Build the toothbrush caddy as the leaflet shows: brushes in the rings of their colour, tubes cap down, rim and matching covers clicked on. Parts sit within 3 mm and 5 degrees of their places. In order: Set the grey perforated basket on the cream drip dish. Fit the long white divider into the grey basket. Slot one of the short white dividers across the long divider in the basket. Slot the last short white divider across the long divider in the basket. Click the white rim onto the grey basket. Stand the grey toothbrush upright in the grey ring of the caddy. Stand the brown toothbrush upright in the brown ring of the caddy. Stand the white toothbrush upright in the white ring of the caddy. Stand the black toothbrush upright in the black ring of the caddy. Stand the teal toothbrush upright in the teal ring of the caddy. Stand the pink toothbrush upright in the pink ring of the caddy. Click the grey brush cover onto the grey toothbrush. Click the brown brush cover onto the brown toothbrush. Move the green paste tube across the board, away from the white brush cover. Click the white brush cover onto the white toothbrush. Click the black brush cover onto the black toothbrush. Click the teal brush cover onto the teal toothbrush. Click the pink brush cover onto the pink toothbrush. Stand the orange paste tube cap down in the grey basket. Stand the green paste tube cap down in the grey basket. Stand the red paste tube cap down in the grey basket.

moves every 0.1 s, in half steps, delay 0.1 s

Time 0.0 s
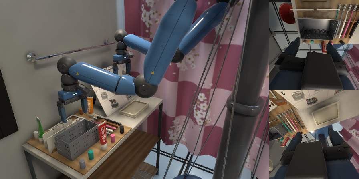C522 R484586514500600500566500575094e560551503 L436605428500600500566500575094e513565417

hold
B498502496
B495506485
B490512471
B485518457
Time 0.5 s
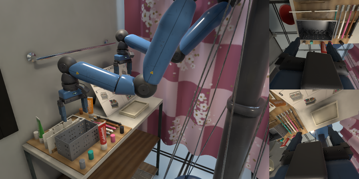C522 R488586516500600500570500572094e563551501 L436605432500600500570500572094e512565418

B481523446
B478527437
B477529432
B477530430
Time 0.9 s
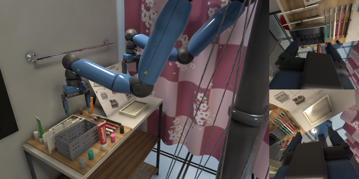C522 R503586520500600500582500558094e574551491 L436605447500600500582500558094e508565419

B477530430
B478528435
B481524443
B484520452
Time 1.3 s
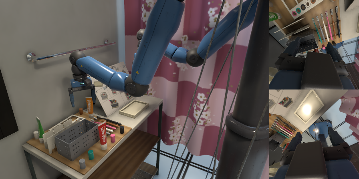C522 R519586521500600500592500540094e583551479 L438605463500600500592500540094e504565421

B488515464
B492509479
B497503492
L501500503
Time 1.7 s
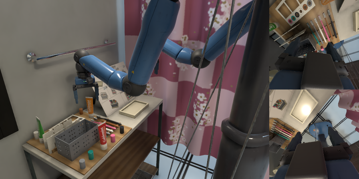C522 R524586520500600500594500533094e585551474 L440605468500600500594500533094e503565422

hold
hold
R501498498
hold
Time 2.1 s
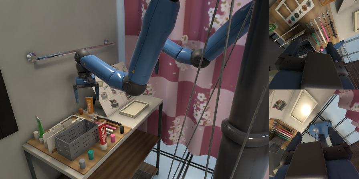C522 R525586521500600500594500533094e585551474 L441605469500600500594500533094e503565422

hold
hold
hold
R519504495503500503500 L497504486500510500460
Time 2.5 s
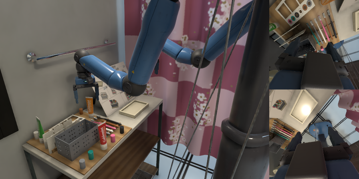C522 R525586521500600500594500533094e585551474 L440605469500600500594500533094e503565422

R540508485508500507500 L491510467500520500460
R565512476513500511500 L487514444500532500460
R583516468517500513500 L484518425500544500500
R598520463517500513500 L488522414500550500460
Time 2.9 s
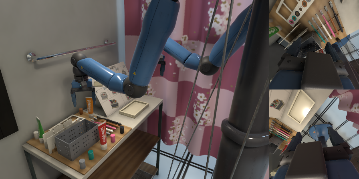C522 R540589515491599511594505534094e600562464 L437610455501600500600499505064e505566417

R603520460515500512500 L494522414499552502460
R605522461512500509500 L507524415499554502467
R605524461509500505500 L518526419500554500500
R606524459506502502500 L531526424500550500500
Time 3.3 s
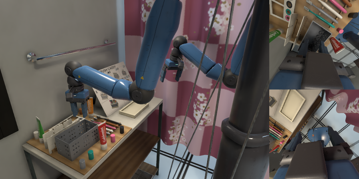C522 R561594507484597519593509534094e623570446 L438614438500600501595500469026e512569410

R606522459 L539524433499546502500
R606522459501500498500 L531526454497532501500
R606524457500500496500 L518526475498518499500
R607524456495500492500 L509518488
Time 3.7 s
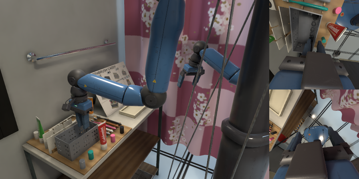C522 R585599497485597520594508534094e640569426 L445620427500600500584500446024e521570405

R605522457491500490500
R599522459490500487500
R594520463491500486500
R572516470492502488500
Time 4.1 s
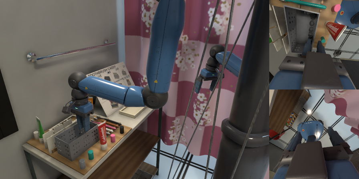C522 R607603488493599513594503534094e643564409 L445621427500600500584500446024e521570405

R548510480493502491500
R524506492
hold
hold
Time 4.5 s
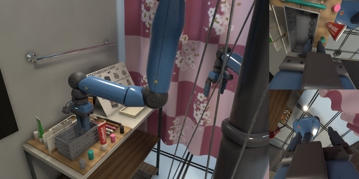C522 R614605485496599510594500533094e641563406 L445621427500600500584500446024e521570405

hold
L500512500
L498528499
L500538500
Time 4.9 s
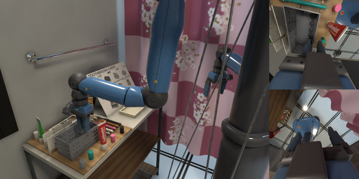C522 R613605485497599510594500533094e641563406 L445624427500600500584500446024e521570405

L500542500
L500536500
L500524500501502503500
L500512500
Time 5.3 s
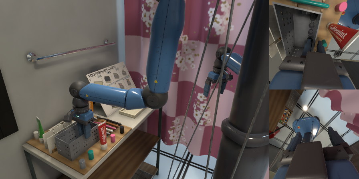C522 R613605485497599510594500533094e642563406 L445632427500600500584500445024e522570405

L500502500500500500500
L500498500
hold
L500500500500500500476
hold
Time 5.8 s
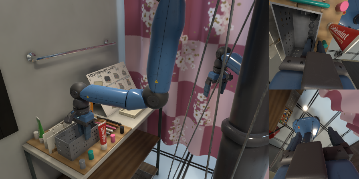C522 R613605485497599510594500533094e642563406 L445632427500600500584500445024e522570405

hold
hold
hold
hold
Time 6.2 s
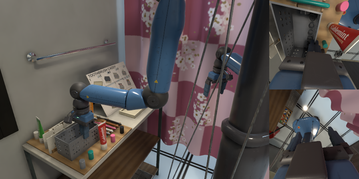C522 R613605485497599510594500533094e642563406 L445632427500600500584500445003e522570405

hold
hold
L502478501
L504458506
L517454524
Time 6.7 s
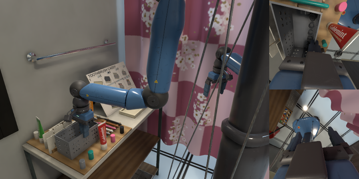C522 R613605485497599510594500533094e642563406 L445628428500600500584500445003e522570405

L532462545
L548478570498500499500
L562492590
L569498599500498500500
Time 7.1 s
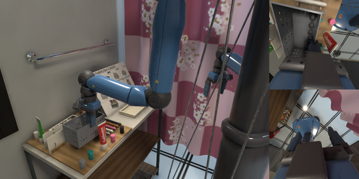C522 R613605485497599510594500533094e642563406 L455623442500600498584499445003e525570405

L569500599501498498500
L569500599501498498500
L569498599501498498500
L568498601
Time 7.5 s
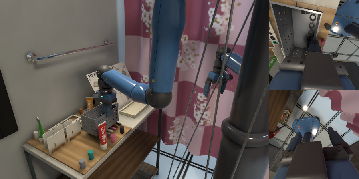C522 R613605485497599510594500533094e642563406 L471623464501600497585498447003e525570407

L568498601501500498500
L570498602498498499500
L570498602
L568498601
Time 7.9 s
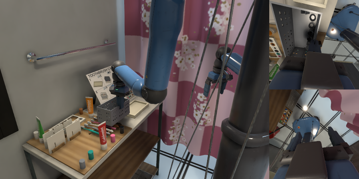C522 R613605485497599510594500533094e642563406 L487623486501600496585497448003e521569417

L568498601501500498500
L568496601
L568496601501498498500
L565498598
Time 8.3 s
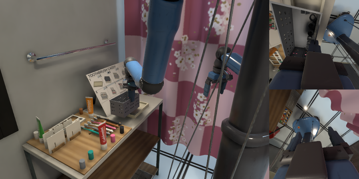C522 R613605485497599510594500533094e642563406 L502623509502600495585496448003e520565434

L560498590500498500500
L544504564
L525510540501500498500
L511508517
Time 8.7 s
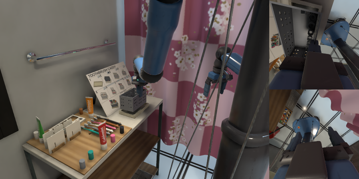C522 R614605486497599510594500533094e642563406 L513624523503600494586495449003e522559447

hold
hold
hold
L500498500
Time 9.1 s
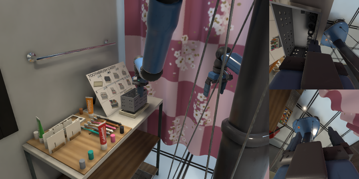C522 R613605485497599510594500533094e641563406 L513625524503600495586494449003e522558448

hold
hold
hold
hold
L500500500501500503500
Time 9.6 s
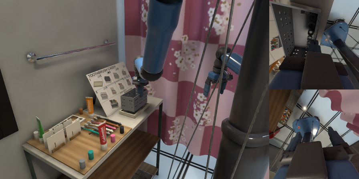C522 R613605485497599510594500533094e642563406 L513625524503600494586494449003e522558448

L500504500
L500508500
L499510502
L499508504
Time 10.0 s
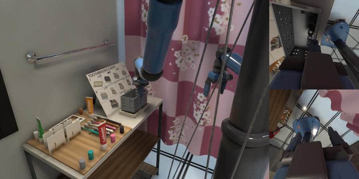C522 R613605485497599510594500533094e642563406 L513627524502600495586495449003e522558448

L499504504
L499502504502500501500
hold
L500502500504500501500
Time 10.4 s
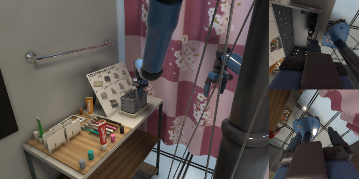C522 R613605485497599510594500533094e642563406 L512628524502600495586496449003e522558449

L503502499
L502502501504500501500
L500502500504500501500
L500502500504500501500
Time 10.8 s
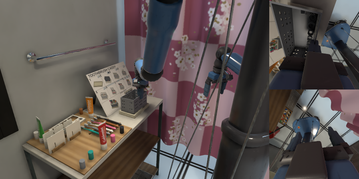C522 R613605485497599510594500533094e642563406 L513628524501600497586497449003e522559447

L500502500504500501500
L502502501
L503504499503500503500
hold
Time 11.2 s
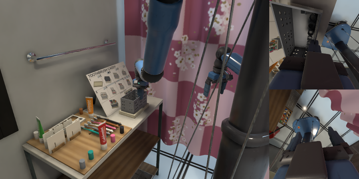C522 R613605485497599510594500533094e642563406 L513629524500600499586499449003e523560446

L501504498504500501500
L501508498
L501510498
L501506498
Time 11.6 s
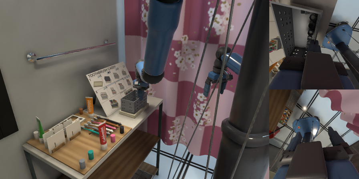C522 R613605485497599510594500533094e641563406 L513631523500600501586501449003e523560445

hold
hold
L501502498500500500520
hold
hold
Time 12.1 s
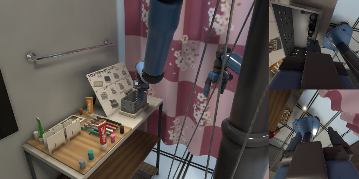C522 R613605485497599510594500533094e641563406 L513631523499600501586501449003e523560445

hold
hold
hold
hold
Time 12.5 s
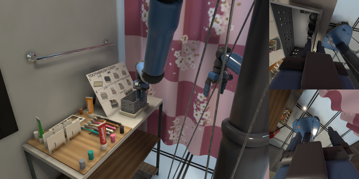C522 R613605485497599510594500533094e642563406 L513632523499600500586501449023e523560445

hold
L498478499500500500495
L497458497
L482460486
L463474473
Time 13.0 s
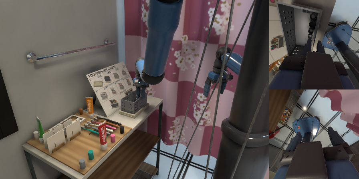C522 R614605485497599510594500533094e641563406 L511625522499600501586501449017e523561442

L436488454
L414494439
L405498429
L401498428
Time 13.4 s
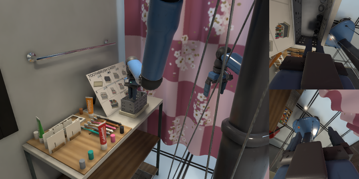C522 R613605485497599510594500533094e641563406 L494623510500600501586501449018e519565433

L400498427498500499500
L400498427
L400498427
L400498427
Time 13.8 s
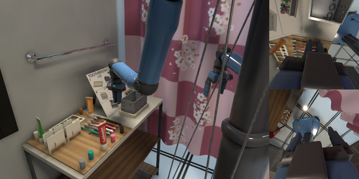C522 R613605485497599510594500533094e641563406 L471623493500600500586500449018e514566426

L398498426
L398498426
L400498427
L400498427
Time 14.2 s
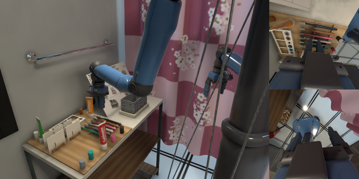C522 R613605485497599510594500533094e641563406 L449622477501600500586500449018e507566422

L398496426
L398496426
L397496428
L399498429
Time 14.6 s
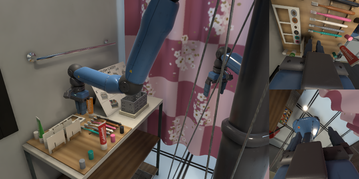C522 R613605485496599510594500533094e641563406 L426622461500600500586500449018e496562421

L404498431
L412500438
L437508457
L464516476
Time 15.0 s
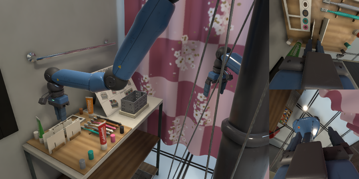C522 R613605485497599510594500533094e641563406 L408623447501600500586500449018e482556420

L485512490
hold
hold
hold
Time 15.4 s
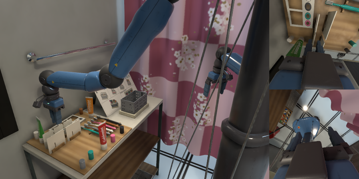C522 R613605485497599510594500533094e642563406 L406624446500600500586500449018e481555420

hold
L500512500
L499526502
L501534503
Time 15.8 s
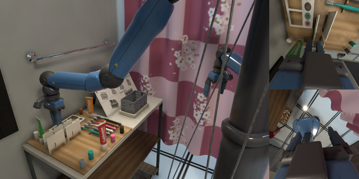C522 R613605485497599510594500533094e642563406 L406627446500600500586500449018e480555420

L502536501
L500530500
L500520500
L500510500
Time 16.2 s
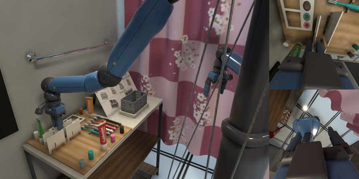C522 R613605485497599510594500533094e641563406 L406634446500600500586500449018e479554421

hold
L500500500
hold
L500500500500500500483
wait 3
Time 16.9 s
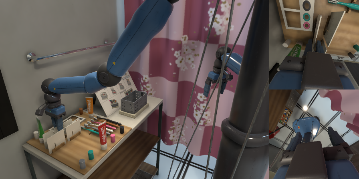C522 R613605485497599510594500533094e642563406 L406634446500600500586500449017e478554421

hold
hold
hold
hold
L500478500
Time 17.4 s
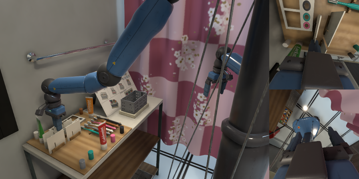C522 R613605485497599510594500533094e642563406 L406634446500600500586500449002e478554421

L502452501
L504424501
L509406505
L524408520
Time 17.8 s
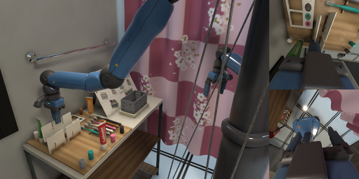C522 R613605485497599510594500533094e642563406 L407619447499600500586501449002e482556420

L544424536
L566452556
L584476571
L591492576498502499500
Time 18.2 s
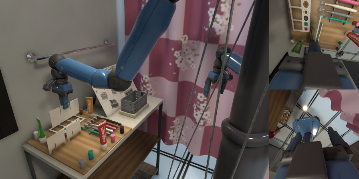C522 R613605485497599510594500533094e642563406 L420607458499600500586501449002e491560422

L591496576
L593498576
L593498576
L591500576
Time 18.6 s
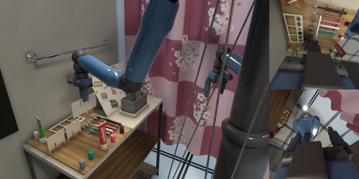C522 R613605485497599510594500533094e642563406 L441606475499600499586500448002e502563426

L591500576500500500500
L593498576
L591498576
L591498576
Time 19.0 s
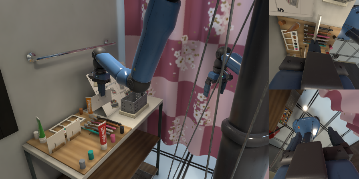C522 R613605485497599510594500533094e642563406 L461606492498600499586501448002e509564430

L590498578
L590498578
L593498576500500500500
L591498576
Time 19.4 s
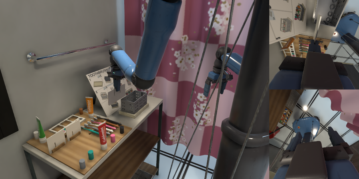C522 R613605485497599510594500533094e642563406 L482606509498600498586501448002e514562438

L589498575
L586498572
L578498564
L555504547500500500500
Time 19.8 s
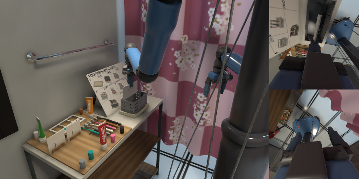C522 R613605485497599510594500533094e642563406 L501606524498600498586501448002e518558448

L532512527
L515508512501500498500
hold
hold
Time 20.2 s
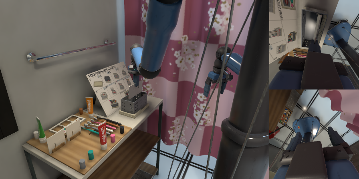C522 R613605485497599510594500533094e642563406 L505607528498600498586500448002e520556451

L498500499
L500500500
hold
hold
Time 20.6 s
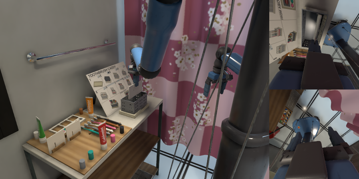C522 R613605485497599510594500533094e642563406 L505607528499600498586500448002e520556451

hold
hold
L500502500
L500506500
L501508503
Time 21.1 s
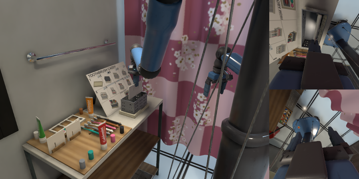C522 R613605485497599510594500533094e642563406 L505608528499600498586500448002e520556451

L501510503
L501510503
L502508501
L500504500503500499500
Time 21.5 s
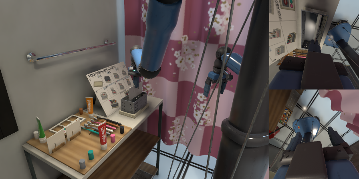C522 R613605485497599510594500533094e642563406 L505610529499600498586500448002e520556451

L501504498
L500504500503500499500
L499508497
L499512497501500498500
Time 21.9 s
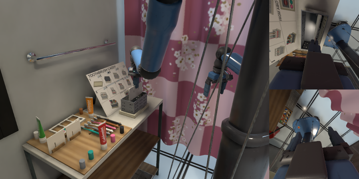C522 R613605485497599510594500533094e641563406 L505611528500600500586501448002e520557450

L500510500
L500504500
hold
hold
hold
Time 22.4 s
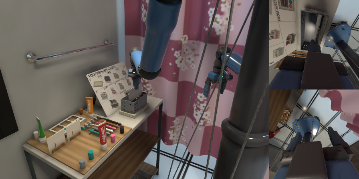C522 R613605485497599510594500533094e642563406 L505613528500600500586500448002e520557450

L500502500
L500516500
L500534500
L500548500
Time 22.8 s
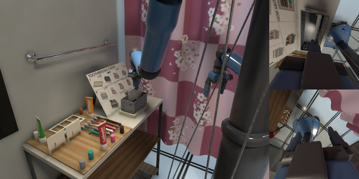C522 R613605485497599510594500533094e642563406 L505615528500600500586500448002e520557450

L501556498
L501556498
L500552500
L500538500
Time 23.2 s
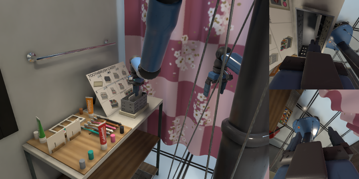C522 R613605485497599510594500533094e642563406 L505628528500600500586500449002e519556451

L500524500
L500512500
hold
hold
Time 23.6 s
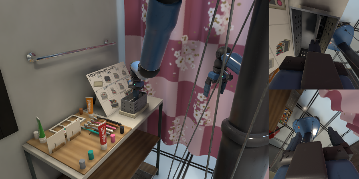C522 R613605485497599510594500533094e642563406 L505632528500600500586500448002e519556452

hold
L501502498500500500514
hold
hold
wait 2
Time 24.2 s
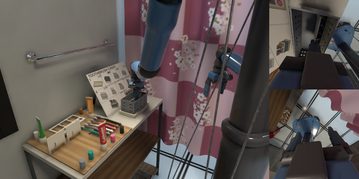C522 R613605485497599510594500533094e642563406 L505633528500600500586500448012e519556452

hold
hold
hold
L500478500
L498456499
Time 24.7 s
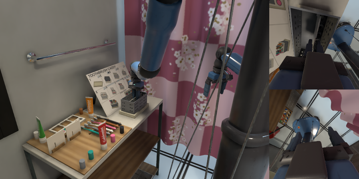C522 R613605485497599510594500533094e641563406 L505631528500600500586500448016e519556451

L488446491
L476450478501500498500
L455468457503500499500
L433486440503500497500
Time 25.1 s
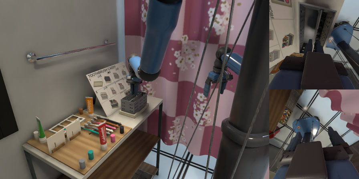C522 R614605485497599510594500533094e641563406 L499621523500600502586501448016e518560445

L419498426503500497500
L412500421503500497500
L414500422503500497500
L414500422504500500500
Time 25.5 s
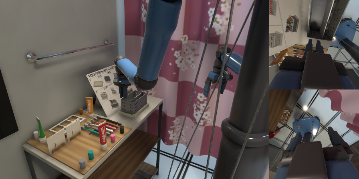C522 R613605485497599510594500533094e641563406 L481620507504600505586499448016e514564432

L414500422504500500500
L414500422503498497500
L412500421503498497500
L412500421504500500500
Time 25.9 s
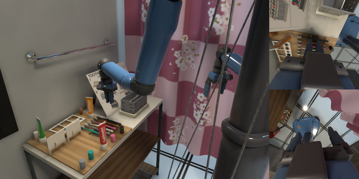C522 R614605485496599510594500533094e641563406 L461620489505599509586500449016e510566424

L414500422504500500500
L412500421503500499500
L412500421503500497500
L414500422503500497500
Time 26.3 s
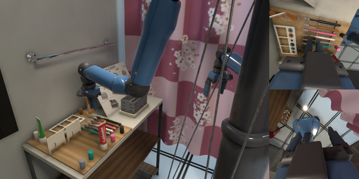C522 R613605485497599510594500533094e641563406 L442620472507599512586500449016e504565420

L419500426503500499500
L428502436503500499500
L451512455
L474520477
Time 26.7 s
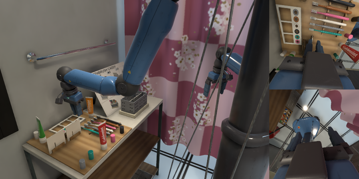C522 R613605485497599510594500533094e641563406 L426622458509598515586500449016e495563418

L490514492
hold
L500500500
L500500500502500501500
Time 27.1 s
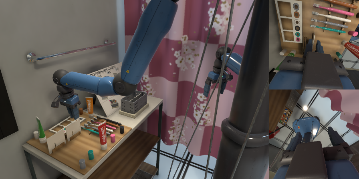C522 R613605485497599510594500533094e642563406 L425624457509599514586500449016e494562418

hold
hold
L500512500
L500526500
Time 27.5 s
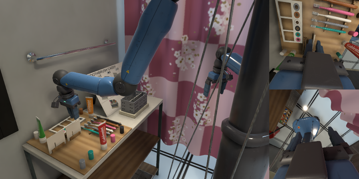C522 R613605485497599510594500533094e642563406 L425626457509598515586500449016e494562418

L500534500
L500536500
L500530500
L500520500
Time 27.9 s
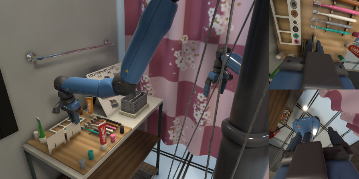C522 R613605485497599510594500533094e642563406 L425632457509598515586500449016e493562418

L500510500
hold
hold
L500498500500500500484
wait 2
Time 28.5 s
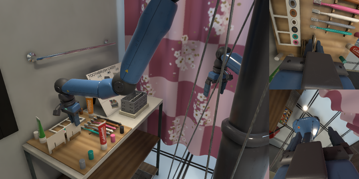C522 R613605485497599510594500533094e642563406 L425634457509598515586500449016e493562418

hold
hold
hold
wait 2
L500480500
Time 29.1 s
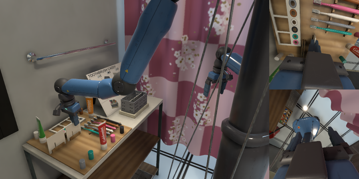C522 R613605485497599510594500533094e642563406 L425634457509598515586500449002e493562418

L500454500
L502426501
L508406507500498500500
L524408522501488498500
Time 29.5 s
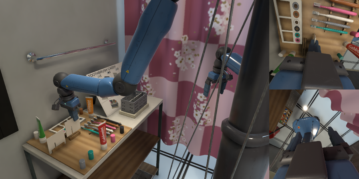C522 R613605485497599510594500533094e642563406 L425621457508598515586501449002e495563418

L538424540501478498500
L555450562501468498500
L572474579501460498500
L580490587501454498500
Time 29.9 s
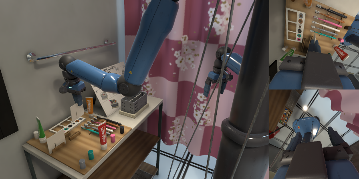C522 R613605485497599510594500533094e642563406 L435607468505598517594501467002e502565420

L581496585503454499500
L579498584503454499500
L578498586503454499500
L578498586503454499500
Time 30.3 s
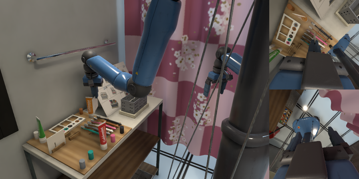C522 R613605485497599510594500533094e642563406 L453606487499598518600501502002e510566422

L579498584503452499500
L578496586504452500500
L579496584502454501500
L579498584502454501500
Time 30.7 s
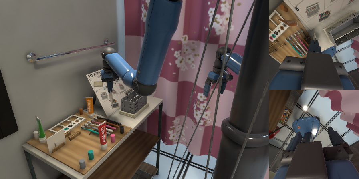C522 R613605485497599510594500533094e642563406 L470605506492598518592501538002e515566429

L579498584503454499500
L579496584503454499500
L577496583502454501500
L573498577502456501500
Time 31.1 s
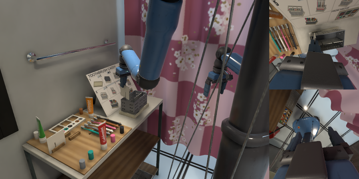C522 R613605485497599510594500533094e642563406 L488605524485598515573501568002e519561442

L568498569502460501500
L548504548502472501500
L530510529503484499500
L513508511503492499500
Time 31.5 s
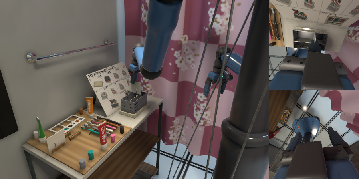C522 R614605485497599510594500533094e642563406 L501606538481597511554501584002e522556452

hold
hold
hold
hold
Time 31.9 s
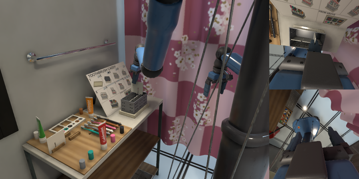C522 R613605485497599510594500533094e641563406 L502606538481597512552500586002e522556452

hold
hold
hold
hold
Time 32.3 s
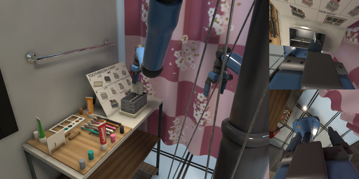C522 R613605485497599510594500533094e642563406 L502606538481597512552500586002e522556452

L500502500
L500506500
L498510499
L501510498
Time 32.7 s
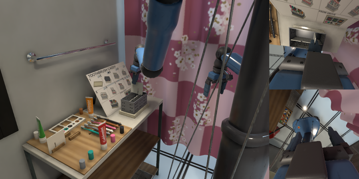C522 R613605485497599510594500533094e642563406 L502608538481597512552500586002e522556452

L503510497
L503508499
L500504500498498499500
L497502501497498497500
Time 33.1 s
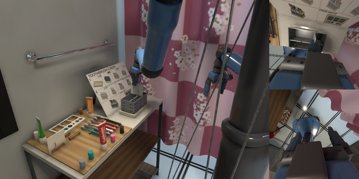C522 R613605485497599510594500533094e642563406 L502610538481598511551500586002e522556452

L497502501
L497504501499500497500
L497502501499500497500
L498504499499500497500
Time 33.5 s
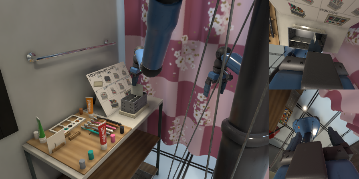C522 R613605485497599510594500533094e642563406 L502610538483598510551500586002e522555453

L500508500499500497500
L499508502
hold
hold
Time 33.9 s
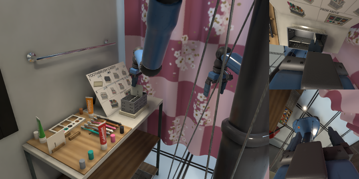C522 R613605485497599510594500533094e642563406 L501612539484598509551500586002e521555454

L500516500
L500536500
L500550500
L500556500
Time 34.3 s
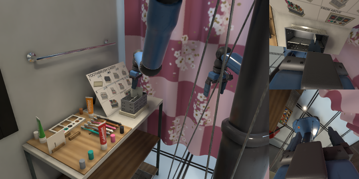C522 R613605485497599510594500533094e642563406 L501619539484598509551500586002e521554455

L498558499
L499552497
L501538498
L500526500
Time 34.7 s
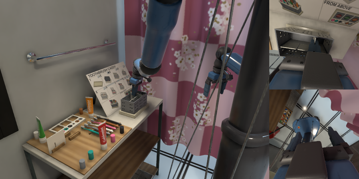C522 R613605485497599510594500533094e642563406 L501630538484598509551500586002e521553456

L500512500
hold
hold
L501504498500500500514
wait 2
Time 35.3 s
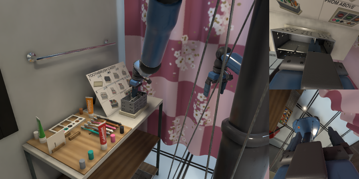C522 R613605485497599510594500533094e642563406 L501632539484598509551500586002e521553457

hold
hold
hold
L500498500
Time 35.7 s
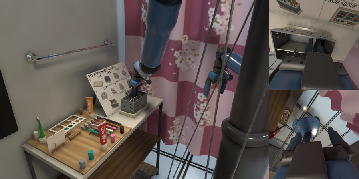C522 R613605485497599510594500533094e642563406 L501632538484598509551500586016e521553457

hold
L500498500
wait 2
L500478500
L498456499500502500500
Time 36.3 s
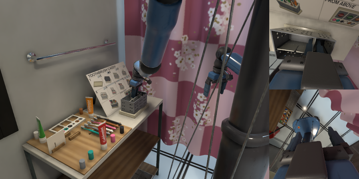C522 R613605485497599510594500533094e642563406 L501631538484598509551500586016e521553456

L490446487500506500500
L477450472498512499500
L456468449497522497500
L438488427497530497500
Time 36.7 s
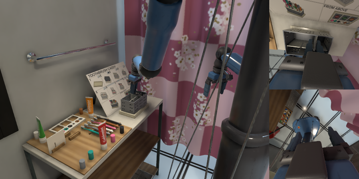C522 R614605485497599510594500533094e641563406 L498620534486598510557500582016e519558448

L428500414497536497500
L424502408497540497500
L420502407494540498500
L422500408494540498500
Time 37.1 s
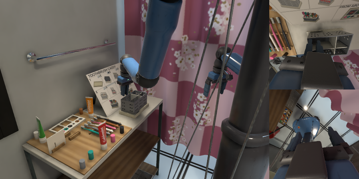C522 R613605485497599510594500533094e641563406 L481620515491599511578500563016e515564433

L424500408496540499500
L422500408496538499500
L423500406494538498500
L422500408494540500500
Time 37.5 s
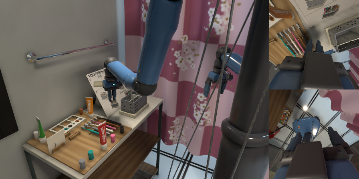C522 R614605485496599510594500533094e641563406 L464620495497599510593499537016e512567423

L420502407494540500500
L420500407494540500500
L420500407493540502500
L420500407495540502500
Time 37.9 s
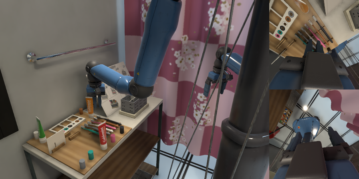C522 R613605485497599510594500533094e641563406 L446620474500600507600499506016e507566419

L420500407495540502500
L420498407493540502500
L418498406493538502500
L420500407495538502500
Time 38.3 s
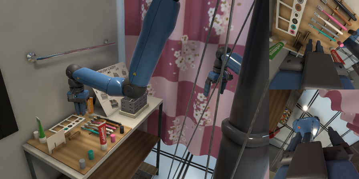C522 R613605485497599510594500533094e641563406 L429620453501600503597500476016e499564417

L425502415495536502500
L434506425495532502500
L456518449497522503500
L478524474497512503500
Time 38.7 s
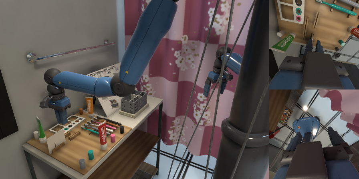C522 R613605485497599510594500533094e641563406 L413621436501600501588500452016e489561414

L492516493
hold
L499500502
L500500500
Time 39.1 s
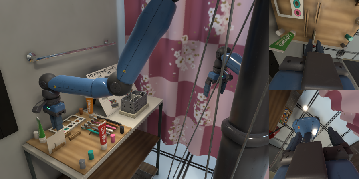C522 R613605485497599510594500533094e642563406 L412624434500600499586500449016e489561414

hold
hold
L500512500
L500524500
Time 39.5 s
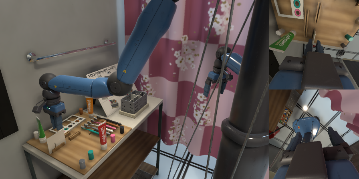C522 R613605485497599510594500533094e642563406 L411625434500600499586500449016e489561414

L500532500503502499500
L500536500
L500532500
L500522500
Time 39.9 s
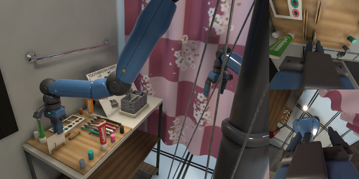C522 R613605485497599510594500533094e641563406 L411632434500600500586500448016e487560414

L500510500
hold
L502500501
L502500501
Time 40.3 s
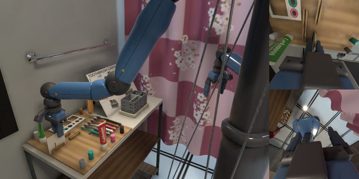C522 R613605485497599510594500533094e642563406 L411634434500600500586500448016e487560414

L500500500500500500484
hold
hold
hold
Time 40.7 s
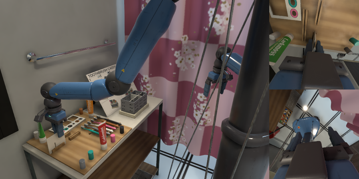C522 R613605485497599510594500533094e642563406 L411634434500600500586500448004e487560414

hold
hold
L500476500
L501452503
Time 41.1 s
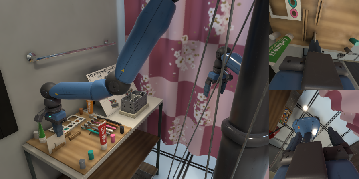C522 R613605485497599510594500533094e642563406 L411631434500600500586500448002e488560414

L509430510500496500500
L520416521500490500500
L539428543500478500500
L560450566501468498500
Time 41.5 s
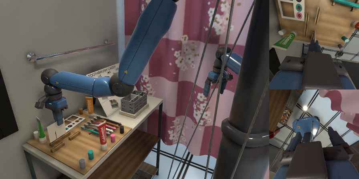C522 R613605485497599510594500533094e642563406 L416616439499600501590501456002e493562415

L572470579501462498500
L579486589501458498500
L582492592503456499500
L582492592503454499500
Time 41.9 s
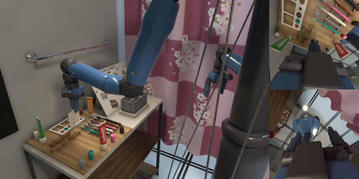C522 R613605485497599510594500533094e642563406 L433612458499600501599501486002e502565418

L581492591503454497500
L583492590503456499500
L581492591503456499500
L582492592503456499500
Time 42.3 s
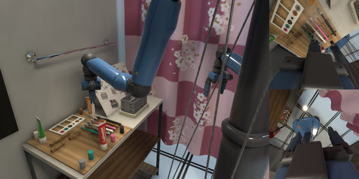C522 R613605485497599510594500533094e642563406 L451610477499600502598501520002e509566422

L582492592503456499500
L581492591503456499500
L581492591502454501500
L581492591502454501500
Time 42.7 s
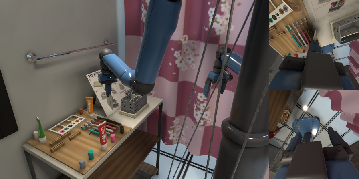C522 R613605485497599510594500533094e642563406 L469608497498600502585501552002e512565429

L581490591504456501500
L581490591503458499500
L578492588503458499500
L569494578502462501500
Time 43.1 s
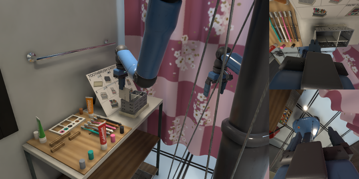C522 R613605485497599510594500533094e642563406 L487606517496600502563501577002e515561441

L549502555502472501500
L530508533502484501500
L514506514
L503502503501498498500
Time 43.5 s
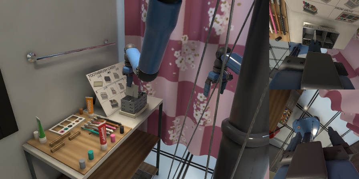C522 R614605485497599510594500533094e642563406 L495607526495600503552501586002e517558447

hold
hold
hold
hold
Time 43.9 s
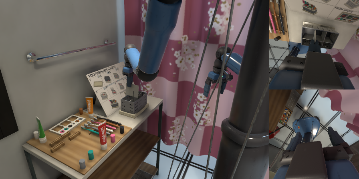C522 R613605485497599510594500533094e641563406 L495607526496600503551500586002e517558447

hold
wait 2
L501502498
L500506500499500502500
L500510500
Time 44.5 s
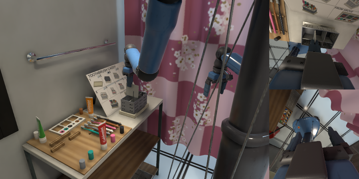C522 R613605485497599510594500533094e642563406 L495608525495600502551500586002e517558447

L500510500502500501500
L503510499
L503506497
L501504498499500497500
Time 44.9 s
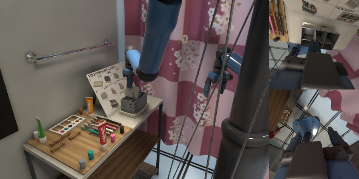C522 R613605485497599510594500533094e642563406 L495610525495600503551500586002e517559446

L497504501497500497500
L497504501497500497500
L499502502499500497500
L499502502499500497500
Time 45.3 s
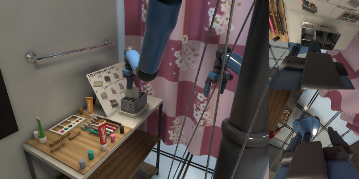C522 R613605485497599510594500533094e642563406 L495611525497600501551500586002e517558447

L497504501499500497500
L497506501
L497506501
L498504499
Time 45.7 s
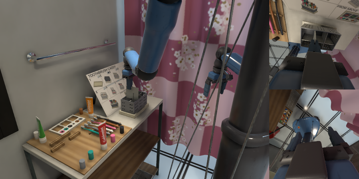C522 R613605485497599510594500533094e642563406 L494612526499600501551500586002e516557448

hold
L500500500500500500500
hold
L500504500
L500520500
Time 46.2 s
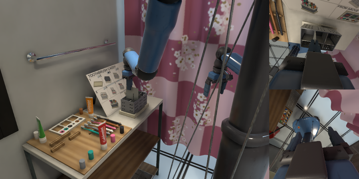C522 R613605485497599510594500533094e642563406 L494613526499600501551500586002e516557448

L500538500
L500552500
L500558500
L498556499
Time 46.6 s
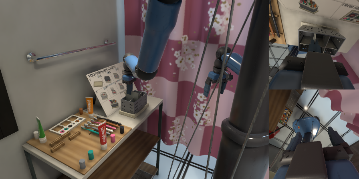C522 R613605485497599510594500533094e642563406 L494624526499600500551500586002e516557449

L498550499
L500536500
L500522500
L500510500
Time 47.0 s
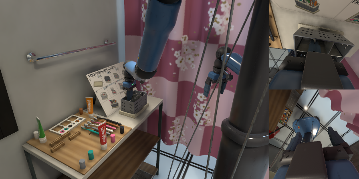C522 R613605485497599510594500533094e642563406 L494632526499600500551500586002e515556450

hold
hold
L500500500500500500500
hold
hold
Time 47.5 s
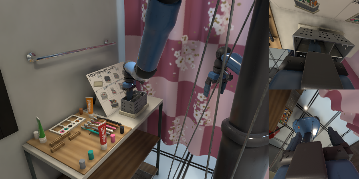C522 R613605485497599510594500533094e642563406 L494632526499600500551500586002e515556450

L500500500
L500500500500500500514
hold
hold
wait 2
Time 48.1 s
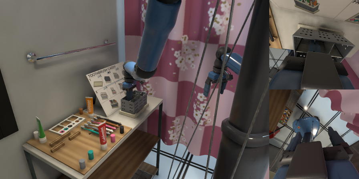C522 R613605485497599510594500533094e642563406 L494632526499600500551500586016e515556451

hold
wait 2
L501480498
L501462496
L506462483
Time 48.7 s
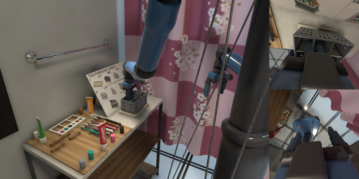C522 R613605485497599510594500533094e641563406 L494629526499600500551500586016e516557449

L514468463
L523474434
L533480410
L538484397
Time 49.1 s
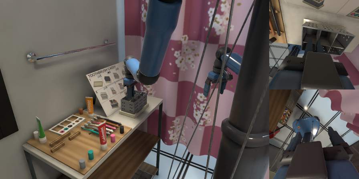C522 R613605485497599510594500533094e641563406 L498623515499600501551500586016e520564434

L539482393
L538482397
L534486406
L525490428
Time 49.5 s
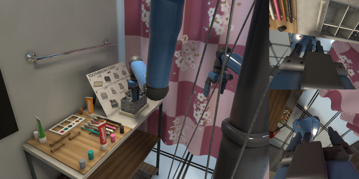C522 R613605485497599510594500533094e641563406 L506618492499600501551500586016e526570412

L516494453
L509498478
hold
L500500500
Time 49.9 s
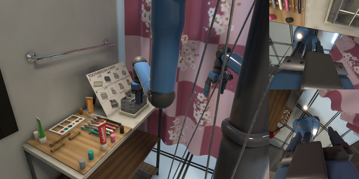C522 R613605485497599510594500533094e641563406 L509617483499600500551500586016e527570406

hold
hold
R501508498e500508500 L500508500e500508500
R501520498e500522500 L500520500e501522498
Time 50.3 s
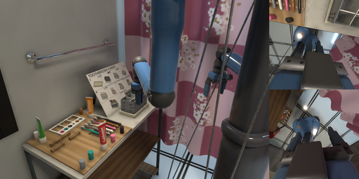C522 R613605485497599510594500533094e642564406 L509617483499600500551500586016e527571406

R500534500e499536502 L500534500e501536498
R499544502e500542500 L500544500e501542498
R499554502e501542498 L500554500e501542498
R500548500e500540500 L500548500e501540498
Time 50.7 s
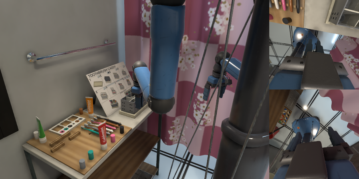C522 R613614485497599510594500533094e642572406 L509626483499600500551500586016e527579406

R501540498e500540500 L500540500e501540498
R501540498e500540500 L500540500e501540498
R501538498e500540500 L500538500e500540500
R500538500e499542502 L500538500e500540500
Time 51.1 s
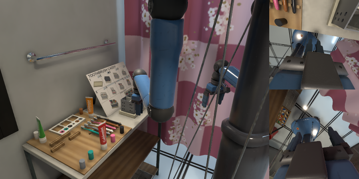C522 R614624485497599510594500533094e642581405 L509636483499600500551500586016e527588406

R500538500e499542502 L500538500e501540498
R500540500e499542502 L500540500e501540498
R500536500e499542502 L500534500e500540500
R500522500e499538504 L500522500e500536500
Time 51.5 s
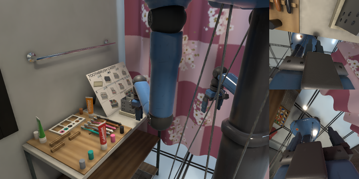C522 R614632485497599510594500533094e642590406 L509645483499600500551500586016e527598406

R500508500 L500508500
hold
hold
hold
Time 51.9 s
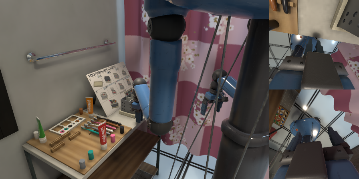C522 R613634485497599510594500533094e641593406 L509647483499600500551500586016e527600406

hold
L492484499499500502540
L477470500501498503540
L445472498502498501540
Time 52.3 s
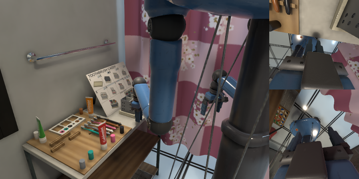C522 R614634485497599510594500533094e642593406 L505643483498600501551500586027e527600407

L413484497501498503540
L394490498500498504540
L383494498502498505531
L379494496502498505500
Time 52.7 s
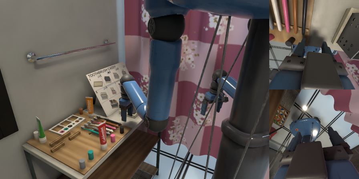C522 R613634485497599510594500533094e641593406 L485641483496600502550500587073e523599413

L380494494500496504500
L379494496502496505500
L379494496502498505500
L379494496502498505500
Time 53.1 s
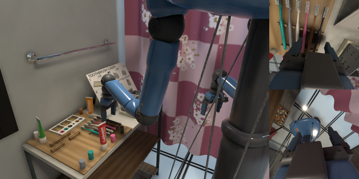C522 R614634485497599510594500533094e641593406 L458640482494600503548500588080e513597421

L381494497502498505500
L381492497502498505500
L379492498502496505500
L377494497502496505500
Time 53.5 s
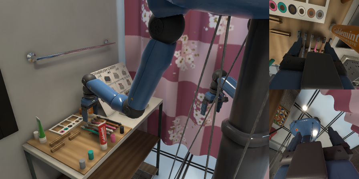C522 R613634485497599510594500533094e641593406 L431638481491599505546500589080e498591428

L381494497502498505500
L387494497502498505500
L400496498502498505500
L430506499500498504500
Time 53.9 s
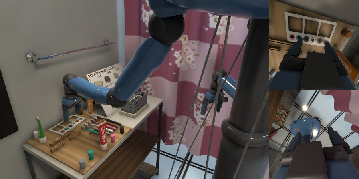C522 R613634485497599510594500533094e641593406 L407637481489599506544499590080e481580434

L461514500
L485512501
hold
hold
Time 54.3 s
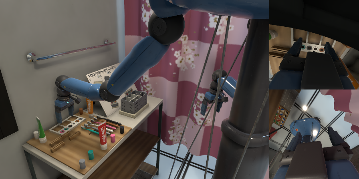C522 R613634485497599510594500533094e641593406 L401640481487599506544500590080e477577435

hold
hold
L499512502
L499524502
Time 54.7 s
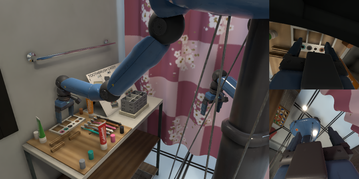C522 R613634485497599510594500533094e642593406 L401641481487599506544500590080e477577435

L499534502
L500536500
L500530500
L500522500
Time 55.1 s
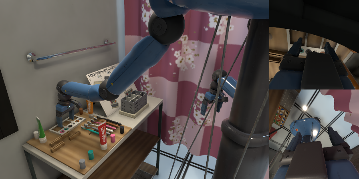C522 R613634485497599510594500533094e642593406 L401649481487599506544500590080e475576436

L500512500
hold
hold
L502498501500502500460
L503498499500502500460
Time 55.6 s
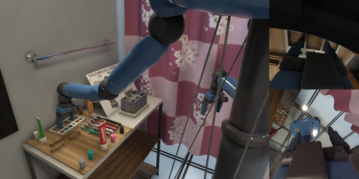C522 R613634485497599510594500533094e642593406 L401650481487599506544500590080e475575436

L500500500500500500460
hold
L500498500500500500460
L501498498500500500490
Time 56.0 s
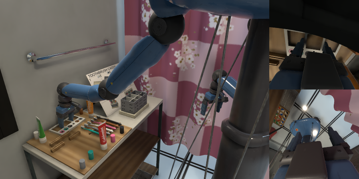C522 R613634485497599510594500533094e642593406 L401650481487599506544500590064e475575436

L500500500500500500490
L500500500500500500490
hold
hold
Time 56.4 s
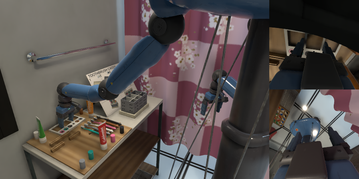C522 R613634485497599510594500533094e642593406 L401650481487599506544500590064e475575436

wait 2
L500476500502500501500
L500450500503500503500
L498422499503500508500
L497398501506500511500
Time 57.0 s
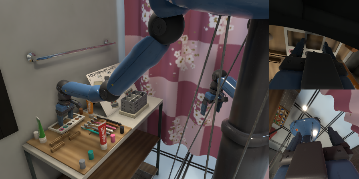C522 R613634485497599510594500533094e642593406 L401642481485599508545500590064e478579434

L499382502508500514500
L503380503509500514500
L523394507508500512500
L549414512507500509500
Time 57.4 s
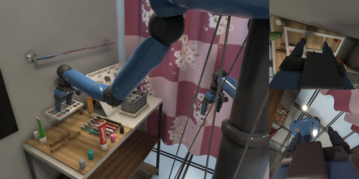C522 R613634485497599510594500533094e642593406 L402617482475596514545498589064e483582432

L582446516504502506500
L604472521504502501500
L617490524504502500500
L621498525503504499500
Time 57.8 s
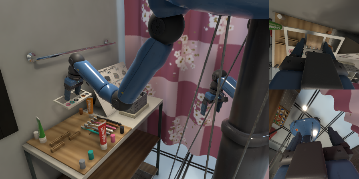C522 R613634485497599510594500533094e642593406 L421606485471594518545497589064e495589430

L621502530
L619502535501502496500
L616502543504504495500
L614502550
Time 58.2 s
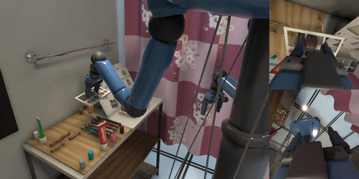C522 R613634485497599510594500533094e642593406 L447606492472594521547495588064e508594428

L610502560501504496500
L604500568
L597500576501502496500
L593500581500504496500
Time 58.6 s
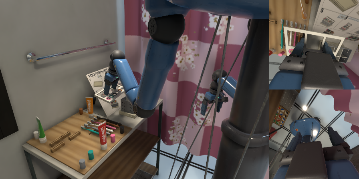C522 R613634485497599510594500533094e642593406 L471606505474594522549493587064e515594433

L590502584500504494500
L587502585
L582510581498502495500
L572522569493504495500
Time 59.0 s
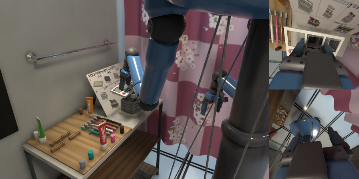C522 R613634485497599510594500533094e642593406 L491607524477595522550492586064e520590444

L548540542487504495500
L523554518481502493500
L507554503483500494500
L501544498489500496500
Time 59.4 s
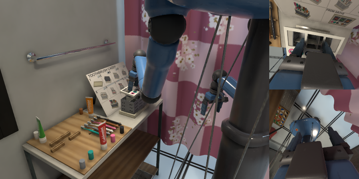C522 R614634485497599510594500533094e642593406 L500617532482598511551500586064e521586451

L499524497
hold
hold
hold
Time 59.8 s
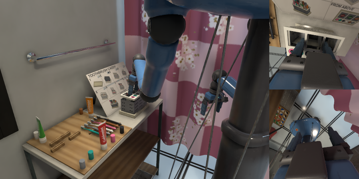C522 R613634485497599510594500533094e641593406 L500621531483598508551502586064e521586451

L500500500
hold
hold
hold
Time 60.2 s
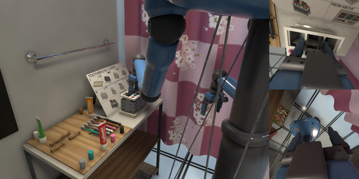C522 R613634485497599510594500533094e642593406 L500621531483598508551502586064e521586451

L500502500
L500506500
L501510498499500502500
L500510500
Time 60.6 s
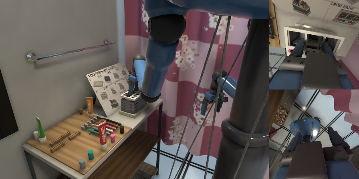C522 R613634485497599510594500533094e642593406 L500623531482598508551503586064e521586450

L500510500
L498508499
L497506497
L496504499
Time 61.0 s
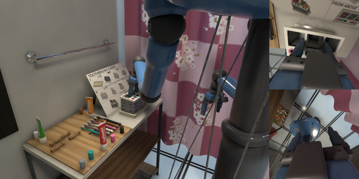C522 R613634485497599510594500533094e642593406 L499625531482598508551503586064e521587450

L496502499
L496500499501500498500
L496500499499500497500
L498502499499500497500
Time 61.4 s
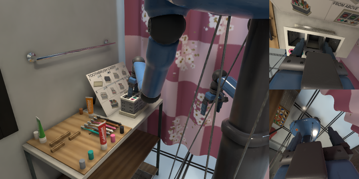C522 R614634485497599510594500533094e642593406 L499625531483598507552502586064e521587450

hold
L498502499501500498500
hold
L498502499501500498500
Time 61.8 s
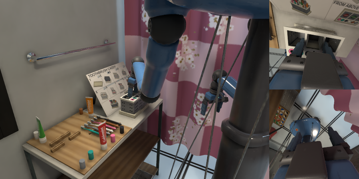C522 R614634485497599510594500533094e642593406 L499626531485599508552501586064e520587450

hold
L498502499
L498502499499500497500
L498502499
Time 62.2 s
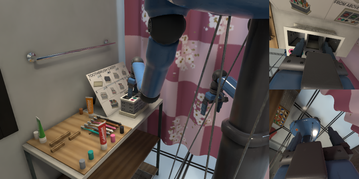C522 R614634485497599510594500533094e642593406 L499626531487599508552500586064e520587450

L500504500
L503506499
L503506499
L503510499
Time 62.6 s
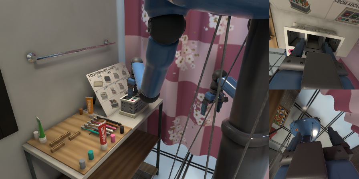C522 R613634485497599510594500533094e641593406 L499627531488599507551500586064e520587450

L502516501
L500520500
L500526500
L501530498
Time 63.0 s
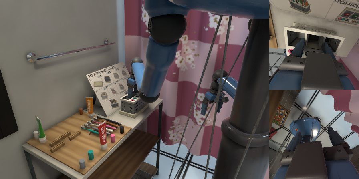C522 R614634485496599510594500533094e642593406 L499627531487599508551500586064e520586450

L503532499
L503536499
L499502502
hold
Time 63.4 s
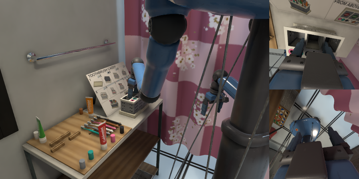C522 R614634485497599510594500533094e642593406 L499627531486599508551500586064e520587450

hold
hold
hold
hold
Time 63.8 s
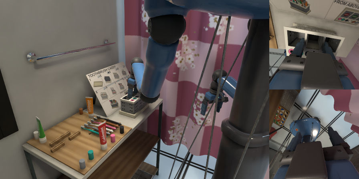C522 R614634485497599510594500533094e642593406 L499627531487599508551500586064e520587450

L503504499499500497514
hold
hold
hold
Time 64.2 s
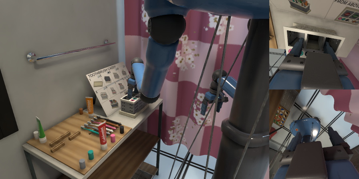C522 R613634485497599510594500533094e642593406 L499628531487599507552500586078e520587450

hold
hold
hold
L500484500
L500470500
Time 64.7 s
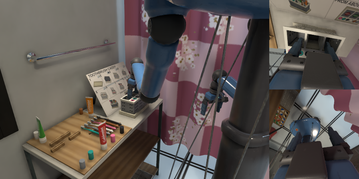C522 R613634485497599510594500533094e642593406 L500626531488599507551500586078e520587450

L500466500
L500470500
L500482500
hold
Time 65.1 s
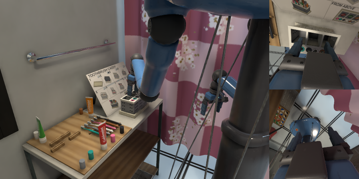C522 R614634485497599510594500533094e642593406 L500620531488599507551500586078e520586451

hold
R496486516504492495500 L485498488502500501460
R491468535508480490500 L468496473506500502460
R487446557513470483500 L444498455507500503460
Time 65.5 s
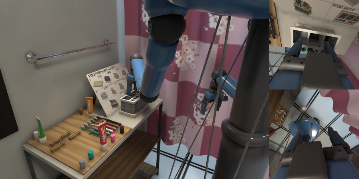C522 R613631489499599513592496540094e641594410 L496620528487599509551499586076e519587448

R481432576519460479500 L427500440507500503460
R476426589524454481500 L417500432507500503460
R476424596527452485500 L414500428507500503470
R478430596526454489500 L413500426506500502500
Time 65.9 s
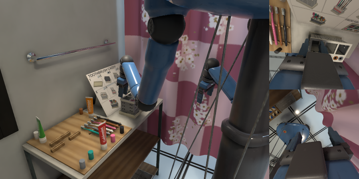C522 R608615508506595531571475565094e635599428 L478620514485598516552494585034e515593436

R482442592526458495500 L413500426503500503500
R487458572520466499500 L415500425501500503500
R489468556515474501500 L415500425
R480462557518470505500 L414500424497500501500
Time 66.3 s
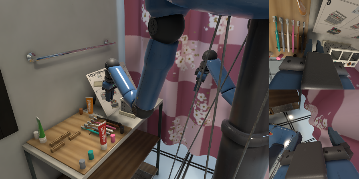C522 R605605525497589545551463577094e630600439 L459620497484597518552493585017e511595427

R470448561521464506500 L414502422496500500500
R452428557525458507500 L414506422492498499500
R438414545529456507500 L419514428491498496500
R439420526526464506500 L435530441488500493500
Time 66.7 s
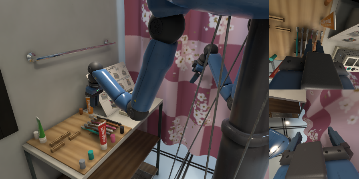C522 R595590537477579557528449582094e626599450 L440621480486598513551496586017e504594424

R447434510519472505500 L455548455487500489500
R452444501516478504500 L480566475486500486500
R453448499516480504500 L497576490485500483500
R441432503519474507500 L503564497490500487500
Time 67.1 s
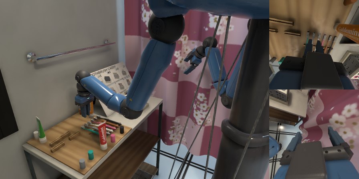C522 R583576538464570561514439578094e623598457 L434635474497600503551499586017e499592425

R423414505522466511500 L503544499494500493500
R414406506525458514500 L503524499
R409404508525456518500
R415408510523456519500
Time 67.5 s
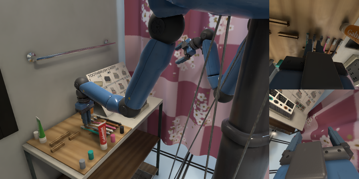C522 R565556540439554558499426568094e616594470 L434642473500600500551500586017e498592426

R421416510520458521500 L500498500
R441436509515468517500
R461458506510478513500
R480478503
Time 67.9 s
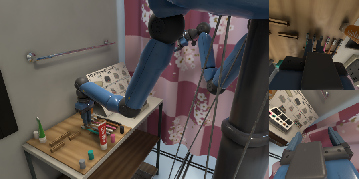C522 R551542542421540546492418557094e612589480 L434642474500600500551500586017e498592426

R496492500501496503500
hold
hold
L500518500
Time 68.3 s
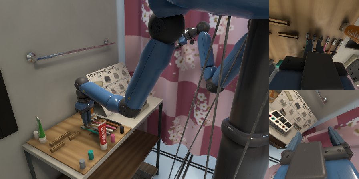C522 R550541542419539545492418557094e612588481 L434642473500600500551500586017e498592426

L500538500
L501540498
L501532498
L501518498
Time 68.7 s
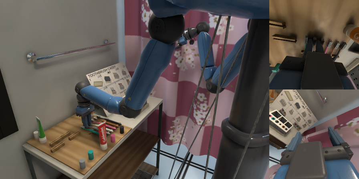C522 R550541542419539545492418557094e612588481 L434650473500600500551500586017e498592426

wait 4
L500500500500500500483
hold
hold
hold
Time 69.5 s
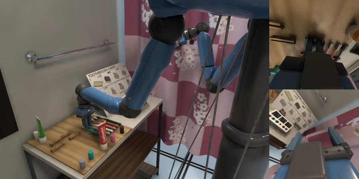C522 R550541542419539545492418557094e612588480 L434650473500600500551500586017e498592425

hold
hold
hold
hold
L500478500
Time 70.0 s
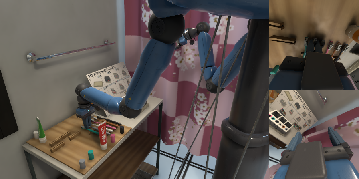C522 R550541542419539545492418557094e612588480 L434650473500600500551500586009e498592426

L504454501502500501500
L516430508504500506500
L530416516508500514500
L552418531514500525500
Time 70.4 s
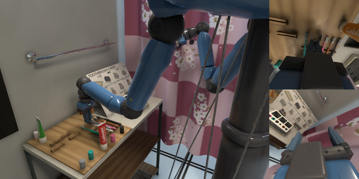C522 R550541542419539545492418557094e612588480 L438636475494600504551500586009e502594424

L574432541519500533500
L585442546522500536500
L588446549524500539500
L589448552524500539500
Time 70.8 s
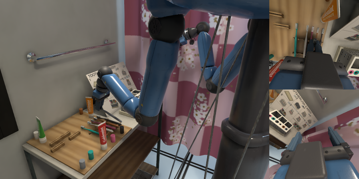C522 R550541542419539545492418557094e612588481 L455622485467593519551500586009e519599415

L589446552524500539500
L590444550525502540500
L590444550525502540500
L590444550525500540500
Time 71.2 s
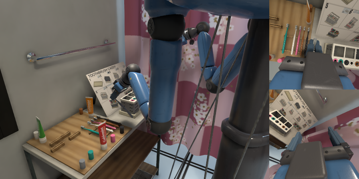C522 R550541542419539545492418557094e612588480 L475610496442574535551500586009e528600405

L590442550525500540500
L593442549523502541500
L593442549523502541500
L593442549524500539500
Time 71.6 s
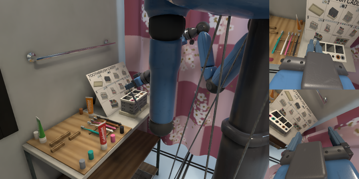C522 R550541542419539545492418557094e612588480 L496597506423545546551501586009e528600406

L595440549525500540500
L591442554524502539500
L581444561522502536500
L556454573518500531500
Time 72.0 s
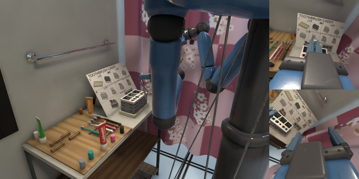C522 R550541542419539545492418557094e612588480 L516584518415511551552500586009e534599418

L528468584511500521500
L495484590505500510500
L475498587501502503500
R498500499 L475508565
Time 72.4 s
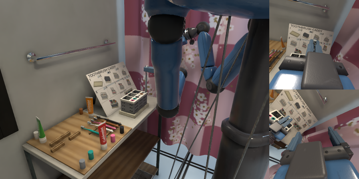C522 R550541542419539545492418557094e612588480 L517580537414499551551500586009e540594434

L483514538
L492510516
hold
hold
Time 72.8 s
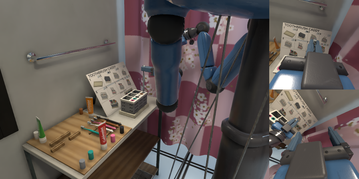C522 R550541542419539545492418557094e612588480 L515581543415500552552500585009e540592437

L498500499
hold
hold
hold
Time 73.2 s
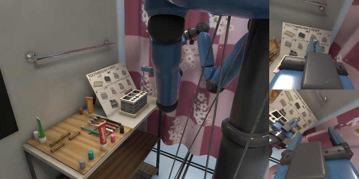C522 R550541542419539545492418557094e612588480 L515582543414500552552500586009e540593437

hold
L501502498
L500506500501500498500
L500510500
L500512500
L500512500
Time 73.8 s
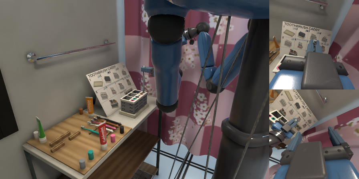C522 R550541542419539545492418557094e612588480 L515583543414501552552499586009e540593437

L500510500
L500506500
hold
L500500500
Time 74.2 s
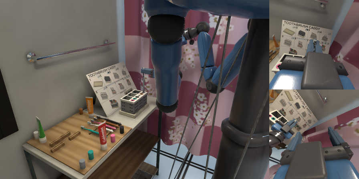C522 R550541542419539545492418557094e612588480 L515585543414501552552500586009e540593437

hold
hold
L501512498
L501532498
L500548500
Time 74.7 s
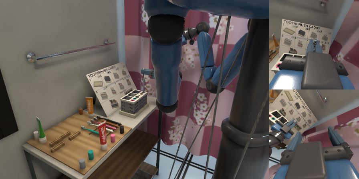C522 R550541542419539545492418557094e612588480 L515589543414500552552500586009e540593437

L500558500
L500562500
L500562500
L500552500
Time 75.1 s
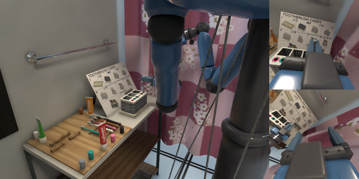C522 R550541542419539545492418557094e612588480 L515602543414500552552500586009e540593437

L500536500
L500520500
hold
hold
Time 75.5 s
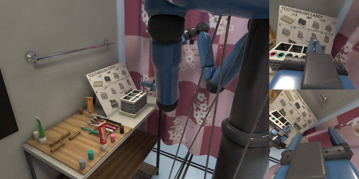C522 R550541542419539545492418557094e612588480 L515607543414500552552500586009e540592438

L501500498501500498510
L501500498500500500508
hold
hold
hold
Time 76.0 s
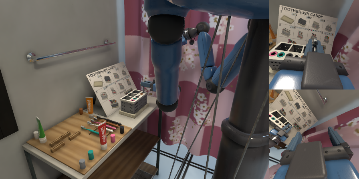C522 R550541542419539545492418557094e612588480 L515608543415500552552500585017e540592438

hold
hold
hold
L520500488
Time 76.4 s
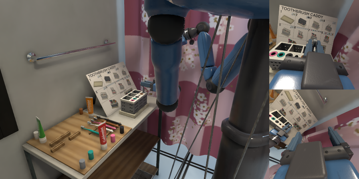C522 R550541542419539545492418557094e612588480 L515608543414500552552500586017e540592438

L537500476
L539500470499500497500
L529500468496498494500
L493506467492498486500
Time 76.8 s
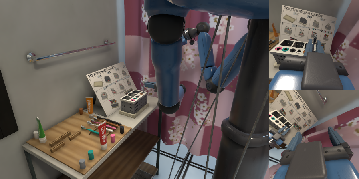C522 R550541542419539545492418557094e612588480 L523608536414505551551500586017e541594434

L454512465487500478500
L420520456481500467500
L400522449477500459500
L394522442475500458500
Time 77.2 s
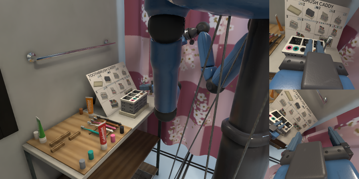C522 R550541542419539545492418557094e612588480 L507612527418531549551499586017e533598422

L396522441475500458500
L398522441474500456500
L400522442474500456500
L400522442473498458500
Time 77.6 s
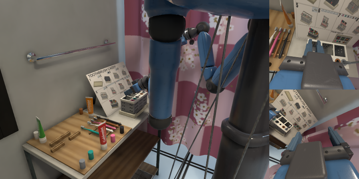C522 R550541542419539545492418557094e612588480 L484617514435564540552499586017e527599414

L401522440473498458500
L401520440474500456500
L401520440474500456500
L405526442473500458500
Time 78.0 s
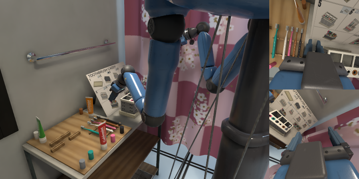C522 R550541542419539545492418557094e612588480 L461622501461589524551499586017e519598421

L412538445475500460500
L429558456482500469500
L452574469488500480500
L477566482493498491500
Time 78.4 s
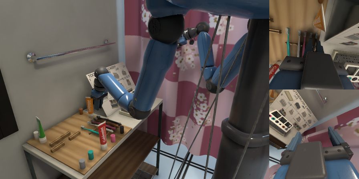C522 R550541542419539545492418557094e612588480 L444636491485598510551499586017e507594427

L494548493
L501524498
hold
L502500501500500500500
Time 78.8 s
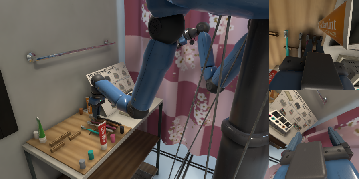C522 R550541542419539545492418557094e612588480 L444641491485598509551500586017e507594427

hold
hold
hold
hold
L498518499
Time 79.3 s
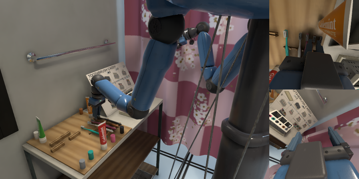C522 R550541542419539545492418557094e612588480 L444641491485598509551499586017e507594427

L498538499
L499540497
L498532499500502500500
L500518500
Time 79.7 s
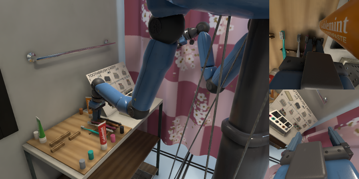C522 R550541542419539545492418557094e612588480 L444648490485598509551500586017e507594426

hold
hold
hold
L500500500500500500484
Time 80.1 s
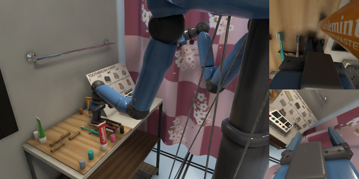C522 R550541542419539545492418557094e612588480 L444650491485598509552500586017e507594426

hold
hold
hold
hold
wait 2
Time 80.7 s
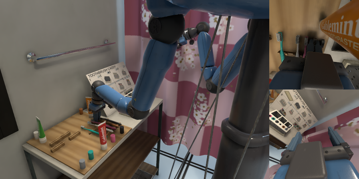C522 R550541542419539545492418557094e612588480 L444650491485598509552500586009e507594426

hold
L501476498
L504450500501500503500
L519424507505500510500
L535406514510500519500
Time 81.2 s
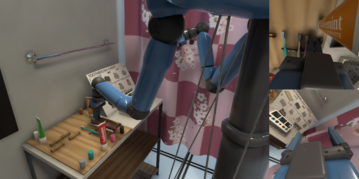C522 R550541542419539545492418557094e612588480 L446640491482598511551500586009e509595425

L560410521517500532500
L581422529526500544500
L593428532531500548500
L597430533530500550500
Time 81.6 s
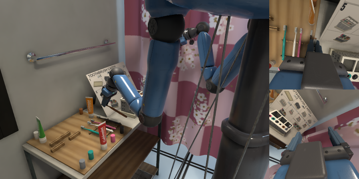C522 R550541542419539545492418557094e612588480 L462621497454584527551500586009e523599414

L597432533530500550500
L597430533530502550500
L597430533530502550500
L599428532531502553500
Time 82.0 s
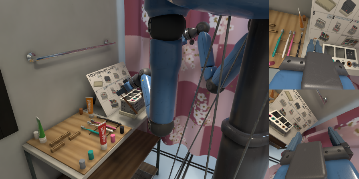C522 R550541542419539545492418557094e612588480 L484606503427553543551500586009e528600402

L602426531531502553500
L604426531532502551500
L603426538532500551500
L597428544530500550500
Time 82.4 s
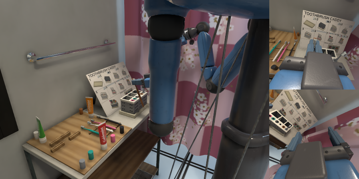C522 R550541542419539545492418557094e612588480 L506589510414510551551500586009e529600407

L574440559523502541500
L542456574516502530500
L505476588511500517500
L480494591
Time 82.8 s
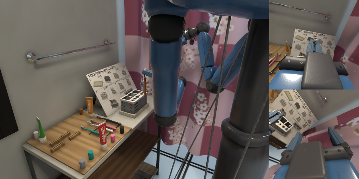C522 R550541542419539545492418557094e612588480 L516579526415483550551500586009e536598422

L475506570
L483514543498502499500
L493512519
L499502504
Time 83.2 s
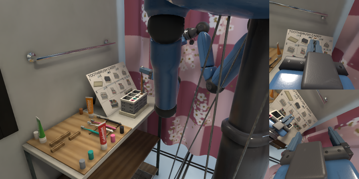C522 R550541542419539545492418557094e612588480 L512581537415482550551500586009e537595431

hold
L500500500
hold
hold
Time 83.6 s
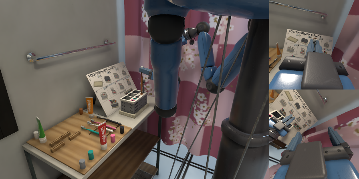C522 R550541542419539545492418557094e612588480 L512581537416483551551500586009e537595431

hold
hold
L501508498
L500520500
L500528500
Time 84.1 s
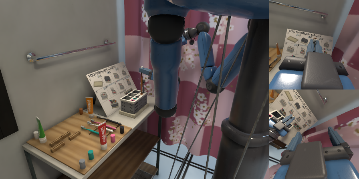C522 R550541542419539545492418557094e612588480 L512583537416483551551500586009e537595431

L500534500
L500550500
L500562500
L500560500
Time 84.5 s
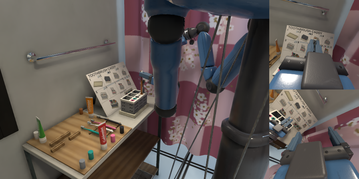C522 R550541542419539545492418557094e612588480 L512593537416483551551500586009e537595431

L500552500
L500540500
L500530500501500498500
L500526500
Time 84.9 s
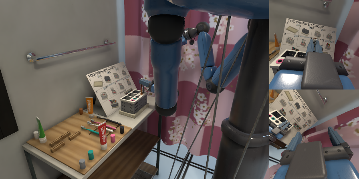C522 R550541542419539545492418557094e612588480 L512603537416483551551500586009e538594433

L501522498
L501514498
hold
hold
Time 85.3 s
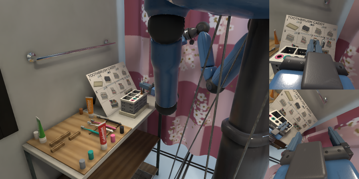C522 R550541542419539545492418557094e612588480 L512607537415483551551500586009e538594434

L500502500500500500510
L500502500500500500508
hold
hold
hold
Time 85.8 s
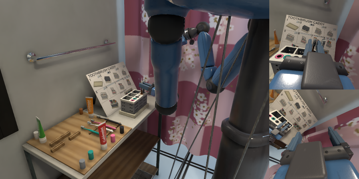C522 R550541542419539545492418557094e612588480 L512607537415483551551500586016e538594434

L500498500
hold
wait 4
L517502489
L536506478
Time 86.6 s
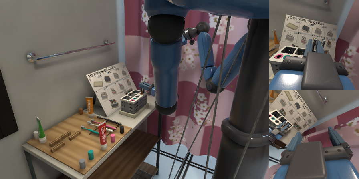C522 R550541542419539545492418557094e612588480 L513607536415483550551500586017e538594434

L539510470499500497500
L531510469496500494500
L497510469492500486500
L459512467487498478500
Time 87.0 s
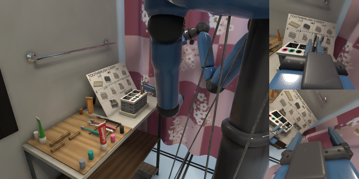C522 R550541542419539545492418557094e612588480 L520609530415487551552500586017e538596428

L426518459479498466500
L408522450474500456500
L403522445473500453500
L404520444473500453500
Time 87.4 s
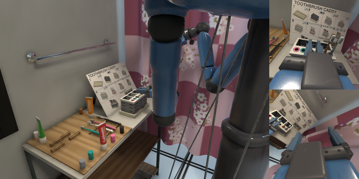C522 R550541542419539545492418557094e612588480 L502614520416520550551500586017e530599412

L406520442472500451500
L406520442472500451500
L408518443471500452500
L411518442471500452500
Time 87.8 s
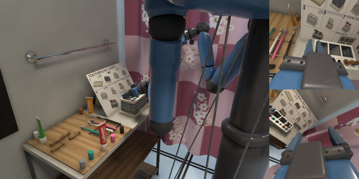C522 R550541542419539545492418557094e612588480 L481618508431560541551500586017e528600406

L412518440471500452500
L410518439471500452500
L410516439471500452500
L412516440469498452500
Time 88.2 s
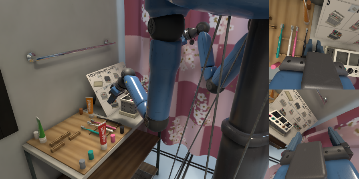C522 R550541542419539545492418557094e612588480 L461622494459588525551500586017e520599416

L413522441469498452500
L419532443472500455500
L436552454479500466500
L458568471487500478500
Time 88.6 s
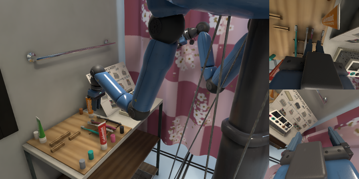C522 R550541542419539545492418557094e612588480 L441631481495600503551500586017e501593427

L480562486494498489500
L496544494
L501522498499500502500
hold
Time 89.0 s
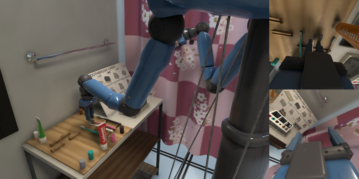C522 R550541542419539545492418557094e612588480 L438641479500600500551500586017e499592428

hold
hold
hold
L500520500
L500538500500502500500
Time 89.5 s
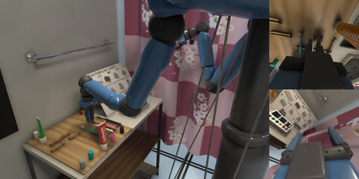C522 R550541542419539545492418557094e612588480 L438642479500600500551500586017e499592428

L500540500
L500532500
L500518500
hold
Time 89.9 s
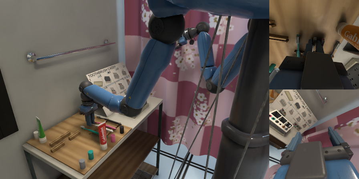C522 R550541542419539545492418557094e612588480 L438650479500600500552500586017e499592428

hold
hold
hold
L500500500500500500484
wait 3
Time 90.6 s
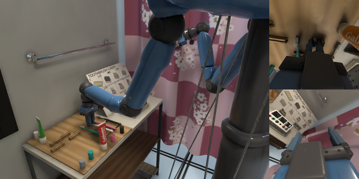C522 R550541542419539545492418557094e612588480 L438650479500600500552500586009e499592428

hold
hold
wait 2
L501478498
L504454500
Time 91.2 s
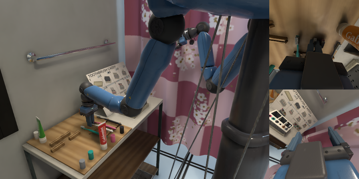C522 R550541542419539545492418557094e612588480 L438650479500600500552500586009e499592427

L515430506503500508500
L529414513509500516500
L552416520516500525500
L573426528521500536500
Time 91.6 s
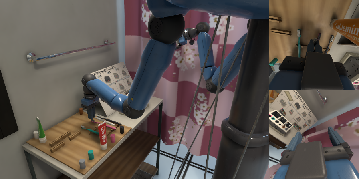C522 R550541542419539545492418557094e612588480 L442633481491599506552500586009e507595424

L584434532525500542500
L587438536526500544500
L589440536528500545500
L590438535528500545500
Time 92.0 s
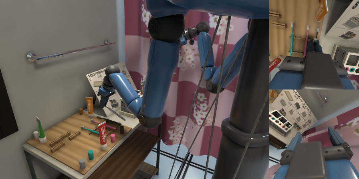C522 R550541542419539545492418557094e612588480 L461619488460589523551501586009e524600410

L590436535530500546500
L591436537529502548500
L591434535527502547500
L594432534527502547500
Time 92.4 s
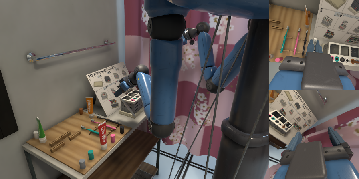C522 R550541542419539545492418557094e612588480 L481605496433563539551501586009e528600399

L594432534528502545500
L593434536528500545500
L590434543527500547500
L583434551526502544500
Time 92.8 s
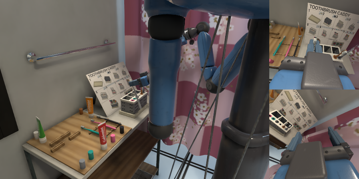C522 R550541542419539545492418557094e612588480 L502590503417527549551500586009e528600404

L558448565521502534500
L528466577515500523500
L497482587506500513500
L478496586502502505500
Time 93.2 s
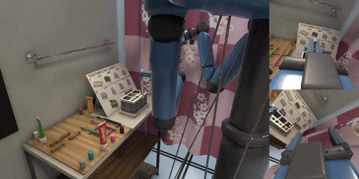C522 R550541542419539545492418557094e612588480 L512580518414501551551500586009e534598418

L477508564
L485514539
L494510517
hold
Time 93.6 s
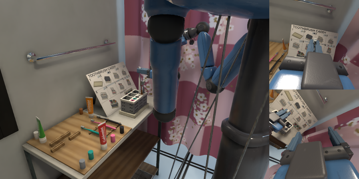C522 R550541542419539545492418557094e612588480 L508581531414499551551500586009e535597425

hold
hold
hold
hold
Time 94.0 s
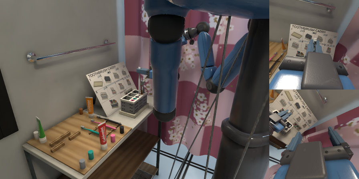C522 R550541542419539545492418557094e612588480 L508582530414499551551500586009e535597425

hold
hold
L500510500499500497500
L500522500
L500528500
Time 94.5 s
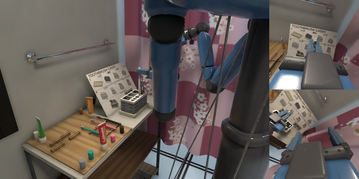C522 R550541542419539545492418557094e612588480 L508583531414501551551500586009e535597425

L500532500
L500548500
L501560498
L501560498
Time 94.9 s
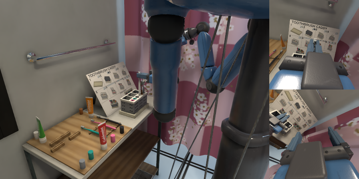C522 R550541542419539545492418557094e612588480 L508593531414501551551500586009e534597424

L500552500
L500542500
L500532500
L500526500
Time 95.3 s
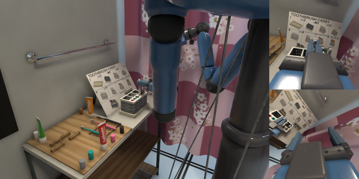C522 R550541542419539545492418557094e612588480 L508604530414500551551500586009e535597424

L501522498
L501514498
hold
hold
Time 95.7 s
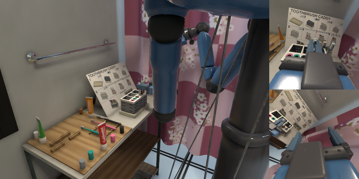C522 R550541542419539545492418557094e612588480 L508607530414500551551500586009e535597424

L500502500501500498510
L500502500501500498508
hold
hold
L500498500
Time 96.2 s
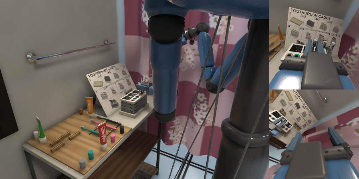C522 R550541542419539545492418557094e612588480 L508608530414500551551500586018e535597424

hold
hold
hold
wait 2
L520500488
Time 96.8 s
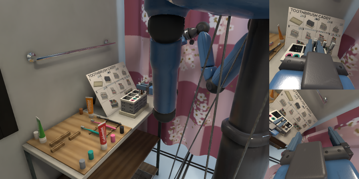C522 R550541542419539545492418557094e612588480 L508608530414501551551499586017e535597424

L539500476
L541500473498500499500
L527502470496500494500
L490508470489500483500
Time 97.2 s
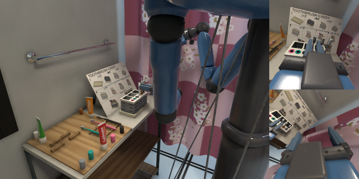C522 R550541542419539545492418557094e612588480 L515608525414502551551500586017e535598421

L450516474483500472500
L417522470478498462500
L400526464472498455500
L396526460470500450500
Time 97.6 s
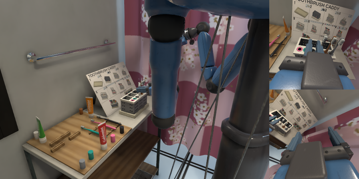C522 R550541542419539545492418557094e612588480 L502612519418530549551500586017e530599412

L398526459470500450500
L400524459472500451500
L400524459470500450500
L403524458470500450500
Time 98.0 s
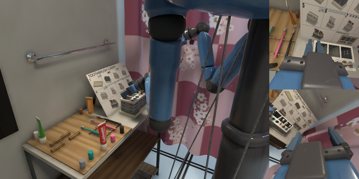C522 R550541542419539545492418557094e612588480 L479618510437568537551500586017e526599413

L403524458470500450500
L403530456470500450500
L409540458471500452500
L429560466478498464500
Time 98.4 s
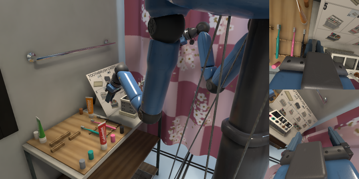C522 R550541542419539545492418557094e612588480 L457624501469593519551500586017e512595427

L451574477484498475500
L477568487492500486500
L493548495
L501524498
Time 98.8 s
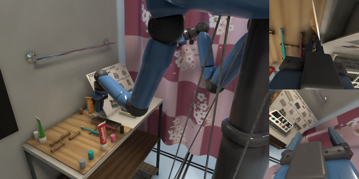C522 R550541542419539545492418557094e612588480 L447639496486599509551500586017e506593430

hold
L502500501
hold
hold
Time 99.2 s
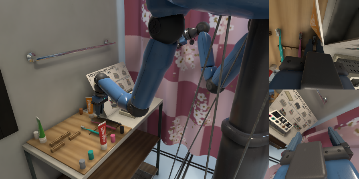C522 R550541542419539545492418557094e612588480 L448641496485598509551500586017e507593430

hold
hold
L499518497
L499538497
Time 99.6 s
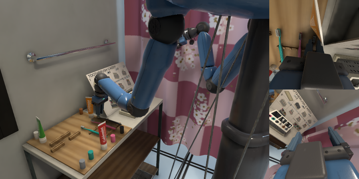C522 R550541542419539545492418557094e612588480 L448644496485598509551500586017e507593429

L498540499
L500532500
L500518500
hold
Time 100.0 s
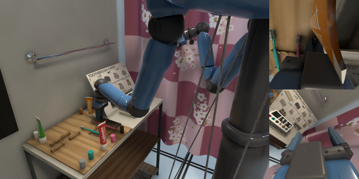C522 R550541542419539545492418557094e612588480 L447650496485598509551500586017e507594429

hold
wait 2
L500500500498500499484
hold
L500498500500500500500
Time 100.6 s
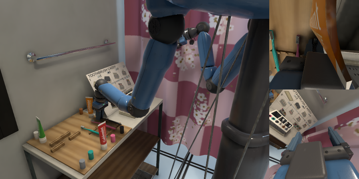C522 R550541542419539545492418557094e612588480 L447650496485599508551500586017e507593429

hold
L501500498
hold
hold
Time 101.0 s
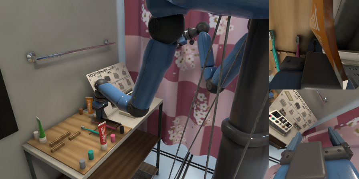C522 R550541542419539545492418557094e612588480 L447650496485599509551500586009e507594429

hold
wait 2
L504480500503500503500
L515460501505500508500
L533448504511500521500
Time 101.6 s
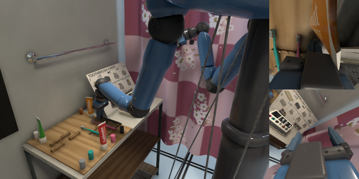C522 R550541542419539545492418557094e612588480 L449645496482598511551500586009e509595428

L551440507517500532500
L565430508525500542500
L574424507527500547500
L578422509529500548500
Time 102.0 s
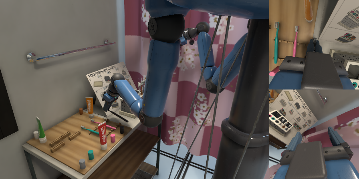C522 R550541542419539545492418557094e612588480 L465628498451582528551501586009e523599413

L578420509529500548500
L576420508528502549500
L578418509528502549500
L581416508531500548500
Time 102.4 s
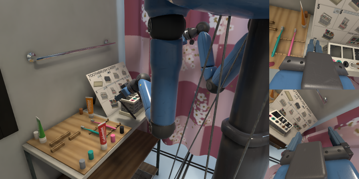C522 R550541542419539545492418557094e612588480 L480612499428556542551501586009e529600397

L583414508531500548500
L583414508528502549500
L583414508528502549500
L580418514529500548500
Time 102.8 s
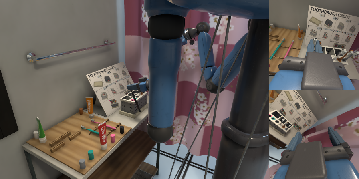C522 R550541542419539545492418557094e612588480 L498594500415516551551500586009e526600395

L572422525526500544500
L547438544521500536500
L520458564514500525500
L495480580508500514500
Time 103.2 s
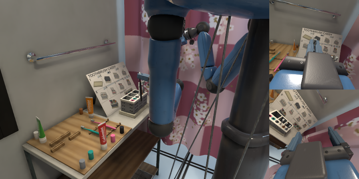C522 R550541542419539545492418557094e612588480 L509580509415485550551500586009e529600407

L477496583
L477506564
L485514539
L494510517
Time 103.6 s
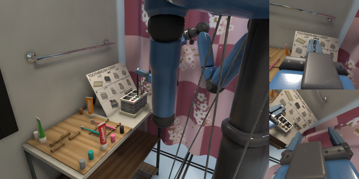C522 R550541542419539545492418557094e612588480 L505581524415483550551500586009e532599418

hold
hold
hold
hold
hold
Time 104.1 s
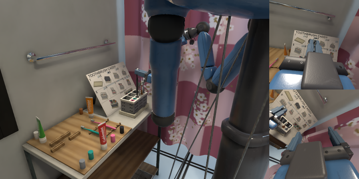C522 R550541542419539545492418557094e612588480 L505581524415483550551500586009e532599418

hold
L501510498
L503522499501500498500
L503528499
L500534500
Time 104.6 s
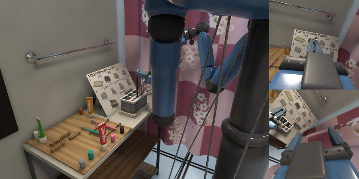C522 R550541542419539545492418557094e612588480 L505584524415484550551500586009e532599418

L498548499
L498560499
L500560500
L500552500
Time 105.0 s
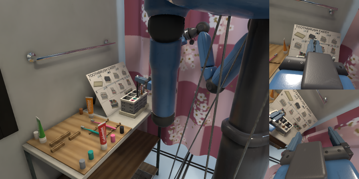C522 R550541542419539545492418557094e612588480 L505596524415484550551500586009e532599418

L500540500
L500532500
L500526500
L501522498
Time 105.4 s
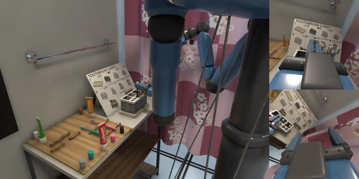C522 R550541542419539545492418557094e612588480 L505605524415484550551500586009e533598420

L501514498
hold
hold
L500500500500500500510
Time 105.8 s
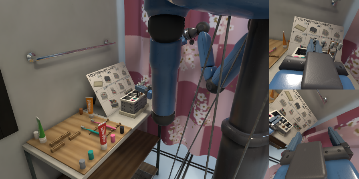C522 R550541542419539545492418557094e612588480 L505607524415483550551500586009e533598420

L500500500500500500508
hold
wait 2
L500500500
hold
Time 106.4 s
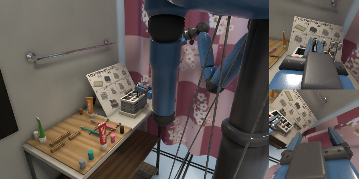C522 R550541542419539545492418557094e612588480 L505607524415483550551500586017e533598420

hold
hold
hold
hold
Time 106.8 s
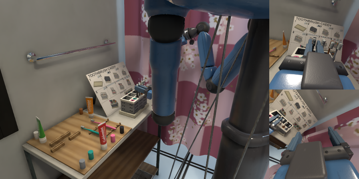C522 R550541542419539545492418557094e612588480 L505607524415483550551500586017e533598420

hold
hold
hold
hold
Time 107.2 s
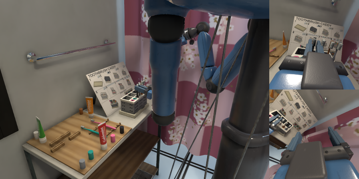C522 R550541542419539545492418557094e612588480 L505607524415483550551500586017e533598420

L519502490
L538506478
L539510470499500497500
L529512468496500494500
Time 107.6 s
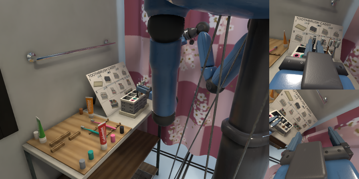C522 R550541542419539545492418557094e612588480 L510608521415484550551500586017e533599418

L495516468491500484500
L455522466487500473500
L422530457478500464500
L404536448472500455500
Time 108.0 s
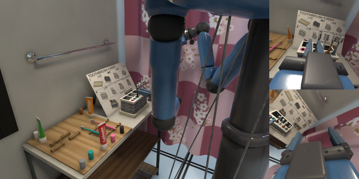C522 R550541542419539545492418557094e612588480 L506613513414502551551500586017e529600406

L399538444471500452500
L402538443472500451500
L405536442472498451500
L405534442470498450500
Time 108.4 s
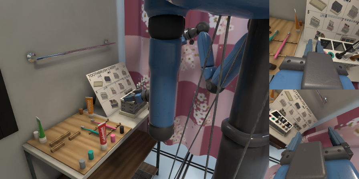C522 R550541542419539545492418557094e612588480 L483621501423544546551500586017e528599394

L406534442470500450500
L406534442472500451500
L407534441472500451500
L408532439469500452500
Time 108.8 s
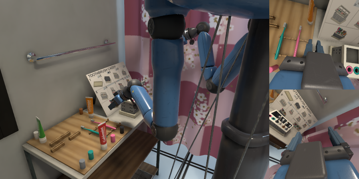C522 R550541542419539545492418557094e612588480 L462629488446578532551499586017e529600402

L410530439469500452500
L411530442470500450500
L413528443469500452500
L420524446473500458500
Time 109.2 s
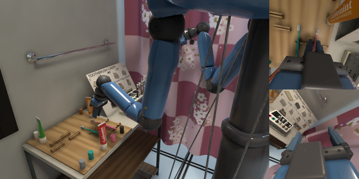C522 R550541542419539545492418557094e612588480 L442636475480597513551499586017e509597419

L447524460482500469500
L473524477489498483500
L489514489494498493500
hold
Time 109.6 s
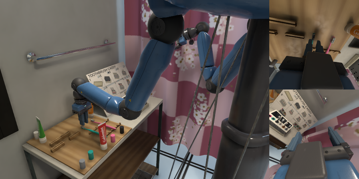C522 R550541542419539545492418557094e612588480 L431641468501600501551499586017e497592424

hold
hold
hold
hold
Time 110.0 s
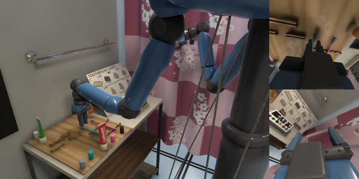C522 R550541542419539545492418557094e612588480 L431641468500600500551500586017e497592424

L500520500
L503538499499502502500
L503540499
L500532500
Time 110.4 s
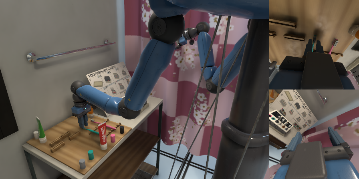C522 R550541542419539545492418557094e612588480 L431648467500600499552501586017e498592423

L500518500
hold
L500500500
hold
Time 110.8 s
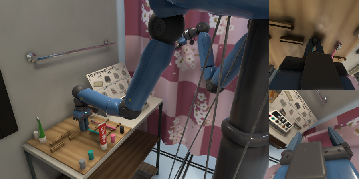C522 R550541542419539545492418557094e612588480 L431650467500600500552501586017e498592423

L500498500500500500484
L500498500
hold
hold
hold
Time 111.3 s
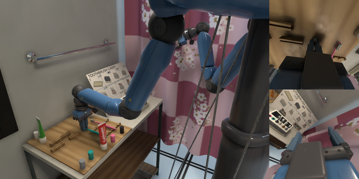C522 R550541542419539545492418557094e612588480 L431650467500600500552501586009e498592423

hold
L500480500
L504456501502500501500
L515430506504500506500
L530414512508500514500
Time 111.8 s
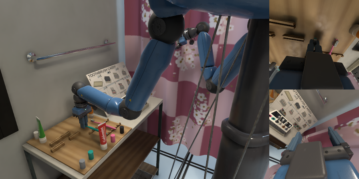C522 R550541542419539545492418557094e612588480 L433641468497600501552500586009e500593423

L553416518515500527500
L572426525522500536500
L582434532525500542500
L588438534526500544500
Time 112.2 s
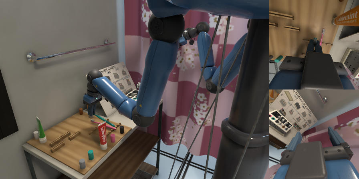C522 R550541542419539545492418557094e612588480 L447624474472595516551501586009e517599413

L588438534528500545500
L588438534530500546500
L590438535530500546500
L590436533528502545500
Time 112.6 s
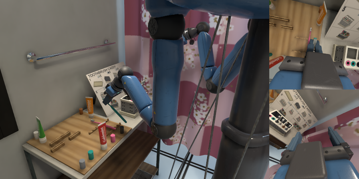C522 R550541542419539545492418557094e612588480 L467610481442574534551500586009e532599395

L588434532528502545500
L588436532528502545500
L588436532528500545500
L590432535527500547500
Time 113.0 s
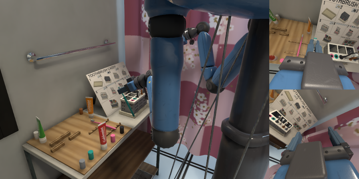C522 R550541542419539545492418557094e612588480 L486595487422542546551500586009e527598385

L589432543527502547500
L585436552526502544500
L559448564521500534500
L531464574514500525500
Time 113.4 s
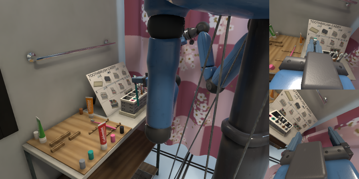C522 R550541542419539545492418557094e612588480 L503582498414507551551500586009e525600397

L500482584508502514500
L480494586
L477506566
L485514539
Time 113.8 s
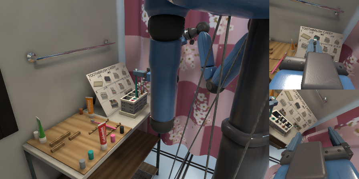C522 R550541542419539545492418557094e612588480 L501580515414500551551500586009e530600411

L493510519
hold
hold
L501502498
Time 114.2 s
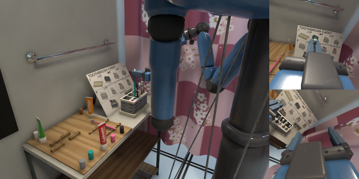C522 R550541542419539545492418557094e612588480 L500581518414500552552500586009e530599412

hold
hold
hold
hold
L500510500
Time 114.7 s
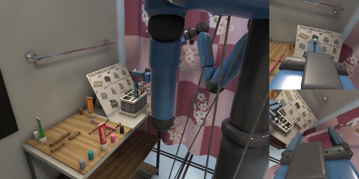C522 R550541542419539545492418557094e612588480 L500582518414500552552500586009e530599412

L500520500
L500526500
L500532500
L500548500
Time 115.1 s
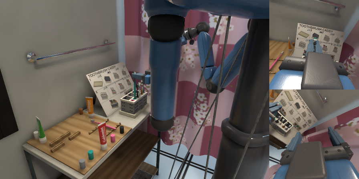C522 R550541542419539545492418557094e612588480 L500588518414500552552500586009e530600411

L500560500
L500560500
L501554498
L501544498499500497500
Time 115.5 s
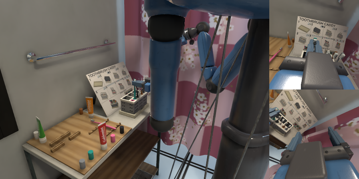C522 R550541542419539545492418557094e612588480 L500602518414500551551500586009e530600410

L500534500
L500528500
L500522500
L500512500
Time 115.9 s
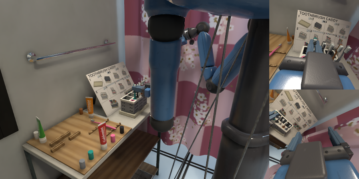C522 R550541542419539545492418557094e612588480 L500607518414501551551500586009e530600411

hold
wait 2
L500500500500500500510
L500500500500500500508
hold
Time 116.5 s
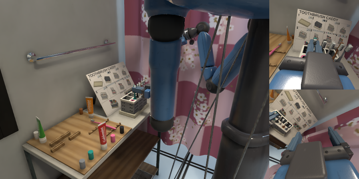C522 R550541542419539545492418557094e612588480 L500608518414501551551500586014e530600411

hold
hold
hold
hold
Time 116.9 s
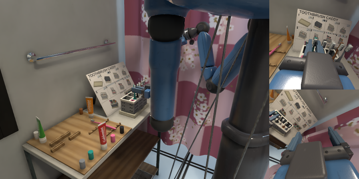C522 R550541542419539545492418557094e612588480 L500608518414501551551500586017e530600411

hold
hold
hold
hold
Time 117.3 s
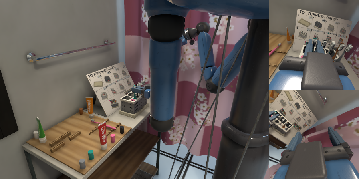C522 R550541542419539545492418557094e612588480 L500608518414501551551500586017e530600411

hold
hold
hold
hold
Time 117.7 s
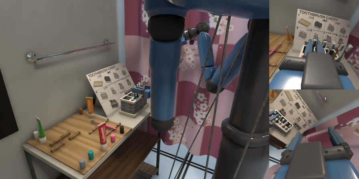C522 R550541542419539545492418557094e612588480 L500608518414501551551500586017e530600411

L522498487
L539500476
L541502471499500497500
L529504470496500494500
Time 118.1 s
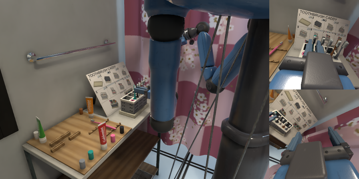C522 R550541542419539545492418557094e612588480 L507608514414502552552500586017e530600408

L493514474491498484500
L456526476485498473500
L427536474476500461500
L411542470471500452500
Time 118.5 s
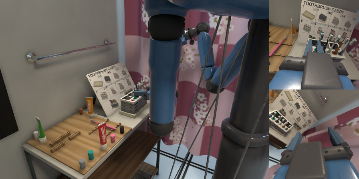C522 R550541542419539545492418557094e612588480 L499614508417525549551500586017e528600402

L408542467472500451500
L411542464472500451500
L411542464470500450500
L411540464470500450500
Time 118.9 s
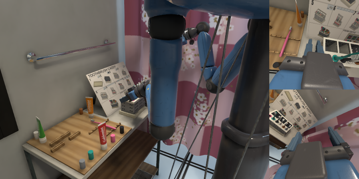C522 R550541542419539545492418557094e612588480 L478623500434564539551500586017e529600400

L413538464471500448500
L415538465471500448500
L414538462468500449500
L416536463470500450500
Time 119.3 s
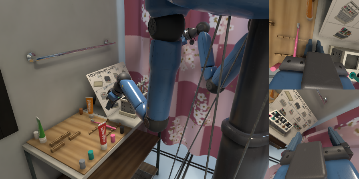C522 R550541542419539545492418557094e612588480 L459632492466592521551500586017e520599415

L419532465471500452500
L428528466473500458500
L448528474480498469500
L470526484488498482500
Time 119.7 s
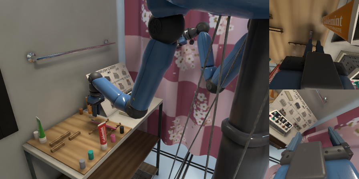C522 R550541542419539545492418557094e612588480 L443639485497600502551500586017e502592429

L488516493494500493500
hold
hold
hold
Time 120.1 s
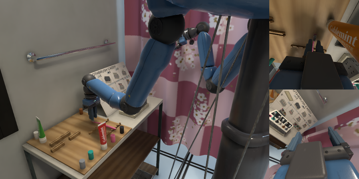C522 R550541542419539545492418557094e612588480 L441641485500600500551500586017e499591430

hold
hold
L500520500
L500538500
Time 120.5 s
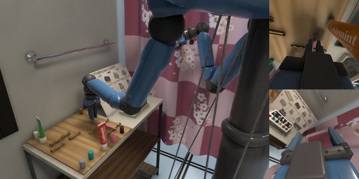C522 R550541542419539545492418557094e612588480 L441643485500600500551500586017e499591430

L500540500
L500532500502502501500
L500516500
L501504498
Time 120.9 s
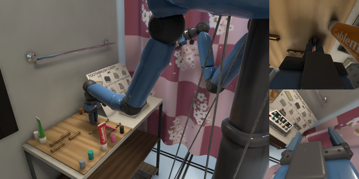C522 R550541542419539545492418557094e612588480 L441650485500600500552500586017e500591430

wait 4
L500500500500500500484
hold
L500498500
hold
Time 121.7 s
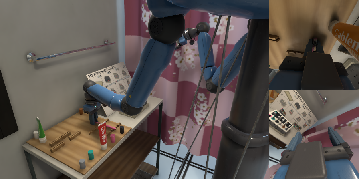C522 R550541542419539545492418557094e612588480 L441650485500600500552500586017e500591430

hold
hold
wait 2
L500478500
L502454501
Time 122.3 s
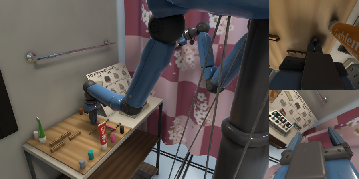C522 R550541542419539545492418557094e612588480 L441650485500600500552500586009e500591430

L511428504505500508500
L525412507511500517500
L544414513517498528500
L559424519524498539500
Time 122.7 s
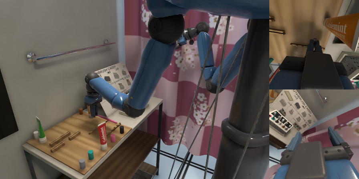C522 R550541542419539545492418557094e612588480 L445633486490599507551500586009e507595425

L569430520525500546500
L569434520526500549500
L569436520529500548500
L571434521529500548500
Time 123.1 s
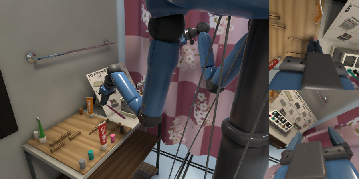C522 R550541542419539545492418557094e612588480 L460617490457587525551501586009e524599411

L572432519531500548500
L572432519530502550500
L574432520528502549500
L574430520529500548500
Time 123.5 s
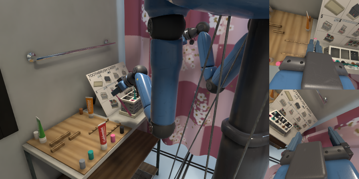C522 R550541542419539545492418557094e612588480 L476602494430558541551500586009e529600396

L576428521528500549500
L575430522528500549500
L567434526528502545500
L556442532524502539500
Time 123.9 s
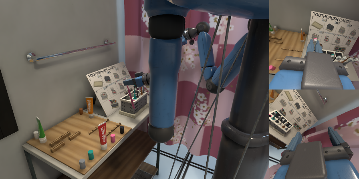C522 R550541542419539545492418557094e612588480 L492587499415520550551500586009e526600396

L532462545515500527500
L508482552508500514500
L493500547502500505500
L490510532
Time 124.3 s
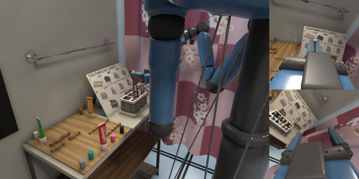C522 R550541542419539545492418557094e612588480 L498580508414500551551500586009e528600405

L494508517500502500500
hold
L501500498
hold
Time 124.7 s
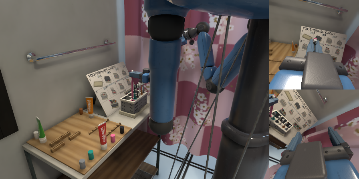C522 R550541542419539545492418557094e612588480 L497581512414500551551500586009e529600406

hold
hold
hold
hold
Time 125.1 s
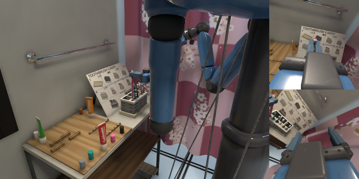C522 R550541542419539545492418557094e612588480 L497581512414500551551500586009e529600406

L500510500
L500520500
L500528500
L500534500
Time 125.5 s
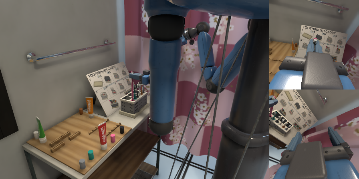C522 R550541542419539545492418557094e612588480 L497585512414500551551500586009e529600405

L500546500
L500560500
L501562498
L501554498
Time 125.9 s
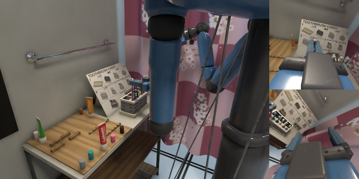C522 R550541542419539545492418557094e612588480 L497597512414499551551500586009e528600404

L500544500
L500534500
L500526500
L500522500
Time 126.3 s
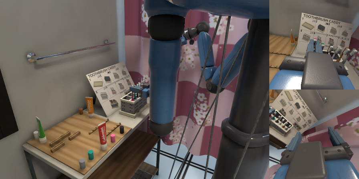C522 R550541542419539545492418557094e612588480 L497606512414500551551500586009e528600404

L501514498
hold
L500500500
hold
L500500500500500500510
L500500500500500500508
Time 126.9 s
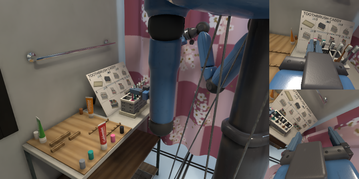C522 R550541542419539545492418557094e612588480 L497608512414500551551500586009e528600404

hold
hold
hold
hold
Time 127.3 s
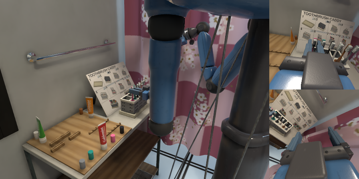C522 R550541542419539545492418557094e612588480 L497608512414500551551500586017e528600405

hold
hold
hold
hold
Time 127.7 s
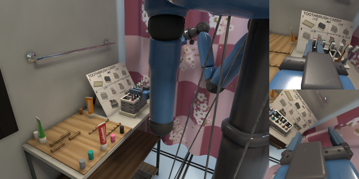C522 R550541542419539545492418557094e612588480 L497608512414500551551500586017e528600405

L514498491
L531498482
L544500474
L553500469
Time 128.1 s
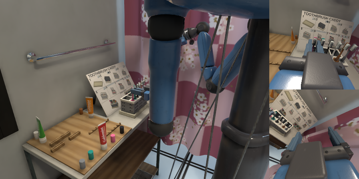C522 R550541542419539545492418557094e612588480 L501608509414500551551500586017e528600403

L545500472
L531500482
L516500491
hold
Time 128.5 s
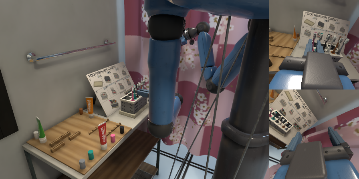C522 R550541542419539545492418557094e612588480 L510608504414500551551500586017e527600402

hold
L493478495507498498520
L485462483512492496500
L465468458510480491500
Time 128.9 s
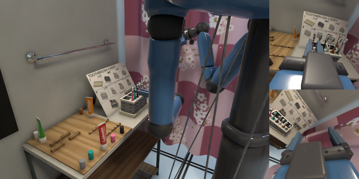C522 R550541542419539545492418557094e612588480 L509605503413499550550496587017e527600401

L443480435505468482500
L427494418501460475500
L418504406498454471500
L418508402499452470500
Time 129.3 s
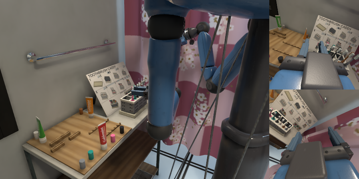C522 R550541542419539545492418557094e612588480 L495601488404512527525488596037e526600396

L420508401503452469500
L423508400506452468500
L428508397508452469500
L433508395510452469500
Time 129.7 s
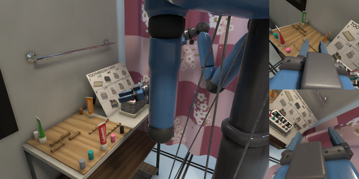C522 R550541542419539545492418557094e612588480 L478603466407535493487484598037e528599392

L437506396513452471500
L442506396515452473500
L445506393516454474500
L450506391520454476500
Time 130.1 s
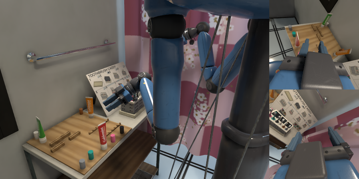C522 R550541542419539545492418557094e612588480 L464605443424556467449482584037e533599391

L454506390522454476500
L458504392523454479500
L459506394525454480500
L459514396526456482500
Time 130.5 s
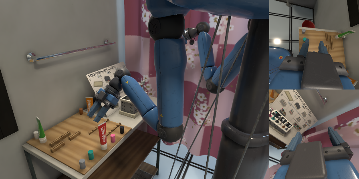C522 R550541542419539545492418557094e612588480 L454606419450575456421481558037e535599398

L461526401524458481500
L472548423519466479500
L483568449512478479500
L495588474506488479500
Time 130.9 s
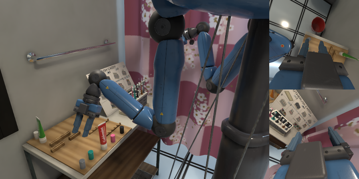C522 R550541542419539545492418557094e612588480 L446615400475588459406487530037e529600403

L501596492503496480500
L504578500501500485500
L504552501501500492500
L500526500
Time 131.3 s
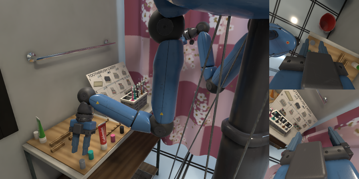C522 R550541542419539545492418557094e612588480 L447633398489591461404500527037e529600403

hold
L500500500
hold
hold
L500512500
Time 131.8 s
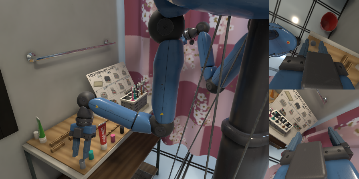C522 R550541542419539545492418557094e612588480 L447635398489591461404500527037e529600403

L500528500
L502538501
L502542501
L500534500
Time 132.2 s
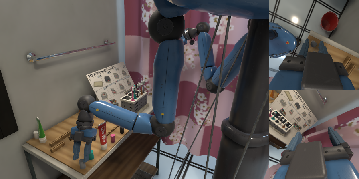C522 R550541542419539545492418557094e612588480 L447643398489591461404500527037e530600403

L500524500
L500512500
hold
hold
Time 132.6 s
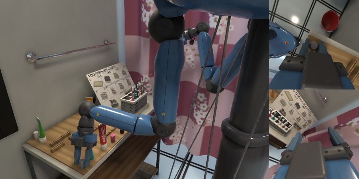C522 R550541542419539545492418557094e612588480 L447646398489591461404500527037e530600403

hold
hold
L501500498500500500464
hold
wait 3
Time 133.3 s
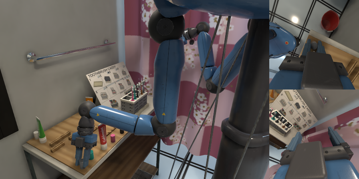C522 R550541542419539545492418557094e612588480 L447646398489591461404500527023e531600403

hold
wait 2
L501476503501500498500
L501452503503500497500
L501438509507504494500
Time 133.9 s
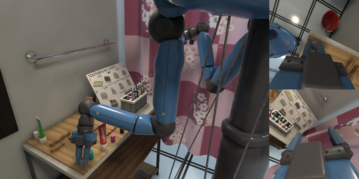C522 R550541542419539545492418557094e612588480 L447641399490592462404501527023e530600403

L501436515510510491500
L493448529513522494500
L487468540516536498500
L485482544516542498500
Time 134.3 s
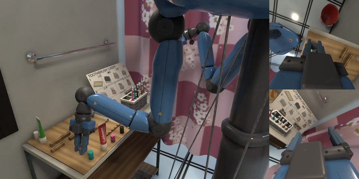C522 R550541542419539545492418557094e612588480 L446630405488596473410501543023e526600404

L485490544513540499500
L486496535511532500500
L490498531509528499500
L489500539510534497500
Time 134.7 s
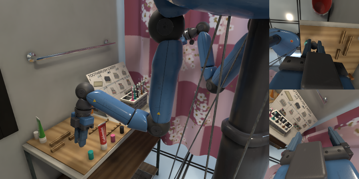C522 R550541542419539545492418557094e612588480 L443629413484598485425498566023e525600404

L487498555512544496500
L489496577508550497500
L493494591503552497500
L497492587500542500500
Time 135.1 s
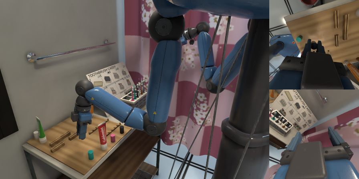C522 R550541542419539545492418557094e612588480 L441628429483599496453496588023e520600406

L500492573497530501500
L503494565495524502500
L506492567496524505500
L515488583502536505500
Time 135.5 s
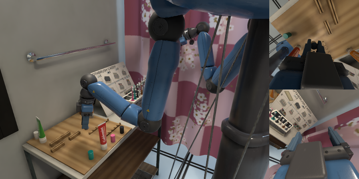C522 R550541542419539545492418557094e612588480 L441627445480598497473498596023e517599410

L524486599505548504500
L529486597510552502500
L530488584513550499500
L526490561512540496500
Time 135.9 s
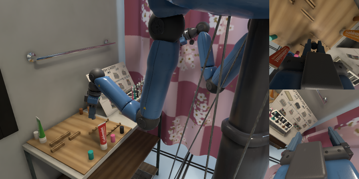C522 R550541542419539545492418557094e612588480 L447624466480597510511492599023e516599413

L522492543510530495500
L524492539510530495500
L527490547510534495500
L534486567508542495500
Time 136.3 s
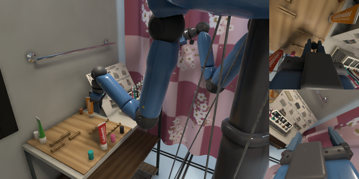C522 R550541542419539545492418557094e612588480 L453622476487597522535484592023e515598415

L541484582507552494500
L543480589503550499500
L540478586500542504500
L530480567497530507500
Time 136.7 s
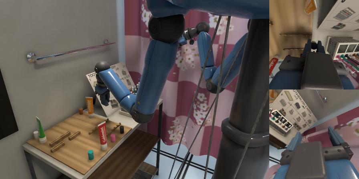C522 R550541542420539545492418557094e612588480 L462618495497596527565482573023e510596424

L521482551496522509500
L524474561497524514500
L533462577498530516500
L540450584501538515500
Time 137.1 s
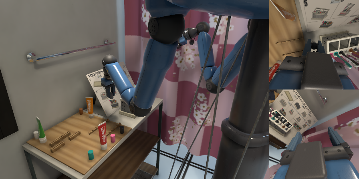C522 R550541542419539545492418557094e612588480 L468612509492596525580491559023e509592434

L542446580502542511500
L536452563503536508500
L530460546505530504500
L533462543506530502500
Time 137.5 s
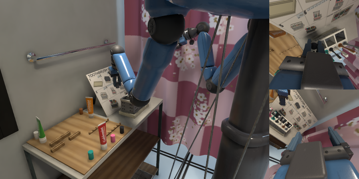C522 R550541542419539545492418557094e612588480 L476602524493595529594496534023e509587445

L544460547506538502500
L563460552506548502500
L582466553507554503500
L597480544507556503500
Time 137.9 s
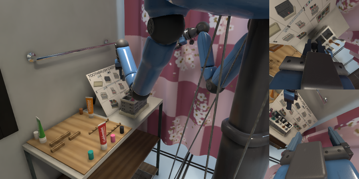C522 R550541542419539545492418557094e612588480 L490593535503594534600498499023e511583453

L605492534508556501500
L606500526508556501500
L598504518507550498500
L573512511505536498500
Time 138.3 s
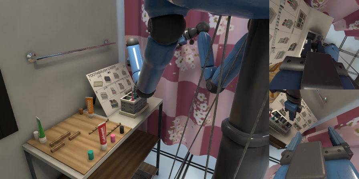C522 R550541542419539545492418557094e612588480 L513593542517592535591500458023e517583455

L545516507504522500500
L520512503503510499500
hold
hold
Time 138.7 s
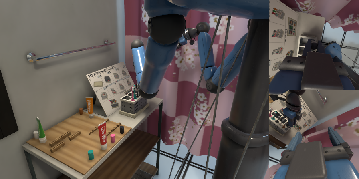C522 R550541542419539545492418557094e612588480 L519595543521591535586500449023e519583455

L498500499500500500500
hold
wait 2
L501502498
L499506497
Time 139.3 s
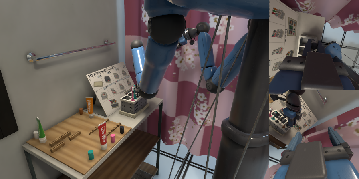C522 R550541542419539545492418557094e612588480 L519596542521591535586500449023e519584455

L498508499
L498510499
L498510499
L500510500
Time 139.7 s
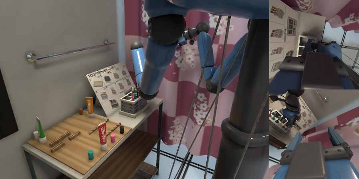C522 R550541542419539545492418557094e612588480 L519598542521591535586500449023e519584454

L500510500
L500510500
L500510500
L500510500
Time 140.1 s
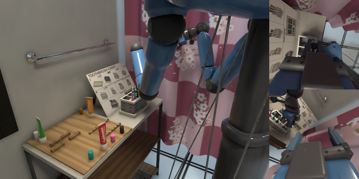C522 R550541542419539545492418557094e612588480 L519600542521591535586500449023e519585453

L501510498
L501510498
L500510500
L500510500
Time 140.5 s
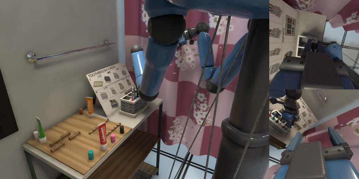C522 R550541542419539545492418557094e612588480 L519603542521591535586500449023e519585452

L500512500
L500512500
L501510498
L501508498
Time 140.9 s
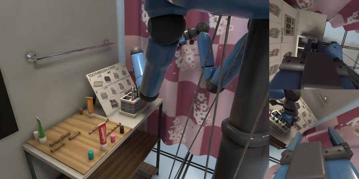C522 R550541542419539545492418557094e612588480 L519606542521591535586500449023e519586451

L500510500
L500514500
L500518500
L498522499
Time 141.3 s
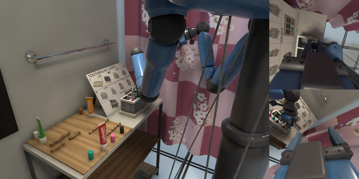C522 R550541542419538545492418557094e612588480 L519606542521591536586501449023e519586450

L499502502498500499500
L499500502
hold
L500500500
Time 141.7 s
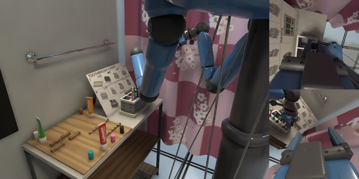C522 R550541542419539545492418557094e612588480 L519606543521591535586499449023e519586451

hold
hold
L500500500499500502510
hold
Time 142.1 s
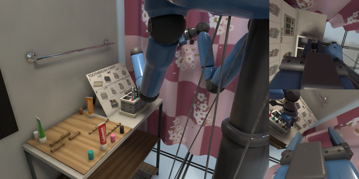C522 R550541542419539545492418557094e612588480 L519606542521591535586500449023e519586451

hold
hold
hold
L499500497
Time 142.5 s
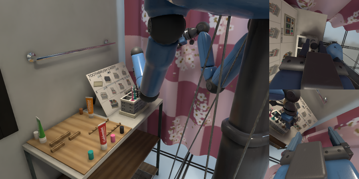C522 R550541542419539545492418557094e612588480 L519606543521591535586500449033e519586451

hold
hold
L500496500500500500504
L502478501
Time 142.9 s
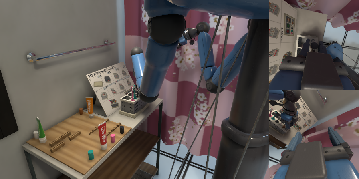C522 R550541542419539545492418557094e612588480 L518606542521591535586500449037e519586451

L500456500
L491434496
L476422491501498498500
L450436479503492499500
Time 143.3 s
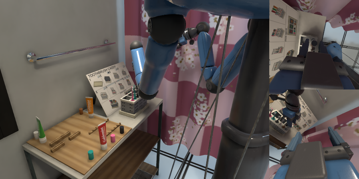C522 R550541542419539545492418557094e612588480 L516592542521591536586500450037e517583455

L422462468503488497500
L404484461505486498500
L392494458505484498500
L389498455505482498500
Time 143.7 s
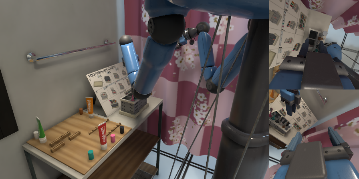C522 R550541542419539545492418557094e612588480 L496587534518589541591500459037e509584451

L389500455505482498500
L389498455507484498500
L388498457507484498500
L388498457507482498500
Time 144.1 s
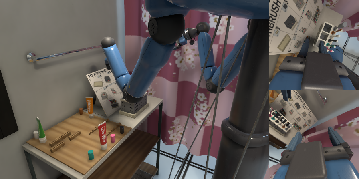C522 R550541542419539545492418557094e612588480 L471587524514587548596500471037e499585444

L389498455506482500500
L389498455506482500500
L388498457506484500500
L388500457506484500500
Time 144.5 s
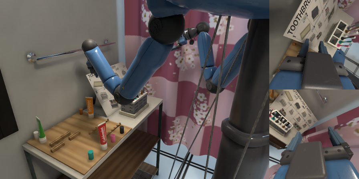C522 R550541542419539545492418557094e612588480 L445586514508584553599500484037e489583439

L390506458506482500500
L397524467506484500500
L410548478504486500500
L435576496502490501500
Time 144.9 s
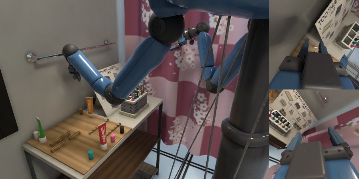C522 R550541542419539545492418557094e612588480 L422592507502582558600500496037e481580434

L460600515501494503500
L479614526
L488616530
L491610529
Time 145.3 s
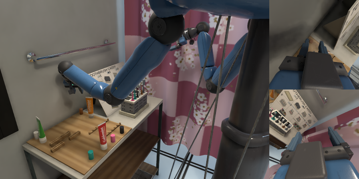C522 R550541542419539545492418557094e612588480 L416616511501581558600500498037e481581434

L493600525
L497578518
L501552509
L502524505
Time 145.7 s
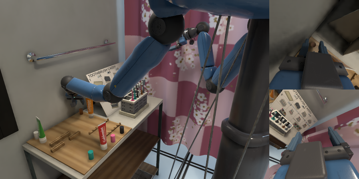C522 R550541542419539545492418557094e612588480 L414633515500581558600501499037e480579436

L504506501
hold
hold
hold
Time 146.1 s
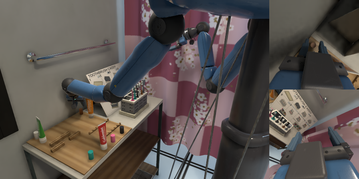C522 R550541542419539545492418557094e612588480 L414634515500581558600501499037e480579436

L500514500501500498500
L502530501
L503540499
L503542499
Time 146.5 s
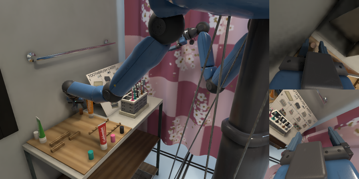C522 R550541542419539545492418557094e612588480 L415640515501581559600500498037e479578437

L501536498
L500526500
L500512500
hold
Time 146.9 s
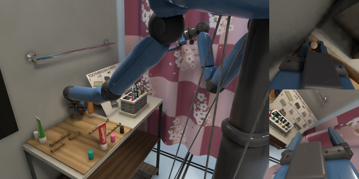C522 R550541542419539545492418557094e612588480 L415646515501581559600500498037e478577438

hold
L501500498500500500464
hold
hold
hold
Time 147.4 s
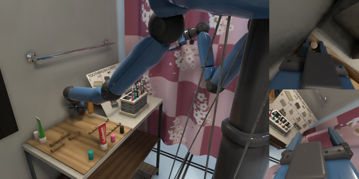C522 R550541542419539545492418557094e612588480 L415646515501581559600500499023e478577437

hold
hold
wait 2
L500476496503498499500
L496450488503494497500
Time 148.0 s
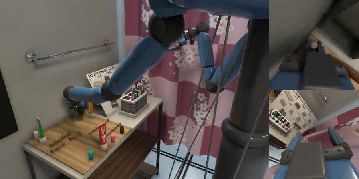C522 R550541542419539545492418557094e612588480 L415644515501581559600500499022e479578437

L493426469508486497500
L490410453510478495500
L491398445513474494500
L496390445513472494500
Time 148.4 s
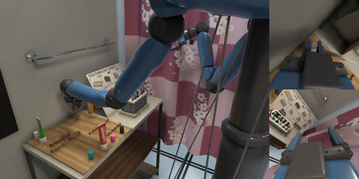C522 R550541542419539545492418557094e612588480 L412622504492576565598496517022e486586428

L514392447510470497500
L533398453504468501500
L546420469499472504500
L554442482494478504500
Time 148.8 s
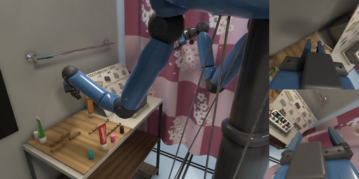C522 R550541542419539545492418557094e612588480 L419603495478574564593496537022e495592422

L553460490492484503500
L555470497495488502500
L576472504497498503500
L600470507500510504500
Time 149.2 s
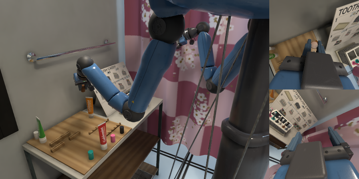C522 R550541542419539545492418557094e612588480 L433595494471576558590501544022e504595421

L610476515507524505500
L608486520512538502500
L583494519513536501500
L556500515511530498500
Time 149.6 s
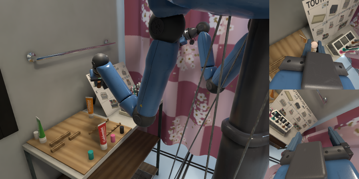C522 R550541542419539545492418557094e612588480 L455592497482571568597501524022e514598416

L560502521512534496500
L579502528510540495500
L597502542508546497500
L613502557503548497500
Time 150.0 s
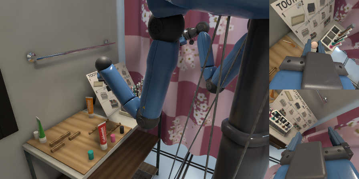C522 R550541542419539545492418557094e612588480 L472592504506566575600498495022e517599414

L613500567496544500500
L605500573490538503500
L598502579485534505500
L593502581482528508500
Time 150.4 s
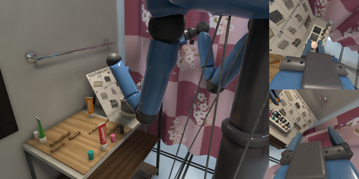C522 R550541542420539545492418557094e612588480 L496593520526571566594498465022e515596425

L588500579483524511500
L581500572485522511500
L561506553488516508500
L537510531494510504500
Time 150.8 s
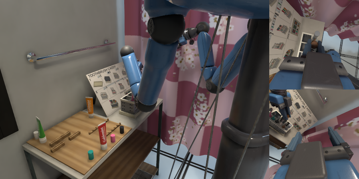C522 R550541542419539545492418557094e612588480 L513594535530580552587500451022e516591441

L516508515497506501500
hold
hold
hold
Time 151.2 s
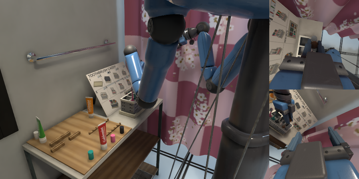C522 R550541542419539545492418557094e612588480 L515595537531581550586500448022e516590443

hold
hold
hold
hold
L501500498
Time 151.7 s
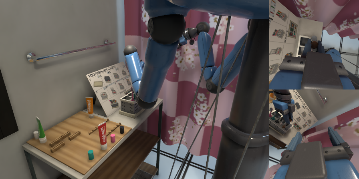C522 R550541542419539545492418557094e612588480 L515595537531581550586500448022e516590443

L501504498
L500508500
L500510500
L500512500
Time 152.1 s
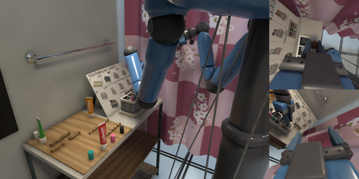C522 R550541542419539545492418557094e612588480 L515596537531581550586500448022e517591442

L500512500
L501510498
L501510498
L500510500
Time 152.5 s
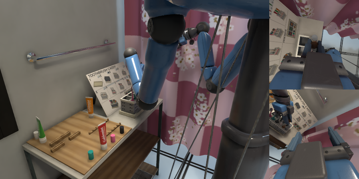C522 R550541542419539545492418557094e612588480 L515599537531581550586500448022e517591441

L500510500
L500510500
L500510500
L500510500
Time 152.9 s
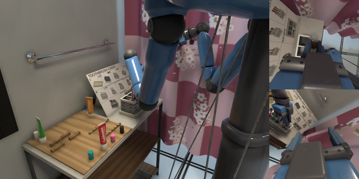C522 R550541542419539545492418557094e612588480 L515602537531581550586500448022e517592440

L500510500
L501512498
L501512498
L500510500
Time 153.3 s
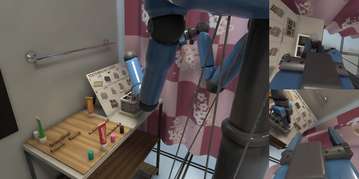C522 R550541542419539545492418557094e612588480 L515604537531581550586500448022e518592438

L500510500
L500510500
L501512498
L501516498499500502500
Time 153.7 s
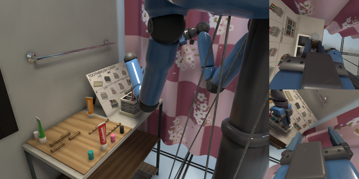C522 R550541542419539545492418557094e612588480 L515605537531580551586500448022e518592438

L500520500
L500524500
L499500502498500499500
hold
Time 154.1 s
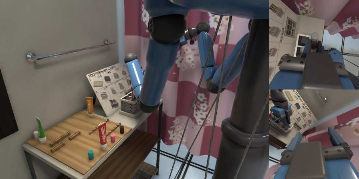C522 R550541542419538545492418557094e612588480 L515605536530580551586500448022e518593437

hold
hold
hold
hold
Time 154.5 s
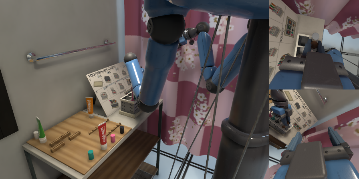C522 R550541542419539545492418557094e612588480 L515606537531581551586500448022e518593438

L500502500500500500510
hold
hold
hold
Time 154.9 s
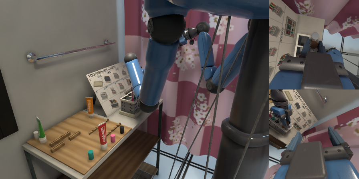C522 R550541542419539545492418557094e612588480 L515606537530581550586500448032e518593438

L500498500
hold
hold
hold
L500476500
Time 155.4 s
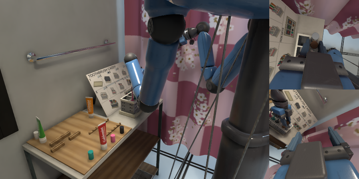C522 R550541542419539545492418557094e612588480 L515606537531581551586500448032e518593438

L500454500
L500442500506500502500
L494442498512498502500
L470454482512490502500
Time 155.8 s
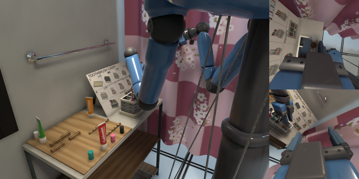C522 R550541542419539545492418557094e612588480 L515594537529579554586503449032e517591440

L445474464507484503500
L419490448504476501500
L403498435501470503500
L396500430500470504500
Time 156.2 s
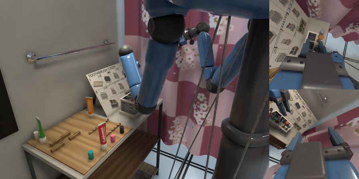C522 R550541542419539545492418557094e612588480 L498591526517577562594507465032e515594432

L396500430499468504500
L397500428499468502500
L395500427499468502500
L395500427497468503500
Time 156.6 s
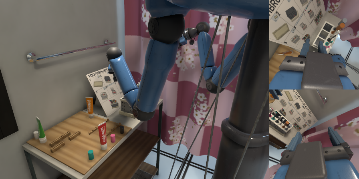C522 R550541542419539545492418557094e612588480 L475590510501577564599508489032e512596424

L395502427497468503500
L395502427497468503500
L393500427497466503500
L393500427497466501500
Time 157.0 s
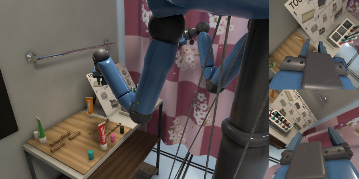C522 R550541542419539545492418557094e612588480 L451591494484578560599510513032e508596420

L394500425496468500500
L396500426496468500500
L396500426496468499500
L395502423494468498500
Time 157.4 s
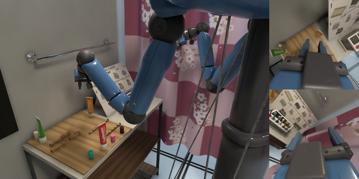C522 R550541542419539545492418557094e612588480 L428591477471580553593510536032e500594418

L397500424494468498500
L397500424494466498500
L397500424495466496500
L397500424497466497500
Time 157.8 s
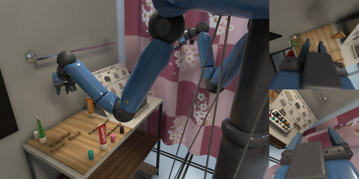C522 R550541542419539545492418557094e612588480 L405591460462583541581509558032e489590416

L400504425495468496500
L411518431495472492500
L427532444494476487500
L456552464493484480500
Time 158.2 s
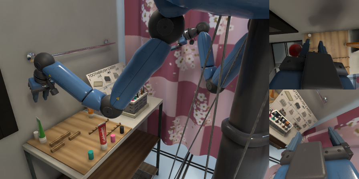C522 R550541542419539545492418557094e612588480 L384596445461587529567505574032e477584414

L484566485492494477500
L500562496494498483500
L504546501497500490500
L502524501498500495500
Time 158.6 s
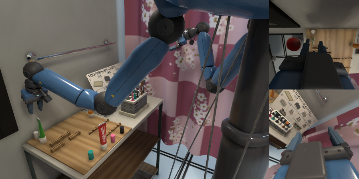C522 R550541542419539545492418557094e612588480 L384608444471592525566500575032e474582414

hold
L500500500
hold
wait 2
L500512500500500500494
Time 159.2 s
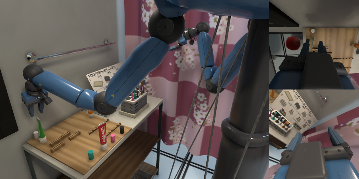C522 R550541542419539545492418557094e612588480 L384609444472593524566500575032e474581414

L501524498
L503534499
L500536500502502501500
L500530500
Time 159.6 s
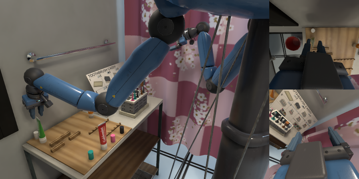C522 R550541542419539545492418557094e612588480 L384615444472593525566500575026e476583414

L500522500
L500512500
hold
hold
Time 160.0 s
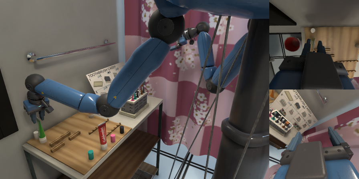C522 R550541542419539545492418557094e612588480 L384619444472593525567500575026e477583414

L502498501500500500474
hold
L501500498
hold
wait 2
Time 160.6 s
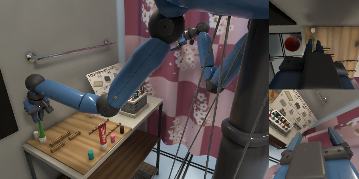C522 R550541542419539545492418557094e612588480 L384619444472593525567500574007e477583414

hold
hold
L503480503500502500500
L510462508500504500500
L526462523500514500500
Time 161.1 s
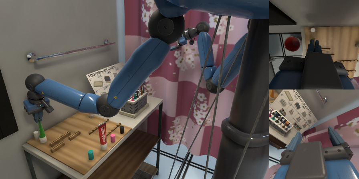C522 R550541542419539545492418557094e612588480 L384616444472593526567500574007e476583414

L548472538500524500500
L571484555500536500500
L585496569500544500500
L592500574500548500500
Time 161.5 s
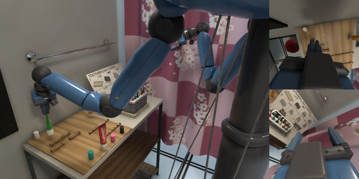C522 R550541542419539545492418557094e612588480 L397611454478593531582500557007e483587417

L593500575500548500500
L587502570501546498500
L576506559501540498500
L551516539500528500500
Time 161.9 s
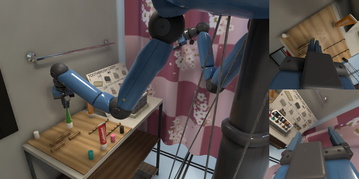C522 R550541542419539545492418557094e612588480 L416612469490593536597500526007e490590420

L528522522500514500500
L512516509501506498500
hold
hold
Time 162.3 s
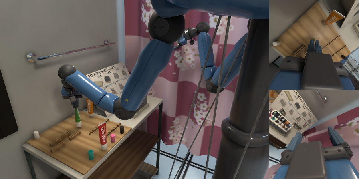C522 R550541542419539545492418557094e612588480 L422616474494593537599500515007e493591420

hold
hold
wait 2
L500506500502500501500
L500514500
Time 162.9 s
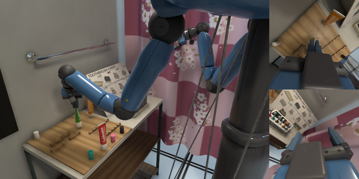C522 R550541542419539545492418557094e612588480 L422616474494592538599500515007e493591420

L501516498
L501514498501498503500
L501508498
L500502500500500500500
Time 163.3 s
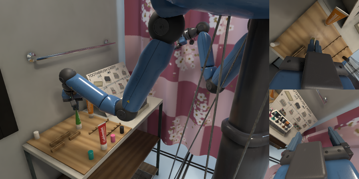C522 R550541542419539545492418557094e612588480 L422619474493592538599501516007e495592419

hold
hold
L500502500500500500515
hold
hold
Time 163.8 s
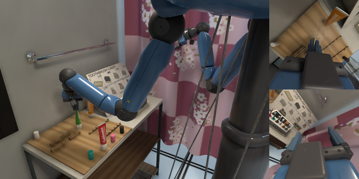C522 R550541542419539545492418557094e612588480 L422619474493592538599501516012e494592419

hold
hold
hold
L501478498500500500514
L502460494
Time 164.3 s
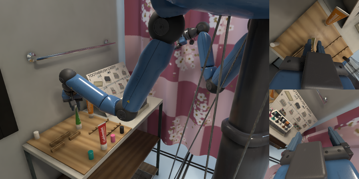C522 R550541542419539545492418557094e612588480 L422619474493592538599501516029e494592419

L507466481
L514478463
L521490435
L523500417500498500500
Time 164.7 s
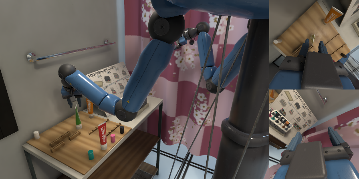C522 R550541542419539545492418557094e612588480 L425612465493592538599501516036e496593416

L504508422503490499500
L474516441506480500500
L436526465507466503500
L406536483509456504500
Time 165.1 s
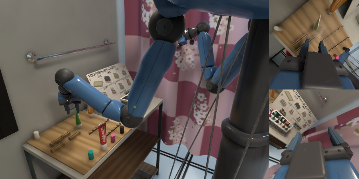C522 R550541542419539545492418557094e612588480 L422615452488591540596500528036e499595411

L388538495511452504500
L382538501512450507500
L382536501511450511500
L384536500509450510500
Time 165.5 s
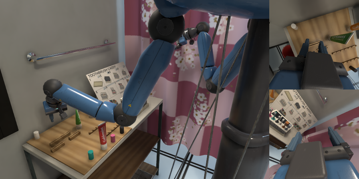C522 R550541542419539545492418557094e612588480 L397624451470587540580499560036e490591412

L389534500509452510500
L400532502506456511500
L431532501503468510500
L463528501502482505500
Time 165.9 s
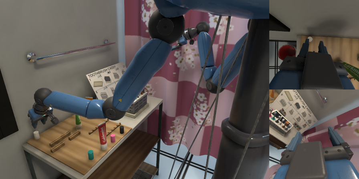C522 R550541542419539545492418557094e612588480 L374632451452582532555500583036e480585415

L485516501
hold
hold
hold
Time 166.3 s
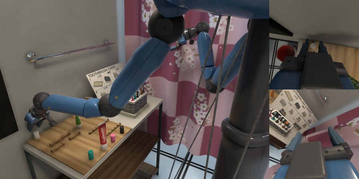C522 R550541542419539545492418557094e612588480 L371635451450581530551500586036e479584415

hold
L500514500
L500528500
L500536500
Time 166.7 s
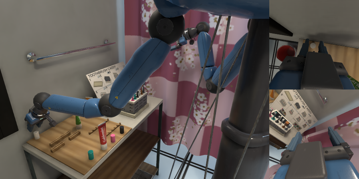C522 R550541542419539545492418557094e612588480 L371638451450581530551500586036e478584415

L501540498
L501536498
L501524498
L500512500
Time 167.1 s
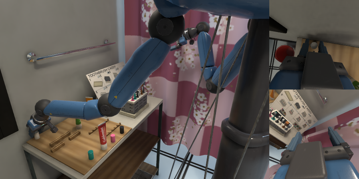C522 R550541542419539545492418557094e612588480 L371645451450581530551500586036e477583415

hold
hold
hold
L501500498499500502464
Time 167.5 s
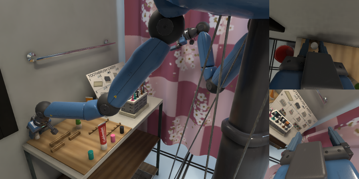C522 R550541542419539545492418557094e612588480 L371646451450581530551500586036e477583416

hold
hold
hold
hold
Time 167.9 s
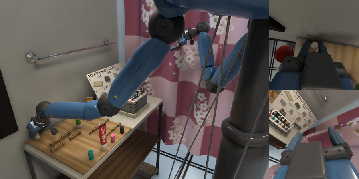C522 R550541542419539545492418557094e612588480 L371646451449581530551501586023e478584415

hold
hold
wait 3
L500476500
L500448500
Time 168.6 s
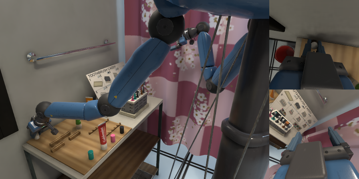C522 R550541542419539545492418557094e612588480 L371642451449581530551501586023e478584415

L500418500
L504396501
L515386506501504498500
L532390512501510498500
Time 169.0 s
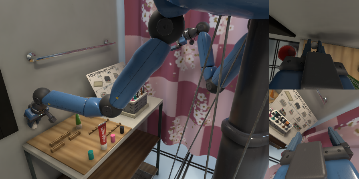C522 R550541542419539545492418557094e612588480 L373623452449581530552500585023e480585415

L564416523500520500500
L593444532500528500500
L612464537500534500500
L622478540500538500500
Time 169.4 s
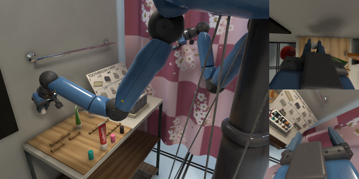C522 R550541542419539545492418557094e612588480 L391609458456581539567501574023e489590414

L623486541501538498500
L625488542501538498500
L624488539501540498500
L624486539501540498500
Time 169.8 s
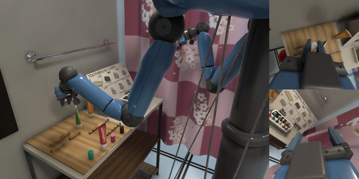C522 R550541542419539545492418557094e612588480 L419605466469581550585501552023e503596412

L626486540501538498500
L627488538500538500500
L627486538500540500500
L627486538501540498500
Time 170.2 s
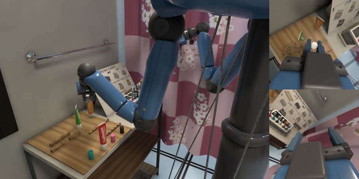C522 R550541542419539545492418557094e612588480 L447602474484581557597501526023e515599410

L627486538501538498500
L627488538501538498500
L627486538501540498500
L626486536501540498500
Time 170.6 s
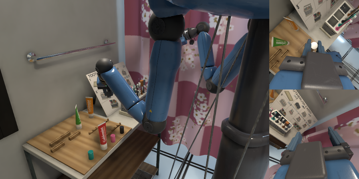C522 R550541542419539545492418557094e612588480 L474599482501581559600501497023e523600407

L626486534501538498500
L627486536501538498500
L627486538501538498500
L621486542501538498500
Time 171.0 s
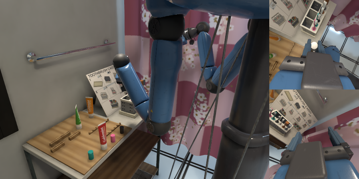C522 R550541542419539545492418557094e612588480 L502596490517581556595501470023e526600406

L600486558501534498500
L575488578501530498500
L534492601501520498500
L497496614501510498500
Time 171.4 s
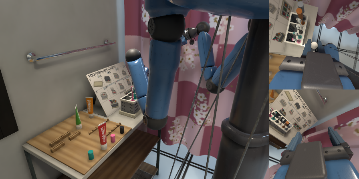C522 R550541542419539545492418557094e612588480 L518594506529581551587500450023e522598419

L473498614
L466498605502502501500
L472504577
L485512546
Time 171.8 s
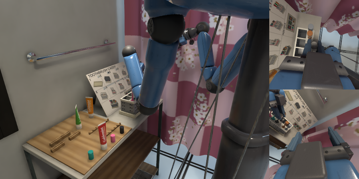C522 R550541542420539545492418557094e612588480 L513594528531581550585500448023e516593437

L492508521
hold
L500500500
hold
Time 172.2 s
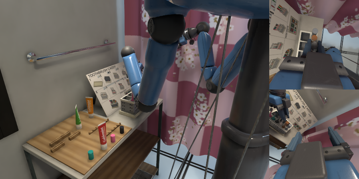C522 R550541542419539545492418557094e612588480 L512595530530581551586500448023e516592438

hold
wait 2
L500502500
L500506500
L498510499
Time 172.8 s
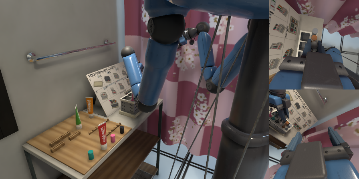C522 R550541542419539545492418557094e612588480 L512596530530581551586500448023e516592437

L498510499
L500510500
L500510500
L501510498
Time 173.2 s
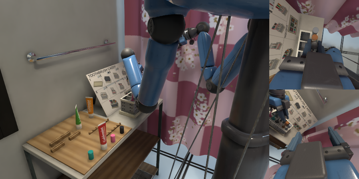C522 R550541542419539545492418557094e612588480 L511599530530581551586500448023e516593436

L501512498
L500512500
L500510500
L500510500
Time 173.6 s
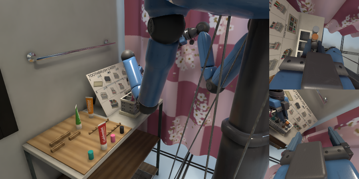C522 R550541542419539545492418557094e612588480 L511601530530581551586500448023e517593435

L500510500
L500510500
L500510500
L500510500
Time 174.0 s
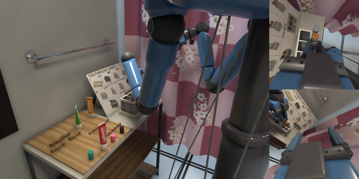C522 R550541542419539545492418557094e612588480 L511604530530581551586500448023e517594434

L501510498
L501510498
L500510500
L500514500
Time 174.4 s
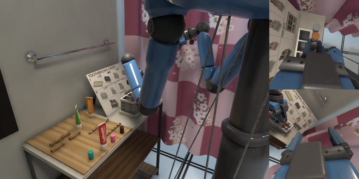C522 R550541542419539545492418557094e612588480 L511605530530580551586501448023e517594433

L501520498
L501524498
L499500502498500499500
hold
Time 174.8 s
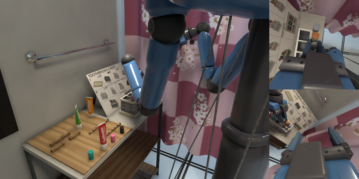C522 R551540542419538545492418556094e612588480 L512606530530580552586501448023e518594433

hold
hold
hold
hold
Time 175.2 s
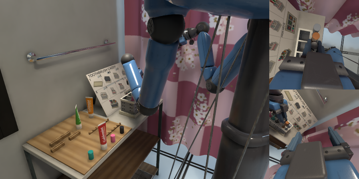C522 R550541542419539545492418557094e612588480 L511606531531581551586500448023e517594433

L498500499499500502510
hold
L500500500
hold
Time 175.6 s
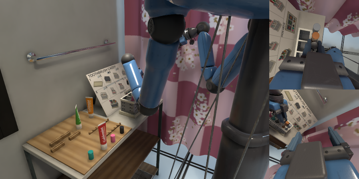C522 R550541542419539545492418557094e612588480 L511606530530581550586500448025e517594434

hold
hold
L500500500
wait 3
R500494500 L500494500
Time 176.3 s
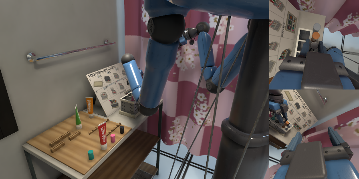C522 R550541542419539545492418557094e612588480 L511606530530581550586500448033e517594433

R500482500e500484500 L501482498e500482500
R501468498e501468496 L501468498e501466498
R501456498e500458500 L500458500e500458500
R501448498e497454507 L501448498e499458504
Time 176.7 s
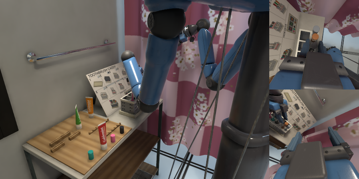C522 R550534542419539545492418557094e612582481 L511599530530581551586500448033e517588434

R500450500e497454507 L501448498e499458504
R500456500e499458502 L500458500e499458502
R500462500e501462498 L499462502e500460500
R500464500e501462496 L500462500e500460500
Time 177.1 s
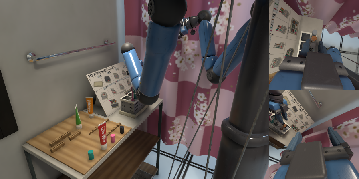C522 R550524542419539545492418557094e612572482 L511589530530581551586500448033e517579434

R500460500e501460498 L501460498e500460500
R501458498e500460500 L501458498e500460500
R501460498e500460500 L500460500e500460500
R500462500e501462498 L500464500e500460500
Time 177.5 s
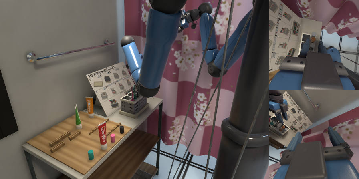C522 R550515542419539545492418557094e612563482 L511580530530581551586500448033e517570434

R500470500e504466491 L500470500e501462496
R500484500e504480489 L500484500e502474494
hold
hold
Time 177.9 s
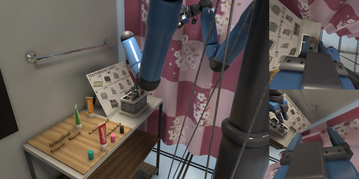C522 R550511542419539545492418557094e612558480 L511576530530581550586500448033e518564433

hold
hold
R503502499500502500500 L499500497500500500503
R517516496498508495500 L495514481496500500500
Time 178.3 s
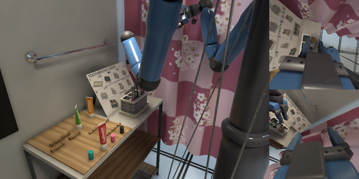C522 R550511542420539546493418557094e613559480 L511576530530581550586500448033e518564433

R533534491494518489500 L487530461492500505500
R554556487488530482500 L477550438486500508500
R573578483483540478500 L470566418481500510500
R586590484479546477500 L467574408480500512500
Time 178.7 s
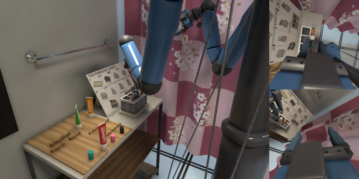C522 R562524540436552557496424565094e615563471 L506587518526587542586500448036e519567425

R592596484474548479500 L466578403478500513500
R593598487472546483500 L465578403477498515500
R590596490472544485500 L464578405478498513500
R578586493474538490500 L465578403478500513500
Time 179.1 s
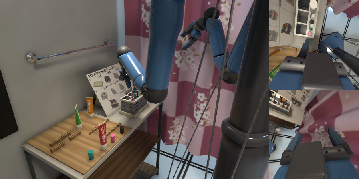C522 R582545537465571561512439578094e622568457 L498605496517595527586500449036e524570411

R563572498481530495500 L465578403478500513500
R549556500484522498500 L464578405478500513500
R542550497485520499500 L464578405477500515500
R550564487481528499500 L467574408478500513500
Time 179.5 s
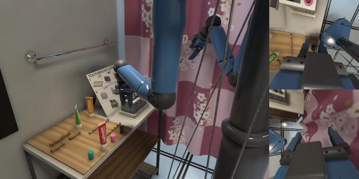C522 R594559536478580556527449582094e626569450 L490622474507599511586500449036e530570401

R563578471477538500500 L470568416480500512500
R554574450474540501500 L479556443486500509500
R538562435477540500500 L488542470492500505500
R521542440483532500500 L494522487
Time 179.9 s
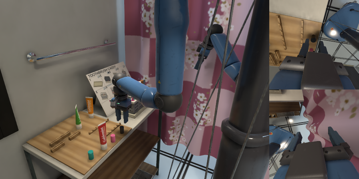C522 R605575526493589545551464578094e630570438 L486635461501600500586499449036e533570397

R510528446485524499500
R510532435483528500500 L499500502
R513546417477536504500
R519560407476544508500
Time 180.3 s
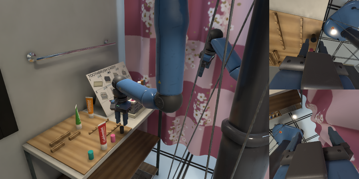C522 R607583511501594533569475568094e634569428 L485636461501600500586499449036e533570397

R522570404474548511500
R523574408473546513500
R522570416475542514500
R516556437482532512500
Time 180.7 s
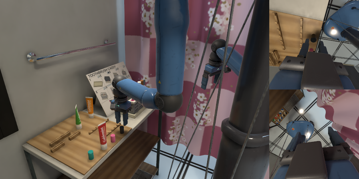C522 R613601489499599513592495540094e641565412 L485636461501600500586499449036e533570397

R509536461489522511500
R503518482
R501504496497502501500
R500500500
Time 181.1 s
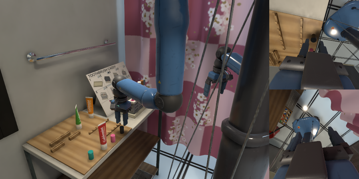C522 R613604485497600509594500533094e642563406 L485636461501600500586499449036e533570397

R500500500500500500500
hold
L500502500
L500514500
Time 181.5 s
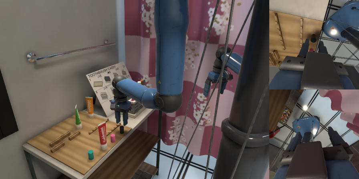C522 R613604485497600509594500533094e642563406 L485636461501600500586499449036e533570397

L498526499
L498536499499500502500
L499542502
L499536502
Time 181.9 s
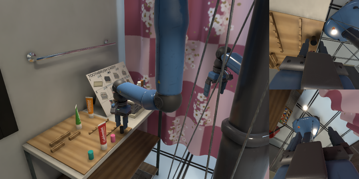C522 R613604485497600509594500533094e642563406 L485644461500600499586500449036e532570398

L500524500
L500510500502500501500
L500502500
hold
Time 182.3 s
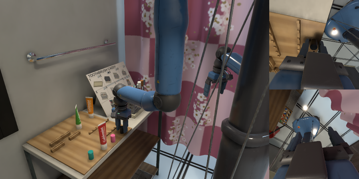C522 R613604485497600509594500533094e642563406 L485647461500600500586500449036e532570399

hold
L500500500500500500464
hold
hold
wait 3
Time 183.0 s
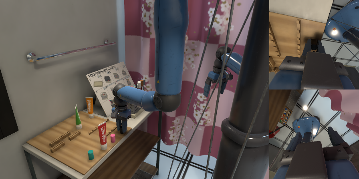C522 R613604485497600509594500533094e642563406 L485647461500600500586500449023e532570399

hold
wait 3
L500478500
L500454500503500503500
L499428502510500508500
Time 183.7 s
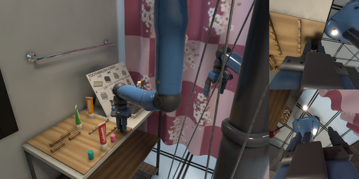C522 R613604485497600509594500533094e642563406 L485642461499600501586502449023e533570397

L499406504515500510500
L496390505517500513500
L496386505518500514500
L496384505518500514500
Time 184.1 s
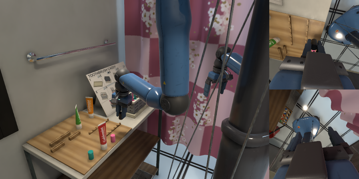C522 R613604485497600509594500533094e642563406 L484619462489598514585517450023e538568390

L498384506518500514500
L500388517518500514500
L506398530517500511500
L517422556516502504500
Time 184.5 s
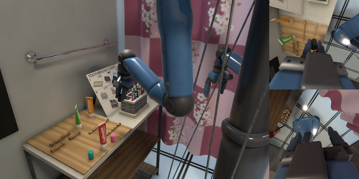C522 R613604485497600509594500533094e642563406 L485594466480594528583532454023e538568388

L527448581511502498500
L534474601508502495500
L539492611505502491500
L541500610501502487500
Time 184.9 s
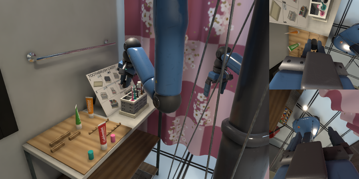C522 R613604485497600509594500533094e642563406 L492587487483593534583532455023e529570401

L542500608494502487500
L542500608489502489500
L541502604485502488500
L538504596481502488500
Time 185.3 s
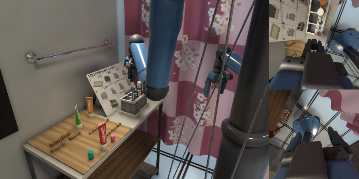C522 R613604485497600509594500533094e642563406 L501588510492596526585521452023e523567425

L532508583476500489500
L522518554476500491500
L513526527475500493500
L506532507479500494500
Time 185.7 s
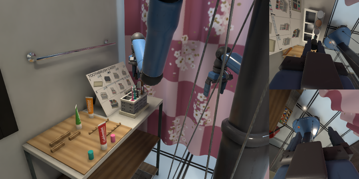C522 R613604485497600509594500533094e642563406 L507592523498600507586505449023e521560445

L501532496484500496500
L500520494
hold
hold
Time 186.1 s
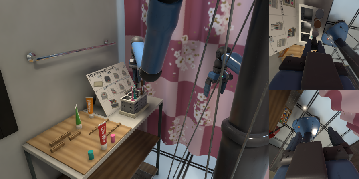C522 R613604485497600509594500533094e642563406 L507596523500600500586500449023e520559447

hold
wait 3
L500502500
L500506500
L500510500
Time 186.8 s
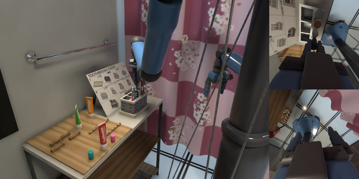C522 R613604485497600509594500533094e642563406 L507597523500600500586500449023e520559447

L500512500
L500510500
L500510500
L500510500
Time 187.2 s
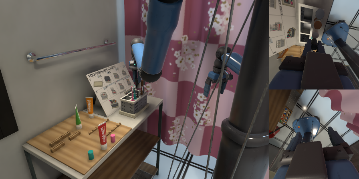C522 R613604485497600509594500533094e642563406 L507599523500600500586500449023e521559446

L500510500
L500510500
L500510500
L500510500
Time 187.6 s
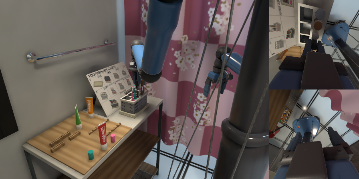C522 R613604485497600509594500533094e642563406 L507602523500600500586500449023e521559446

L500510500
L501510498
L501510498
L500512500
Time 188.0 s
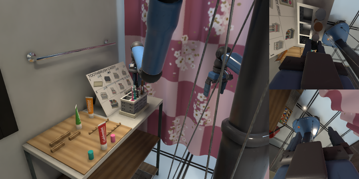C522 R613604485497600509594500533094e642563406 L507604523500600500586500449023e521560445

L500512500
L500510500
L500510500
L500510500
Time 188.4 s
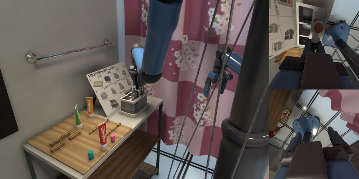C522 R613604485497600509594500533094e642563406 L507606523500600500586500449023e521560445

L499516497
L499520497
L499502502500500500500
L497500501498500499500
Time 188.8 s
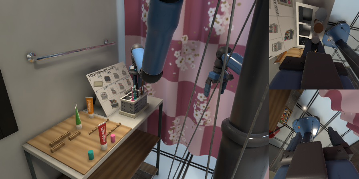C522 R614604485497599509594500533094e642563406 L507607523500600501586500449023e521560445

hold
hold
hold
hold
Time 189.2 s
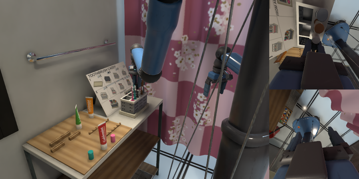C522 R613604485497600509594500533094e642563406 L507607523501600500586499449023e521559445

L500500500502500501510
L501500498499500502500
hold
hold
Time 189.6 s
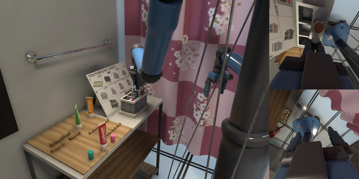C522 R613604485497600509594500533094e642563406 L507607523500600500586500449033e521560445

L500500500
hold
hold
hold
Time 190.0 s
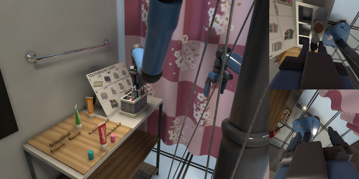C522 R613604485497600509594500533094e642563406 L507607523500600500586500449033e521560445

L500478500500500500503
L499460497
L489462485503500499500
L476474467504500500500
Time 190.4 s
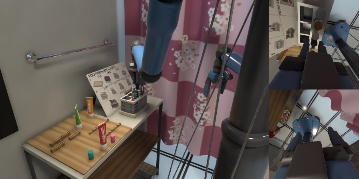C522 R613604485497600509594500533094e642563406 L506600522500600501586501449033e520560445

L458486441507502503500
L443496420511502504500
L433500408513500505500
L430500404513500505500
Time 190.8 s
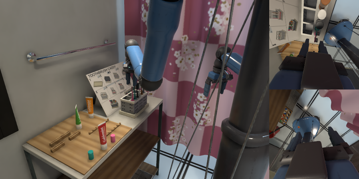C522 R613604485497600509594500533094e642563406 L494599505497600509585507449036e520566429

L430500402511500504500
L432500403511500504500
L436502400509500504500
L441502398507500505500
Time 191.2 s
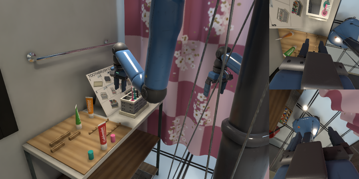C522 R613604485497600509594500533094e642563406 L479599484495598518585514449036e523570411

L444500395507500505500
L446500391505500504500
L450502391503500503500
L454502390
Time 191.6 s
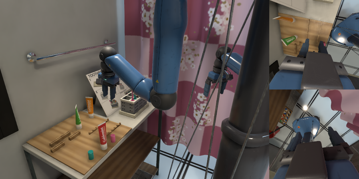C522 R613604485497600509594500533094e642563406 L467598460493597523585518450036e531570401

L458502385499500504500
L461502384
L462504382496500500500
L465510386
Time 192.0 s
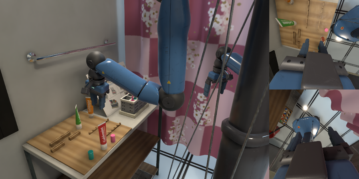C522 R613604485497600509594500533094e642563406 L458599434492597523584519450036e535570401

L469528396494500498500
L474554411494500493500
L483582440494500487500
L493604467496500483500
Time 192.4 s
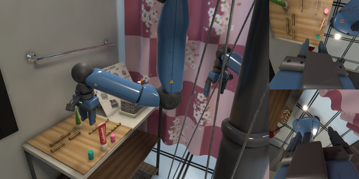C522 R613604485497600509594500533094e642563406 L453610415497598520585513449036e532570403

L499612487496500481500
L501604496496500483500
L503580499498500489500
L502552501500500496500
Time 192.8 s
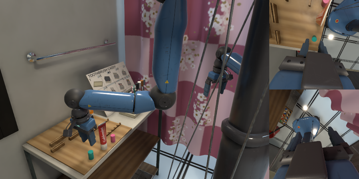C522 R613604485497600509594500533094e642563406 L453632414510598518586501449036e527570403

L500524500498500499500
hold
hold
hold
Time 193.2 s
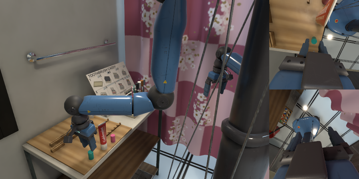C522 R613604485497600509594500533094e642563406 L453635414510598518586500449036e527570403

hold
L500514500
L502530501
L502538501501500498500
L502540501
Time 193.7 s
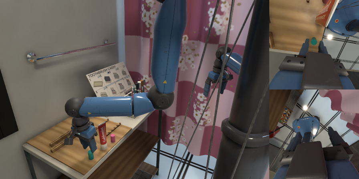C522 R613604485497600509594500533094e642563406 L453640414510598518586500449036e526570403

L500534500
L500524500
L500512500
hold
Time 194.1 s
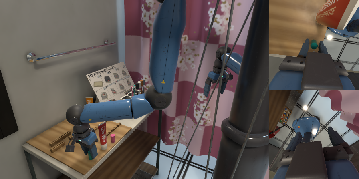C522 R613604485497600509594500533094e642563406 L453647414511598518586500449036e525570403

hold
L500500500500500500464
hold
hold
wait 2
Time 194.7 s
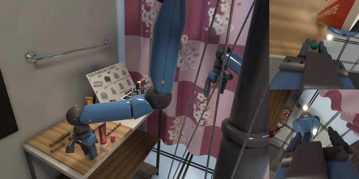C522 R613604485497600509594500533094e642563406 L453647414511598518586500449026e524570403

hold
hold
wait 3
L500476500
L500450500500500504500
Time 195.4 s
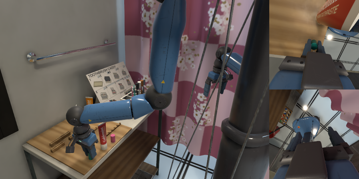C522 R613604485497600509594500533094e642563406 L453646414511598518586500449023e525570403

L498422499501500509500
L496398499501500513500
L497384501503500514500
L498382506503500514500
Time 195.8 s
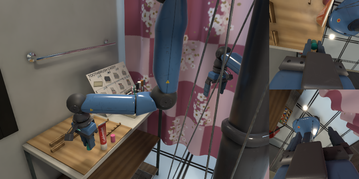C522 R613604485497600509594500533094e642563406 L453627414503598519586507449023e532570403

L502388522503500514500
L509402542505500510500
L517430573507500505500
L526456600508500501500
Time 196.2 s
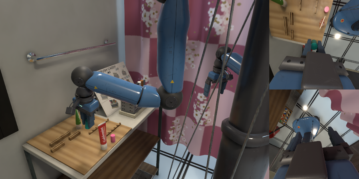C522 R613604485497600509594500533094e642563406 L454604420493598521585517449023e535570403

L533476615509502499500
L535488621510502497500
L537492621508500495500
L539492620507500494500
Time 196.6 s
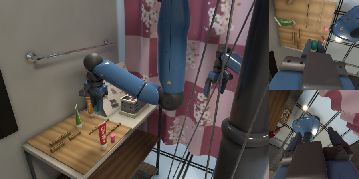C522 R613604485497600509594500533094e642563406 L461599446494596526584519450023e533570401

L543490617507502494500
L549492618505502493500
L555492613503500493500
L558490610501500492500
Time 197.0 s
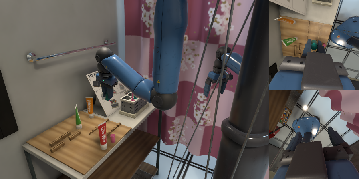C522 R613604485497600509594500533094e642563406 L473597474499596528585516450023e527570405

L563490608497500492500
L569492606495500492500
L572492603493500491500
L573492599493500491500
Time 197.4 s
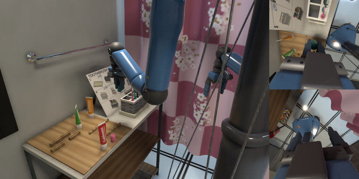C522 R613604485497600509594500533094e642563406 L486595494503597525586510449023e520569418

L571492594493502491500
L566494585493502491500
L546502563494500493500
L530510539
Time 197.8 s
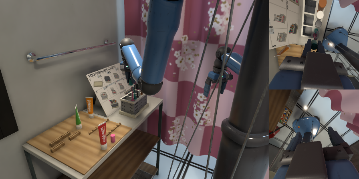C522 R613604485497600509594500533094e642563406 L502595514510598518586501448023e519565432

L514508518
L503500503501500498500
hold
L500500500
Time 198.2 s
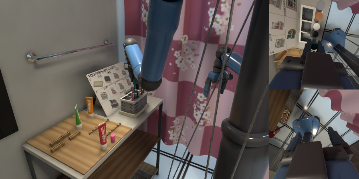C522 R613604485497600509594500533094e642563406 L503596517511598518586500449023e519564434

hold
hold
hold
hold
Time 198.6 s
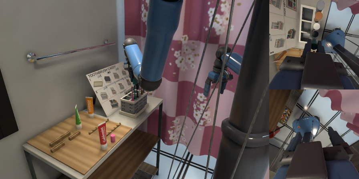C522 R613604485497600509594500533094e642563406 L503596517511598518586500449023e519564434

hold
L500502500
L500506500
L500510500
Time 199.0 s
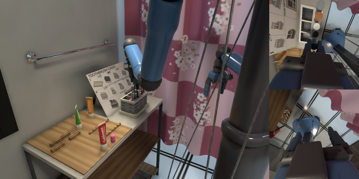C522 R613604485497600509594500533094e642563406 L503596517511598518586500449023e519564434

L500510500
L500510500
L501510498
L501510498
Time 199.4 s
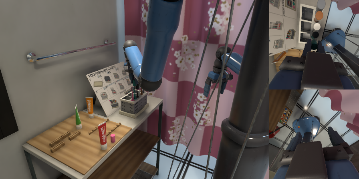C522 R613604485497600509594500533094e642563406 L503599517511598518586500449023e519565433

L500510500
L500510500
L500510500
L500510500
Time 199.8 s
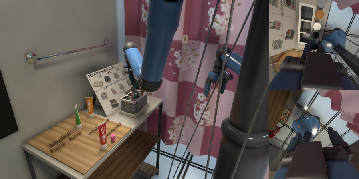C522 R613604485497600509594500533094e642563406 L503601517511598518586500449023e519565432

L500512500
L500512500
L500510500
L500510500
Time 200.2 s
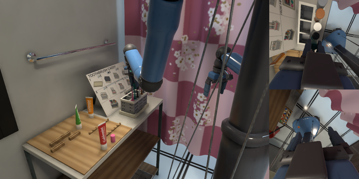C522 R613604485497600509594500533094e642563406 L503604517511598518586500449023e519565432

L500510500
L500510500
L500510500
L500510500
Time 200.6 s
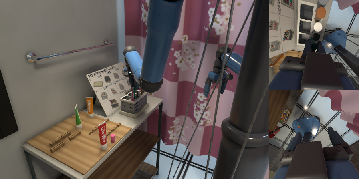C522 R613604485497600509594500533094e642563406 L503606517511598518586500449023e520565431

L501514498
L501518498
L501522498
L499502502500500500500
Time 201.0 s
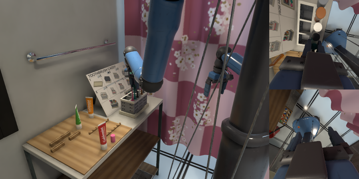C522 R614604485497599510594500533094e642563406 L504606517511598519586501449023e520565431

hold
hold
L500502500500500500500
hold
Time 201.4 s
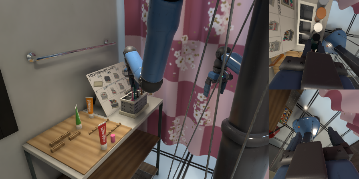C522 R613604485497600509594500533094e642563406 L503606517511598518586500449023e520565432

hold
L500502500500500500510
L500502500
hold
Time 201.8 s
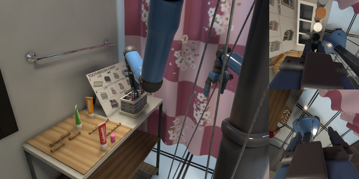C522 R613604485497600509594500533094e642563406 L503606517511598518586500449023e520565432

hold
hold
hold
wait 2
L499478497500500500503
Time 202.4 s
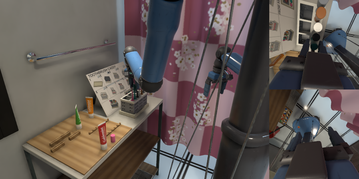C522 R613604485497600509594500533094e642563406 L503606517511598518586500449033e520565431

L499460497500498500500
L497466492503492499500
L493482480505482498500
L488500465508470497500
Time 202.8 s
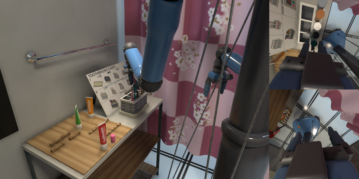C522 R613604485497600509594500533094e642563406 L503600516510597520588500453036e520566429

L482512452512458496500
L477520442515450495500
L472522438516446498500
L473524436515444499500
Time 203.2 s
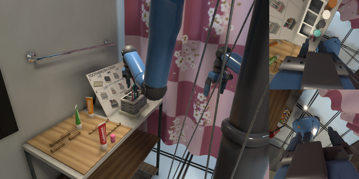C522 R613604485497600509594500533094e642563406 L498603504505595532599500485036e525570412

L473524436517444500500
L471522435516446502500
L471522435516446504500
L471524435515444506500
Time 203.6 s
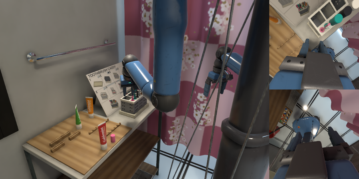C522 R613604485497600509594500533094e642563406 L492608490488590542596500527036e534569392

L470522433514444508500
L470522433513446511500
L470522433513446511500
L469522430512444513500
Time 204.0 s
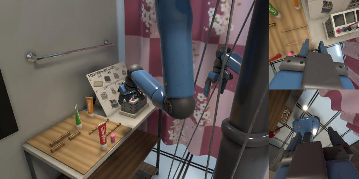C522 R613604485497600509594500533094e642563406 L485613475464584541576500565036e540565377

L470522428509444514500
L470522426509444514500
L470524426509444516500
L472524427505446515500
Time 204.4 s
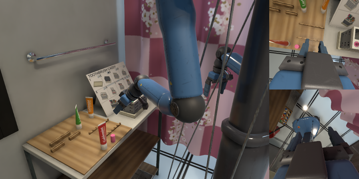C522 R613604485497600509594500533094e642563406 L478618459441576528542500591036e541562368

L472526427503448514500
L479544438501454513500
L486558454500466511500
L491556473500480506500
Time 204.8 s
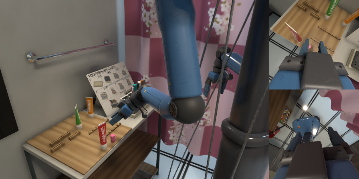C522 R613604485497600509594500533094e642563406 L473627444427568505507500600036e539563369

L497546490
L501526498500498500500
hold
hold
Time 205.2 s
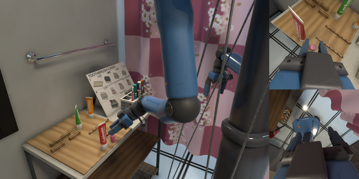C522 R613604485497600509594500533094e642563406 L472635442426567501501500600036e538564372

hold
hold
L498514499
L498528499
L499536502
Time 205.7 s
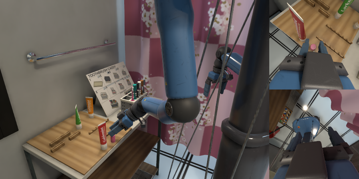C522 R613604485497600509594500533094e642563406 L472638442426567501501500600036e538564373

L500540500
L500534500
L500524500
L502512501
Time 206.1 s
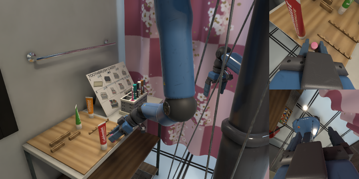C522 R613604485497600509594500533094e642563406 L472645442426567501501500600036e537565376

hold
L500500500
hold
L500500500500500500464
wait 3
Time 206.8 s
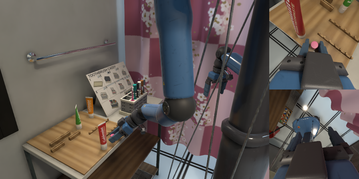C522 R613604485497600509594500533094e642563406 L472646442426567501501500600036e537565376

hold
hold
hold
hold
L500476500
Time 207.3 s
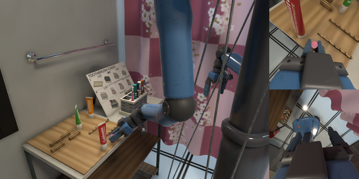C522 R613604485497600509594500533094e642563406 L472646442426567501501500600022e537565376

L500450500
L500420500
L500396500
L503386508500506500500
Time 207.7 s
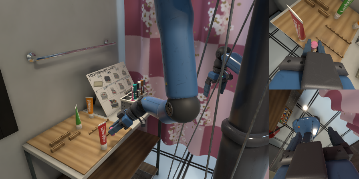C522 R613604485497600509594500533094e642563406 L472629442426567501501500600022e539563370

L509390521499516502500
L516414536499530502500
L526440551500542500500
L531462563500552500500
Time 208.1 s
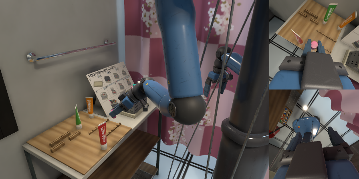C522 R613604485497600509594500533094e642563406 L476610450428567517523500597022e539560363

L535478569500558500500
L539482571500560500500
L540482569502560501500
L540484569502560501500
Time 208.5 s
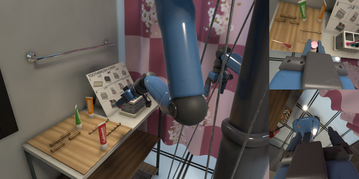C522 R613604485497600509594500533094e642563406 L485605465442567546563501578022e540559361

L535484569501558498500
L531484570501558498500
L529484569500558500500
L526482570500558500500
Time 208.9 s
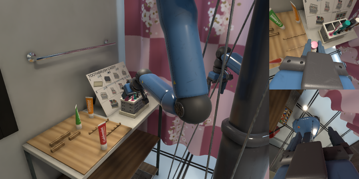C522 R613604485497600509594500533094e642563406 L492601480467567566590501544022e544561368

L525482570501560498500
L520482570501560498500
L518482571501560498500
L514482570501560498500
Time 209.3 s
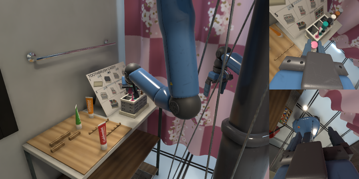C522 R613604485497600509594500533094e642563406 L497598495500567574600500500022e540567385

L513482567500560500500
L512484563500556500500
L511486556500550500500
L506496539500536500500
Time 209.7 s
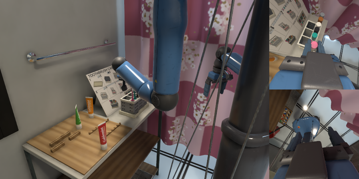C522 R613604485497600509594500533094e642563406 L500594509531567567591500458022e527570405

L504506523501522498500
L503504510501510498500
hold
hold
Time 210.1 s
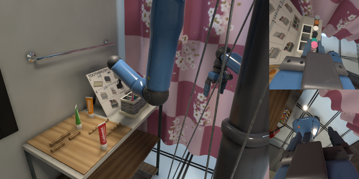C522 R613604485497600509594500533094e642563406 L500595512538567564586500449022e523570410

hold
hold
hold
hold
L500504500
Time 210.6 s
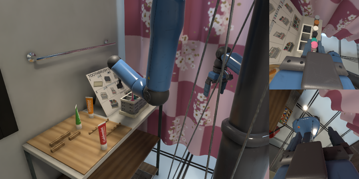C522 R613604485497600509594500533094e642563406 L500595512538567564586500449022e523570410

L501508498
L499510497499502502500
L499510497
L500510500
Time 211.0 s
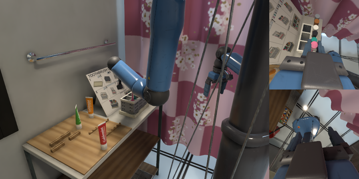C522 R613604485497600509594500533094e642563406 L500597512538567564586500448022e523570410

L500512500
L500510500
L500510500
L500510500
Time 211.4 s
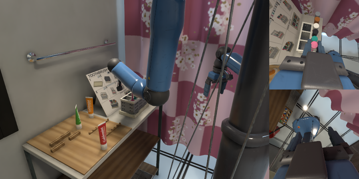C522 R613604485497600509594500533094e642563406 L500599512538567563586500448022e523570410

L500510500
L500510500
L500512500
L500512500
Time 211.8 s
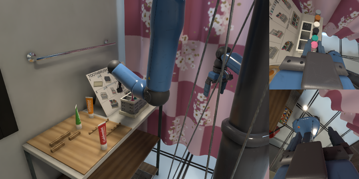C522 R613604485497600509594500533094e642563406 L500602512538567563586500448022e524570410

L500510500
L501510498
L501510498
L500510500
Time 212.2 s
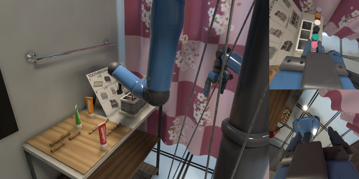C522 R613604485497600509594500533094e642563406 L500604512538567563586500448022e524570409

L500510500
L498514499
L500518500
L501522498
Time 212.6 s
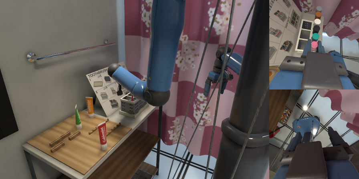C522 R614604485497599509594500533094e642563406 L500605512538566564586501448022e524570410

L497502501500500500500
L499502502498500499500
hold
hold
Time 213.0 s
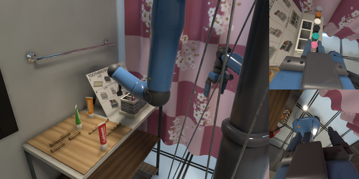C522 R613604485497600509594500533094e642563406 L500605512539566564586500448022e524570410

hold
hold
L500502500499500502510
hold
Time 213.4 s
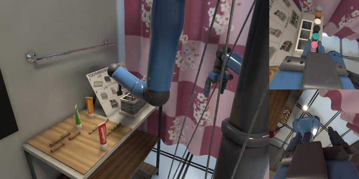C522 R614604485497600509594500533094e642563406 L500605512538567564586500448022e524570410

L498502499
hold
L501500498
hold
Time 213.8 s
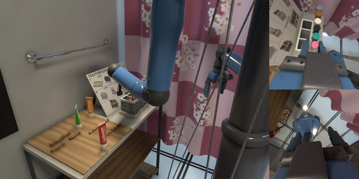C522 R613604485497600509594500533094e642563406 L500606512538567564586500448032e524570409

hold
hold
hold
L500496500
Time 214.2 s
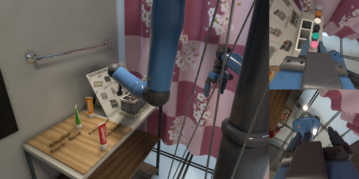C522 R613604485497600509594500533094e642563406 L500606512538567564586500448032e524570409

L500478500
L498462499498498499500
L490464498497492501500
L481474495495484502500
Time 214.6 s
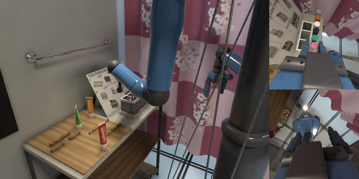C522 R613604485497600509594500533094e642563406 L499599512536568564587500451032e524570410

L464488488492472503500
L448500484487460506500
L441504481483452504500
L435504479483448504500
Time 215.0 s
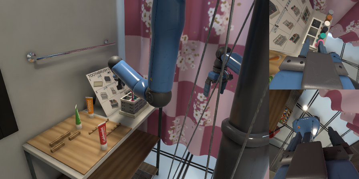C522 R613604485497600509594500533094e642563406 L489598509515575565597499477032e525570407

L433504479481446504500
L436506477480446501500
L435504479481446499500
L436504482482446497500
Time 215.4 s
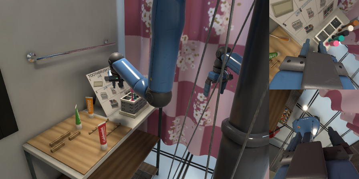C522 R613604485497600509594500533094e642563406 L474599504490583554598500519032e524570408

L437504484482446495500
L437504486483446494500
L439504487484446492500
L442504490485446490500
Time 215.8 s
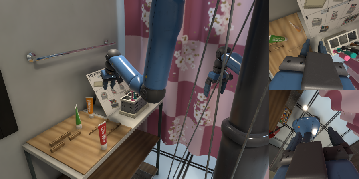C522 R613604485497600509594500533094e642563406 L460600501475590536582500557032e519569417

L442502495485448488500
L441502499488448487500
L441502503488446487500
L442502506489446485500
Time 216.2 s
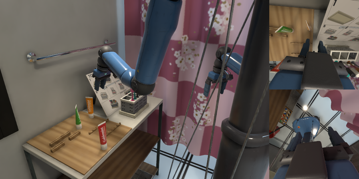C522 R613604485497600509594500533094e642563406 L445601501475596513548501588032e509564429

L444502506493448484500
L447504505495450485500
L457512505497458486500
L466522504498466489500
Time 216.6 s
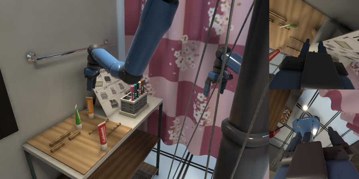C522 R613604485497600509594500533094e642563406 L435603502483598502517501599032e497556440

L480532501500480494500
L491534501501492498500
L497522501
L500506500500500500500
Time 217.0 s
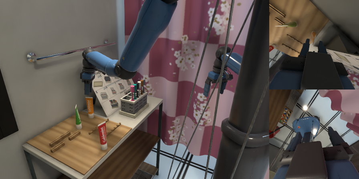C522 R613604485497600509594500533094e642563406 L432609502486599500507501600032e494554442

hold
hold
hold
L502508501500504500494
L503520499502508501500
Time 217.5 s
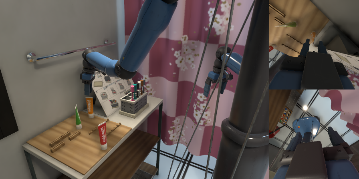C522 R613604485497600509594500533094e642563406 L433610502486599500508501600032e494554442

L503532499502508501500
L502536501
L500532500
L500524500
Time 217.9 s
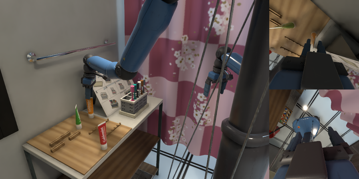C522 R613604485497600509594500533094e642563406 L433618502486599502512500599026e494554442

L500512500
hold
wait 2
L500500500
L500500500500500500474
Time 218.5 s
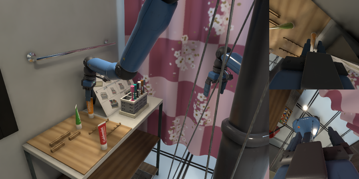C522 R613604485497600509594500533094e642563406 L433619502486599502512500599026e494554442

hold
hold
hold
hold
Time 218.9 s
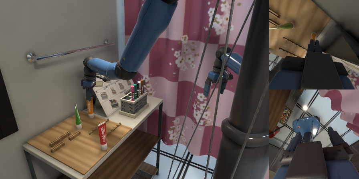C522 R613604485497600509594500533094e642563406 L433619502486599502512500599006e494554442

hold
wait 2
L500478500
L500452500
L500422500
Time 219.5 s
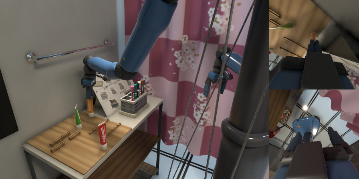C522 R613604485497600509594500533094e642563406 L433614502486599502512500599006e494555441

L502400501500502500500
L512392502500508500500
L528398504498518499500
L548426508498530499500
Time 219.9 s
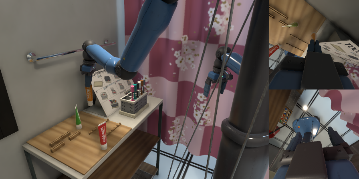C522 R613604485497600509594500533094e642563406 L436592503486599503519500598006e495554442

L567458511500542500500
L581482512500550500500
L587494512498554499500
L589498515498556499500
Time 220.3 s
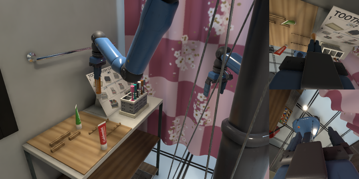C522 R613604485497600509594500533094e642563406 L453586505487599508553500585006e503558440

L587500519501558498500
L582500525501556498500
L579500528500556500500
L574500535500556500500
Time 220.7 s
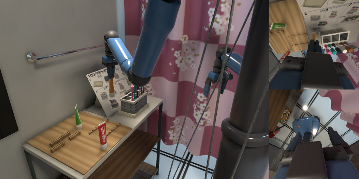C522 R613604485497600509594500533094e642563406 L472586510492599512584500554006e510561439

L571500543500556500500
L567500549500556500500
L565500555501556498500
L560498562501556498500
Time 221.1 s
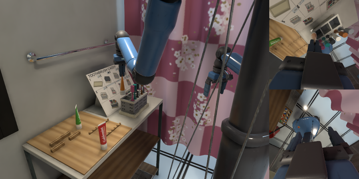C522 R613604485497600509594500533094e642563406 L487586521498599514599500513006e513559444

L558498565500556500500
L557498569500556500500
L554498570500554500500
L549502562500550500500
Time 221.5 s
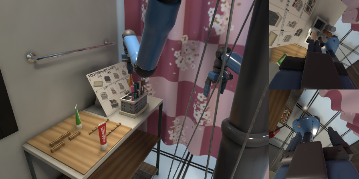C522 R613604485497600509594500533094e642563406 L500586536504599513595500470006e515553455

L540508552503542499500
L526518533503528499500
L513524516500514500500
L504516506500506500500
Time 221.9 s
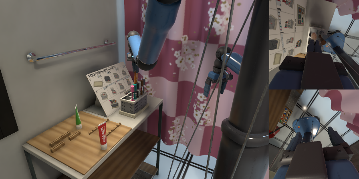C522 R613604485497600509594500533094e642563406 L506590544507599512586500449006e517549461

L500504500
hold
hold
hold
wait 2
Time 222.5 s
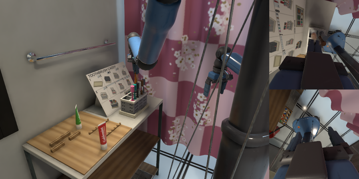C522 R613604485497600509594500533094e642563406 L506591545507599512585500448006e517549461

L500516500502498501500
L500534500
L502550501
L502560501
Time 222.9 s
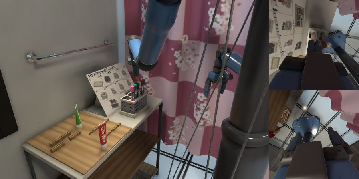C522 R613604485497600509594500533094e642563406 L506598545507599513586500449006e517550459

L501568498
L501570498
L501556498
L500538500
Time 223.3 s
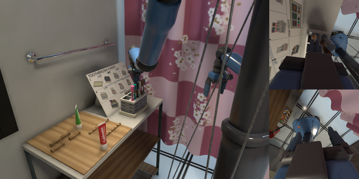C522 R613604485497600509594500533094e642563406 L506613545507599513586500449006e517551459

L498528499
L498520499
L500510500
hold
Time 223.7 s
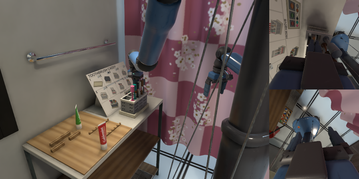C522 R613604485497600509594500533094e642563406 L506617545507599513586501449006e517550459

hold
hold
L501502498500500500516
hold
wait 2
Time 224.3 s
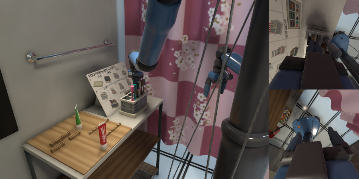C522 R613604485497600509594500533094e642563406 L506617545507599513586501449011e517550459

hold
hold
hold
hold
L500480500500500500504
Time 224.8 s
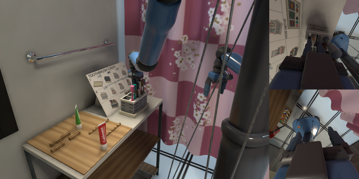C522 R613604485497600509594500533094e642563406 L506618544507599513586501449022e517550459

L497462497
L482464485500496500500
L464476471500492500500
L443486452500488500500
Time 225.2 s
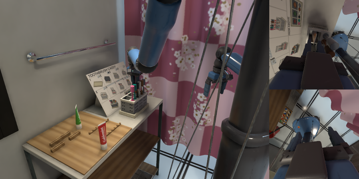C522 R613604485497600509594500533094e642563406 L502611541506599513587501451026e516553455

L425494434500482500500
L415496426498480499500
L411496425498480499500
L411496425500480500500
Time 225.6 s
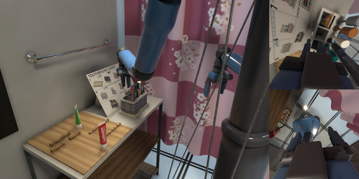C522 R613604485497600509594500533094e642563406 L484609526505599514594500465026e511559444

L411496425499480502500
L412496423497480501500
L413496426498480499500
L412496423500480500500
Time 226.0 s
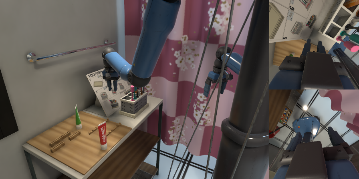C522 R613604485497600509594500533094e642563406 L464608509503599514598500480026e507562435

L409496424499480502500
L410496422497480501500
L412496423498480499500
L411496425500478500500
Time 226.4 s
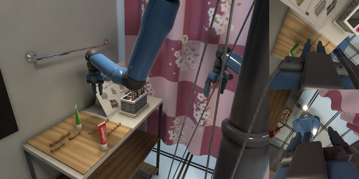C522 R613604485497600509594500533094e642563406 L444608492501599514600500495026e501562429

L413496426499480502500
L418496430499482502500
L428498438500482500500
L450508457498488499500
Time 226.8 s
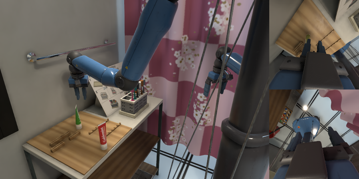C522 R613604485497600509594500533094e642563406 L426607477499599515600500510026e493560426

L473516477497494501500
L488512491
hold
hold
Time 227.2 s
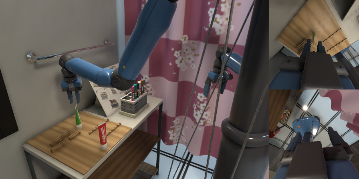C522 R613604485497600509594500533094e642563406 L422609473498599514599500513026e491559425

hold
hold
L501512498500498500500
L501526498
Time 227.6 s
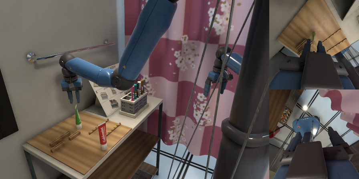C522 R613604485497600509594500533094e642563406 L422610473498599513599500513026e492560425

L502534501502496501500
L502536501502496501500
L503530499
L501520498
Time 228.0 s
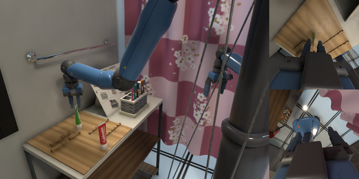C522 R613604485497600509594500533094e642563406 L422618473498599514599500515026e493560424

L500510500
L500504500
hold
hold
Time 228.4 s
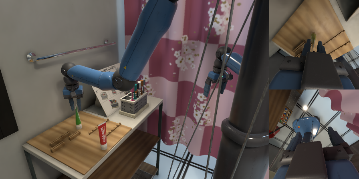C522 R613604485497600509594500533094e642563406 L422619473498599514599500515026e493560424

L500498500500500500474
hold
hold
hold
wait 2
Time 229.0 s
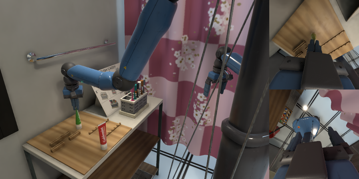C522 R613604485497600509594500533094e642563406 L422619473498599514599500515000e493560424

hold
hold
hold
hold
L500478500
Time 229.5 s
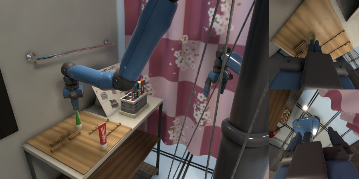C522 R613604485497600509594500533094e642563406 L422619473497599514599501515006e493560424

L502452501
L502420505
L513400511500502500500
L535406526500510500500
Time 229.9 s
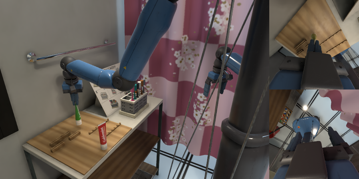C522 R613604485497600509594500533094e642563406 L423606474497599514599500515006e492560425

L558428544500516500500
L579458563499520497500
L592480574499524497500
L599490577500526500500
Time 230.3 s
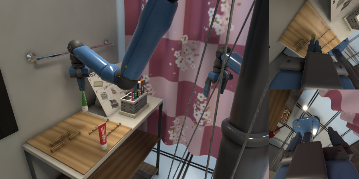C522 R613604485497600509594500533094e642563406 L437593485500599514600500502006e497560430

L599492577502526501500
L599492577501526498500
L597492576501526498500
L597494576501526498500
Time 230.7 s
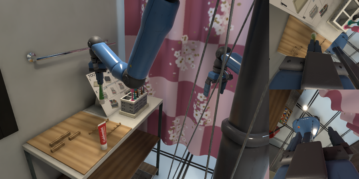C522 R613604485497600509594500533094e642563406 L459591502502599514598500482006e505561436

L599494577501526498500
L598492579502526501500
L596492578502526501500
L593494570501524498500
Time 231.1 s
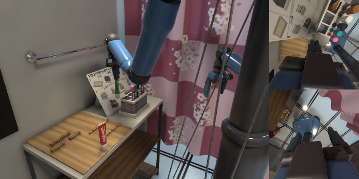C522 R613604485497600509594500533094e642563406 L481590519505599513593501463006e511558444

L584494565501522498500
L561502547501516498500
L536510529500510500500
L515508512
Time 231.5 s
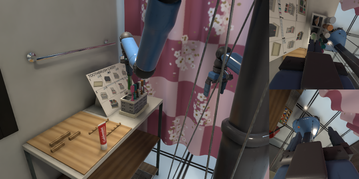C522 R613604485497600509594500533094e642563406 L498591532507599512586500449006e515555451

hold
L499498497
hold
hold
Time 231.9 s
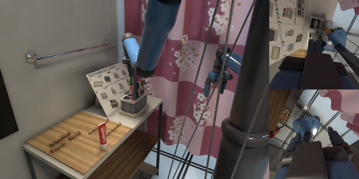C522 R613604485497600509594500533094e642563406 L498591532507599512586500449006e515555451

L500500500
hold
hold
hold
L500514500504500500500
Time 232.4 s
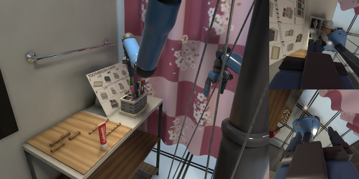C522 R613604485497600509594500533094e642563406 L499591532507599512586500449006e515555451

L502530501
L502546501503500499500
L499558502
L500570500502500501500
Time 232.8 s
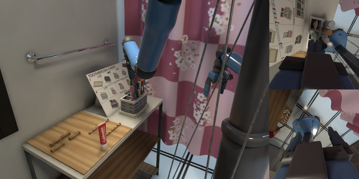C522 R613604485497600509594500533094e642563406 L499599533508599514586500449006e515557449

L501570498
L501558498
L500540500
L501528498
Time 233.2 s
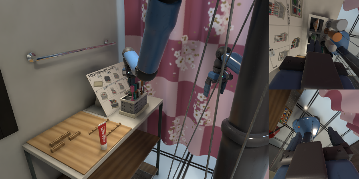C522 R613604485497600509594500533094e642563406 L499613532508599515586501449006e516558447

L501522498
L500512500
L500502500
hold
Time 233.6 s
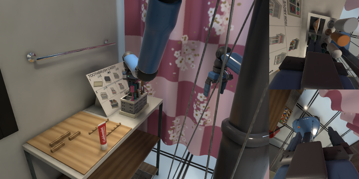C522 R613604485497600509594500533094e642563406 L499617532507599515586501449006e516558447

hold
L500500500500500500516
hold
hold
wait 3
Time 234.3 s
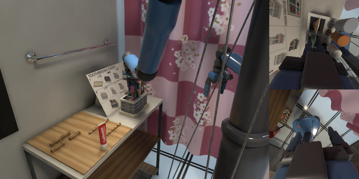C522 R613604485497600509594500533094e642563406 L499617532507599515586501449022e516558447

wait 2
L498480499500500500504
L497460497500498500500
L490464487503488499500
L481480478503476497500
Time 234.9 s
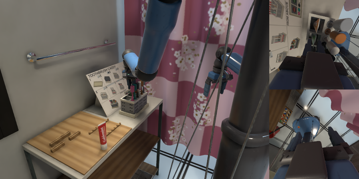C522 R613604485497600509594500533094e642563406 L498612532507599516587501451022e516559445

L469490464506464496500
L457496456510454497500
L451498449511446498500
L448498446511444498500
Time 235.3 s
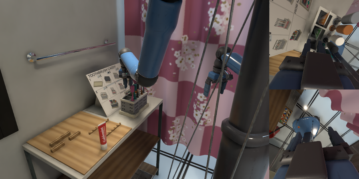C522 R613604485497600509594500533094e642563406 L490610524504597523598501479026e516564434

L446498445511444498500
L448498446513444501500
L448498446512444502500
L450498442509442504500
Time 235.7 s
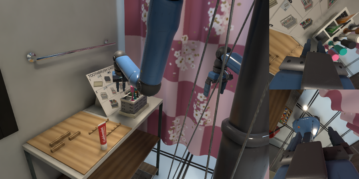C522 R613604485497600509594500533094e642563406 L478609511492595532597500523026e519568421

L454498442510444506500
L457498439510444506500
L462496436508444507500
L465496435507444509500
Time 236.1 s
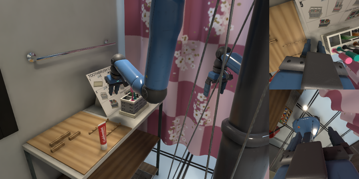C522 R613604485497600509594500533094e642563406 L468609498475591532578500562026e524570411

L470498433507444509500
L475498430507442509500
L479498427506442511500
L484498425504444512500
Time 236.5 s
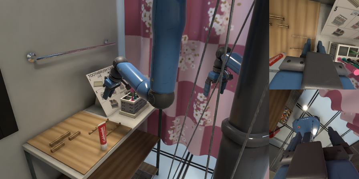C522 R613604485497600509594500533094e642563406 L462608483456587521544500590026e529570402

L489496423502444511500
L494496421502444511500
L499498420499442513500
L504498418498442512500
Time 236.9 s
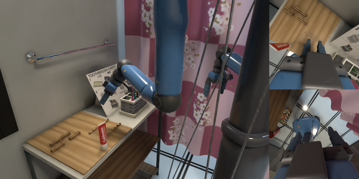C522 R613604485497600509594500533094e642563406 L459608465444583501502500600026e533569395

L506496417498444512500
L506496417496444511500
L509496416494442510500
L511498416494444510500
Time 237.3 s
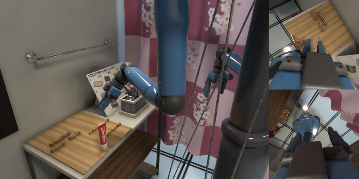C522 R613604485497600509594500533094e642563406 L460607446442577474459500591026e534569392

L512498423495448509500
L511500433493454506500
L507510453494468504500
L506518474495482502500
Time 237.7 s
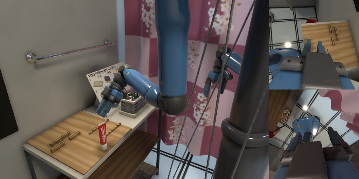C522 R613604485497600509594500533094e642563406 L463607430451572451429499570026e535569393

L504512489497492501500
L501504498
hold
hold
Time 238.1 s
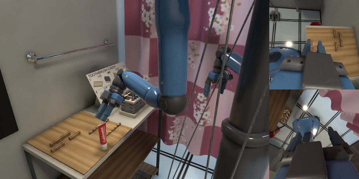C522 R613604485497600509594500533094e642563406 L463609428453571447425500566026e535569393

hold
L500512500
L499526502
L501534503
L501536503
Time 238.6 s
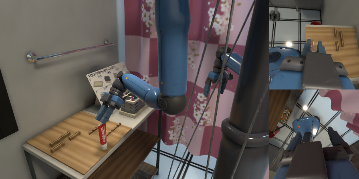C522 R613604485497600509594500533094e642563406 L463614428453571447425500566026e535569393

L500530500
L500520500
L500510500
hold
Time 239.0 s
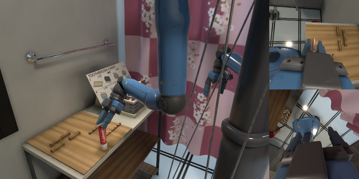C522 R613604485497600509594500533094e642563406 L463619428453571447425500566026e535569393

L500500500
hold
L500500500500500500474
hold
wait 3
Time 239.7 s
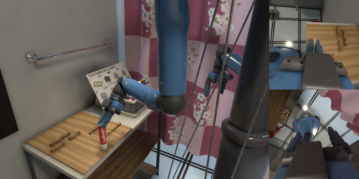C522 R613604485497600509594500533094e642563406 L463619429453571447425500566008e535569393

hold
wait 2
L500476500
L500448500
L501420503500504500500
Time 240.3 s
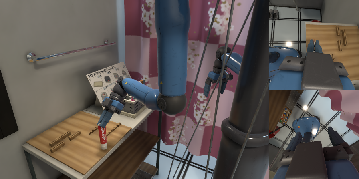C522 R613604485497600509594500533094e642563406 L463615429453571447425500566008e535569393

L502402507498508499500
L503412520498518499500
L503434536500532500500
L506462552500544500500
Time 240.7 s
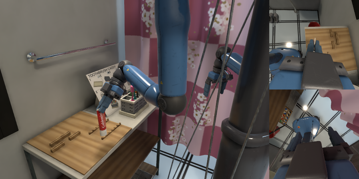C522 R613604485497600509594500533094e642563406 L464596432448571453433500574008e535569392

L508482563499554502500
L511492566499558502500
L512496569500560500500
L512498569501560498500
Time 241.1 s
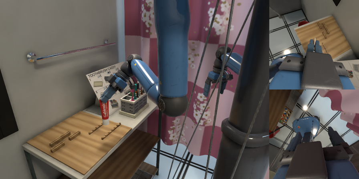C522 R613604485497600509594500533094e642563406 L466592446433571477468500595008e535568386

L514496570503560499500
L514498570502560501500
L516498570500560500500
L518498569500560500500
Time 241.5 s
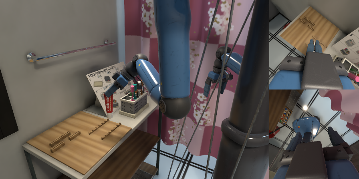C522 R613604485497600509594500533094e642563406 L469592461430571510514500599008e535567382

L518496569502560501500
L520496570502560501500
L521496568501560498500
L521496568501560498500
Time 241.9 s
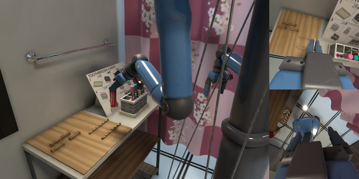C522 R613604485497600509594500533094e642563406 L474591477442571540556500583008e537567382

L521496568502560501500
L523496567502560501500
L524496565500560500500
L525496563500560500500
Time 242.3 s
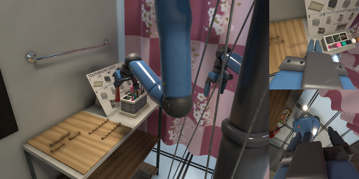C522 R613604485497600509594500533094e642563406 L479590492465571561587500549008e536568389

L525496563501560498500
L524496561501560498500
L524496559500560500500
L524496559500560500500
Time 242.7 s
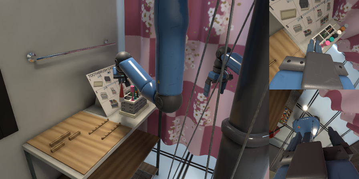C522 R613604485497600509594500533094e642563406 L485590505497571570600500505008e529570402

L525494557500558500500
L523494552500554500500
L521498545500550500500
L516504532500538500500
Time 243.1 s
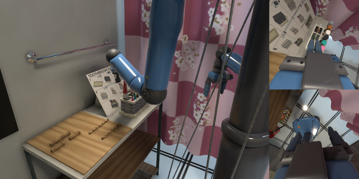C522 R613604485497600509594500533094e642563406 L490589518527571565593500462008e518568418

L510510519500522500500
hold
L502500501502502501500
hold
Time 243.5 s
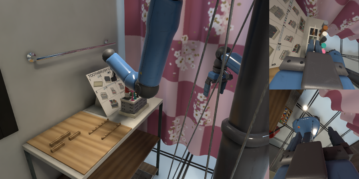C522 R613604485497600509594500533094e642563406 L492591521536571561586500449008e515567422

hold
hold
hold
hold
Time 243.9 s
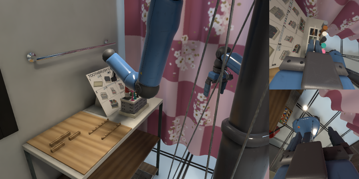C522 R613604485497600509594500533094e642563406 L492591521536570561586500449008e515567422

hold
L499516497499500497500
L499536497
L499550497499500497500
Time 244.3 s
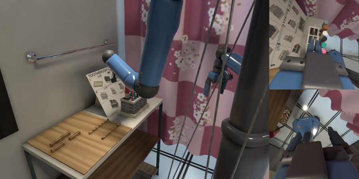C522 R613604485497600509594500533094e642563406 L492595521537570560586499448008e515567421

L500560500
L500568500
L501570498
L501558498499500502500
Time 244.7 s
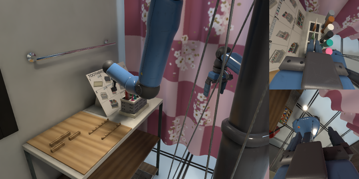C522 R613604485497600509594500533094e642563406 L492609521538570560586498448008e516568421

L501540498
L501528498
L501522498
hold
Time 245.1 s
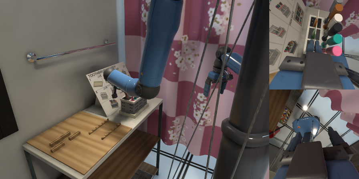C522 R613604485497600509594500533094e642563406 L492617521537571560586499448008e516567421

L500502500
hold
hold
L500500500500500500500
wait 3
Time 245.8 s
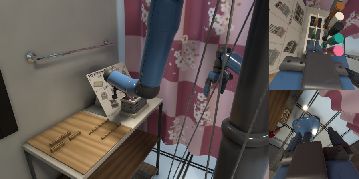C522 R613604485497600509594500533094e642563406 L492617521537570560586499448008e516568421

hold
hold
hold
hold
L500500500500500500514
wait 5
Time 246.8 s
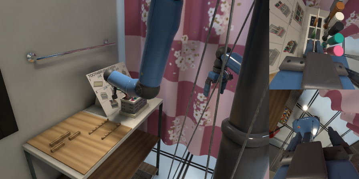C522 R613604485497600509594500533094e642563406 L492617521537570560586499448022e516568421

hold
hold
L500480500
L500456500
L500430500
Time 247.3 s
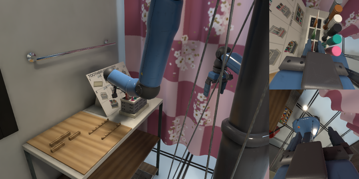C522 R613604485497600509594500533094e642563406 L492612521537570560586499448022e516568420

L501408498
L505400491498502499500
L513408483498504499500
L518438475500506500500
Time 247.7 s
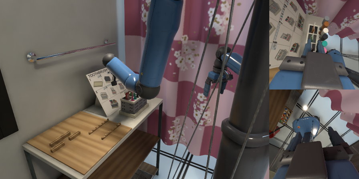C522 R613604485497600509594500533094e642563406 L493592519538571559585499448022e516568420

L522472470501508498500
L526502467501510498500
L526524467500510500500
L518536477
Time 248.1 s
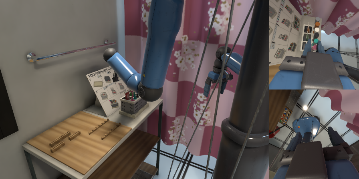C522 R613604485497600509594500533094e642563406 L498591512542571557582499442022e519569416

L508538490
L503524497
hold
hold
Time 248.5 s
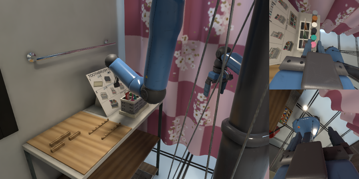C522 R613604485497600509594500533094e642563406 L500596510542571557581498442022e521569413

hold
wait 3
L486484497500500500540
L473466492500500500540
L461450485500502500540
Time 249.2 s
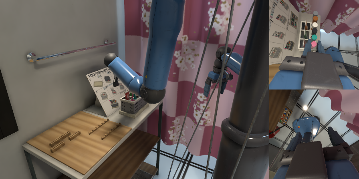C522 R613604485497600509594500533094e642563406 L497592510542571557581499442022e519569415

L453440484500502500540
L460450487501500498540
L472466489500500500540
L487482495500500500540
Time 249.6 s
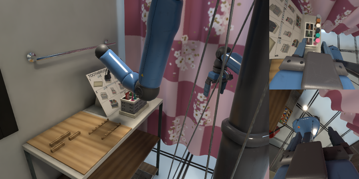C522 R613604485497600509594500533094e642563406 L488582506542571557581499441062e514568418

hold
hold
hold
hold
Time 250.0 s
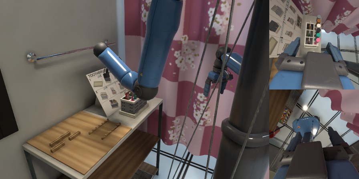C522 R613604485497600509594500533094e642563406 L488581506542570557581499441094e514568418

hold
hold
hold
hold
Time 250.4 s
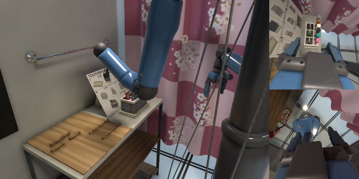C522 R613604485497600509594500533094e642563406 L488581506543570557581499441094e514568418

hold
hold
hold
hold
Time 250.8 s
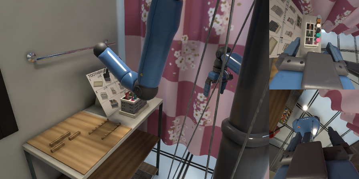C522 R613604485497600509594500533094e642563406 L488581506543570557581499441094e514568418

done
